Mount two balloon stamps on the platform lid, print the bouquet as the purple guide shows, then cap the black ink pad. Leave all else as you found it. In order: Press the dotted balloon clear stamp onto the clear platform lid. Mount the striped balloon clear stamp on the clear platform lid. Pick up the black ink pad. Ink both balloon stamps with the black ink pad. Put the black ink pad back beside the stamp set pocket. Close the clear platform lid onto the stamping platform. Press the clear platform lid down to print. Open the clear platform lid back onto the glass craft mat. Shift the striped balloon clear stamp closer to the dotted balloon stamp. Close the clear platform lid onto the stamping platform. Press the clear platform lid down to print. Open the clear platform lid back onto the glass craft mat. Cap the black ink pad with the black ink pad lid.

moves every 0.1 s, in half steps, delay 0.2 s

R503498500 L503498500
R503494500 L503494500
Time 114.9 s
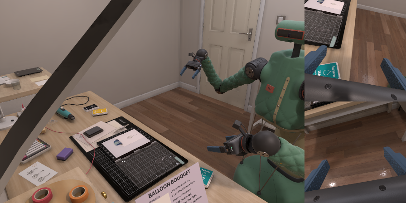C525 R555641652441561446434502575110e648701739 L565646449446549569580502561110e706674396

R503486500e497486503 L503486500e494492502
R501476502e498476501 L502476499e494482502
R503468500e498466501 L503468500e494472502
R503460500e495458504 L503460500e494466502
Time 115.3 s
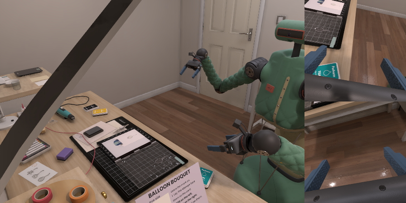C525 R555638652441561446434502575110e648699739 L565643449446549569579502561110e706672396

R502450499e491450505 L503450500e491460502
R502442499e488444505 L500444500e490456500
R503450500e494450502 L501452502e493458501
R501454502e497454503 L503454500e494460502
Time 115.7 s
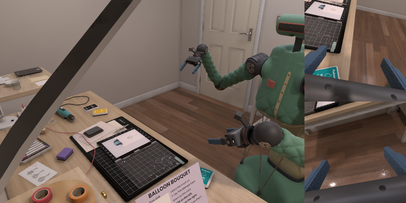C525 R555628652441561447434502575110e647689740 L565633449446549569579502561110e706663396

R503454500e497454503 L503454500e494460502
R503452500e497452503 L502452499e494458502
R503454500e497454503 L503454500e494460502
R502456499e497454503 L503456500e494462502
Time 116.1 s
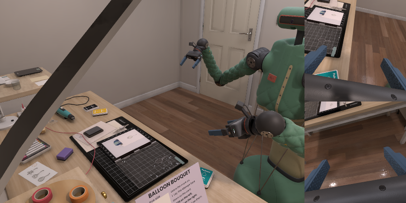C525 R555619652441561446434502575110e647680740 L565624449446549569579502561110e706654395

R503456500e497454503 L503458500e494462502
R503458500e498456501 L502458499e494462502
R503456500e497456503 L502456499e494462502
R503458500e497456503 L503456500e494462502
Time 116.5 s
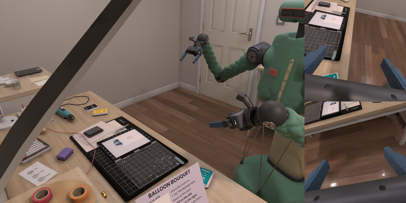C525 R555610652441561446434502575110e647671740 L565615449446549569579502561110e706645396

R503460500e498458501 L503460500e494464502
R503458500e496456501 L503458500e494464502
R502456499e494454502 L503456500e494464502
R502456499e497454503 L503456500e494462502
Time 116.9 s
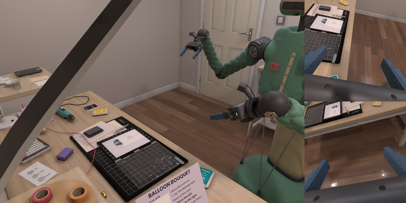C525 R555602652441561446434502575110e647663740 L565606449446549569579502561110e706636396

R503454500e498454501 L503456500e494460502
R504454502e497452503 L503454500e494460502
R503456500e497454503 L503456500e494460502
R503456500e497454503 L503456500e493462504
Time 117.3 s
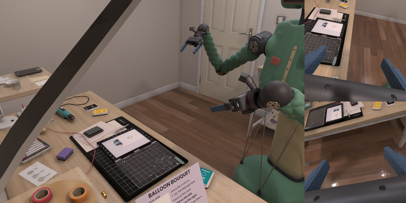C525 R555592652441561446434502575110e647653740 L565597449446549569579502561110e706627395

R503456500e498454501 L502458499e494462502
R503464500e504460499 L502464499e495464504
R503476500e504472499 L503476500e497474503
R503486500e498482501 L503486500
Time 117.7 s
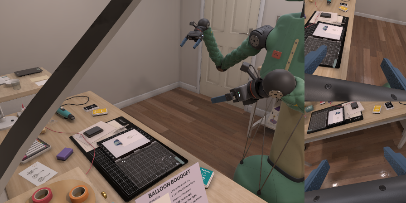C525 R555585652441561446434502575110e648645739 L565589449446549569579502561110e706618396

hold
hold
hold
hold
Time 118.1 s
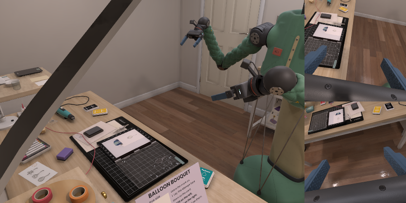C525 R555583652441561446434502575110e648644739 L565588449446549569579502561110e707617396

R503496500
hold
L502498499498500501500
L498500494497498503500
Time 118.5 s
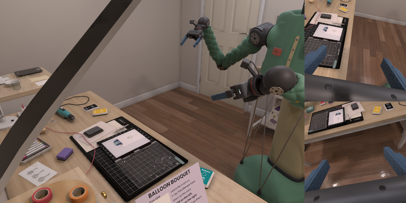C525 R555583652441561446434502575110e648644739 L565588449446549569579502561110e707617396

L495500491495496504500
L493502488492496506500
L492504484489496509500
L489504480488494510500
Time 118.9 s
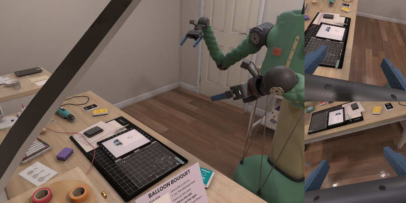C525 R555583652441561446434502575110e648644739 L564589447444550566578506562110e707616395

L485506476485492510500
L483506473482492512500
L482506468480492514500
L482506463477490516500
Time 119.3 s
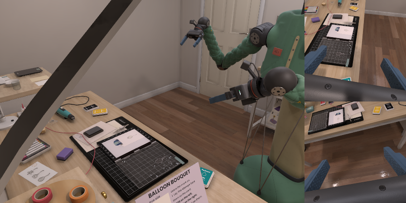C525 R555583652441561446434502575110e648644739 L560591442437552557574519564110e708616395

L480504457476490518500
L480502454471490519500
L478500451468488521500e500504503
L479498450465488521500e500506503
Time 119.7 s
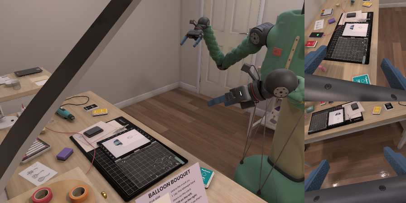C525 R555583652441561446434502575110e648644739 L555592433427553543566540564110e710615395

L481496446465490521500
L483492442461490522500
L484488443458490521500
L486484442454490522500
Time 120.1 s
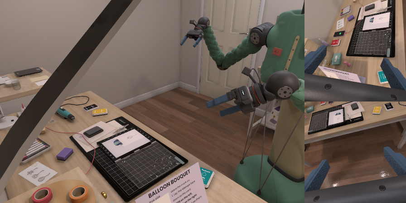C525 R555583652441561446434502575110e648644739 L551592421416549523553565554110e712615394

L487480441449490523500
L490474441447492523500
L493468444445492522500
L495464447444494523500
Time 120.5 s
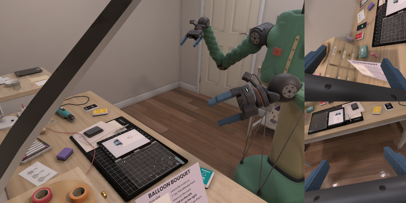C525 R555583652441561446434502575110e648644739 L547588409408539502538588528110e714613394

L499460452441494523500
L501456457438494520500
L504452463433494519500e506496498
L506452469433496519500e509494498
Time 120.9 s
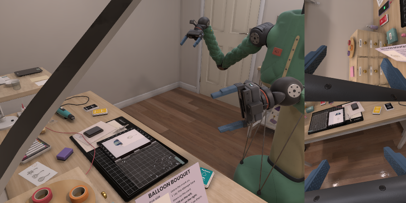C525 R555583652441561446434502575110e648644739 L546580398403521484523597488110e717613393

L509450477432498517500e509496498
L511452485429498514500e507498499
L512454495426498514500e507500499
L514456504426498514500e507498499
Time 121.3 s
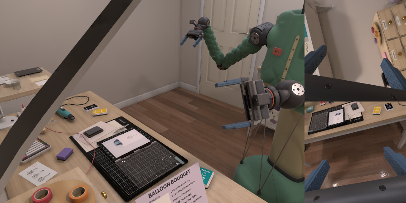C525 R555583652441561446434502575110e648644739 L548570393403499477512580441110e720610392

L515462511424498511500e507498499
L515464519422498509500e507498499
L513472525424500508500e504498499
L514480530423500507500e507498499
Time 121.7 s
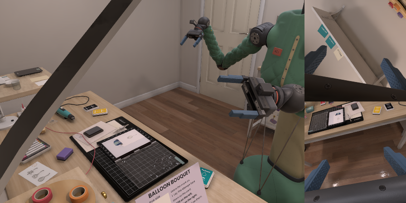C525 R555583652441561446434502575110e648644739 L550563395404479483509536407110e724609392

L514486533420498504500
L513496538422498502500
L512506540423500501500e507498499
L511516538422502499500e509494498
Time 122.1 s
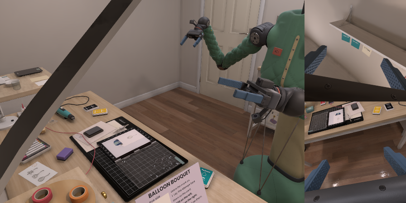C525 R555583652441561446434502575110e648644739 L552560402404471497509479403110e727607391

L511522535421500498500
L510532534422500497500
L510536531422500497500
L510542525424500495500e506500501
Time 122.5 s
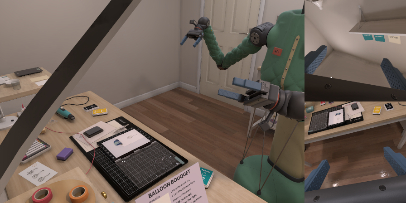C525 R555583652441561446434502575110e648644739 L554566410404476514508429430110e730605391

L511548520425500494500e506500501
L510552512427500493500e504498499
L511554507428500492500e504498499
L510554500430500490500e503498500
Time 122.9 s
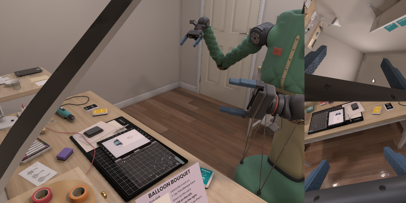C525 R555583652441561446434502575110e648644739 L556576414403490523505402479110e733603390

L511554494434500489500e503498500
L511556488434500489500e503498500
L512554483437498490500e504498499
L512548477441498489500e504498499
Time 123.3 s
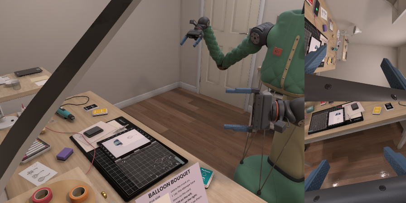C525 R555583652441561446434502575110e648644739 L558589412403510523497404529110e735602390

L514544473444498489500e503500500
L514540470446498488500
L515538467449498488500
L513534466451498488500e500502500
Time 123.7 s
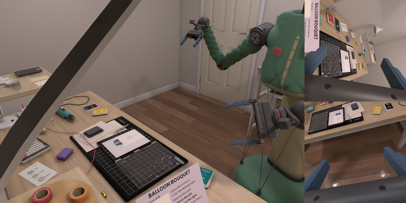C525 R555583652441561447434502575110e648643739 L560599406405526514490426566110e738600390

L515530465453498490500e498506501
L515526465456498490500
L516520466460496489500
L515516467464496491500
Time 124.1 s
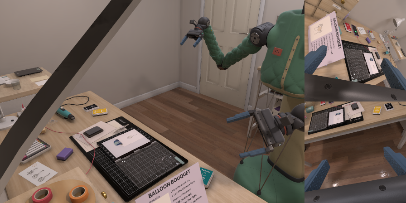C525 R555583652441561446434502575110e648644739 L563607399407536502484454587110e740599390

L514512470467498491500
L513512471470498491500
L512508474474496493500
L511506475476496493500
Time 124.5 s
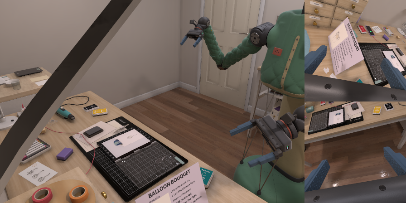C525 R555583652441561447434502575110e648644739 L566610392410542490480478595110e741597389

L511504478479498494500
L509502482483498496500
L508500488486498496500
L506500492490498498500
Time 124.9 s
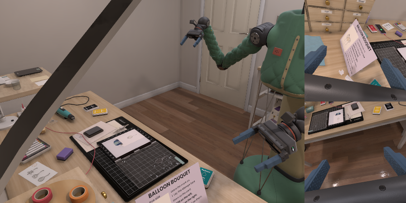C525 R555583652441561447434502575110e648643739 L567612387412544482477494597110e742596389

L503498495493500498500
hold
L503496500
hold
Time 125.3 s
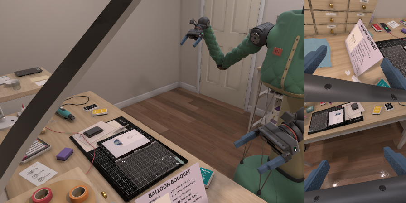C525 R555583652441561447434502575110e648643739 L568612385413544479477500597110e742596389

hold
hold
hold
hold
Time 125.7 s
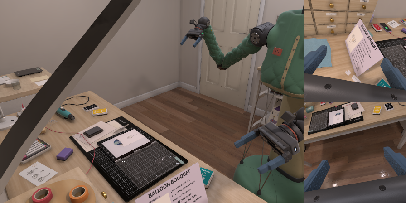C525 R555583652441561447434502575110e648643739 L568612385413544479477500597110e742596389

L503494503
hold
hold
hold
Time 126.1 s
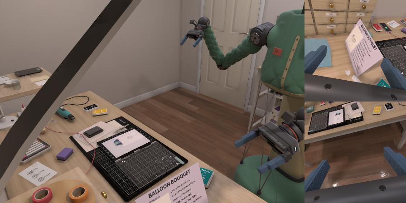C525 R555583652441561447434502575110e648643739 L568612385413544479477500597110e742596389

hold
B503498501
B508494503
L500498503 B513491505
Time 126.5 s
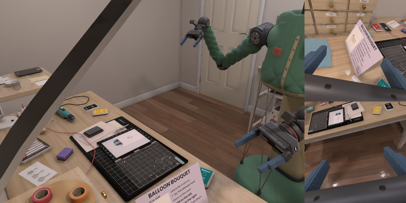C525 R555583652441561446434502575110e647644739 L568612385413544479477500597110e742596389

B518487507
B522484508
B526481510
B530479512
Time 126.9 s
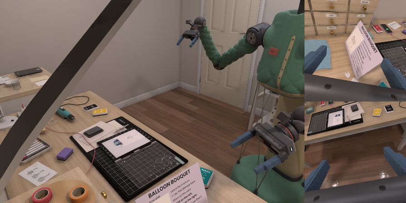C525 R545583651442561445432502574110e636643740 L563612385413544478475500597110e736596392

B535476513
B538473514
B541471516
B543470516
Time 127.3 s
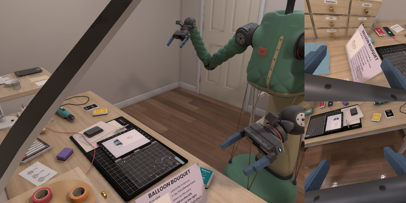C525 R526583648444561443430502571110e613643741 L554612383414544474471500596110e727596397

B546468517
B549466518
B550466519
B551465519
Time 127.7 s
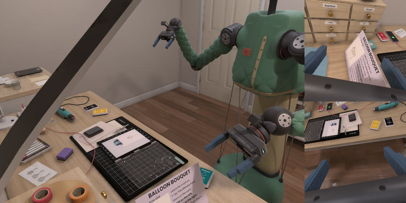C525 R499583643447561440426502567110e582643740 L541612380415544470467500594110e713596402

B551464519
B550465519
B551464520
B548466518
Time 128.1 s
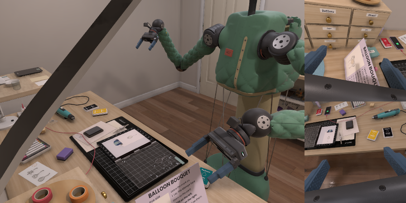C525 R470583636451561437422502563110e547643737 L527612375417544465461500592110e698596408

B547467517
B546468517
B545469517
B542471516
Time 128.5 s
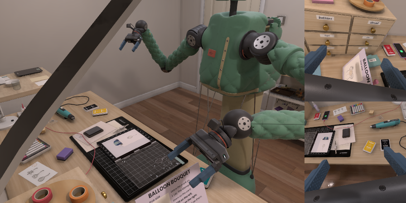C525 R443583628454561435419502559110e515644733 L514612371419544461456500590110e683595412

B539473515
B534476513
B531478512
B526482510
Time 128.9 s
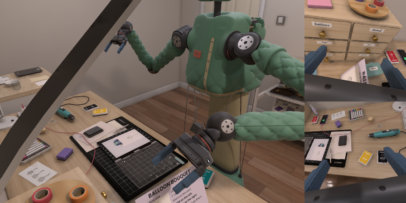C525 R421583620457561433417502555110e489644728 L503612366421544457452500588110e671595415

B523484508
B518487507
B513491505
B508494503
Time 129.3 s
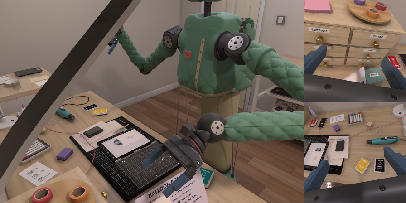C525 R409583615459561432415502553110e473644725 L497612363422544455450500587110e663595417

B504497501
hold
hold
hold
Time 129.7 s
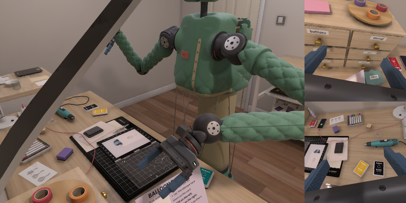C525 R406583614459561432415502553110e470644724 L496612363422544455450500586110e662595417

hold
hold
hold
hold
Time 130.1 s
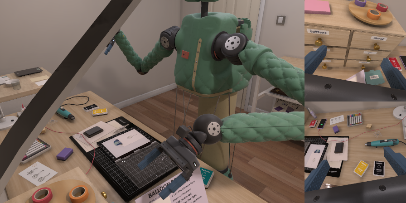C525 R406583614459561432415502553110e470643724 L496612363422544455450500586110e661596417

hold
R503498497498498501500
R505498491497496500500
R506496482494492499500
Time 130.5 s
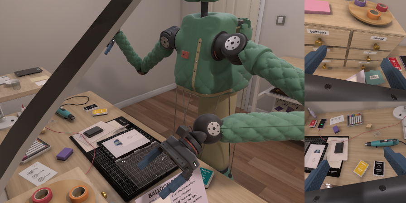C525 R406583613460560431415502552110e470644724 L496612363422544455450500586110e661596417

R508494472493488501500e490496498
R512494464490486500500e490496498
R517492458488484502500e488498495
R522490451484480503500e485500491
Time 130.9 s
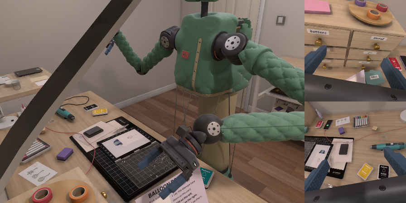C525 R408582607465557425411505545110e468643723 L496612363422544455450500586110e661595417

R524486444480478501500e484500490
R527484439479476499500e481502487
R532480435476474499500e480500485
R533478434473474499500e482502484
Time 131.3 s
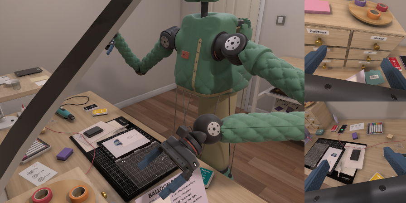C525 R413580595477546414405509530110e465644721 L496612363422544455450500586110e661596417

R538474433469474497500e480504482
R539470434466474497500e479504481
R539466434465476495500e478504479
R539462437462478492500e475502476
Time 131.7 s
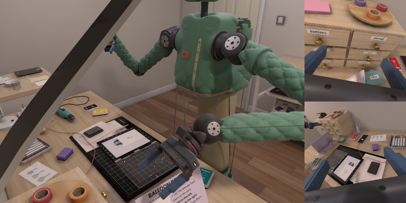C525 R420575580496527404401515509110e462645718 L496612363422544455450500586110e661596417

R536458440460478489500e475504476
R531458443460482486500e473504476
R524458447458486483500e473502473
R517462452459490479500e476504473
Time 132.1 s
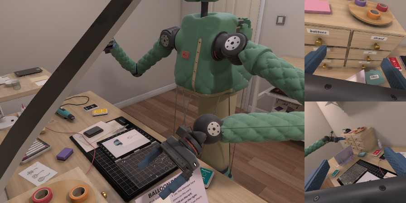C525 R428567566512500401403522489110e457645714 L496612363422544455450500586110e661595417

R506464454463494476500e473504470
R496470454463500474500e472502469
R486480457467504470500e473504470
R476492458472508466500e473502470
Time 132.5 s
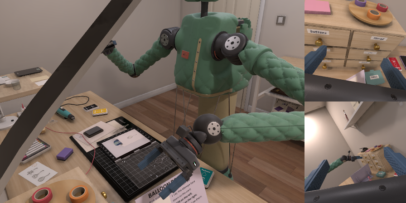C525 R429560555513470406409533477110e451645709 L496612363422544455450500586110e661595417

R467504457476512465500e472500472
R460522455482518463500
R462536454490522466500
R475540451500528482500e458478475
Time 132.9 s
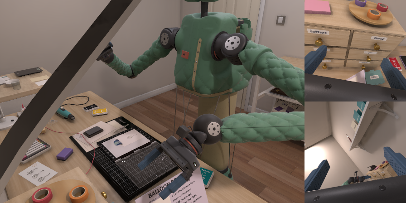C525 R422561545495453412418552477110e446645703 L496612363422544455450500586110e661595417

R489540452509532495500e450464477
R492542455512530495500e452470470
R487544456512526483500e459490456
R486554452514524473500e462504441
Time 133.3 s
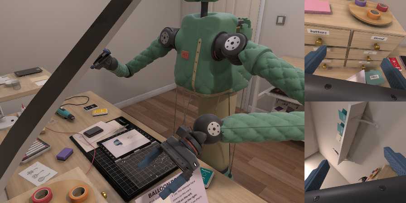C525 R418570534472457414420560496110e438640698 L496612363422544455450500586110e662595417

R491566448520522471500e464508434
R499576449526518471500e464506434
R511584450532514473500e465502435
R520590452538512477500e464498434
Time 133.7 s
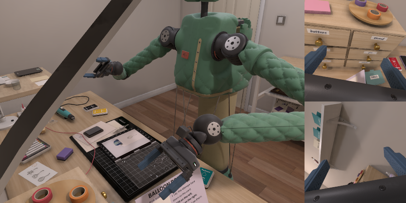C525 R416584522451476416434574517110e431641686 L496612363422544455450500586110e662595417

R530592457542510481500
R539594465546506483500
R547596472549502483500
R550590482550498488500e469486443
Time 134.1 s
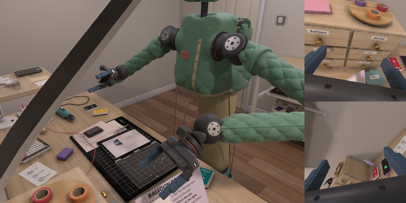C525 R422605512444509418448573544110e424641673 L496612363422544455450500586110e662595417

R552588491549496491500e470482444
R553580498549494493500e473484445
R553576505550492495500e476486445
R551568512549492496500e475484448
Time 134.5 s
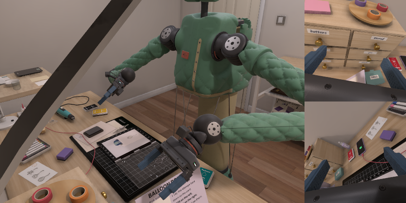C525 R433624509447541426451556566110e419638662 L496612363422544455450500586110e662595417

R548562517544490497500e479484452
R543554521543490498500e480484457
R539546525541490500500e481484458
R536538525537490501500e484484461
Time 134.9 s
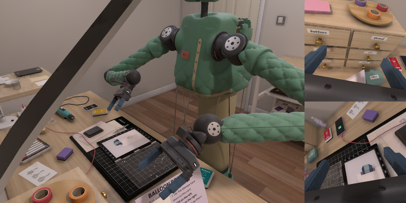C525 R443638512452564441446532578110e414635653 L496612363422544455450500586110e662595417

R532534526533490502500e488488466
R526526525530490501500e489488470
R522522523524492501500e491490476
R517514520520494502500
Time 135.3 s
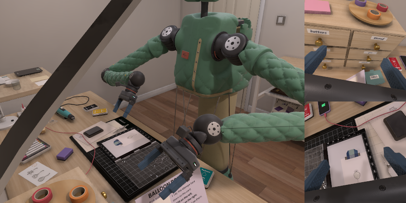C525 R450646517455577455440511579110e411632647 L496612363422544455450500586110e662595417

R511510517516496500500
R509508514513496500500
R506504508
hold
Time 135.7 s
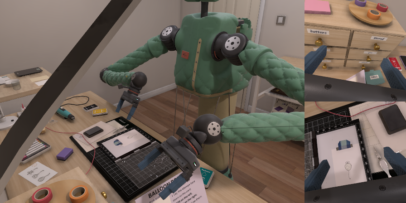C525 R453649520456582463437501577110e410631644 L496612363422544455450500586110e662595417

R501498504500500500500
hold
hold
hold
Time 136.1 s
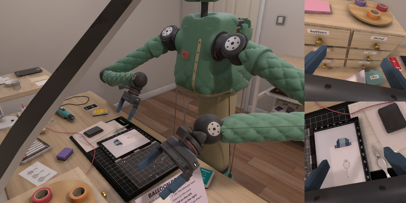C525 R453650521456582463436500577110e410631644 L496612363422544455450500586110e662595417

hold
R500496503
hold
R500496503
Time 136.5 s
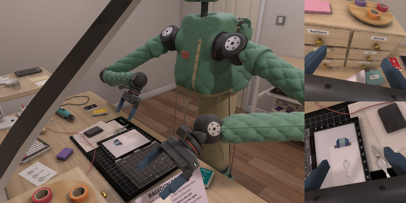C525 R453649521456582463436500577110e410631644 L496612363422544455450500586110e662595417

hold
hold
L502502527502498496500
L503510557505498493500
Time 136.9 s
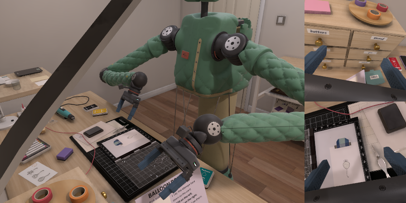C525 R453649521456582463437500577110e410631644 L496612363422544455450500586110e662595417

L503516586506496492500
R501496504 L506520601507496489500
L505522610507496486500
L503522611509496485500
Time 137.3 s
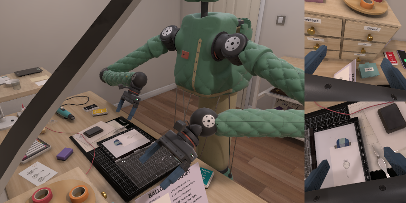C525 R453649521456582463437500577110e410631644 L497616378426551455448499585110e663596418

L505526613510494487500e476526496
L506528609510494487500
L505532607510496487500
L504536608510496487500
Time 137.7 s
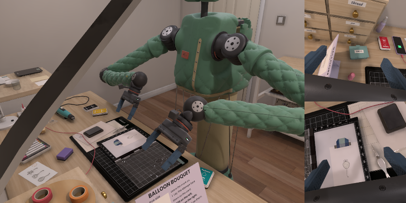C525 R453649521456582463437500577110e410630644 L498622401434560456444499583110e660600418

L504538606508496488500
L505542607508496488500
L505542604508496488500e449554501
L506542601508496488500e446556503
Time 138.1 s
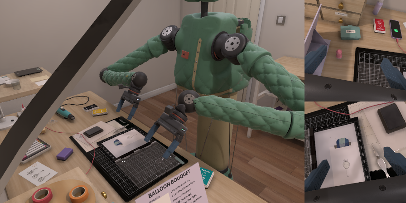C525 R453649521456582463437500577110e410630644 L499631424441569458441499581110e653610418

L504544603509496485500e440564505
L504546603509496485500e435566509
L504548606508496488500
L504544600508496488500
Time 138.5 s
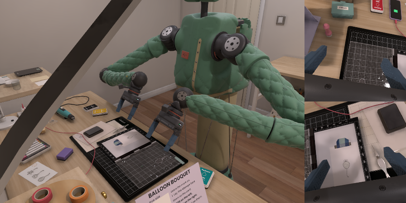C525 R453649521456582463437500577110e410631644 L500641445449576461439500579110e642622419

L505532579507496489500
L504524559505496493500
L503512532
hold
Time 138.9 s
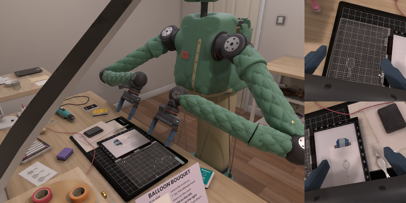C525 R453649521456582463436500577110e410631643 L501648462455581463436500577110e631634423

R501498502
hold
hold
hold
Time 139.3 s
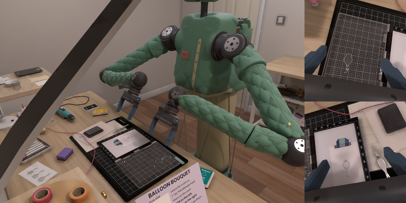C525 R453649521456582463437500577110e410631644 L501649463455582463436500577110e631635423

L507522505500500500460
L515550509503498500460
L522576511503498500460
L523586512503498503460
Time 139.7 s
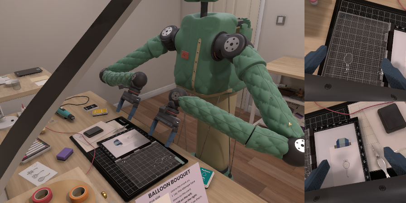C525 R453649521456582463436500577110e410631644 L502655464456582464436499577098e634636424

L522578511503498503460e535510520
L516554510501498502460
L508530506500498500477
hold
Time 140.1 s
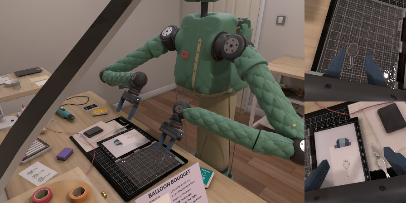C525 R453649521456582463437500577110e410631644 L506670466455582465435497576022e642638428

hold
L501496502
hold
hold
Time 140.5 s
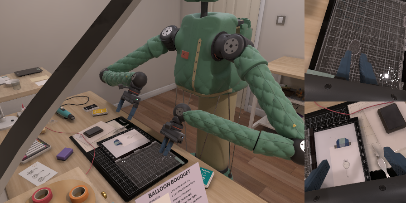C525 R453649521456582463437500577110e410631644 L506672466455582464434497575017e642639429

hold
L497512500501500502500
L492526496
L493526498
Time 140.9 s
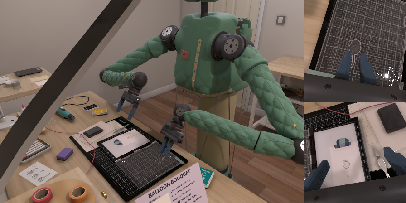C525 R453649521456582463436500577110e410631644 L506673465455582465434496575017e643639429

L498516501
L501508502
hold
hold
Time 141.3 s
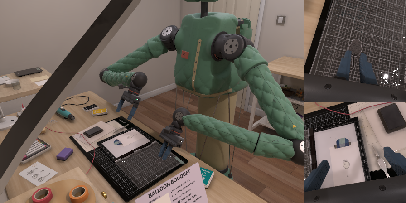C525 R453649521456582463437500577110e410631644 L505678465455582465434496575017e643641430

hold
L501500502
L501502502
hold
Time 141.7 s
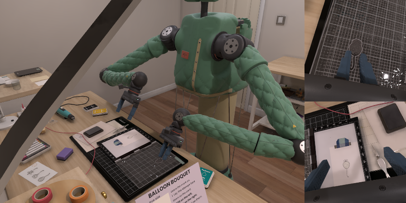C525 R453649521456582463437500577110e410631644 L505678465455582465434496575017e643640430

hold
L500500503500500500495
L500498503
hold
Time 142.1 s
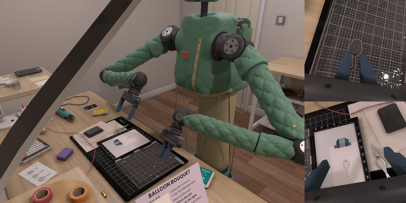C525 R453649521456582463437500577110e410631644 L505678465455582465434496575017e643641430

L501498502500500500496
hold
L501498502500500500497
hold
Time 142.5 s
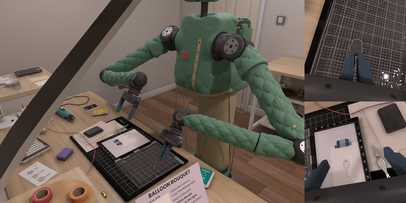C525 R453649521456582463437500577110e410631644 L505678465454582465434496575007e644640430

L500498503
hold
L500498503
hold
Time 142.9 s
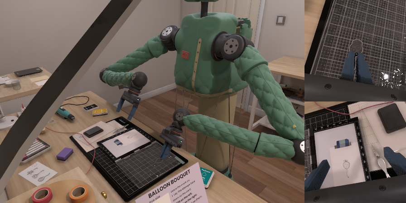C525 R453649521456582463437500577110e410631644 L505678465455582465434496575006e643641430

hold
L500498503496500495500e481500492
L500496503491500492500e459478472
L498496504488500489500e441454453
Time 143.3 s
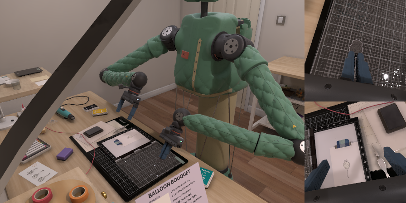C525 R453649521456582463437500577110e410631644 L505678465456582464434498575006e642640430

L498496504485500489500e431444448
L500494503485500489500e435450455
L500484503491500492505e451462468
L498476504499500498500e473472480
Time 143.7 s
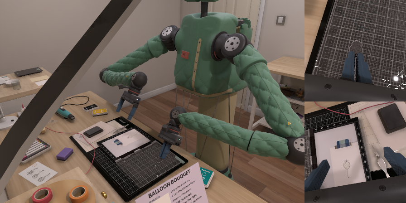C525 R453649521456582464437500577110e410631643 L505677465462581456434510575005e630630420

L491482508508500506500e497484490
L485494510516500513500
L485502510517500514500
L486500509514502514500
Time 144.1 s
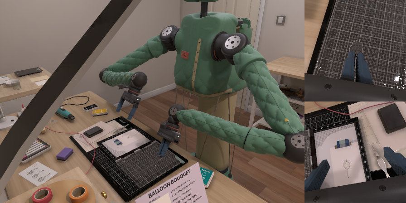C525 R453649521456582463436500577110e410631644 L503674466460582459434505575005e629626418

L492498506
L498498504503500503500
hold
hold
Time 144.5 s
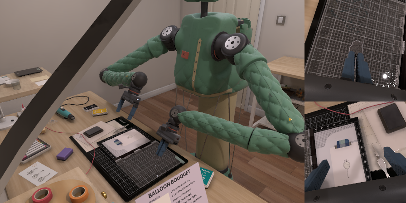C525 R453649521456582463437500577110e410631644 L501675467454582465434495575005e632626418

L501504502
L501510502
L501510502
L501506502
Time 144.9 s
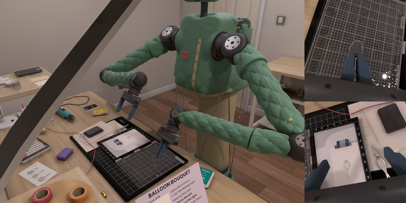C525 R453649521456582463437500577110e410631644 L501676467454582465434495575005e632626418

hold
hold
hold
L500500503500500500510
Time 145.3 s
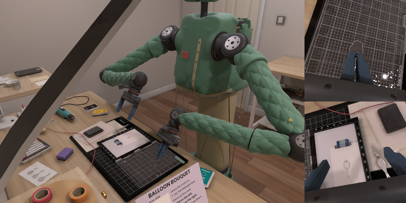C525 R453649521456582463436500577110e410631644 L502677467454582465434495575005e632626419

L500498503499500498507
hold
hold
hold
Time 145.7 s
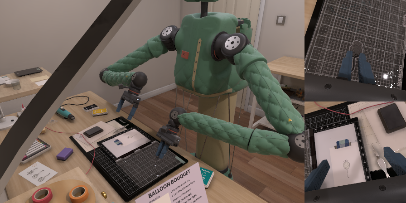C525 R453649521456582463437500577110e410631644 L501677467455582465434496575012e632627419

hold
hold
L500488497
L497480490
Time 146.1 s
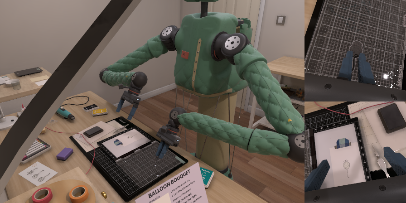C525 R453649521456582463437500577110e410631644 L501677467455582465434496575012e632627419

L495488481
L491500476
L494506484
L498506494
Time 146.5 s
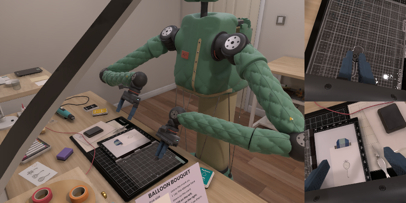C525 R453649521456582463437500577110e410631644 L500676463455582465434496575012e633625418

hold
L500500503
hold
hold
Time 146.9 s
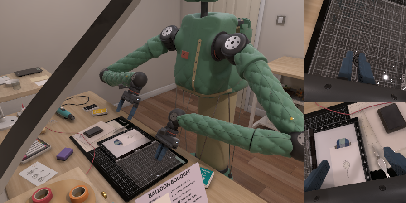C525 R453649521456582463437500577110e410631644 L500677462455582465434496575012e633625418

hold
L500498503
hold
L501494504
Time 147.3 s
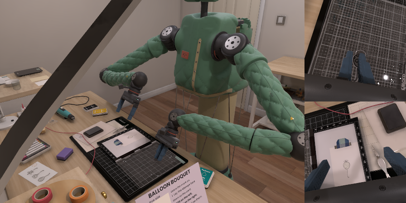C525 R453649521456582463437500577110e410631644 L500677462455582465434496575012e633625418

L505484512e493496495
L509476521e491494495
L514476530500498500500
L518480537500496500500
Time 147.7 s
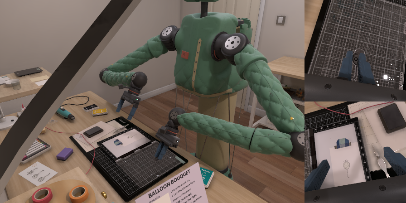C525 R453649521456582463437500577110e410631644 L501674464455582465434496575012e632624417

L512488527
L505494512
hold
hold
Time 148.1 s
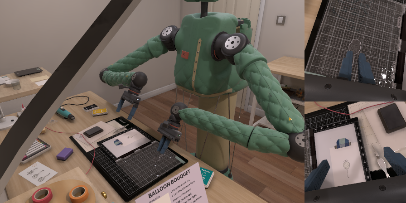C525 R453649521456582463437500577110e410631644 L503672469455582464433496574012e631626418

hold
R483502486500498500460 L501472502
R464506465500496500460 L504448499500502500500
R443510446500494500460 L513442487499514498500
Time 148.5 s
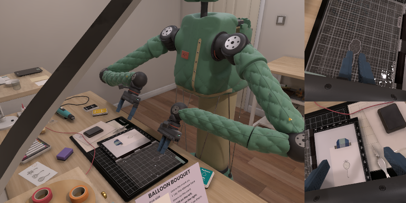C525 R452650520456582463436500577110e410630643 L503670469455582464433496574012e631625418

R433514434500492500500 L525452474497526500500
R427514428500490500500 L535466464497534500500
R426512426498490501460 L539476460497538500500
R426512429498490501460 L538482461500538500500
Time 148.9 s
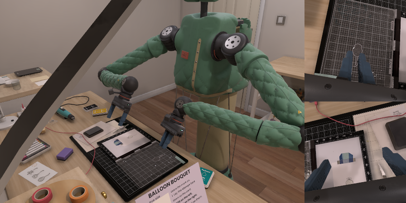C525 R438653506458582462432500573083e408628639 L508660464451582470446498584012e643612415

R425514427498490501472 L538482461500536500500
R422516427499490498500 L538482461497538500500
R425516427499490498500 L539484463497538500500
R425514427498492501500 L539484463499536498500
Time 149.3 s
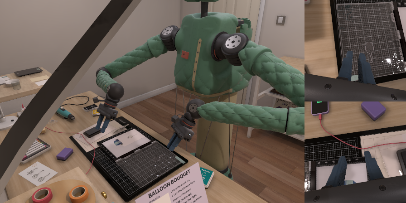C525 R422657490461582459427500568036e407625632 L516657455445582484471499596012e662593417

R425514427498492501500 L538484464500534500500
R425512427498490501500 L531486472500530500500
R426514429498490501500 L523490481498520501500
R426514429498490501500 L511492491498510501500
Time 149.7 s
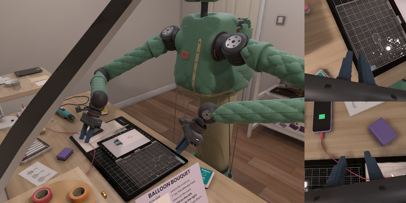C525 R405660473464582456423500563036e406623622 L524655447443582498496500600012e675579421

R423514426500490500500 L504496499500504500500
R423514426500490500500
R427514428498492501500
R426514429498492501500
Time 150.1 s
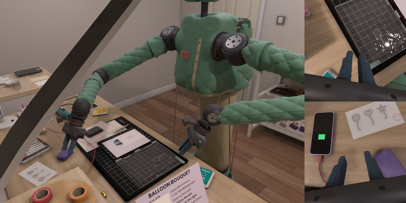C525 R389664457467583454418500558036e406621609 L525654445442582500500500600012e677577422

R426514429498490501500
R426516429498490501500
R437524436498492501500
R460532461
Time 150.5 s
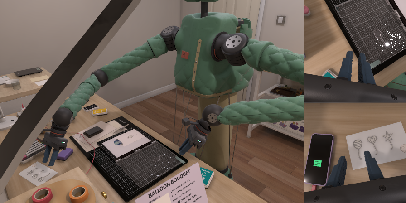C525 R373668441470582452415500552036e409618593 L525654445442582500500500600012e677577422

R486536486
R498526501
hold
hold
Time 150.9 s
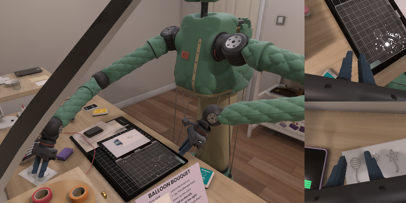C525 R368676436471582451414500551036e412619587 L525654445442582500500500600012e677577422

R501498502
hold
hold
hold
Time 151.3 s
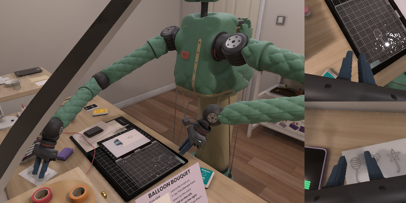C525 R368676436471582451414499551036e412620586 L525654445442582500500500600012e677577422

L498498504499500498500
hold
hold
hold
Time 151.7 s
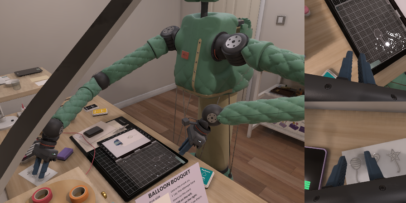C525 R367676436471582451414499551036e412620586 L525654446443582500500500600012e676577422

R506510501499500498500
R511522501
R510524502
R503514503
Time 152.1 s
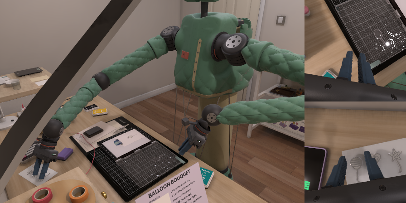C525 R369679435471582451414500551036e413621586 L525654446443582500500500600012e677577422

R501508502
R501500502
hold
hold
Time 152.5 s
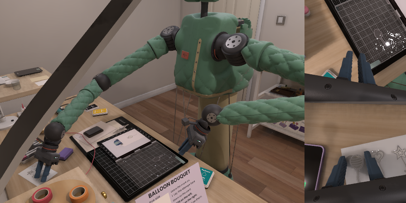C525 R369681435471582450414500551037e413622586 L525654446443582500500500600012e676577422

R500498503500500500496
R500496503
hold
R500496503500500500496
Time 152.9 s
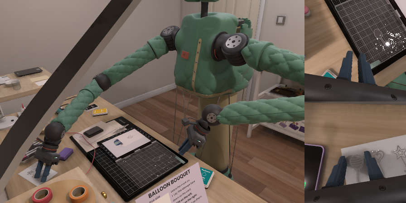C525 R369681435471582451414500551033e413622586 L525654446443582500500500600012e676577422

hold
R500496503500500500496
hold
hold
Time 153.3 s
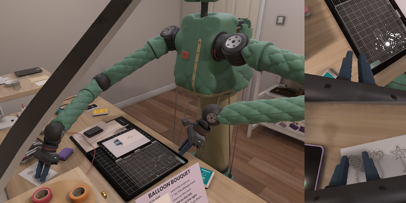C525 R368681436471582451414500551027e413622586 L525654446443582500500500600012e676577422

hold
R503496503499500498496
hold
R501496502497500497500
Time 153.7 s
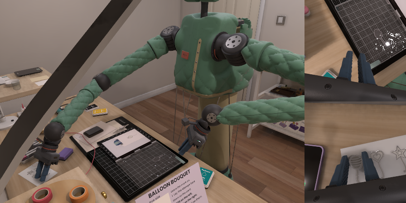C525 R369681436471582451414500551027e413622586 L525654446443582500500500600012e676577422

R500494503495500491500
R498494504489500483500
R498492504484500474500
R498490504481500471500
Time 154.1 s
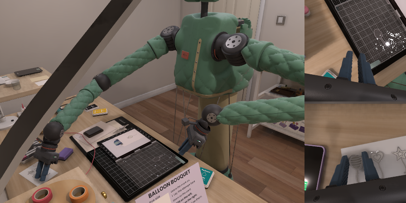C525 R369680436477582448414508551027e413623587 L525654446443582500500500600012e676577422

R498488504487500477500
R498484504491500486500
R501474502498498501500
R503470500507498515500
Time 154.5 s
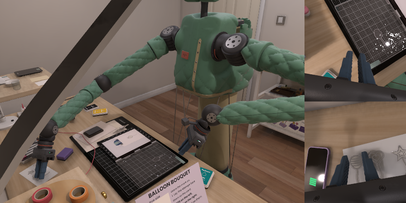C525 R368678436490579440417527549027e414625590 L525654446443582500500500600012e677577422

R504472499515500524500
R504476502517502527500
R503480503515500524500
R500486503511500517500
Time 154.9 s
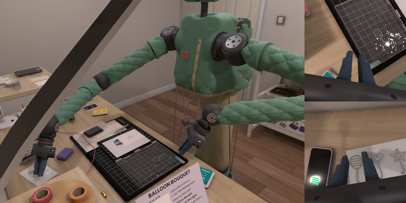C525 R369673436478581446414510550027e412620588 L525654446443582500500500600012e677577422

R501492502505500509500
hold
hold
hold
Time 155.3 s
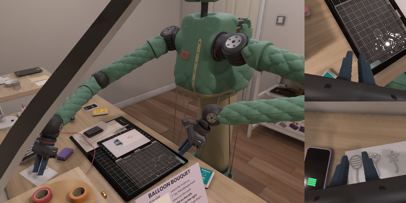C525 R369672436471582450414500550027e411618587 L525654446443582500500500600012e676577422

R525494511500502500500
R552494519500504500500
R580496528500506500500
R596494532500508500500
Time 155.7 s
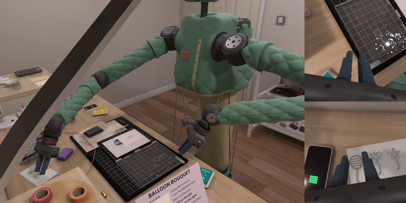C525 R374672437470582451414500552027e411619590 L525654446443582500500500600012e677577422

R605496536503510500500
R609496535503508500500
R610496536502508499500
R605496536500508500500
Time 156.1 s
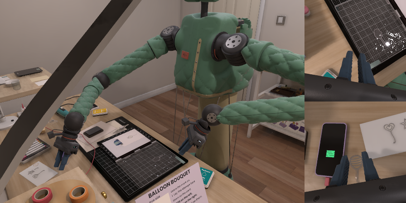C525 R396671444467582453418499557027e411624597 L525654446443582500500500600012e677577422

R606496534500510500500
R610496536503510500500e519534498
R607496536503508500500
R606496534502508499500
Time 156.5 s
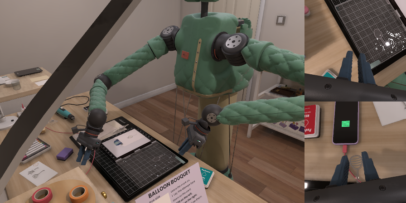C525 R418670452463582456422499562027e413629600 L525654446443582500500500600012e676578422

R609496535500510500500
R606496534501510502500
R607496536503508500500
R609496538503508500500
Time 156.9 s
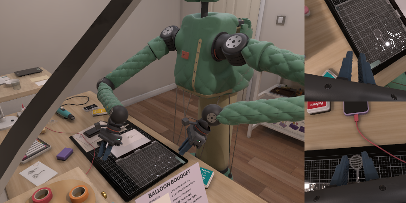C525 R441670459460582458426498567027e416635599 L525654446443582500500500600012e676578422

R606496534501508502500
R605496536500510500500
R605496536502510499500e542538466
R607496536503508500500e546540462
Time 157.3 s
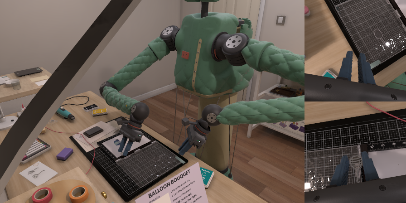C525 R463669466457582462430498572027e422641594 L525654446443582500500500600012e676578422

R609496535501508502500
R598502534501508502500
R566518523500506500500
R530534511 L500496503
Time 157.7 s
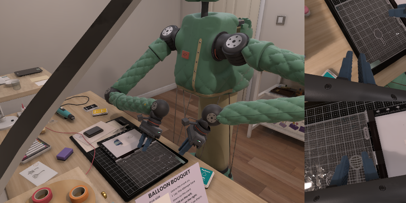C525 R486669473455582465435496576027e431649587 L525654446443582500500500600012e676578422

R507526505
R500508503
hold
hold
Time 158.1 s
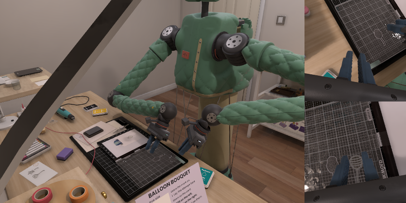C525 R489674474455582466436497577027e433652587 L525654446443582500500500600012e676578422

R501502502
R500510500501500502500
R500510500
R501506502
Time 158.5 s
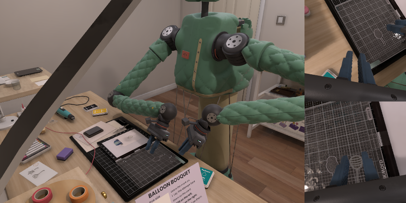C525 R489676474454582466436496577027e434652587 L525654446443582500500500600012e676578422

R501502502
hold
R500498503
hold
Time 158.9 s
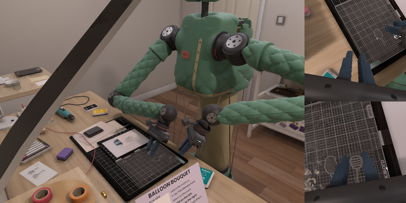C525 R489677474454582466436496577028e434652587 L525654446443582500500500600012e676578422

hold
R503498503500500500510
R503498503500500500504
hold
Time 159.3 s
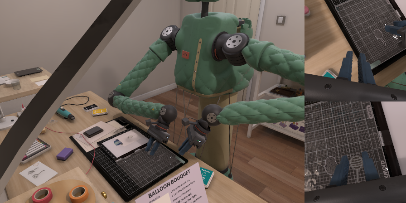C525 R489677474454582466436496577027e434652587 L525654446443582500500500600012e676578422

hold
hold
hold
hold
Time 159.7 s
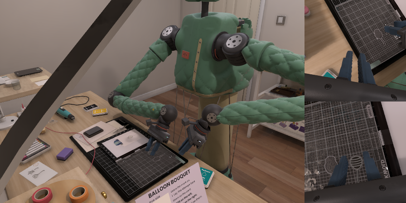C525 R490677474454582466436496577032e434652587 L525654446443582500500500600012e676578422

R497488505
R493480514
R489486522
R486498527
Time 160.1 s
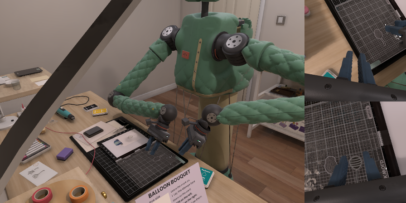C525 R489675475454582466436496577032e433652587 L525654445443582500500500600012e676578422

R490504519
R496506508
hold
hold
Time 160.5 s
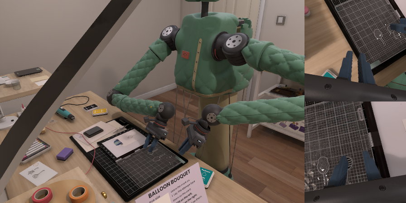C525 R487676478454582466436496577032e431652591 L525654446443582500500500600012e676578422

hold
hold
hold
R501498502
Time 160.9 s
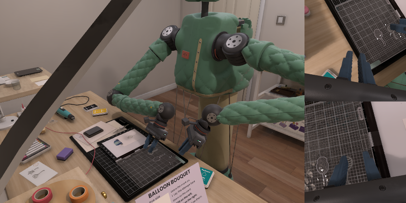C525 R487676478454582466436496577031e431652591 L525654446443582500500500600012e676578422

R501494502
R504486499
R507476496
R517476489
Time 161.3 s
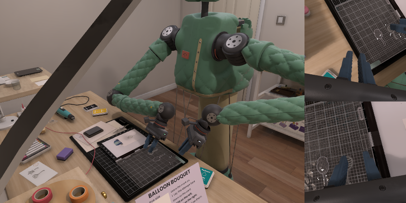C525 R487675478454582466436496577032e432651590 L525654446443582500500500600012e676578422

R524480482
R520488486
hold
hold
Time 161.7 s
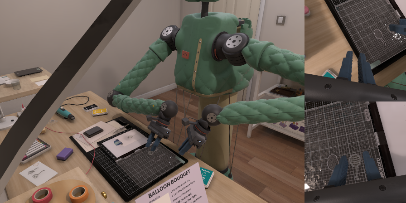C525 R491672475454582466436496577032e434651585 L525654445443582500500500600012e676578422

hold
R500472503500500500540
R498448504500500500540
R483430511497500500540e486482493
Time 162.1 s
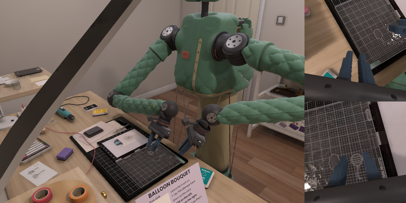C525 R491670475454582466436495577035e433650584 L525654446443582500500500600012e676578422

R464428522499500498534
R438450538500498500500
R419478549500496500500
R408496555
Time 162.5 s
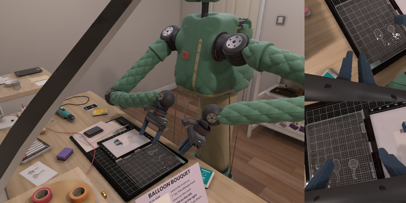C525 R484657479454582465435496576091e427645588 L525654445443582500500500600012e676578422

R411498555499496498500
R410498554
R412498554497496500500e467476602
R412498554e473476603
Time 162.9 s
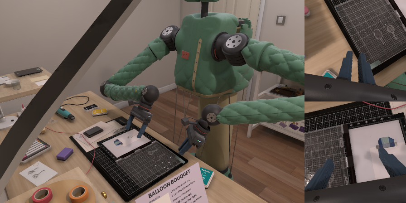C525 R464656490456582464433497574091e416639610 L525654446443582500500500600012e676578422

R408498555500496500500
R410498554500496500500
R410498554499498498500
R412498554499498498500
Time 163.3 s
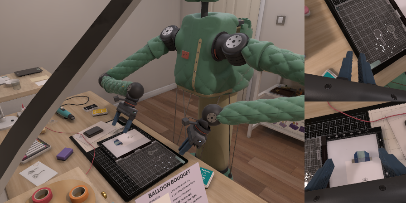C525 R445657501457582462431498572091e410632632 L525654446443582500500500600012e676578422

R408498555497496500500
R408498555497496500500
R409498557499496498500
R411496552
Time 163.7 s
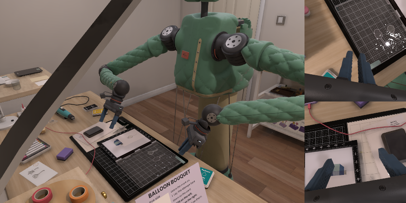C525 R425657513459582460429499571091e408623654 L525654446443582500500500600012e676578422

R410500554500496500500
R420516548
R435534541497498500500
R463544525
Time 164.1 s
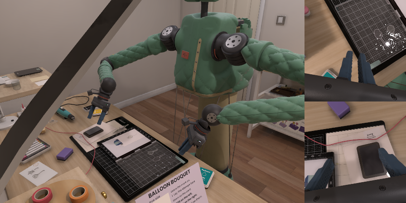C525 R407658523460582459428500569091e409615670 L525654446443582500500500600012e676577422

R488542510
R501526502
R501508502
hold
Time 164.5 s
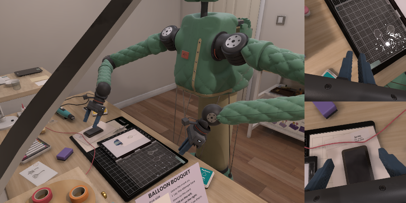C525 R402667526461582458427501569091e410616675 L525654446443582500500500600012e676577422

hold
R503516497500498500500
R501536492
R500542490503498500500
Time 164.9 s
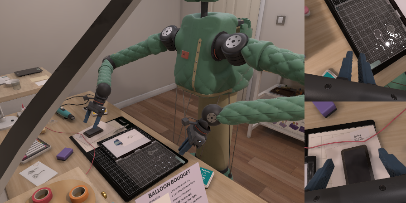C525 R402668526461582458427500568091e411616674 L525654446443582500500500600012e676577422

R496536493
R496528495
R497522497
R500510500
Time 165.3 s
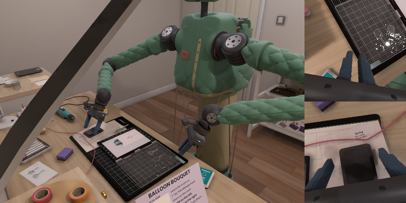C525 R401677523461582459426499568091e411620672 L525654446443582500500500600012e676577422

hold
hold
hold
R500498503498500501493
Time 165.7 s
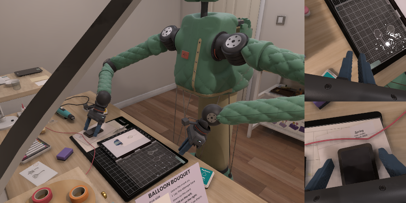C525 R401678523461582458426499568091e412621671 L525654446443582500500500600012e676577422

hold
R500498503500500500493
R498496501500500500493
R500496500500500500493
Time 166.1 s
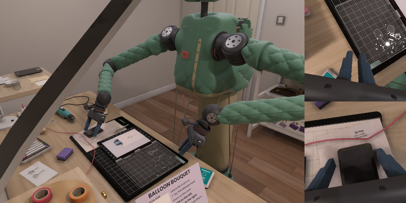C525 R401678523461582458426499568081e412621671 L525654446443582500500500600012e676577422

R501498502500500500493
R500498503500500500493
R500498503499500498493
hold
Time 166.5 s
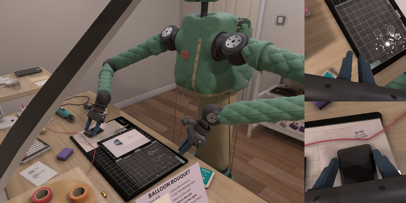C525 R401678523461582458426499568069e412621671 L525654446443582500500500600012e676577422

R501498504500500500493
R501498504500500500504
R501498502
hold
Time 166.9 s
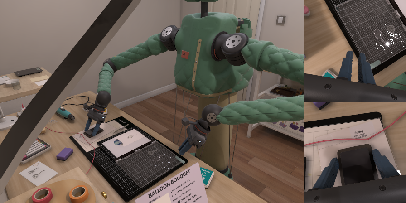C525 R401678523461582458426500568068e412621672 L525654446443582500500500600012e676577422

hold
hold
hold
hold
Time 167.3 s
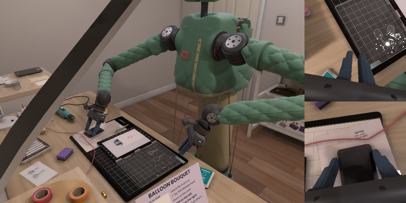C525 R401678523461582458426500568068e412621671 L525654446443582500500500600012e676577422

R500474503 L495496509508496501540
R501448502 L487494516517490502540
R504420499499500498500 L481492521524484501540
R510408497498502494500 L478492526530482501540
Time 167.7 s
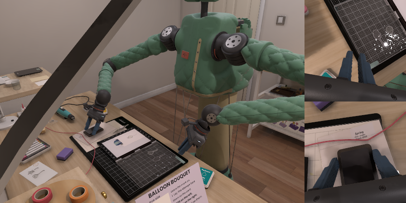C525 R401673523461582458426500568068e411619672 L524654447442582503497494600020e676578422

R527424488492506484500 L474492529533480502540
R543452480485510476500 L474492529534480500536e473518486
R551480477484512471500 L474492529534480500500
R551490477483512470500 L475490526533480502500
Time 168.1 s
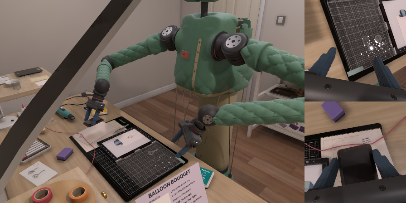C525 R407659520468583455430512570068e409616671 L518653452441579514483471594089e672582420

R553494477483512470500 L474492529533480502500
R553492477483512470500 L474490529533480502500
R552494475483512470500 L474490529533480502500
R551494477483512470500 L473490527533480502500
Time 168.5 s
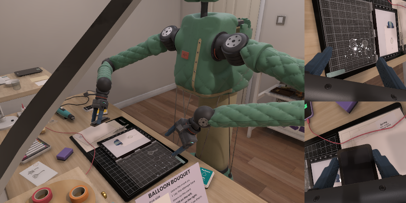C525 R418657515482583447442534574068e410620669 L513652458437574523470449581089e668585418

R551494477483512470500 L473490527534480503500
R549492475481512471500 L475490526533480502500
R552492475483512470500 L473490527534478500500
R551492477483512470500 L473490527534480500500
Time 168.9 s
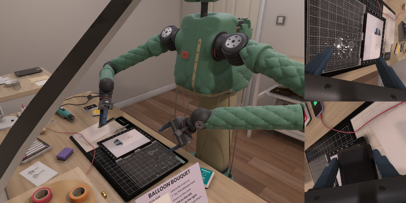C525 R428656509495578438459555573068e413627667 L507650463432567531460431560089e665589417

R549492478483512470500e524546491 L475490526533480502500
R551492477481512471500 L473490527533480502500
R551490477481512471500 L473488527533480502500
R551490477483514470500 L472488526534478503500
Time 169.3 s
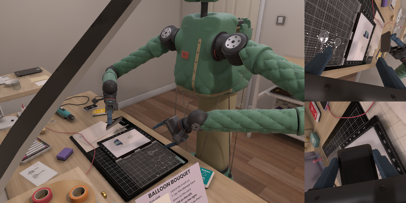C525 R439655504505570429479570568068e418635666 L501648468427558536453419535089e662593417

R551490477483512470500 L473490524534478503500
R548490476481512471500 L473490524533480502500e477530498
R549490475482512468500 L472490526533480502500
R548490476483512470500 L473488524533480502500
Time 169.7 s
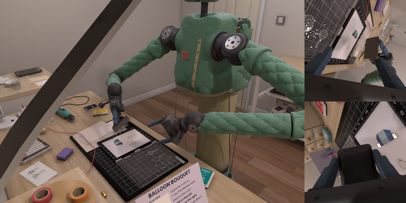C525 R450653498512559420502580559068e424645664 L495647473420547537451413506089e658599417

R548490476483512470500 L475490526534480500500
R548490476481512471500 L472490526533480502500
R548490476481514471500 L460492533530482501500
R545490479484512471500 L452496539525484502500
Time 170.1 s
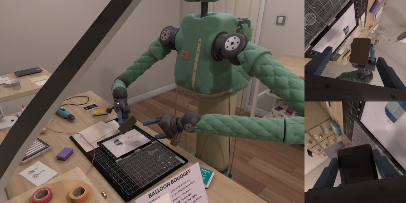C525 R460652492516545412525584548068e433657662 L490645477414538535453415477089e655610419

R534492485487510477500 L451502541517488502500e450598528
R525492490490506485500 L457506536e448572519
R515494496494504492500 L474502522e464540509
L492498509e484514503
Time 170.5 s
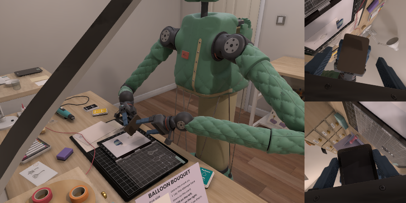C525 R467651488516534407542582538068e444668659 L480646485411533533456418463089e647630425

Le494500499
hold
L498498504
L487500513
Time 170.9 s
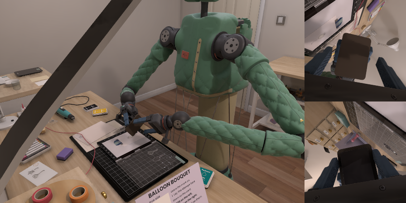C525 R468650488516533407544582536068e446669659 L479646486411533533456418463089e646631425

L475502520497502500500
L471504524
L475504523
L486500517
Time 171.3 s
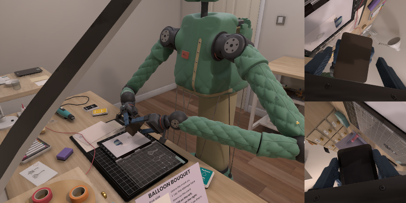C525 R468650488516533407544582537068e446669659 L474647488412533533456418464089e640636427

R501496502 L495498507
hold
hold
L500498503498500501491
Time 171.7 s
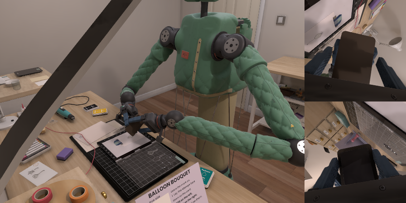C525 R468650488516533407544582537068e446669659 L472647490412533533456418464089e638639428

hold
L503498503500500500500
L503496503500500500491
hold
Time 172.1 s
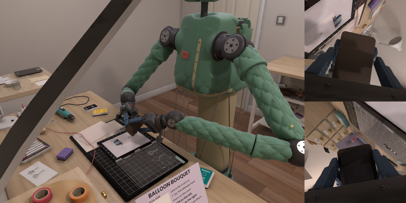C525 R468650488516533407544582537068e446669659 L472647490412533533456418464080e638640428

L500498503500500500491
hold
hold
hold
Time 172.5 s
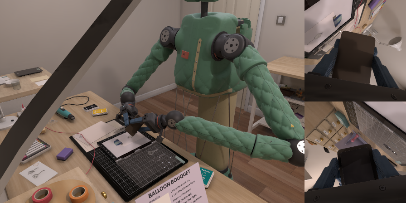C525 R468651488516533407544582537068e446669659 L472647490411533533456418464068e638640428

L500498503500500500491
hold
hold
R500496503500500500522
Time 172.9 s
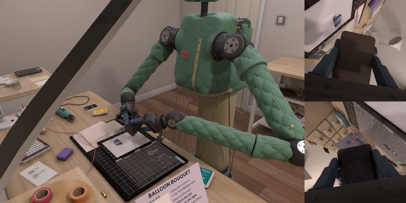C525 R468651488516533407543582537068e446669659 L472647490411533533456418464068e638640428

hold
hold
R503498503
hold
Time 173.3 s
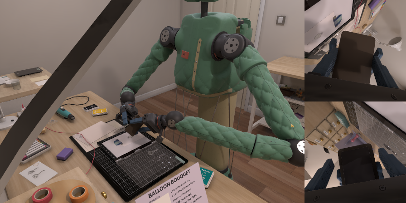C525 R468650488516533407543582537090e445669658 L472647490412533533456418464068e638640428

hold
hold
R492494519 L517496483e516468484
R485492535e490480535 L535498464497500500500e537440472
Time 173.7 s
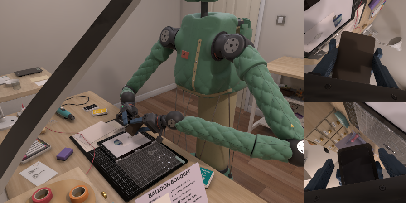C525 R468650488516533407543582537090e446669659 L472647490411533533456418464068e638640428

R482490541e486476540 L546500455489504496500
R484492537e485478535 L546506455480506491500
R488494523e488484520 L534508469471508487500
L523510484469510487500
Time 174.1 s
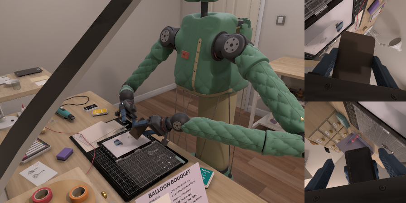C525 R465649495516533407543582537090e444665667 L481648481413538532453416472068e647624422

R500498503 L516510492466512487500
L518512493465512485500
L518510493467510485500
L518508490466510487500
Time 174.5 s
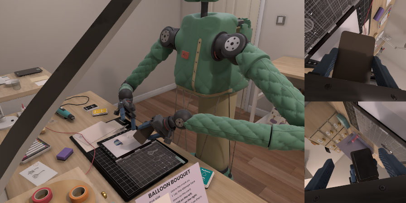C525 R464649496516533407543582537090e443664668 L485651478420554528443418496068e646617418

L518508490466512487500
L518510490465512485500e479484487
L518508490465510485500e477488488
L518508490466510487500e477492491
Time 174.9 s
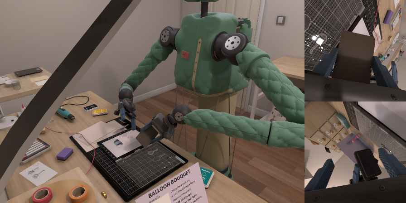C525 R464649496516533407543582537090e443664668 L489653475428567519436426521068e644613416

L518508490467510485500e477496491
L518508490466510487500e475498492
L518508490465510485500
L517506489466510487500
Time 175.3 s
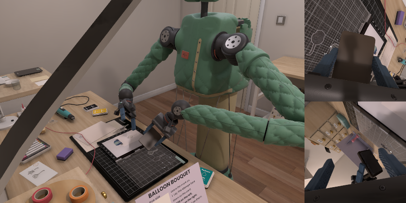C525 R464649496516533407543582537090e443664668 L493656473436577505432441543068e640611414

L518506488466512487500
L518506488466512487500
L518506488465510485500
L518506490465510485500
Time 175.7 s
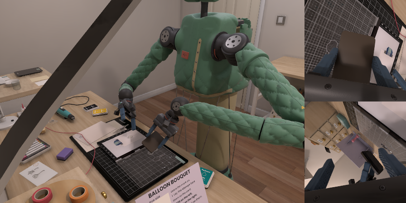C525 R464649496516533407543582537090e443664668 L496658469444582490432461562068e636611413

L517504489466510487500e472500494
L517508489466510487500
L515528490471508487500
L512548493475508489500
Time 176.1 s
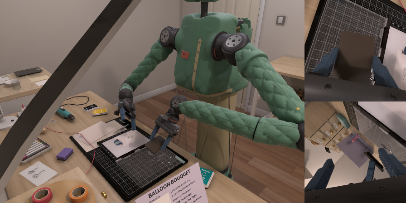C525 R464649496516533407543582537090e443664668 L500660466451583473434485574068e631612412

L506556498485504494500
L503550503
L501528504
hold
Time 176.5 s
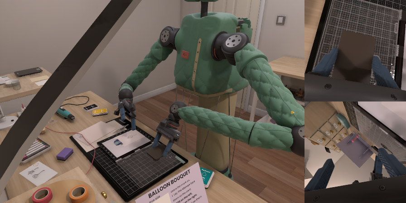C525 R464649496516533407543582537090e443664668 L501671465454582465436497577068e630617414

hold
hold
hold
hold
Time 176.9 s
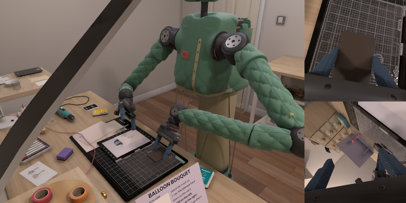C525 R464649496516533407543582537090e443664668 L501672466454582465436497577068e630618414

L500496500
hold
hold
hold
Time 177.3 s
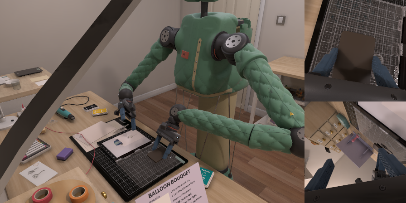C525 R464649496516533407543582537090e443664668 L501672465454582465436497577068e630618414

L500506503e495498497
L501516504
L500516503
L500508503
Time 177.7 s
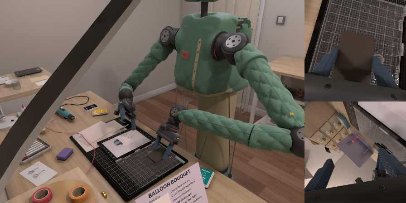C525 R464649496516533407543582537090e443664668 L501674465454582465436497577068e630618414

L500500503
hold
L500500503
hold
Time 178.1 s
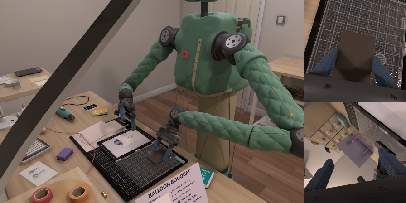C525 R464649496516533407543582537090e443664668 L501675466454582465436497577068e630618414

hold
hold
L500502500
hold
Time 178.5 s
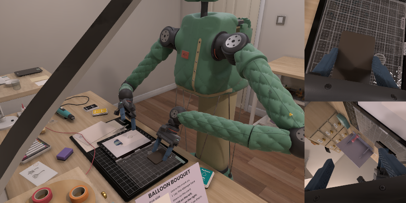C525 R464649496516533407543582537090e443664668 L501675466454582465436497577068e630619414

hold
hold
L501504502
hold
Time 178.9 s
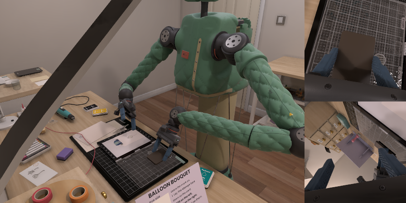C525 R464649496516533407543582537090e443664668 L501675466454582465436497577068e630619414

hold
L500504500502500499500
hold
hold
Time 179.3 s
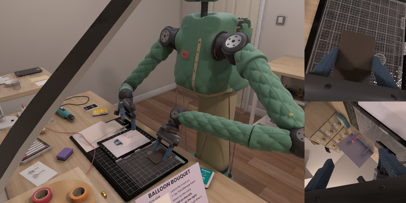C525 R464649496516533407543582537090e443664668 L501675466454582465436496577068e630618414

L501502502
hold
L501500502
hold
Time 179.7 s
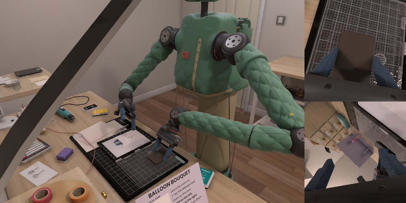C525 R464649496516533407543582537090e443664668 L501676465454582466436496577068e630618414

L501496502
L501490502
L493482511
L480478529
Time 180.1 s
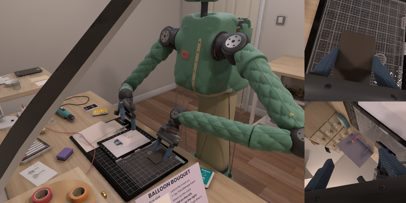C525 R464649496516533407543582537090e443664668 L501675465454582466436496577068e630618414

L467482548
L459490557e421540508
L464500550e431534507
L482512528
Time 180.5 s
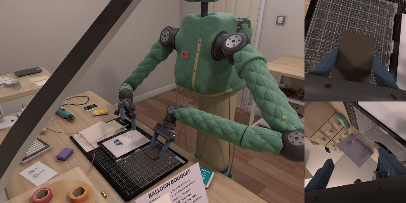C525 R464649496516533407543582537090e443664668 L495672474454582466436496577068e619624415

L496518511
L501514502
L501506502
L500504500
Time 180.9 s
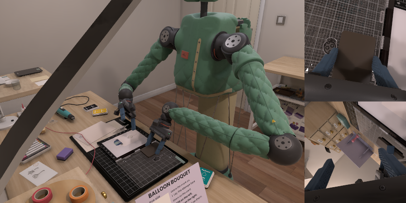C525 R464649496516533407543582537090e443664668 L493675477454582466436496577068e615627416

hold
hold
hold
R502498499
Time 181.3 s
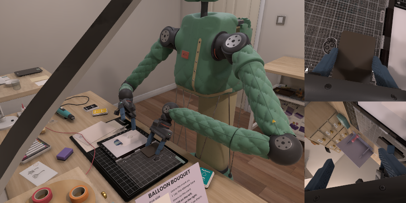C525 R464649496516533407543582537090e443664668 L493675477454582465436496577068e615627416

R503496497 L501502502
hold
hold
R501498502 L501500502
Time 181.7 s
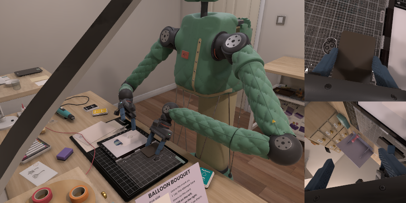C525 R464649496516533407543582537090e443664667 L493675477454582466436496577068e615627416

L501498502
R501498502500500497500 L501490502
L501476502
R501496502500500500500 L503446500
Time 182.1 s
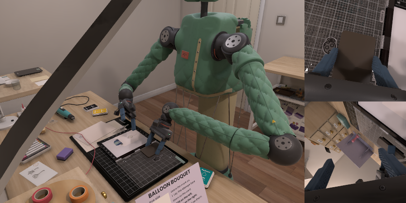C525 R464649495516533407544582537090e443664667 L493675477454582466436496577068e615627416

L503422500501500502500e492470484
L497422503512496505500e497468484
L494436505523492509500e511474488
L491460505530490511500
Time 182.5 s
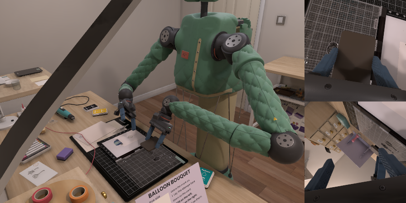C525 R464649495516533407544582537090e443664667 L493662477453582468435493576068e614622414

R501498502 L489482506533490515500
L489492506534490513500
L491492508534490513500
L489490509533488515500
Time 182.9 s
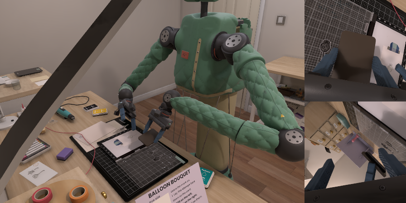C525 R464649495516533407544582537090e443664667 L490657478448584484432470567068e621621414

L489492509533488515500
L489490509533490515500e529496504
L489490509534490513500
L489490506534490513500
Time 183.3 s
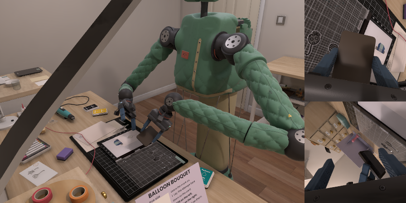C525 R464649495516533407544582537090e443664667 L488655480440580500431448551068e628621415

L489490506533490515500
L488488507533490515500
L491488508533490515500
L489488506533488515500
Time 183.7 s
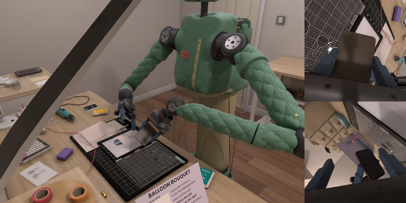C525 R464649495516533407544582537090e443664667 L485653481432572514434431530068e635621417

L489490506534488513500e520506509
L488488507533490512500
L489488506533490515500
L489488506533490515500
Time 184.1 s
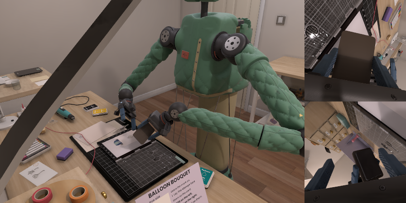C525 R464649495516533407544582537090e443664667 L483651481424560524439421506068e640623419

L489488506533490515500
L488486505533488515500
L488486507531488513500e508524516
L480486519530490511500
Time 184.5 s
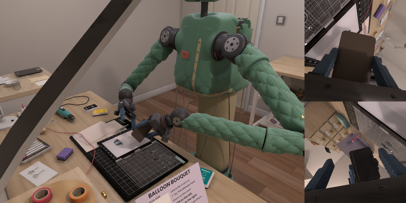C525 R464649495516533407544582537090e443664667 L480649482416545531448416481068e645627423

L470488530527492511500
L466494538
L468496539505498503500
L480496527
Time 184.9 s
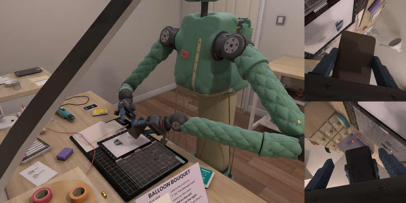C525 R464649495516533407544582537090e443664667 L475647487412533533456418464068e642637428

hold
L503496503
hold
hold
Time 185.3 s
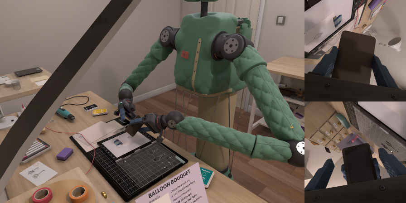C525 R464649495516533407544582537090e443664667 L472647490411533533456418463068e639642430

hold
L500496503
Le491496492
hold
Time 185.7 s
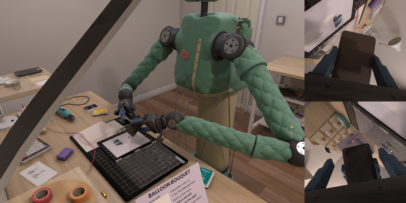C525 R464649495516533407544582537090e443664667 L472647490411533533456418463068e639642430

hold
hold
hold
R508502488
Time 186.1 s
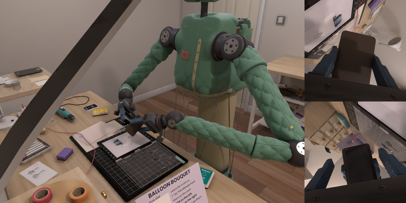C525 R464649495516533407544582537090e443665667 L472647490411533533456418463068e639642430

R517504473
R520504465
R517504470
R510502481498500501500
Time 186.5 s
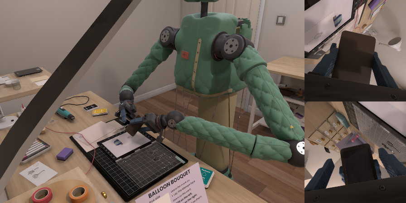C525 R467650490516533407544582537090e445668661 L472647490411533533456418463068e639642430

hold
hold
hold
R501496504500500500493
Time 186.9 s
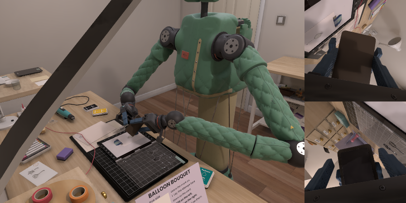C525 R468651488516533407544582537090e446669659 L472647490411533533456418463068e639642430

hold
R501498502
R501498502500500500493
R501498502500500500493
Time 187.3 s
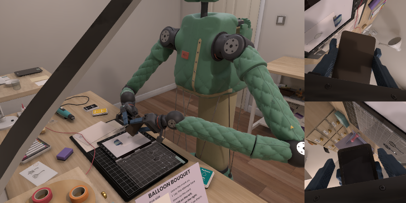C525 R468651488516533407544582537083e446669659 L472647490411533533456418463068e639642430

R500496503500500500493
R500496503500500500493
R500498503500500500493
R501498502500500500493
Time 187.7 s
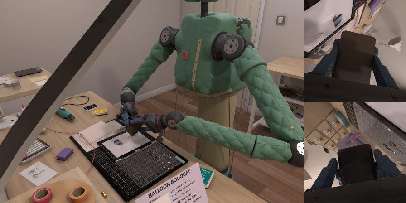C525 R468650488516533407544582537069e446669658 L472647490411533533456418463068e639642430

hold
R501498502500500500493
R500498503500500500504
hold
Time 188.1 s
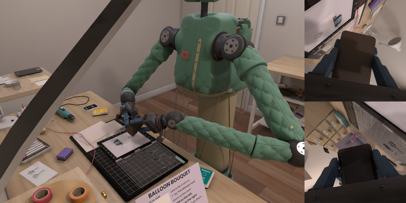C525 R468651488516533407544582537068e446669658 L472647490411533533456418463068e639642430

hold
hold
hold
hold
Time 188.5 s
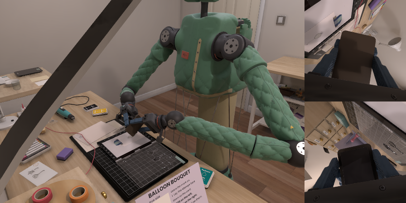C525 R468651488516533407544582537068e445669658 L472647490411533533456418463068e639642430

L501496504500500500522
hold
hold
hold
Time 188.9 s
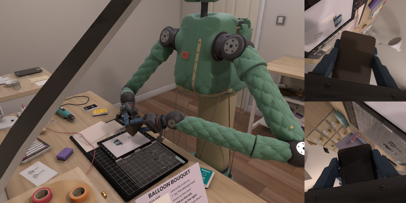C525 R468651488516533407544582537068e445669659 L472647490411533533456418463075e639642430

hold
hold
hold
hold
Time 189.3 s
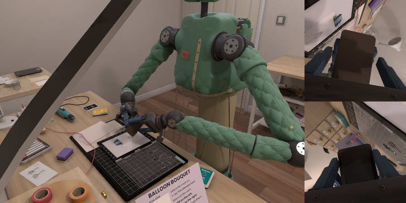C525 R468651488516533407544582537068e445669658 L472647490411533533456418463090e639642430

R485496523 L516498482
R467496542500500503500e478466546 L535498461497502500500e540438473
R450500556505496509500e459442560 L552498447493506504500e554396456
R444504554508492516500 L556498449487512506500
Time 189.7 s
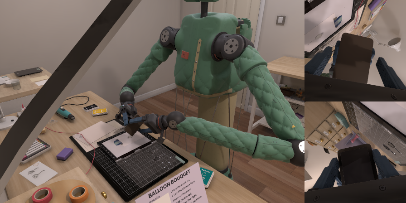C525 R465650492516534407543582537068e443666664 L476647486412533533456418464090e643636427

R446506542512490524500 L546500465481518508500
R453508528514488527500 L533502483476522509500e510414465
R458506521517488527500 L525502492475524510500e499440477
R461506519517488527500 L523500497475524510500e504466489
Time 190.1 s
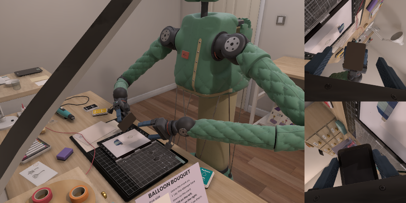C525 R453652501516544411527584546068e432651672 L486648478414533539457412480090e652613418

R460506520517488530500 L524500498475524510500e511496504
R461506522517488530500 L526502500475526510500e515516511
R458504521517488530500 L526502497473528512500
R457506523517488530500 L526500497473526512500
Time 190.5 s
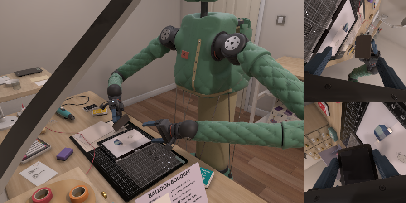C525 R445654504513558419504581558068e423640673 L491649476419535548463407504090e655609418

R454506522517488530500 L527502496473526512500
R455506521517486530500 L526504494473526512500
R455506521518486532500 L526504494472526510500
R457506523517488530500 L526502494472526510500
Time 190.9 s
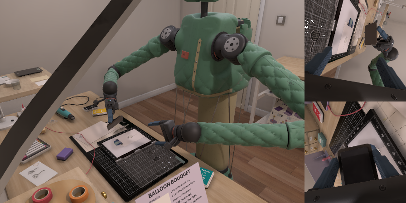C525 R435656509506569428480571567068e418631673 L496650475426538556474408529090e659609420

R454506522518488532500 L528502493473526512500
R454504522518488532500 L526502494473526512500
R455504521517488530500 L526504494473526512500
R454504522517488530500 L528504493473526512500
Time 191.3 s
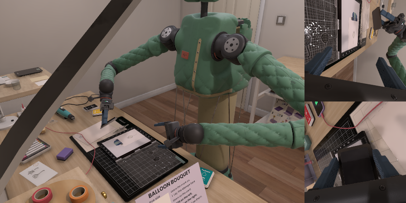C525 R425658513495578438459555573068e414625672 L502651473434544561489414550090e661607420

R455504524517488530500 L528504493475524510500
R455502524517488530500 L528504493474524509500
R454502522517488530500 L528504493472526510500
R452504521518486532500 L526504491473526512500
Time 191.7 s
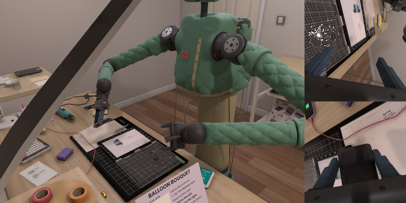C525 R415659517482583447442535574068e411620672 L508652471442551563506426567090e664604421

R452504521518486532500 L526504491473526512500
R455504521515488531500 L526504491473526512500
R461524519513490525500 L526504491472526510500
R473550514511492520500 L525504492474524509500
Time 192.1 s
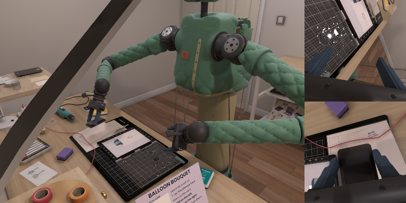C525 R405661521467583455429510570068e409616672 L513654468449559562527442577090e665601420

R485568510507496512500 L526502491473526512500
R494568505 L527502488473526512500
R500552503 L527504488473526512500
R501532502 L525504490472526510500
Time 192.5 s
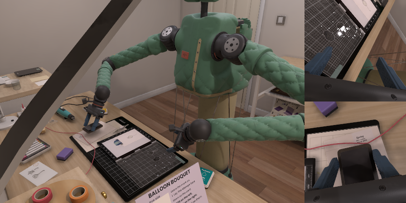C525 R401674523461582459426500568068e411619671 L519655466455567559545460580090e668597421

R501512502 L526504491474524509500
R500504503 L525504490475524510500
L525504490473526512500
L525504490473526512500
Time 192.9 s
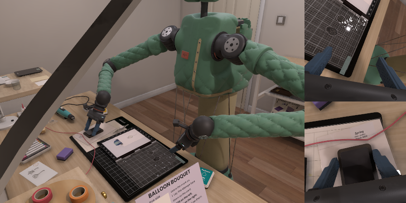C525 R401678523461582458427500568068e411621671 L524656463460575553562480576090e670594421

L522522489476522509500
L519546492478520508500
L512556495487512506500
L504552499494504502500
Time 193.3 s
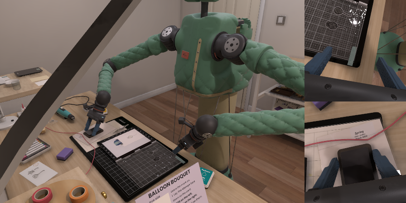C525 R401678523461582458427500568068e411621671 L529662461463581545575498566090e672591422

L501534502
L501514504
hold
hold
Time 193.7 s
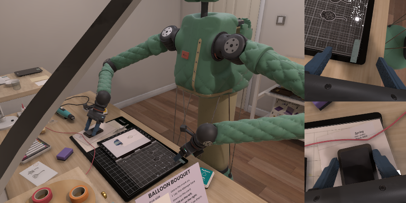C525 R401678523461582458426500568068e411621671 L530670460463582544577500564090e672594422

hold
hold
R501502504500500500522 L501496502500500500491
hold
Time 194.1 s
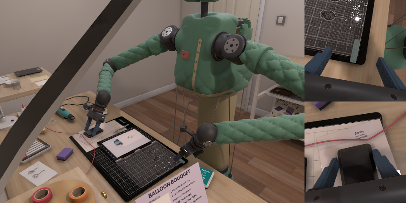C525 R401678523461582458426500568068e411621671 L530670460463582544577500564090e672594422

L500498503
L500498503500500500491
hold
L501496502500500500491
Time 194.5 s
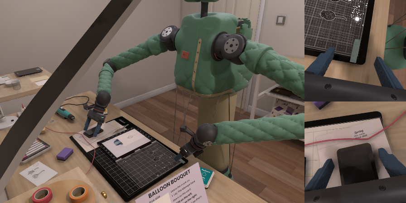C525 R401679523461582458426500568090e412621672 L530670460463582544577500564072e672594422

hold
L500498503500500500491
L500498503
L500496503500500500491
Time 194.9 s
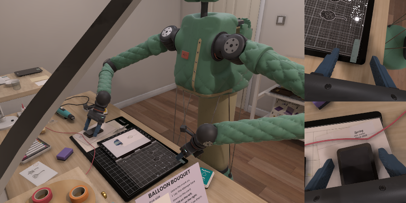C525 R401678523461582458426500568090e412621672 L530670460463582544577500564054e672594422

L501496502
L501498502500500500491
hold
L500496503499500498494
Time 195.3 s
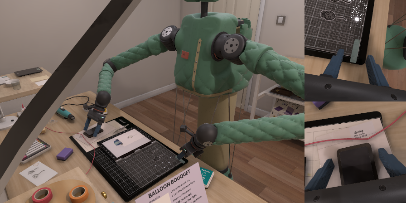C525 R401678523461582458426500568090e412621672 L530670460463581544577500564036e672594422

L500496503
hold
hold
hold
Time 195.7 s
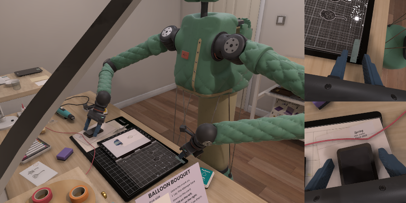C525 R401678523461582458426500568090e412621672 L530670460463582544577500564030e672595422

L501512504
L502526506
L501532504498500501500
L501532504
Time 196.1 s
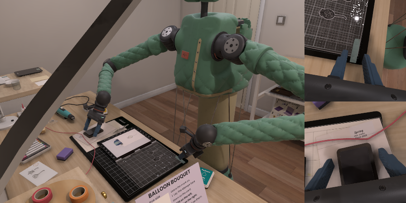C525 R401678523461582458426500568090e412621672 L530673461463582544577500564030e671596422

L501524504
L501516504
L500506503
L501500502
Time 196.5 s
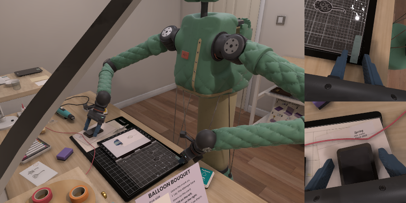C525 R401678523461582458426500568090e412621672 L530679461463582544577500564030e671599423

hold
hold
L500498503500500500491
hold
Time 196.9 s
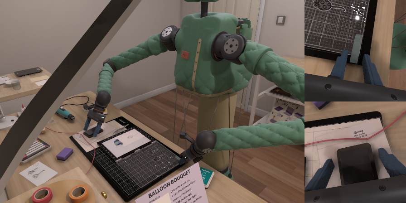C525 R401678523461582458426500568090e412621672 L530679461463582544577500564030e671599423

hold
L498498501500500500491
hold
L500498503498500501493
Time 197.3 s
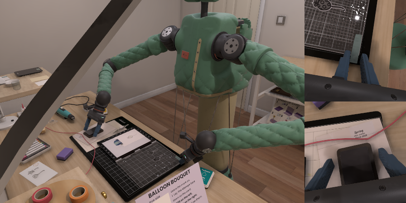C525 R401678523461582458426500568090e412621672 L530679461463582544577500564015e670599423

hold
hold
hold
hold
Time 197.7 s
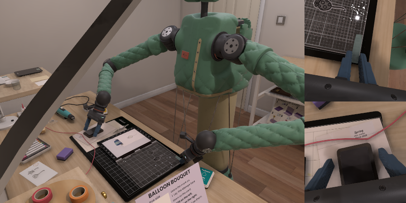C525 R401678523461582458426500568090e412621672 L530679461463582544577500564015e671599423

hold
R500474503 L500480503
R500448503 L500462503
R499426506 L498446504
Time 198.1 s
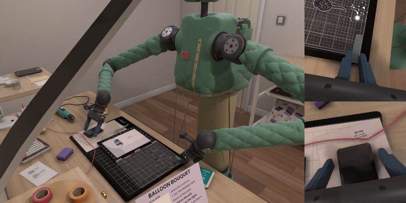C525 R401677523461582458427500568090e411620672 L530678461463582544577500564015e671598423

R497418513 L495440507
R492430538 L492434512
R485444567500502500500 L488426517
R480468592500504500500 L483418524e484492490
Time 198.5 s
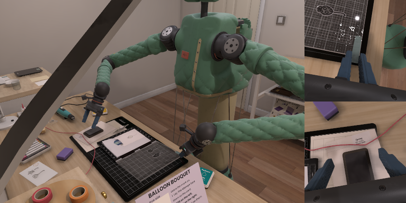C525 R400662527461582458427500568090e410613675 L529667462463582543577501564015e671594422

R479488603500504500500 L476412530
R478500606500504500500 L469412538
R477500607 L464414545
R477498604500504500500 L457422551
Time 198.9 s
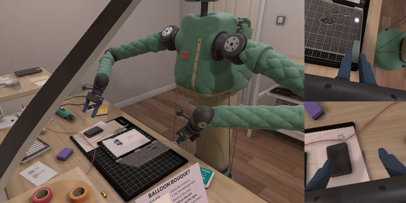C525 R396658547460582459429500570090e415601695 L525649468463582543577501564015e668593420

R475496606 L453428557
R479498603500504500500 L450438562
R477498607 L444442567
R479498603500504500500 L442454571e384556479
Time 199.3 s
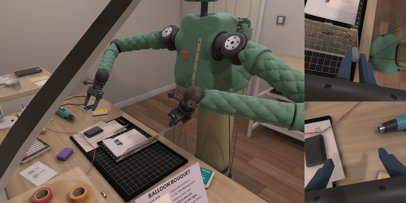C525 R390658569459582460430500572090e424587714 L515634479463582543577500564015e654601416

R477498604 L439462574501500502500
R477498604500504500500 L437474575
R478498606 L437482578
R479496603502504499500 L437494578
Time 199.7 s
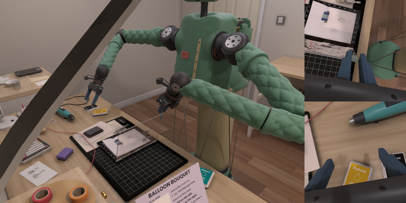C525 R385658591458582461432500574090e435571729 L502625494463582544577500564015e630613412

R479500600 L439502576
R483522584500502500500 L440514575
R488544567500502500500 L440522575
R495552535500502500500 L443532570
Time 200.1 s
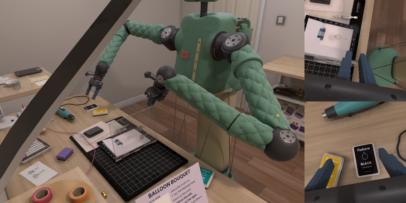C525 R380660612457582462434500575090e445556737 L489626510463582544577501564015e602624414

R500544513 L445542569
R506526501 L448550566
R504506499 L453558562
L458566556
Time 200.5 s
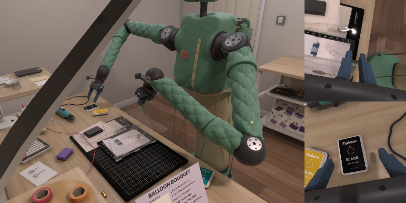C525 R379670617457582463435500576090e444557737 L476634525463582544577500564015e583634422

L464570550
L467578545
L472580538
L479578531
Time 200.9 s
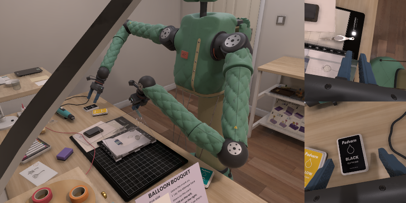C525 R380670617457582463434500576090e444557737 L467649536463582544577500564015e574644431

L485572523
L491564515
L495558509
L497550505e505514512
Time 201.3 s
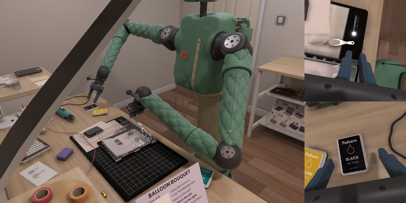C525 R379670617457582463434500576090e444557737 L463664541463582544577501564015e574652437

L500544503
L501540502
L503532500
L504518499
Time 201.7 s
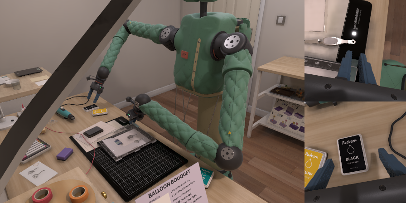C525 R379670617457582463435500576090e444557736 L461674543463582544577501564015e576655439

hold
hold
L502496499
hold
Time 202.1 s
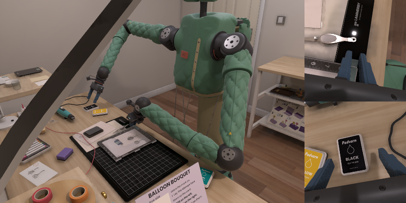C525 R379670617457582463435500576090e444557737 L462677543463582544577501564015e577656439

hold
R503496497
hold
hold
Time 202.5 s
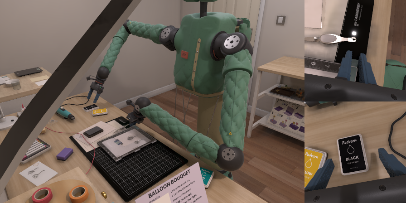C525 R380670617457582463435500576090e444557736 L462677543463582544577501564015e577656439

hold
L502496499500500500515
hold
hold
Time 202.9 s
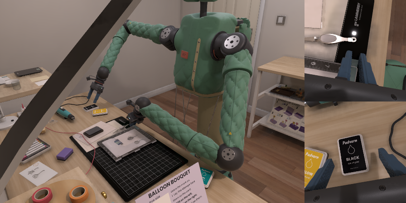C525 R380670617457582463434500576090e444558736 L462677543463582544577500564015e577656439

hold
hold
hold
hold
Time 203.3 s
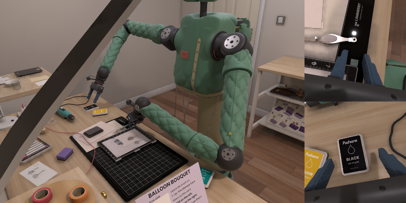C525 R380670617457582463434500576090e444558736 L461677542463582544577500564030e577655439

L503498500
L504498499
L506498498
hold
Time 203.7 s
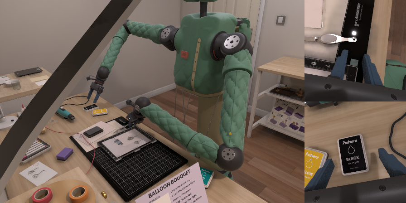C525 R380670617457582463434500576090e444558736 L462677542463582544577500564030e577656439

hold
hold
L502474496
L503452485
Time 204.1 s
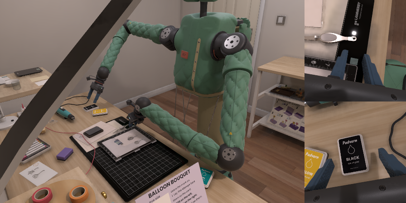C525 R380670617457582463435500576090e444558736 L462677542463582544577500564030e577655439

L505460449496500498500
L507480411493500495500
L508492393495500494500
L509498391495500494500
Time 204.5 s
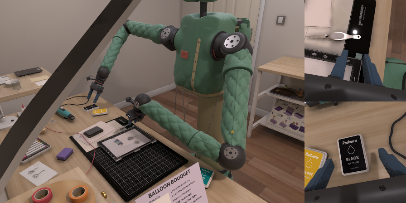C525 R380670617457582463434500576090e444558736 L462670532464584542577501564030e579649433

L506508412495500497500
L505518437495500497500
L505524468
L502522490
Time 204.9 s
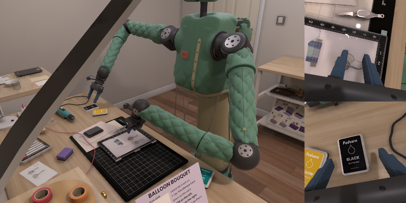C525 R380670617457582463435500576090e444557736 L463672513467586539577500564030e588642426

L502516499
L501506502
L503504500
L501506502
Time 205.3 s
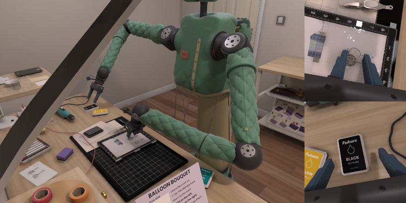C525 R380670617457582463435500576090e444557736 L463676512468586538577500564030e589643427

L501508502
L501510502
L501512502
hold
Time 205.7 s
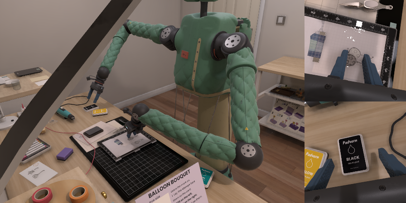C525 R380670617457582463434500576090e444558736 L463676512468586539577500564030e589643427

hold
hold
L500510503
L500508503
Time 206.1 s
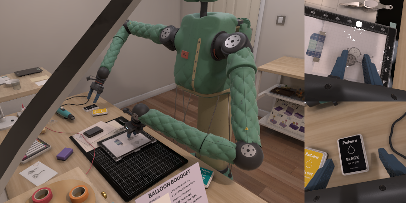C525 R380670617457582463435500576090e444558736 L463676512468586539577500564030e589643427

L500506503
L501504502
L501502502
L501500502
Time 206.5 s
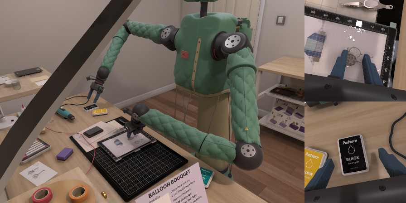C525 R380670617457582463434500576090e444558736 L463676512468587538577500564030e589643427

L501496502
L503490503
L500474510
L501462523501500502500
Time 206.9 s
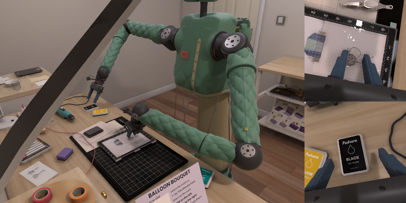C525 R379670617457582463435500576090e444558736 L463675512468587538577500564030e588643426

L500472557504500505500
L498490589507500505500
L498498611508500506500
L497502606507500505500
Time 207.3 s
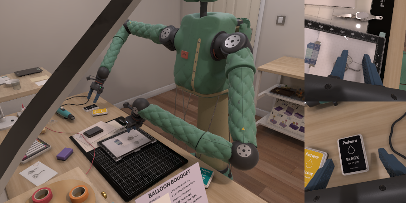C525 R380670617457582463435500576090e444557737 L463670523466585541577500564030e583646430

L498514582504500505500
L499526555504500505500
L501530530
L503526510
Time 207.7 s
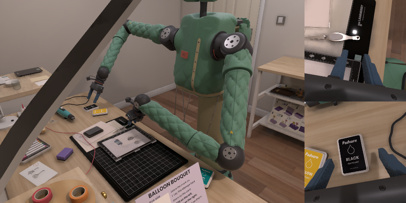C525 R379670617457582463434500576090e444558736 L462674541463582543577501564030e577654438

L503516500
hold
hold
hold
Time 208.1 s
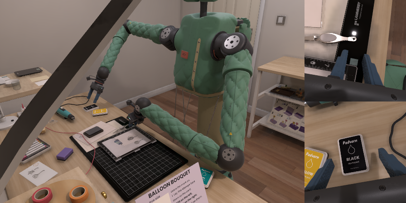C525 R380670617457582463435500576090e444558736 L462678543463582544577501564030e578656440

hold
L503496500500500500491
hold
hold
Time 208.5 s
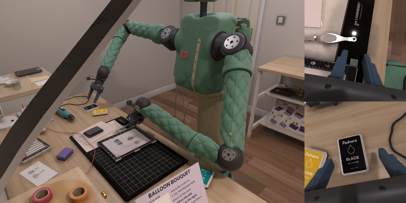C525 R380670617457582463435500576090e444558736 L462677543463582544577500564030e578656440

L502498499500500500491
hold
L502498499500500500493
hold
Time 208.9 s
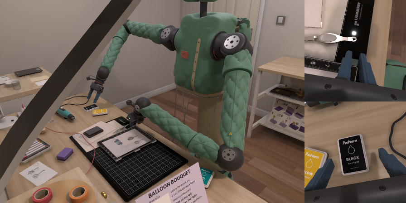C525 R380670617457582463435500576090e444558736 L462677543463582544577500564015e578656440

hold
hold
hold
L502494499
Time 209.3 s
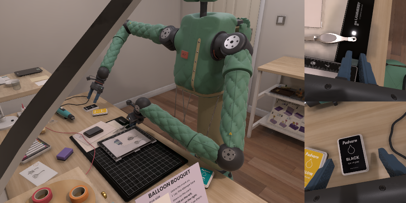C525 R380670617457582463435500576090e444558736 L462677543463582544577500564015e577656440

L503480497
L503462497
L506450495
L508440494
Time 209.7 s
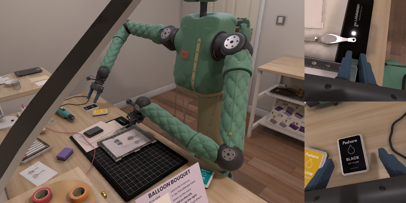C525 R380670617457582463435500576090e444558736 L462674542463582544577500564015e577655439

L511432488
L516424484
L521420478e489460470
L527414470
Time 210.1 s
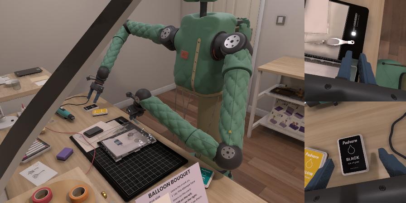C525 R380670617457582463434500576090e444558736 L464661540463582544577500564015e574650435

L534414462
L540416454
L545422448
L548430442
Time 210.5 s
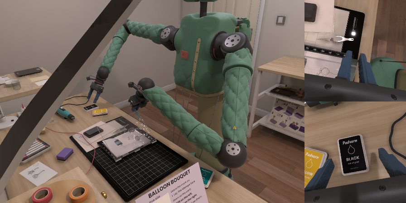C525 R380670617457582463434500576090e444557736 L470643533463582544577500564015e577640427

L554438437
L556446433
L561456429
L562466428
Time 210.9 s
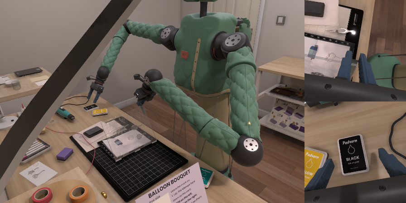C525 R380670617457582463434500576090e444557736 L481630520463582545577500564015e590630418

L564476424
L566486423
L566498423
L567508421
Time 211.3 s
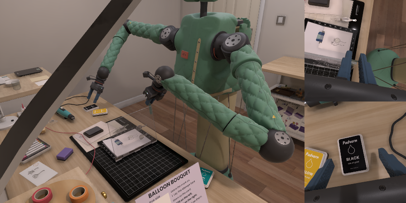C525 R380670617457582463434500576090e444557736 L493624505463581545577500564015e612620413

L564520424
L564528424
L561540429e613446511
L558548432
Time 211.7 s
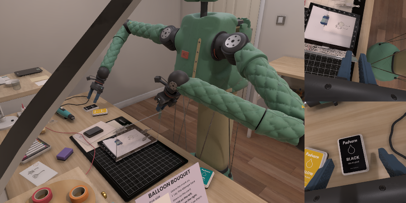C525 R380670617457582463435500576090e444558736 L507627488463582544577500564015e639609413

L556558436
L553566441
L548574445
L543580449
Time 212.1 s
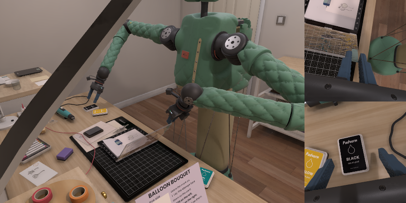C525 R380670617457582463435500576090e444558736 L519638475463582544577500564015e660598417

L537582457
L532584463
L527578473
L522572479
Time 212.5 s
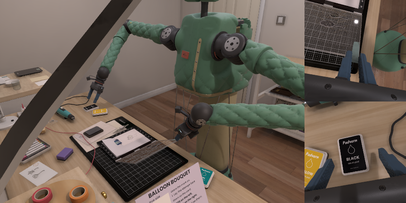C525 R380670617457582463435500576090e444558736 L526655465463582544577500564015e670593421

L514562486
R503496500 L512556490
L509550495
L507544496
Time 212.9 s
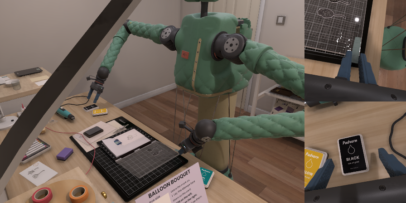C525 R380670617457582463435500576090e444558736 L529670462463582544577500564015e671595422

L504536499
L504530499
L504516499
hold
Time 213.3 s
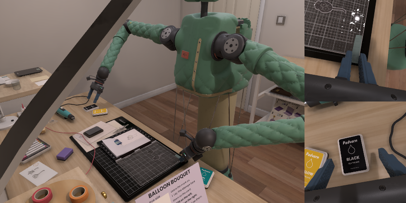C525 R380670616457582463435500576090e444558736 L530678461463582544577500564015e671599423

hold
hold
hold
L502498499500500500515
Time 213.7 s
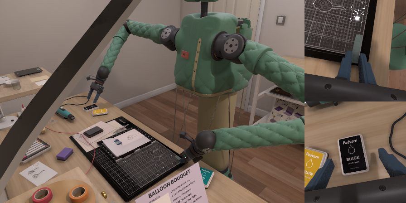C525 R380670617457582463435500576090e444558736 L530679461463582544577500564015e670599423

hold
hold
L503496500
hold
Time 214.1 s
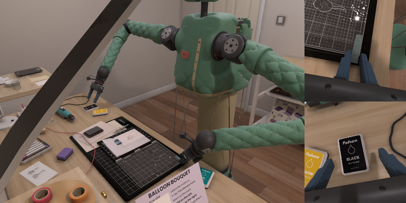C525 R380670616457582463434500576090e444558736 L530679461463582544577500564030e670599423

hold
hold
hold
hold
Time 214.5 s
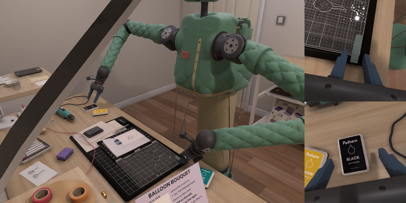C525 R380670616457582463435500576090e444558736 L530679461463582544577500564030e670599423

hold
hold
hold
hold
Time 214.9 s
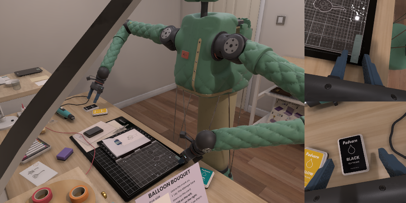C525 R380670616457582463435500576090e444558736 L530679461463582544577500564030e670599423

L502474499
L500448500500498500500
L492442506500488500500
L482452512500476500500
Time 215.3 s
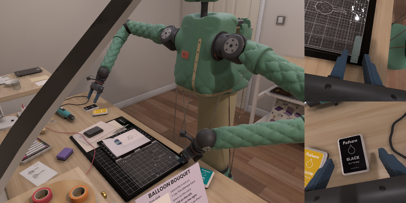C525 R380670616457582463435500576090e444558736 L529674461463582544576500565030e671597422

L474474516501468502500
L471490516501464502500
L471498516501462502500
L471498516500462500500e480530498
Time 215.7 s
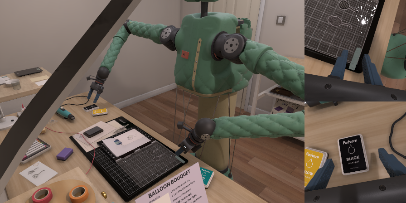C525 R380670617457582463435500576090e444558736 L524668464454582535561500579030e671597422

L471498516500462500500e477534498
L471498516501462502500
L473498514501462502500
L473498514500462500500
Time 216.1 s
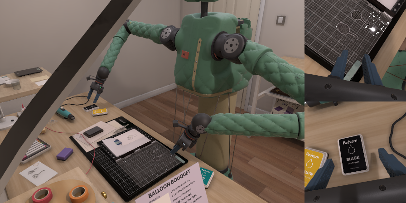C525 R380670616457582463435500576090e444558736 L518668467446581521536500593030e667603422

L473498514502462499500
L473500514503462500500
L475500513501462502500
L476498515500462500500
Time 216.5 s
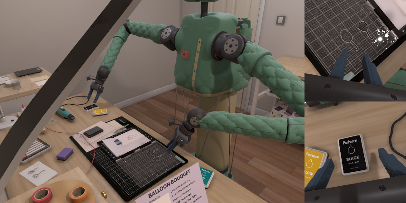C525 R380670617457582463435500576090e444558736 L511668470442581507509498600030e661616424

L476498515500462500500
L476498515500462500500
L476500515500464500500
L477500516500462500500
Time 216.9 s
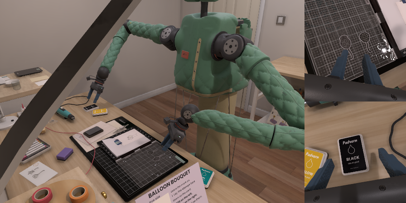C525 R380670617457582463435500576090e444558736 L506668473443581491481498598030e652633429

L477498516500462500500
L477498516500462500500e429574533
L477498516500462500500e426566530
L479500515500466500500e424538511
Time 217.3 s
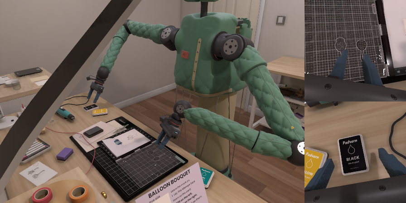C525 R380670617457582463435500576090e444558736 L500668477447582476455497589030e640649436

L485512510500474500500e434488474
L493524504500486500500e451446444
L500520500500494500500e472454456
hold
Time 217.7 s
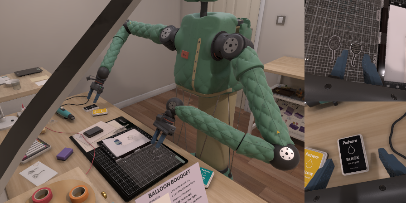C525 R380670617457582463434500576090e444558736 L496671479453581466439497579030e627648432

hold
hold
hold
hold
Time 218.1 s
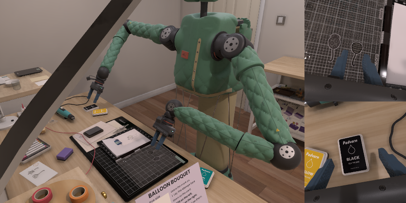C525 R380670617457582463435500576090e444558736 L496672479453582466438497578030e626646430

hold
hold
L496510495500502500491
L489524493503506500500
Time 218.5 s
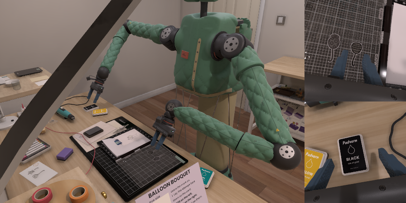C525 R380670617457582463435500576090e444558736 L496672479453582466438497578030e626646430

L492524496e496492493
L499516498e490482485
L503508500500500500497e491486489
hold
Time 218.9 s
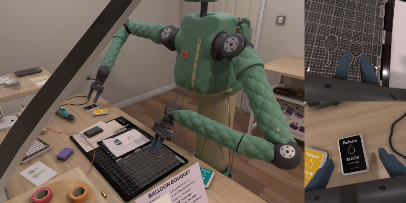C525 R380670617457582463435500576090e444558736 L494677478452582468440496580021e626644428

hold
hold
L503500500500500500495
hold
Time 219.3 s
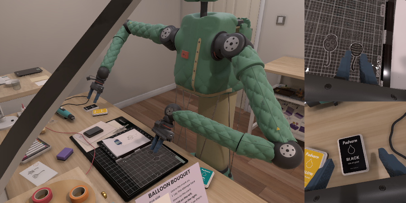C525 R380670617457582463434500576090e444558736 L494677478452582468440496580018e626643428

L502498499500500500496
hold
L503498497500500500497
hold
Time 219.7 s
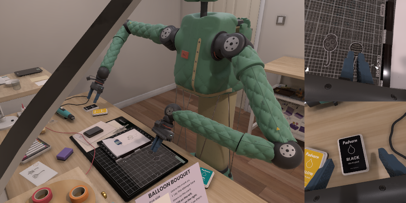C525 R380670617457582463435500576090e444558736 L494677478452582468440496580008e626643428

hold
hold
L501496502493500495500e464478478
L501496502485500489500e433456459
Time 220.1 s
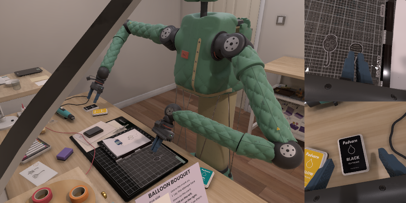C525 R380670617457582463434500576090e444558736 L495677478452582468440497580006e626643428

L500496500481500487500e420450460
L502494499483500486500e428458469
L508484494491500492500
L516478484500500500500e506472485
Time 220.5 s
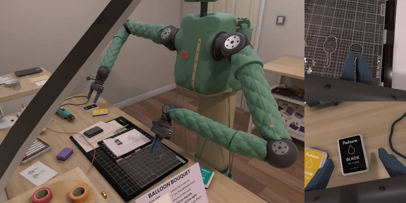C525 R379670616457582463435500576090e444558736 L494676478460581458440511580006e613634420

L531486469507500505500e550464485
L541496456511500507500e579456486
L543502449512500508500e592452489
L542504450513500510500e592448492
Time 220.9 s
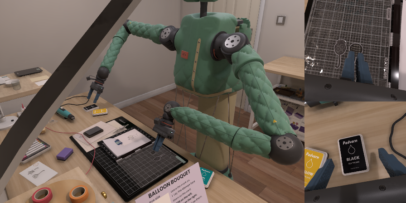C525 R380669616457582463434500576090e444557736 L500674472458582461440508580006e622626417

L537504454512500508500
L532502463509502508500
L519500479
L508498491
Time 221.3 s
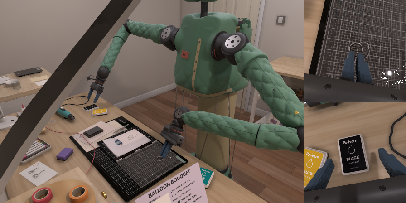C525 R380670617457582463435500576090e444558736 L507675463453582468440498580006e640616416

L502498499
hold
hold
hold
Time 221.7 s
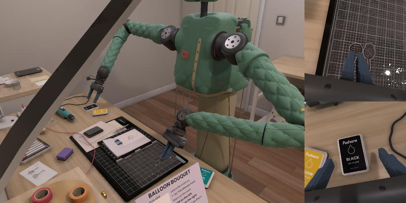C525 R380670617457582463435500576090e444558736 L508675462452582468441497580006e642615416

L503500500
L503504500500502500500
L504510499500504500500
L504510499500504500500
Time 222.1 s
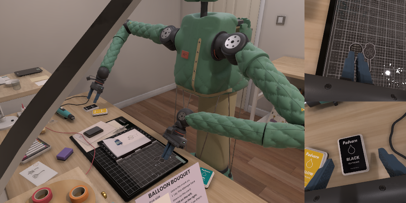C525 R380670617457582463434500576090e444558736 L508676462452582468441497581006e642615416

L503510500
L503504500
hold
hold
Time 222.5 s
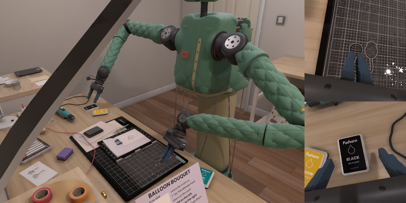C525 R380670617457582463435500576090e444558736 L508678462452582469443497582006e643615416

hold
L503500500500500500507
hold
hold
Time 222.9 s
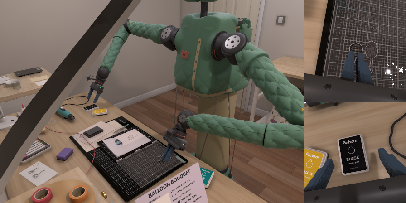C525 R380670617457582463435500576090e444558736 L508678461452582469443497582011e643615416

hold
hold
hold
hold
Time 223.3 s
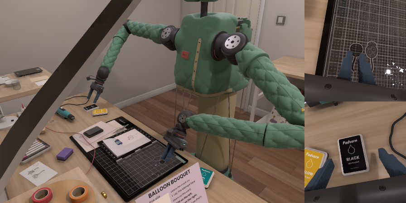C525 R380670617457582463435500576090e444558736 L508678461452582469442497582013e643615416

L499490496
L495482488
L492488478
L491500474
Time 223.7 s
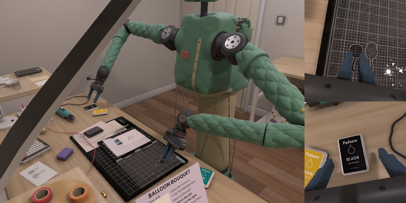C525 R380670617457582463435500576090e444558736 L508676460452582469442497582013e643614416

L493506479
L498506491
hold
hold
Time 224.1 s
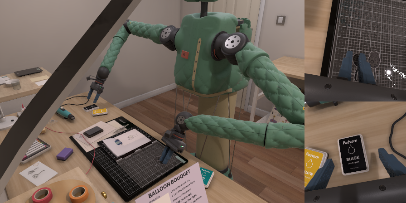C525 R380670616457582463435500576090e444558736 L506677456452582469443497582013e643614416

hold
hold
hold
L504498502
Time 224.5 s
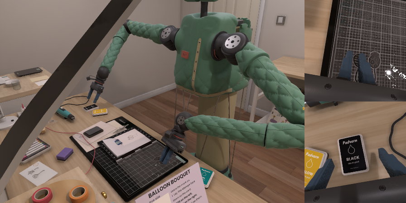C525 R380670617457582463435500576090e444558736 L506677456452582469443497582013e643614416

L504496502
L508486509
L513476515501498502500
L519476523501494502500e497496497
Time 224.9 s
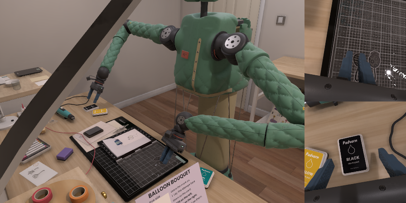C525 R380670616457582463435500576090e444558736 L506676457452582469443497582013e643613416

L524482529500494500500
L517490520500496500500
hold
hold
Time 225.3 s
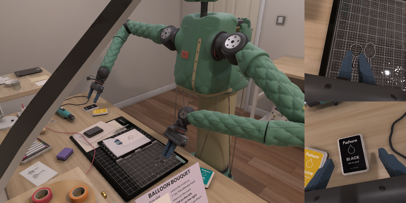C525 R380670617457582463435500576090e444558736 L510672462452582468440496580013e644613416

hold
L503498500
hold
L503496500500500500517
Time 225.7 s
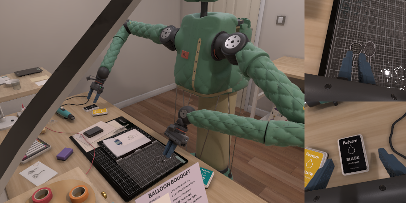C525 R380670616457582463435500576090e444558736 L510672462453582468440496580013e643613416

L504488499500504500500
L504476499498508501500
L509474498498518501500
L513486500500530500500
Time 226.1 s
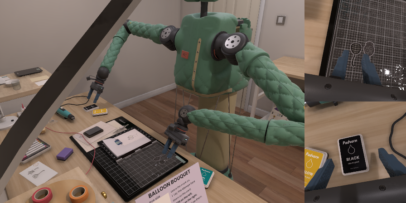C525 R380670616457582463434500576090e444558736 L510670462451582469442497581030e645611415

L517494499500538500500
L518496500500540500500
L518496500500538500500
L517496499498538501500
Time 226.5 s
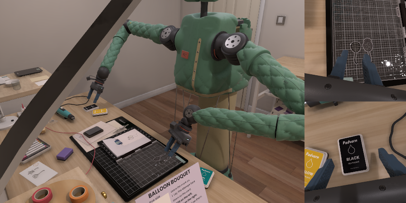C525 R380670617457582463435500576090e444558736 L513668462446582481464497593030e653602415

L519496498498540501500
L520496499500540500500
L520498499500538500500
L519498498500538500500
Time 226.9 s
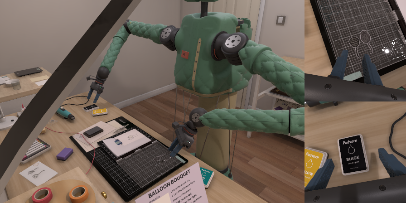C525 R380670617457582463435500576090e444558736 L517668462442582497492498600030e661594417

L520496499501540502500e517464502
L520496499500540500500
L520496499498538501500
L521498501500538500500
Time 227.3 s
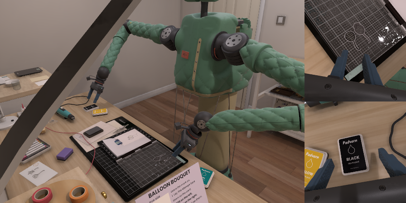C525 R380670617457582463435500576090e444558736 L520668462443581513520499598030e666586417

L523498499500538500500
L522496498500540500500
L522496498498540501500
L522498498498538501500
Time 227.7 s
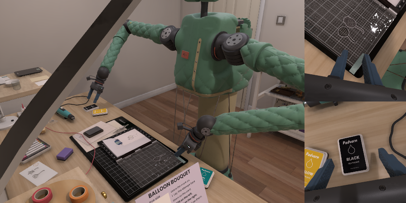C525 R380670616457582463435500576090e444558736 L525667462449581528547499588030e669583418

L523498499500540500500
L523496499500540500500
L519504498500532500500
L514516499500522500500
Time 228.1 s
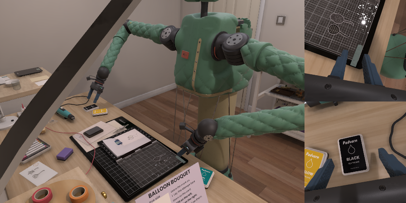C525 R380670616457582463435500576090e444558736 L529667461459581541570500571030e669582418

L508516501
L504508502498504501500
L503500500
hold
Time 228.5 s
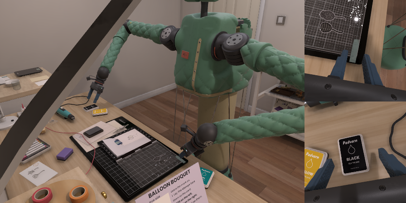C525 R380670616457582463435500576090e444558736 L531670461463581545577500564030e668583418

hold
hold
hold
hold
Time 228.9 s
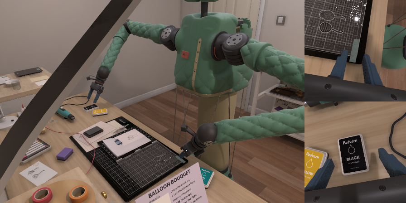C525 R380670617457582463435500576090e444558736 L531670461463582544577500564030e668583418

hold
hold
hold
hold
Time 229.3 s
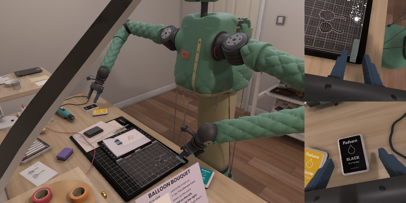C525 R380670616457582463435500576090e444558736 L531670461463582544577500564030e668583418

hold
L503500500
L501512502499500498500
L500526503499498498500
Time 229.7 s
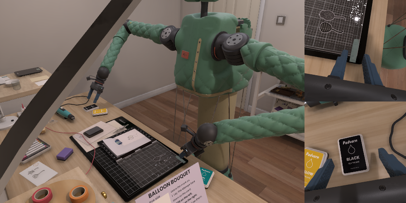C525 R380670616457582463435500576090e444558736 L531670461463582544577500564030e668583418

L500534503
L501532502
L503526500
L503518500
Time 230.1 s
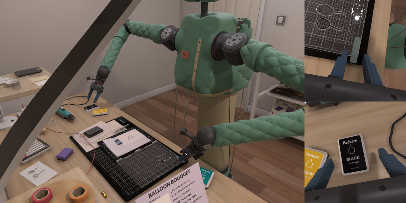C525 R380670616457582463435500576090e444558736 L530677461463582544577500564030e666586417

hold
hold
hold
L501498502500500500491
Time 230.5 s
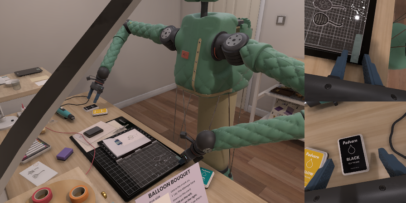C525 R380670616457582463435500576090e444558736 L530679461463582544577500564030e666587417

hold
hold
L502498499500500500491
hold
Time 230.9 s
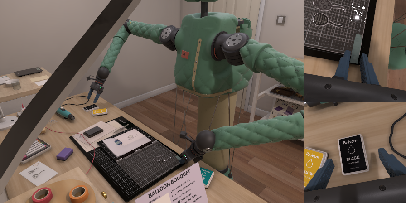C525 R380670616457582463435500576090e444558736 L530679462463582544577500564021e666587417

L502498499500500500493
hold
hold
L503498500
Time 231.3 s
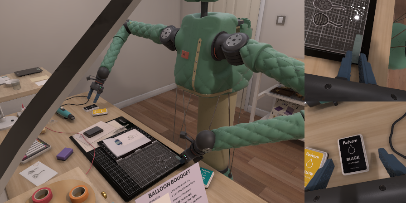C525 R380670617457582463435500576090e444558736 L530679461463582544577500564015e665587417

hold
hold
hold
L503480500
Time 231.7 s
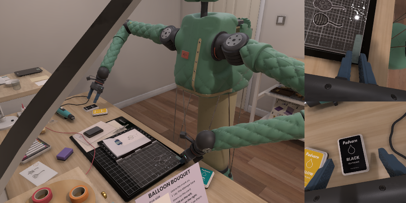C525 R380670616457582463435500576090e444558736 L530679461463582544577500564015e666587417

L503462500
L500448503
L498442504e502482499
L494434508e500482497
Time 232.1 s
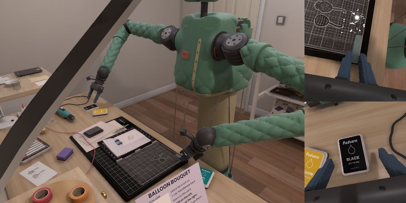C525 R380670616457582463435500576090e444558736 L530673462464582543576500564015e667584418

L490426513e497484497
L484420521e492486494
L477412529e485494491
L471414537e473500486
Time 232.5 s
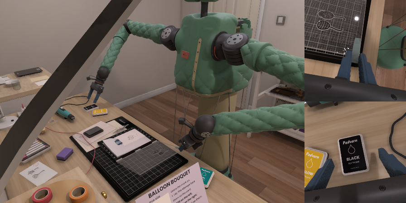C525 R380670616457582463435500576090e444558736 L528658464464583543576500565015e668580417

L466418544e462506482
L459422551e447510476
L455428555e433510472
L451436561
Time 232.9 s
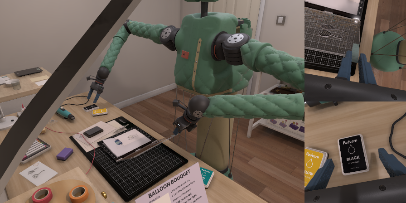C525 R380670616457582463435500576090e444558736 L521641473464583543576500565015e661580414

L447444564
L443452570
L440462572
L439472576
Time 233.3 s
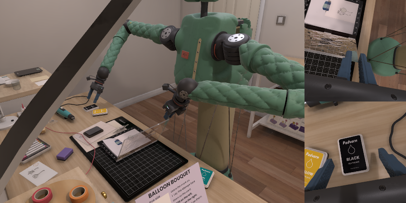C525 R380670617457582463435500576090e444558736 L510629486464583543576500565015e643583408

L439482576e373524480
L439492576e371524487
L439502576e371528495
L439514576
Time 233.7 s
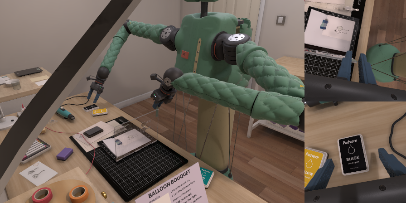C525 R380670617457582463435500576090e444558736 L496624502464582543576500564015e617588403

L442522574
L443532573
L446542570e390544523
L450550565e401544527
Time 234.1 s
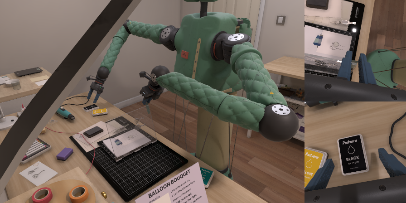C525 R380670617457582463434500576090e444558736 L483629518463582543577500564015e591596405

L453558562e410552532
L458566556e426556535
L462572552e435554535
L467578545
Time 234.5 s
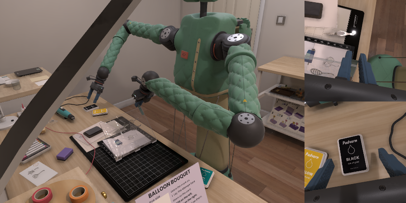C525 R380670617457582463434500576090e444557736 L471640531463582544577500564015e573606411

L472580538
L480578529
L487572521
L491564515
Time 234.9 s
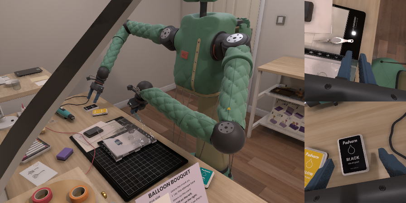C525 R380670617457582463434500576090e444557736 L465657540464582544577500564015e564617418

L495558509e494532518
L498550507e496524514
L500544503e499522511
L501538502
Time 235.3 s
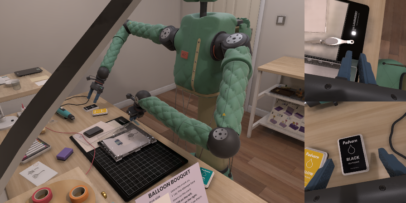C525 R380670617457582463435500576090e444557736 L462670542463582544577500564015e563624422

L503532500
L504518499
hold
L503498497
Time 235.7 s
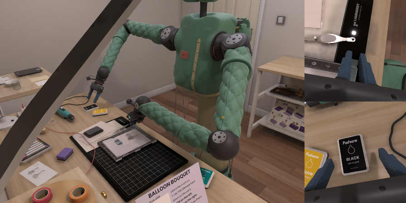C525 R380670617457582463435500576090e444558737 L462677543464582544577500564015e564628423

hold
hold
L502496499500498500515
hold
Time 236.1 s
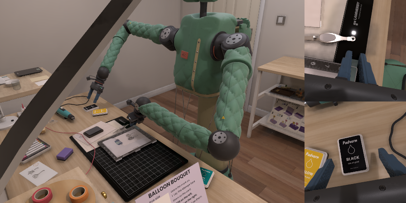C525 R380670617457582463435500576090e444558737 L462677543464582544577500564014e565628423

hold
hold
L503498500
hold
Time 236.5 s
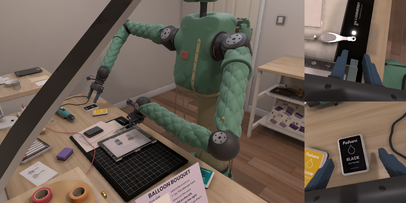C525 R380670616457582463434500576090e444558736 L462677543463582544576500565029e565628423

hold
L503474497
L501454486499500498500
L495460453497500497500
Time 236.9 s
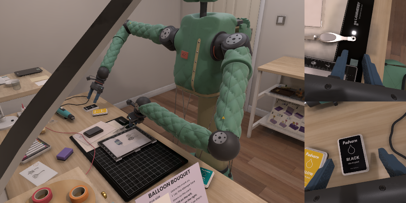C525 R380670617457582463435500576090e444558736 L462675542463582544576500565029e565627423

L490482418493500495500e517450470
L489492398492500494500e523446468
L489500405492502494500e521458475
L492516434e514482489
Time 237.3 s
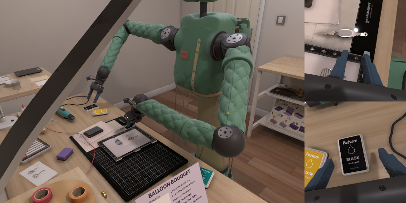C525 R380670616457582463434500576090e444557736 L460670528466585540576500565029e568617417

L496528467496500498500
L501526492
L502514499
L503506500
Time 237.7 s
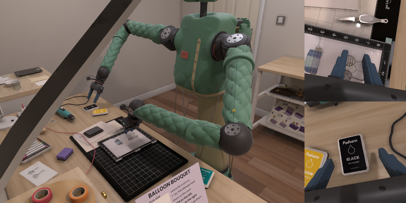C525 R380670617457582463435500576090e444557737 L459675519468587538577500564029e571616415

L503504500
L501506502
L501508502
L501510502
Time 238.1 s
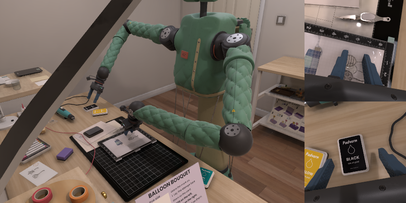C525 R380670617457582463434500576090e444557736 L459676519468587538577500564029e571616416

L501512502
L500514503
L500516503
L500518503
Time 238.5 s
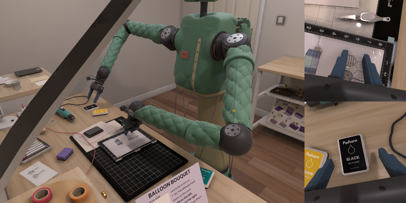C525 R380670617457582463434500576090e444558736 L459676519468587538577500564029e571616416

hold
hold
hold
L500516503
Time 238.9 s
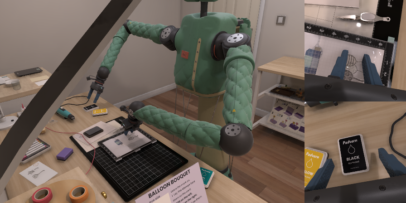C525 R380670617457582463435500576090e444558736 L459676518468587538577500564029e571616416

L500514503
L500512503
L500510503
L500508503
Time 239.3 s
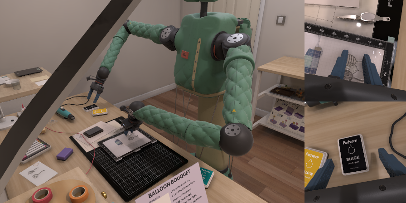C525 R380670617457582463435500576090e444558736 L459676518468587538577500564029e571616416

L500506503
L501504502
L503502503
L503500503
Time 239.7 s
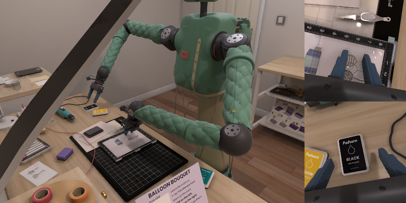C525 R380670617457582463434500576090e444558736 L459676518468587538577500564029e571616416

L504496502
L503488500
L504478505
L507472531504500502500
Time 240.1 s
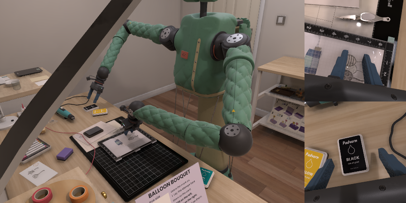C525 R380670617457582463435500576090e444557737 L459675519468587538577500564029e571616415

L511474561507500505500
L514482587508500506500e465528524
L516496595508500506500e461538532
L515514584507500505500e467544532
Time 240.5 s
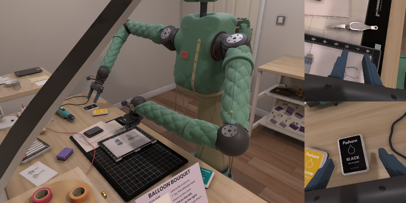C525 R380670617457582463435500576090e444557737 L460670530466585541576500564029e568619418

L510530556504500505500
L507532531503500503500
L505524509
L503514500
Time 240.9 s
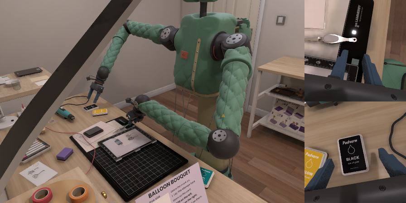C525 R380670617457582463434500576090e444558736 L462675543464582543577500564029e564627423

hold
hold
hold
hold
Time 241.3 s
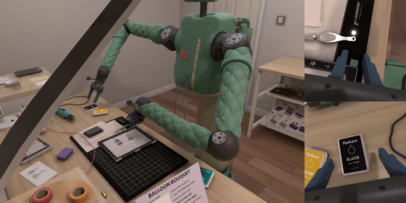C525 R380670617457582463435500576090e444558737 L462677543463582544577500564029e564628423

L503498500500500500491
hold
L503498500500500500491
L502498499500500500491
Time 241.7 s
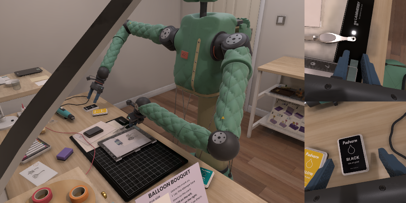C525 R380670617457582463435500576090e444558737 L462677543464582544577500564020e564628423

L502496499500500500493
hold
L502498499500500500493
hold
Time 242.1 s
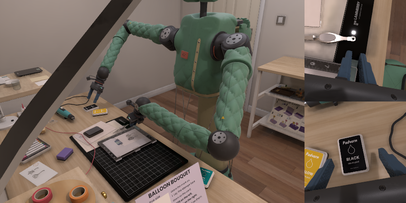C525 R380670617457582463435500576090e444558736 L462677543464582544577499564015e564628423

hold
hold
L503480497
L503460497
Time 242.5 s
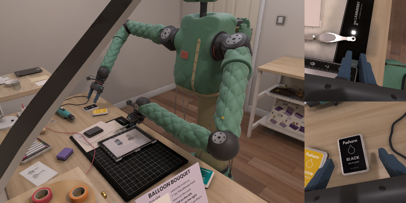C525 R380670617457582463435500576090e444558736 L462678543464582544577499564015e564628423

L505446496
L508440494e490468488
L512434490e494462484
L516426484e499458480
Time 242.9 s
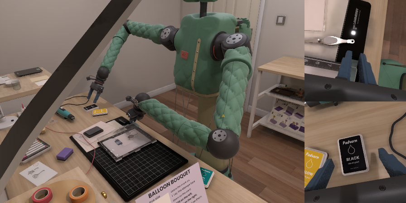C525 R380670617457582463434500576090e444557736 L463668542464582544577499564015e563624421

L521422478e510456474
L527414470e516448472
L534412462e529444469
L538418455e540444467
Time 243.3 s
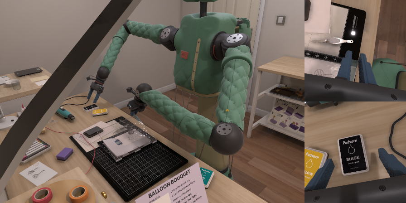C525 R380670617457582463434500576090e444557736 L466652538464582544577499564015e566614416

L545422448
L550430444
L554438437
L556448433
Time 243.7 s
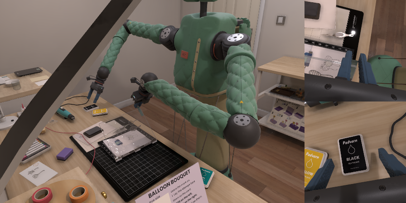C525 R380670616457582463434500576090e444557736 L475636527464582544577499564015e578602409

L559458430e599458476
L561466426e604458482
L564476424e612464488
L566486423e616470496
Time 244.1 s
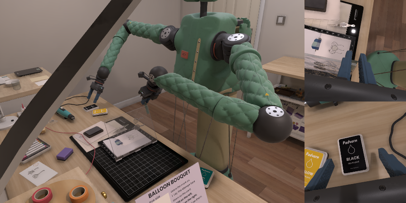C525 R380670617457582463434500576090e444557736 L487626513464582544577499564015e600593404

L564498424e618474502
L566508423e619474509
L566520425
L564530427
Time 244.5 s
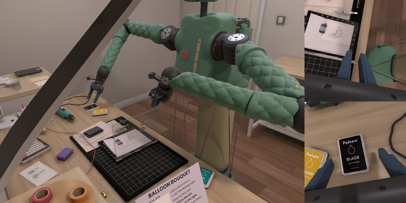C525 R380670617457582463434500576090e444557736 L501624497463582544577500564015e627586404

L562540428
L561550432
L557560437
L553566441
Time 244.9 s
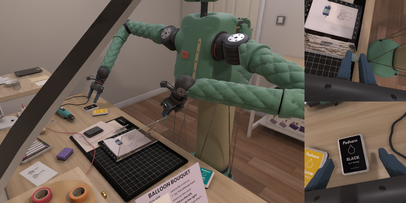C525 R380670617457582463435500576090e444558736 L513631481464582544577500564015e650582410

L546574446
L542580450500500500500
L537584457
L532584463
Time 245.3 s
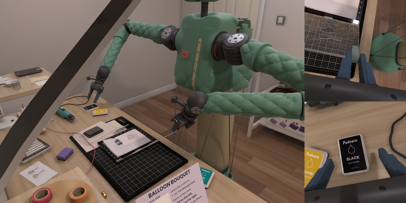C525 R380670617457582463435500576090e444558736 L523646469463582544577500564015e664580416

L525578474
L520572481
L515564487e492508496
L512558490e488510495
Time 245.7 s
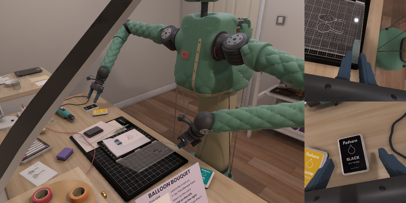C525 R380670616457582463435500576090e444558736 L528663463463582544576500564015e668582418

L508548494
L506544495
L506534498
L504530499
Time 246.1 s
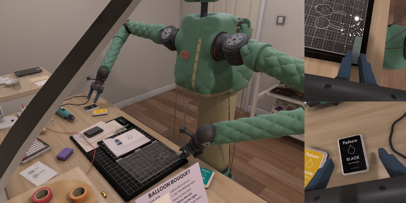C525 R380670616457582463435500576090e444558736 L530675462463582544577500564015e666584417

L503516500
L502504499
hold
hold
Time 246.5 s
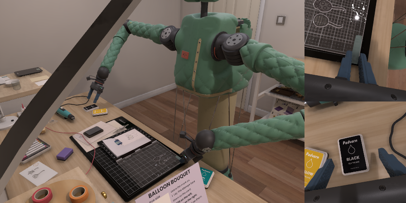C525 R380670616457582463434500576090e444558736 L530679462463582544577500564015e665586417

L503498500500500500515
hold
hold
hold
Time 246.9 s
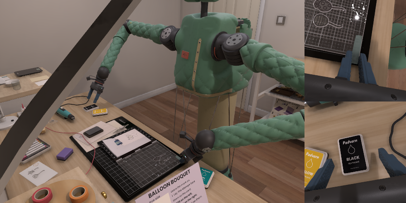C525 R380670616457582463435500576090e444558736 L530679462463582544577500564016e665586417

hold
hold
hold
hold
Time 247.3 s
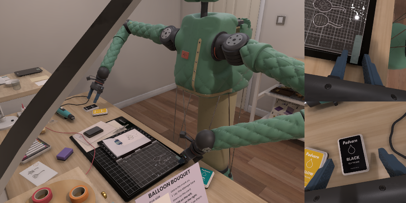C525 R380670616457582463435500576090e444558736 L530679462464582544577500564030e665586417

hold
hold
hold
hold
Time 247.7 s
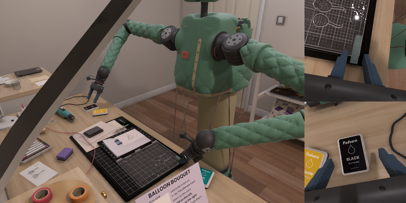C525 R380670616457582463435500576090e444558736 L530679462464582544577500564030e665586417

hold
hold
hold
hold
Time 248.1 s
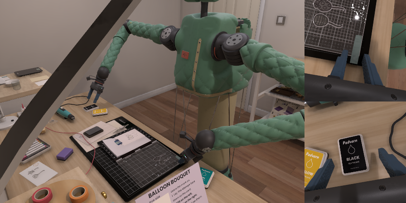C525 R380670616457582463435500576090e444558736 L530679462464582544577500564030e665586417

hold
R501514489 L503478500
R499532477 L503454500500498500500
R497540474 L506428501500494500500
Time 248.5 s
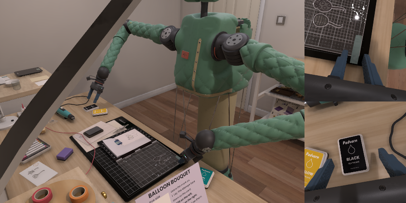C525 R380671616457582463434500576090e443559736 L530678462464582544577500564030e665586417

R491536479 L511414501500488500500
R490528488 L520416502500478500500
R492522491 L527424501500470500500
R497510497 L530432501500468500500
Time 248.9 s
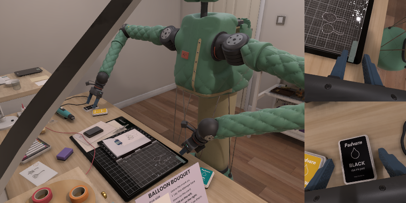C525 R378679611457582463434500576090e439567732 L532661462460582540570500571030e673578420

L528436500501470502500
L521450501501476502500
L516464500500482500500
L508482501
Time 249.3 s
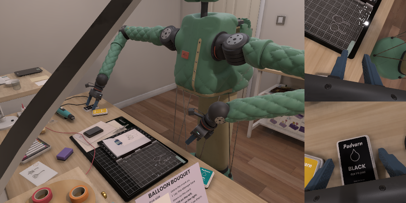C525 R377681611457582463434500576090e438569731 L537649462452582531553500585030e684569426

hold
hold
R502496499
hold
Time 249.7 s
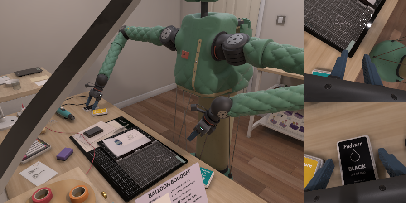C525 R377681610457582463435500576090e438569731 L538647462451582529550500587030e685568427

R503496500498500501491
hold
hold
R501498502501500502491
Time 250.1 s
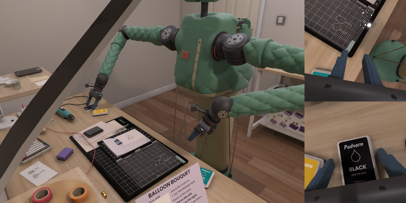C525 R377681610457582462434500576081e438569731 L538646462451582529550500587030e685568427

hold
R503498500500500500491
hold
hold
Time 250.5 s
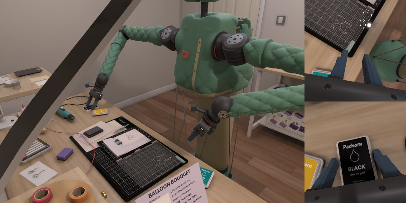C525 R377681610456582462435500576070e438569731 L538647462451582529550500587030e685568427

hold
R500496500500500500491
hold
hold
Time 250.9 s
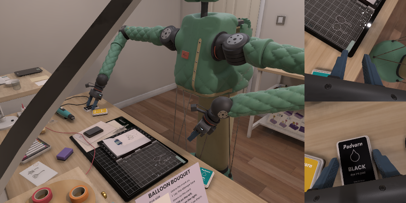C525 R377681610456582462435500576070e438569731 L538647462451582529550500587030e685568427

R503498500
hold
R503488500
R503468500
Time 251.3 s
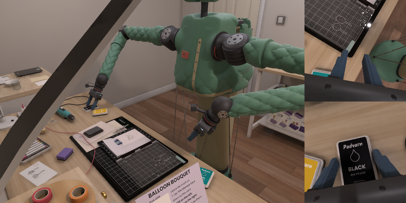C525 R377681610456582462435500576070e438569731 L538647462451582529550500587030e685568427

R504446492
R509434470
R517442445500498500500
R520466421500496500500
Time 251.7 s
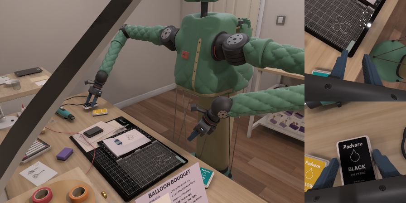C525 R378672608456582462434500576070e439566732 L538646462451582529550500587030e685568427

R523490406500494500500
R526498396500494500500e450574445
R526498399500496500500
R527494397498494501500
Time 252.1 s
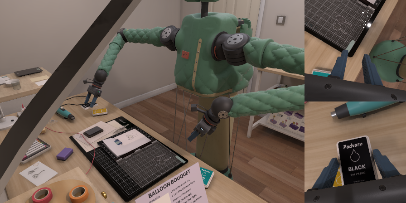C525 R382668589458582461432500573070e432577725 L538647462451582529550500587030e685568427

R528496399
R527496400500496500500
R527498400500494500500
R527498403498494501500
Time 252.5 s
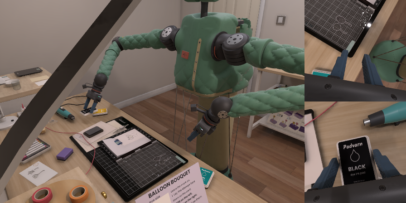C525 R388667567459582459429500571070e422592711 L538647462451582529550500587030e686568428

R524498410498496501500
R517496432500496500500
R513496456
R508496481
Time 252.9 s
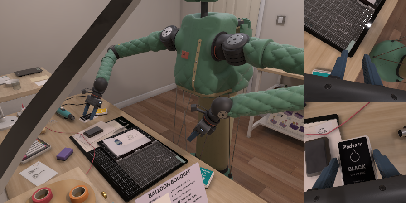C525 R392668548461582458427500568070e416603696 L538647462451582529550500587030e686568428

hold
hold
hold
hold
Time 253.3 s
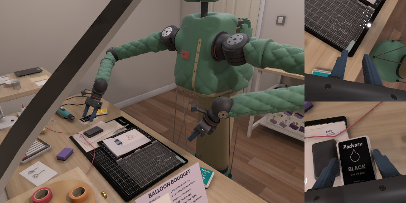C525 R393667545461582458427500568070e415605694 L538647462451582529550500587030e686568428

hold
R500500503
hold
hold
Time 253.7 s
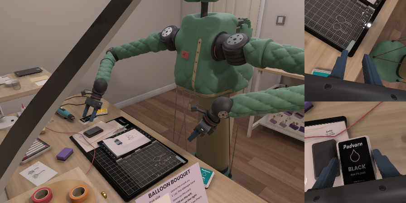C525 R393668545461582458426500568070e415605694 L538647462451582529550500587030e686568428

hold
hold
R500498503
R501498502
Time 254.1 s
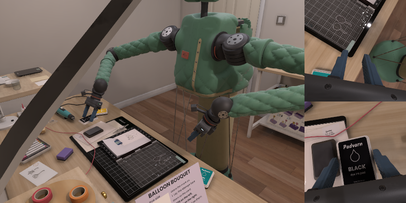C525 R393668546461582458427500568070e415605694 L538647462451582529550500587030e686568428

R511498485
R523500465
R534502446
R539504437501500502500
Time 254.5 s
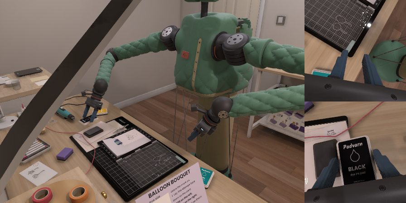C525 R395668542461582458426500568070e414607690 L538647462451582529550500587030e686568428

R539506434
R539510440
R525518461
R510528487
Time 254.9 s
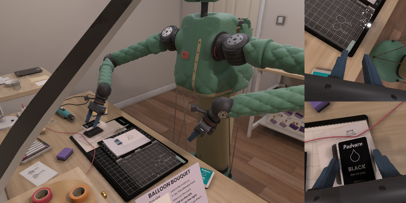C525 R403670528461582458426499568070e411616677 L538647462451582529550500587030e686568428

R503526500
R501518504
R500510503
hold
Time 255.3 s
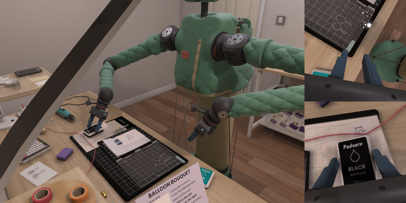C525 R404675526461582458426499568070e412619674 L538647462451582529550500587030e686568428

hold
hold
R500500503
R500502503
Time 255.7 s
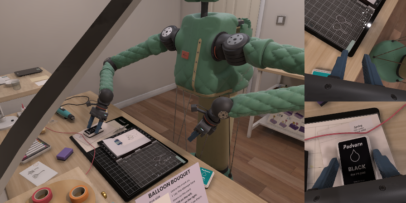C525 R404676526461582458426499568070e412619674 L538647462451582529550500587030e686568428

R500504503
R500506503
R501510502
R501512502
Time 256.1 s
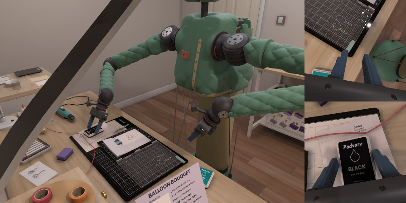C525 R404676526460582458426499568070e412620674 L539647462451582529550500587030e686568428

R500512503
R500514503
hold
hold
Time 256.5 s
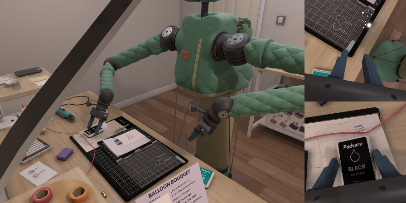C525 R404676526460581458426499568070e412620674 L539647462451582529550500587030e685568427

R500506503
R500496503
R501488502
R501482502
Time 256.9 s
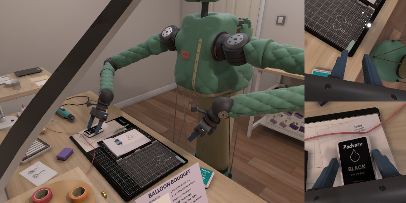C525 R404676526461582458426499568070e412620674 L538647462451582529550500587030e685568427

R503482503
hold
hold
hold
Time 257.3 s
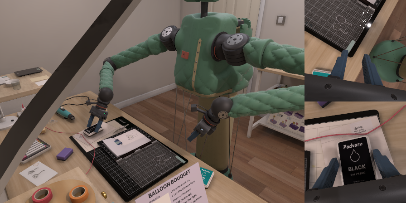C525 R405674526461582458426499568070e412619674 L538647462451582529550500587030e686568428

R498504501
R500508503
R500508503
R500506503
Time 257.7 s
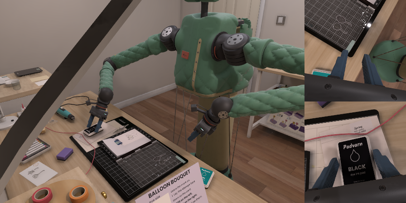C525 R404675526461582458426499568070e412619674 L538647462451582529550500587030e686568428

R501504502
hold
hold
hold
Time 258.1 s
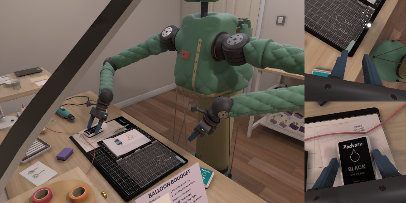C525 R404676526461582458427499568070e412620674 L538647462451582529550500587030e686568428

R500498503500498500520
hold
hold
hold
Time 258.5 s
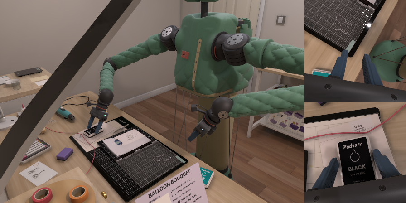C525 R404676526461582458426499567090e412619675 L538647462451582529550500587030e686568428

hold
hold
R501474502
R504448505
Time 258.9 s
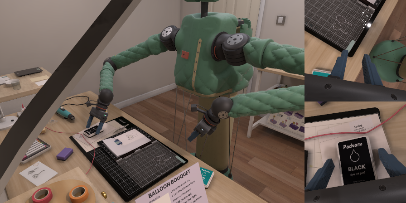C525 R404676526461582458426499567090e412619674 L538647462451582529550500587030e686568428

R511430520
R523428538
R538442559
R551458577
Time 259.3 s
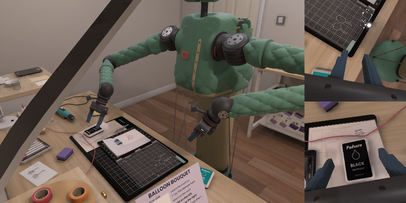C525 R407664530461582458426499567090e411614678 L538647462451582529550500587030e686568428

R554466585
R552470582
R542474567
R530482546
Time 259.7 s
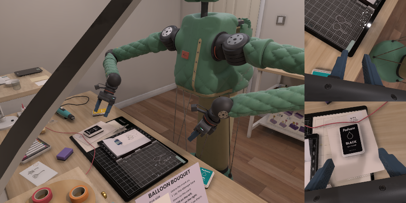C525 R418656547461582458426499567090e415605694 L538647462451582529550500587030e686568428

R515490524
R505496509
hold
hold
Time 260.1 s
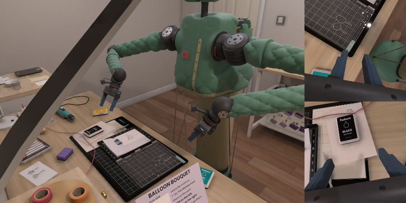C525 R422654553461582458426499567090e417601699 L538647462451582529550500587030e686568428

hold
hold
hold
hold
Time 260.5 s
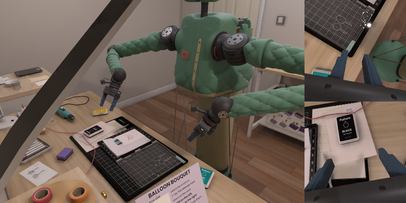C525 R422654553461582458426499567090e417601699 L538647462451582529550500587030e686568428

hold
hold
hold
hold
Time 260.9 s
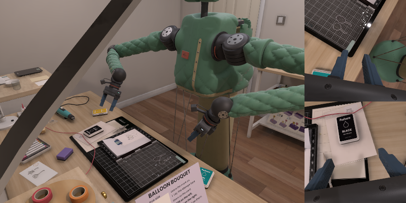C525 R422654553461582458426499567090e417601699 L538647462451582529550500587030e686568428

hold
hold
hold
hold
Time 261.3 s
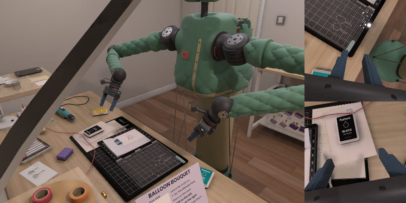C525 R422654553461582458426499567090e417601699 L538647462451582529550500587030e686568428

hold
hold
hold
hold
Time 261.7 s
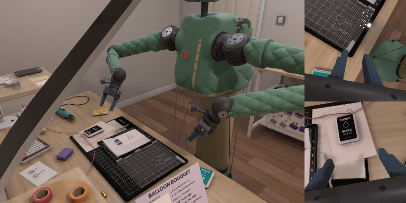C525 R422654553461582458426499567090e417601699 L538647462451582529550500587030e686568428

done
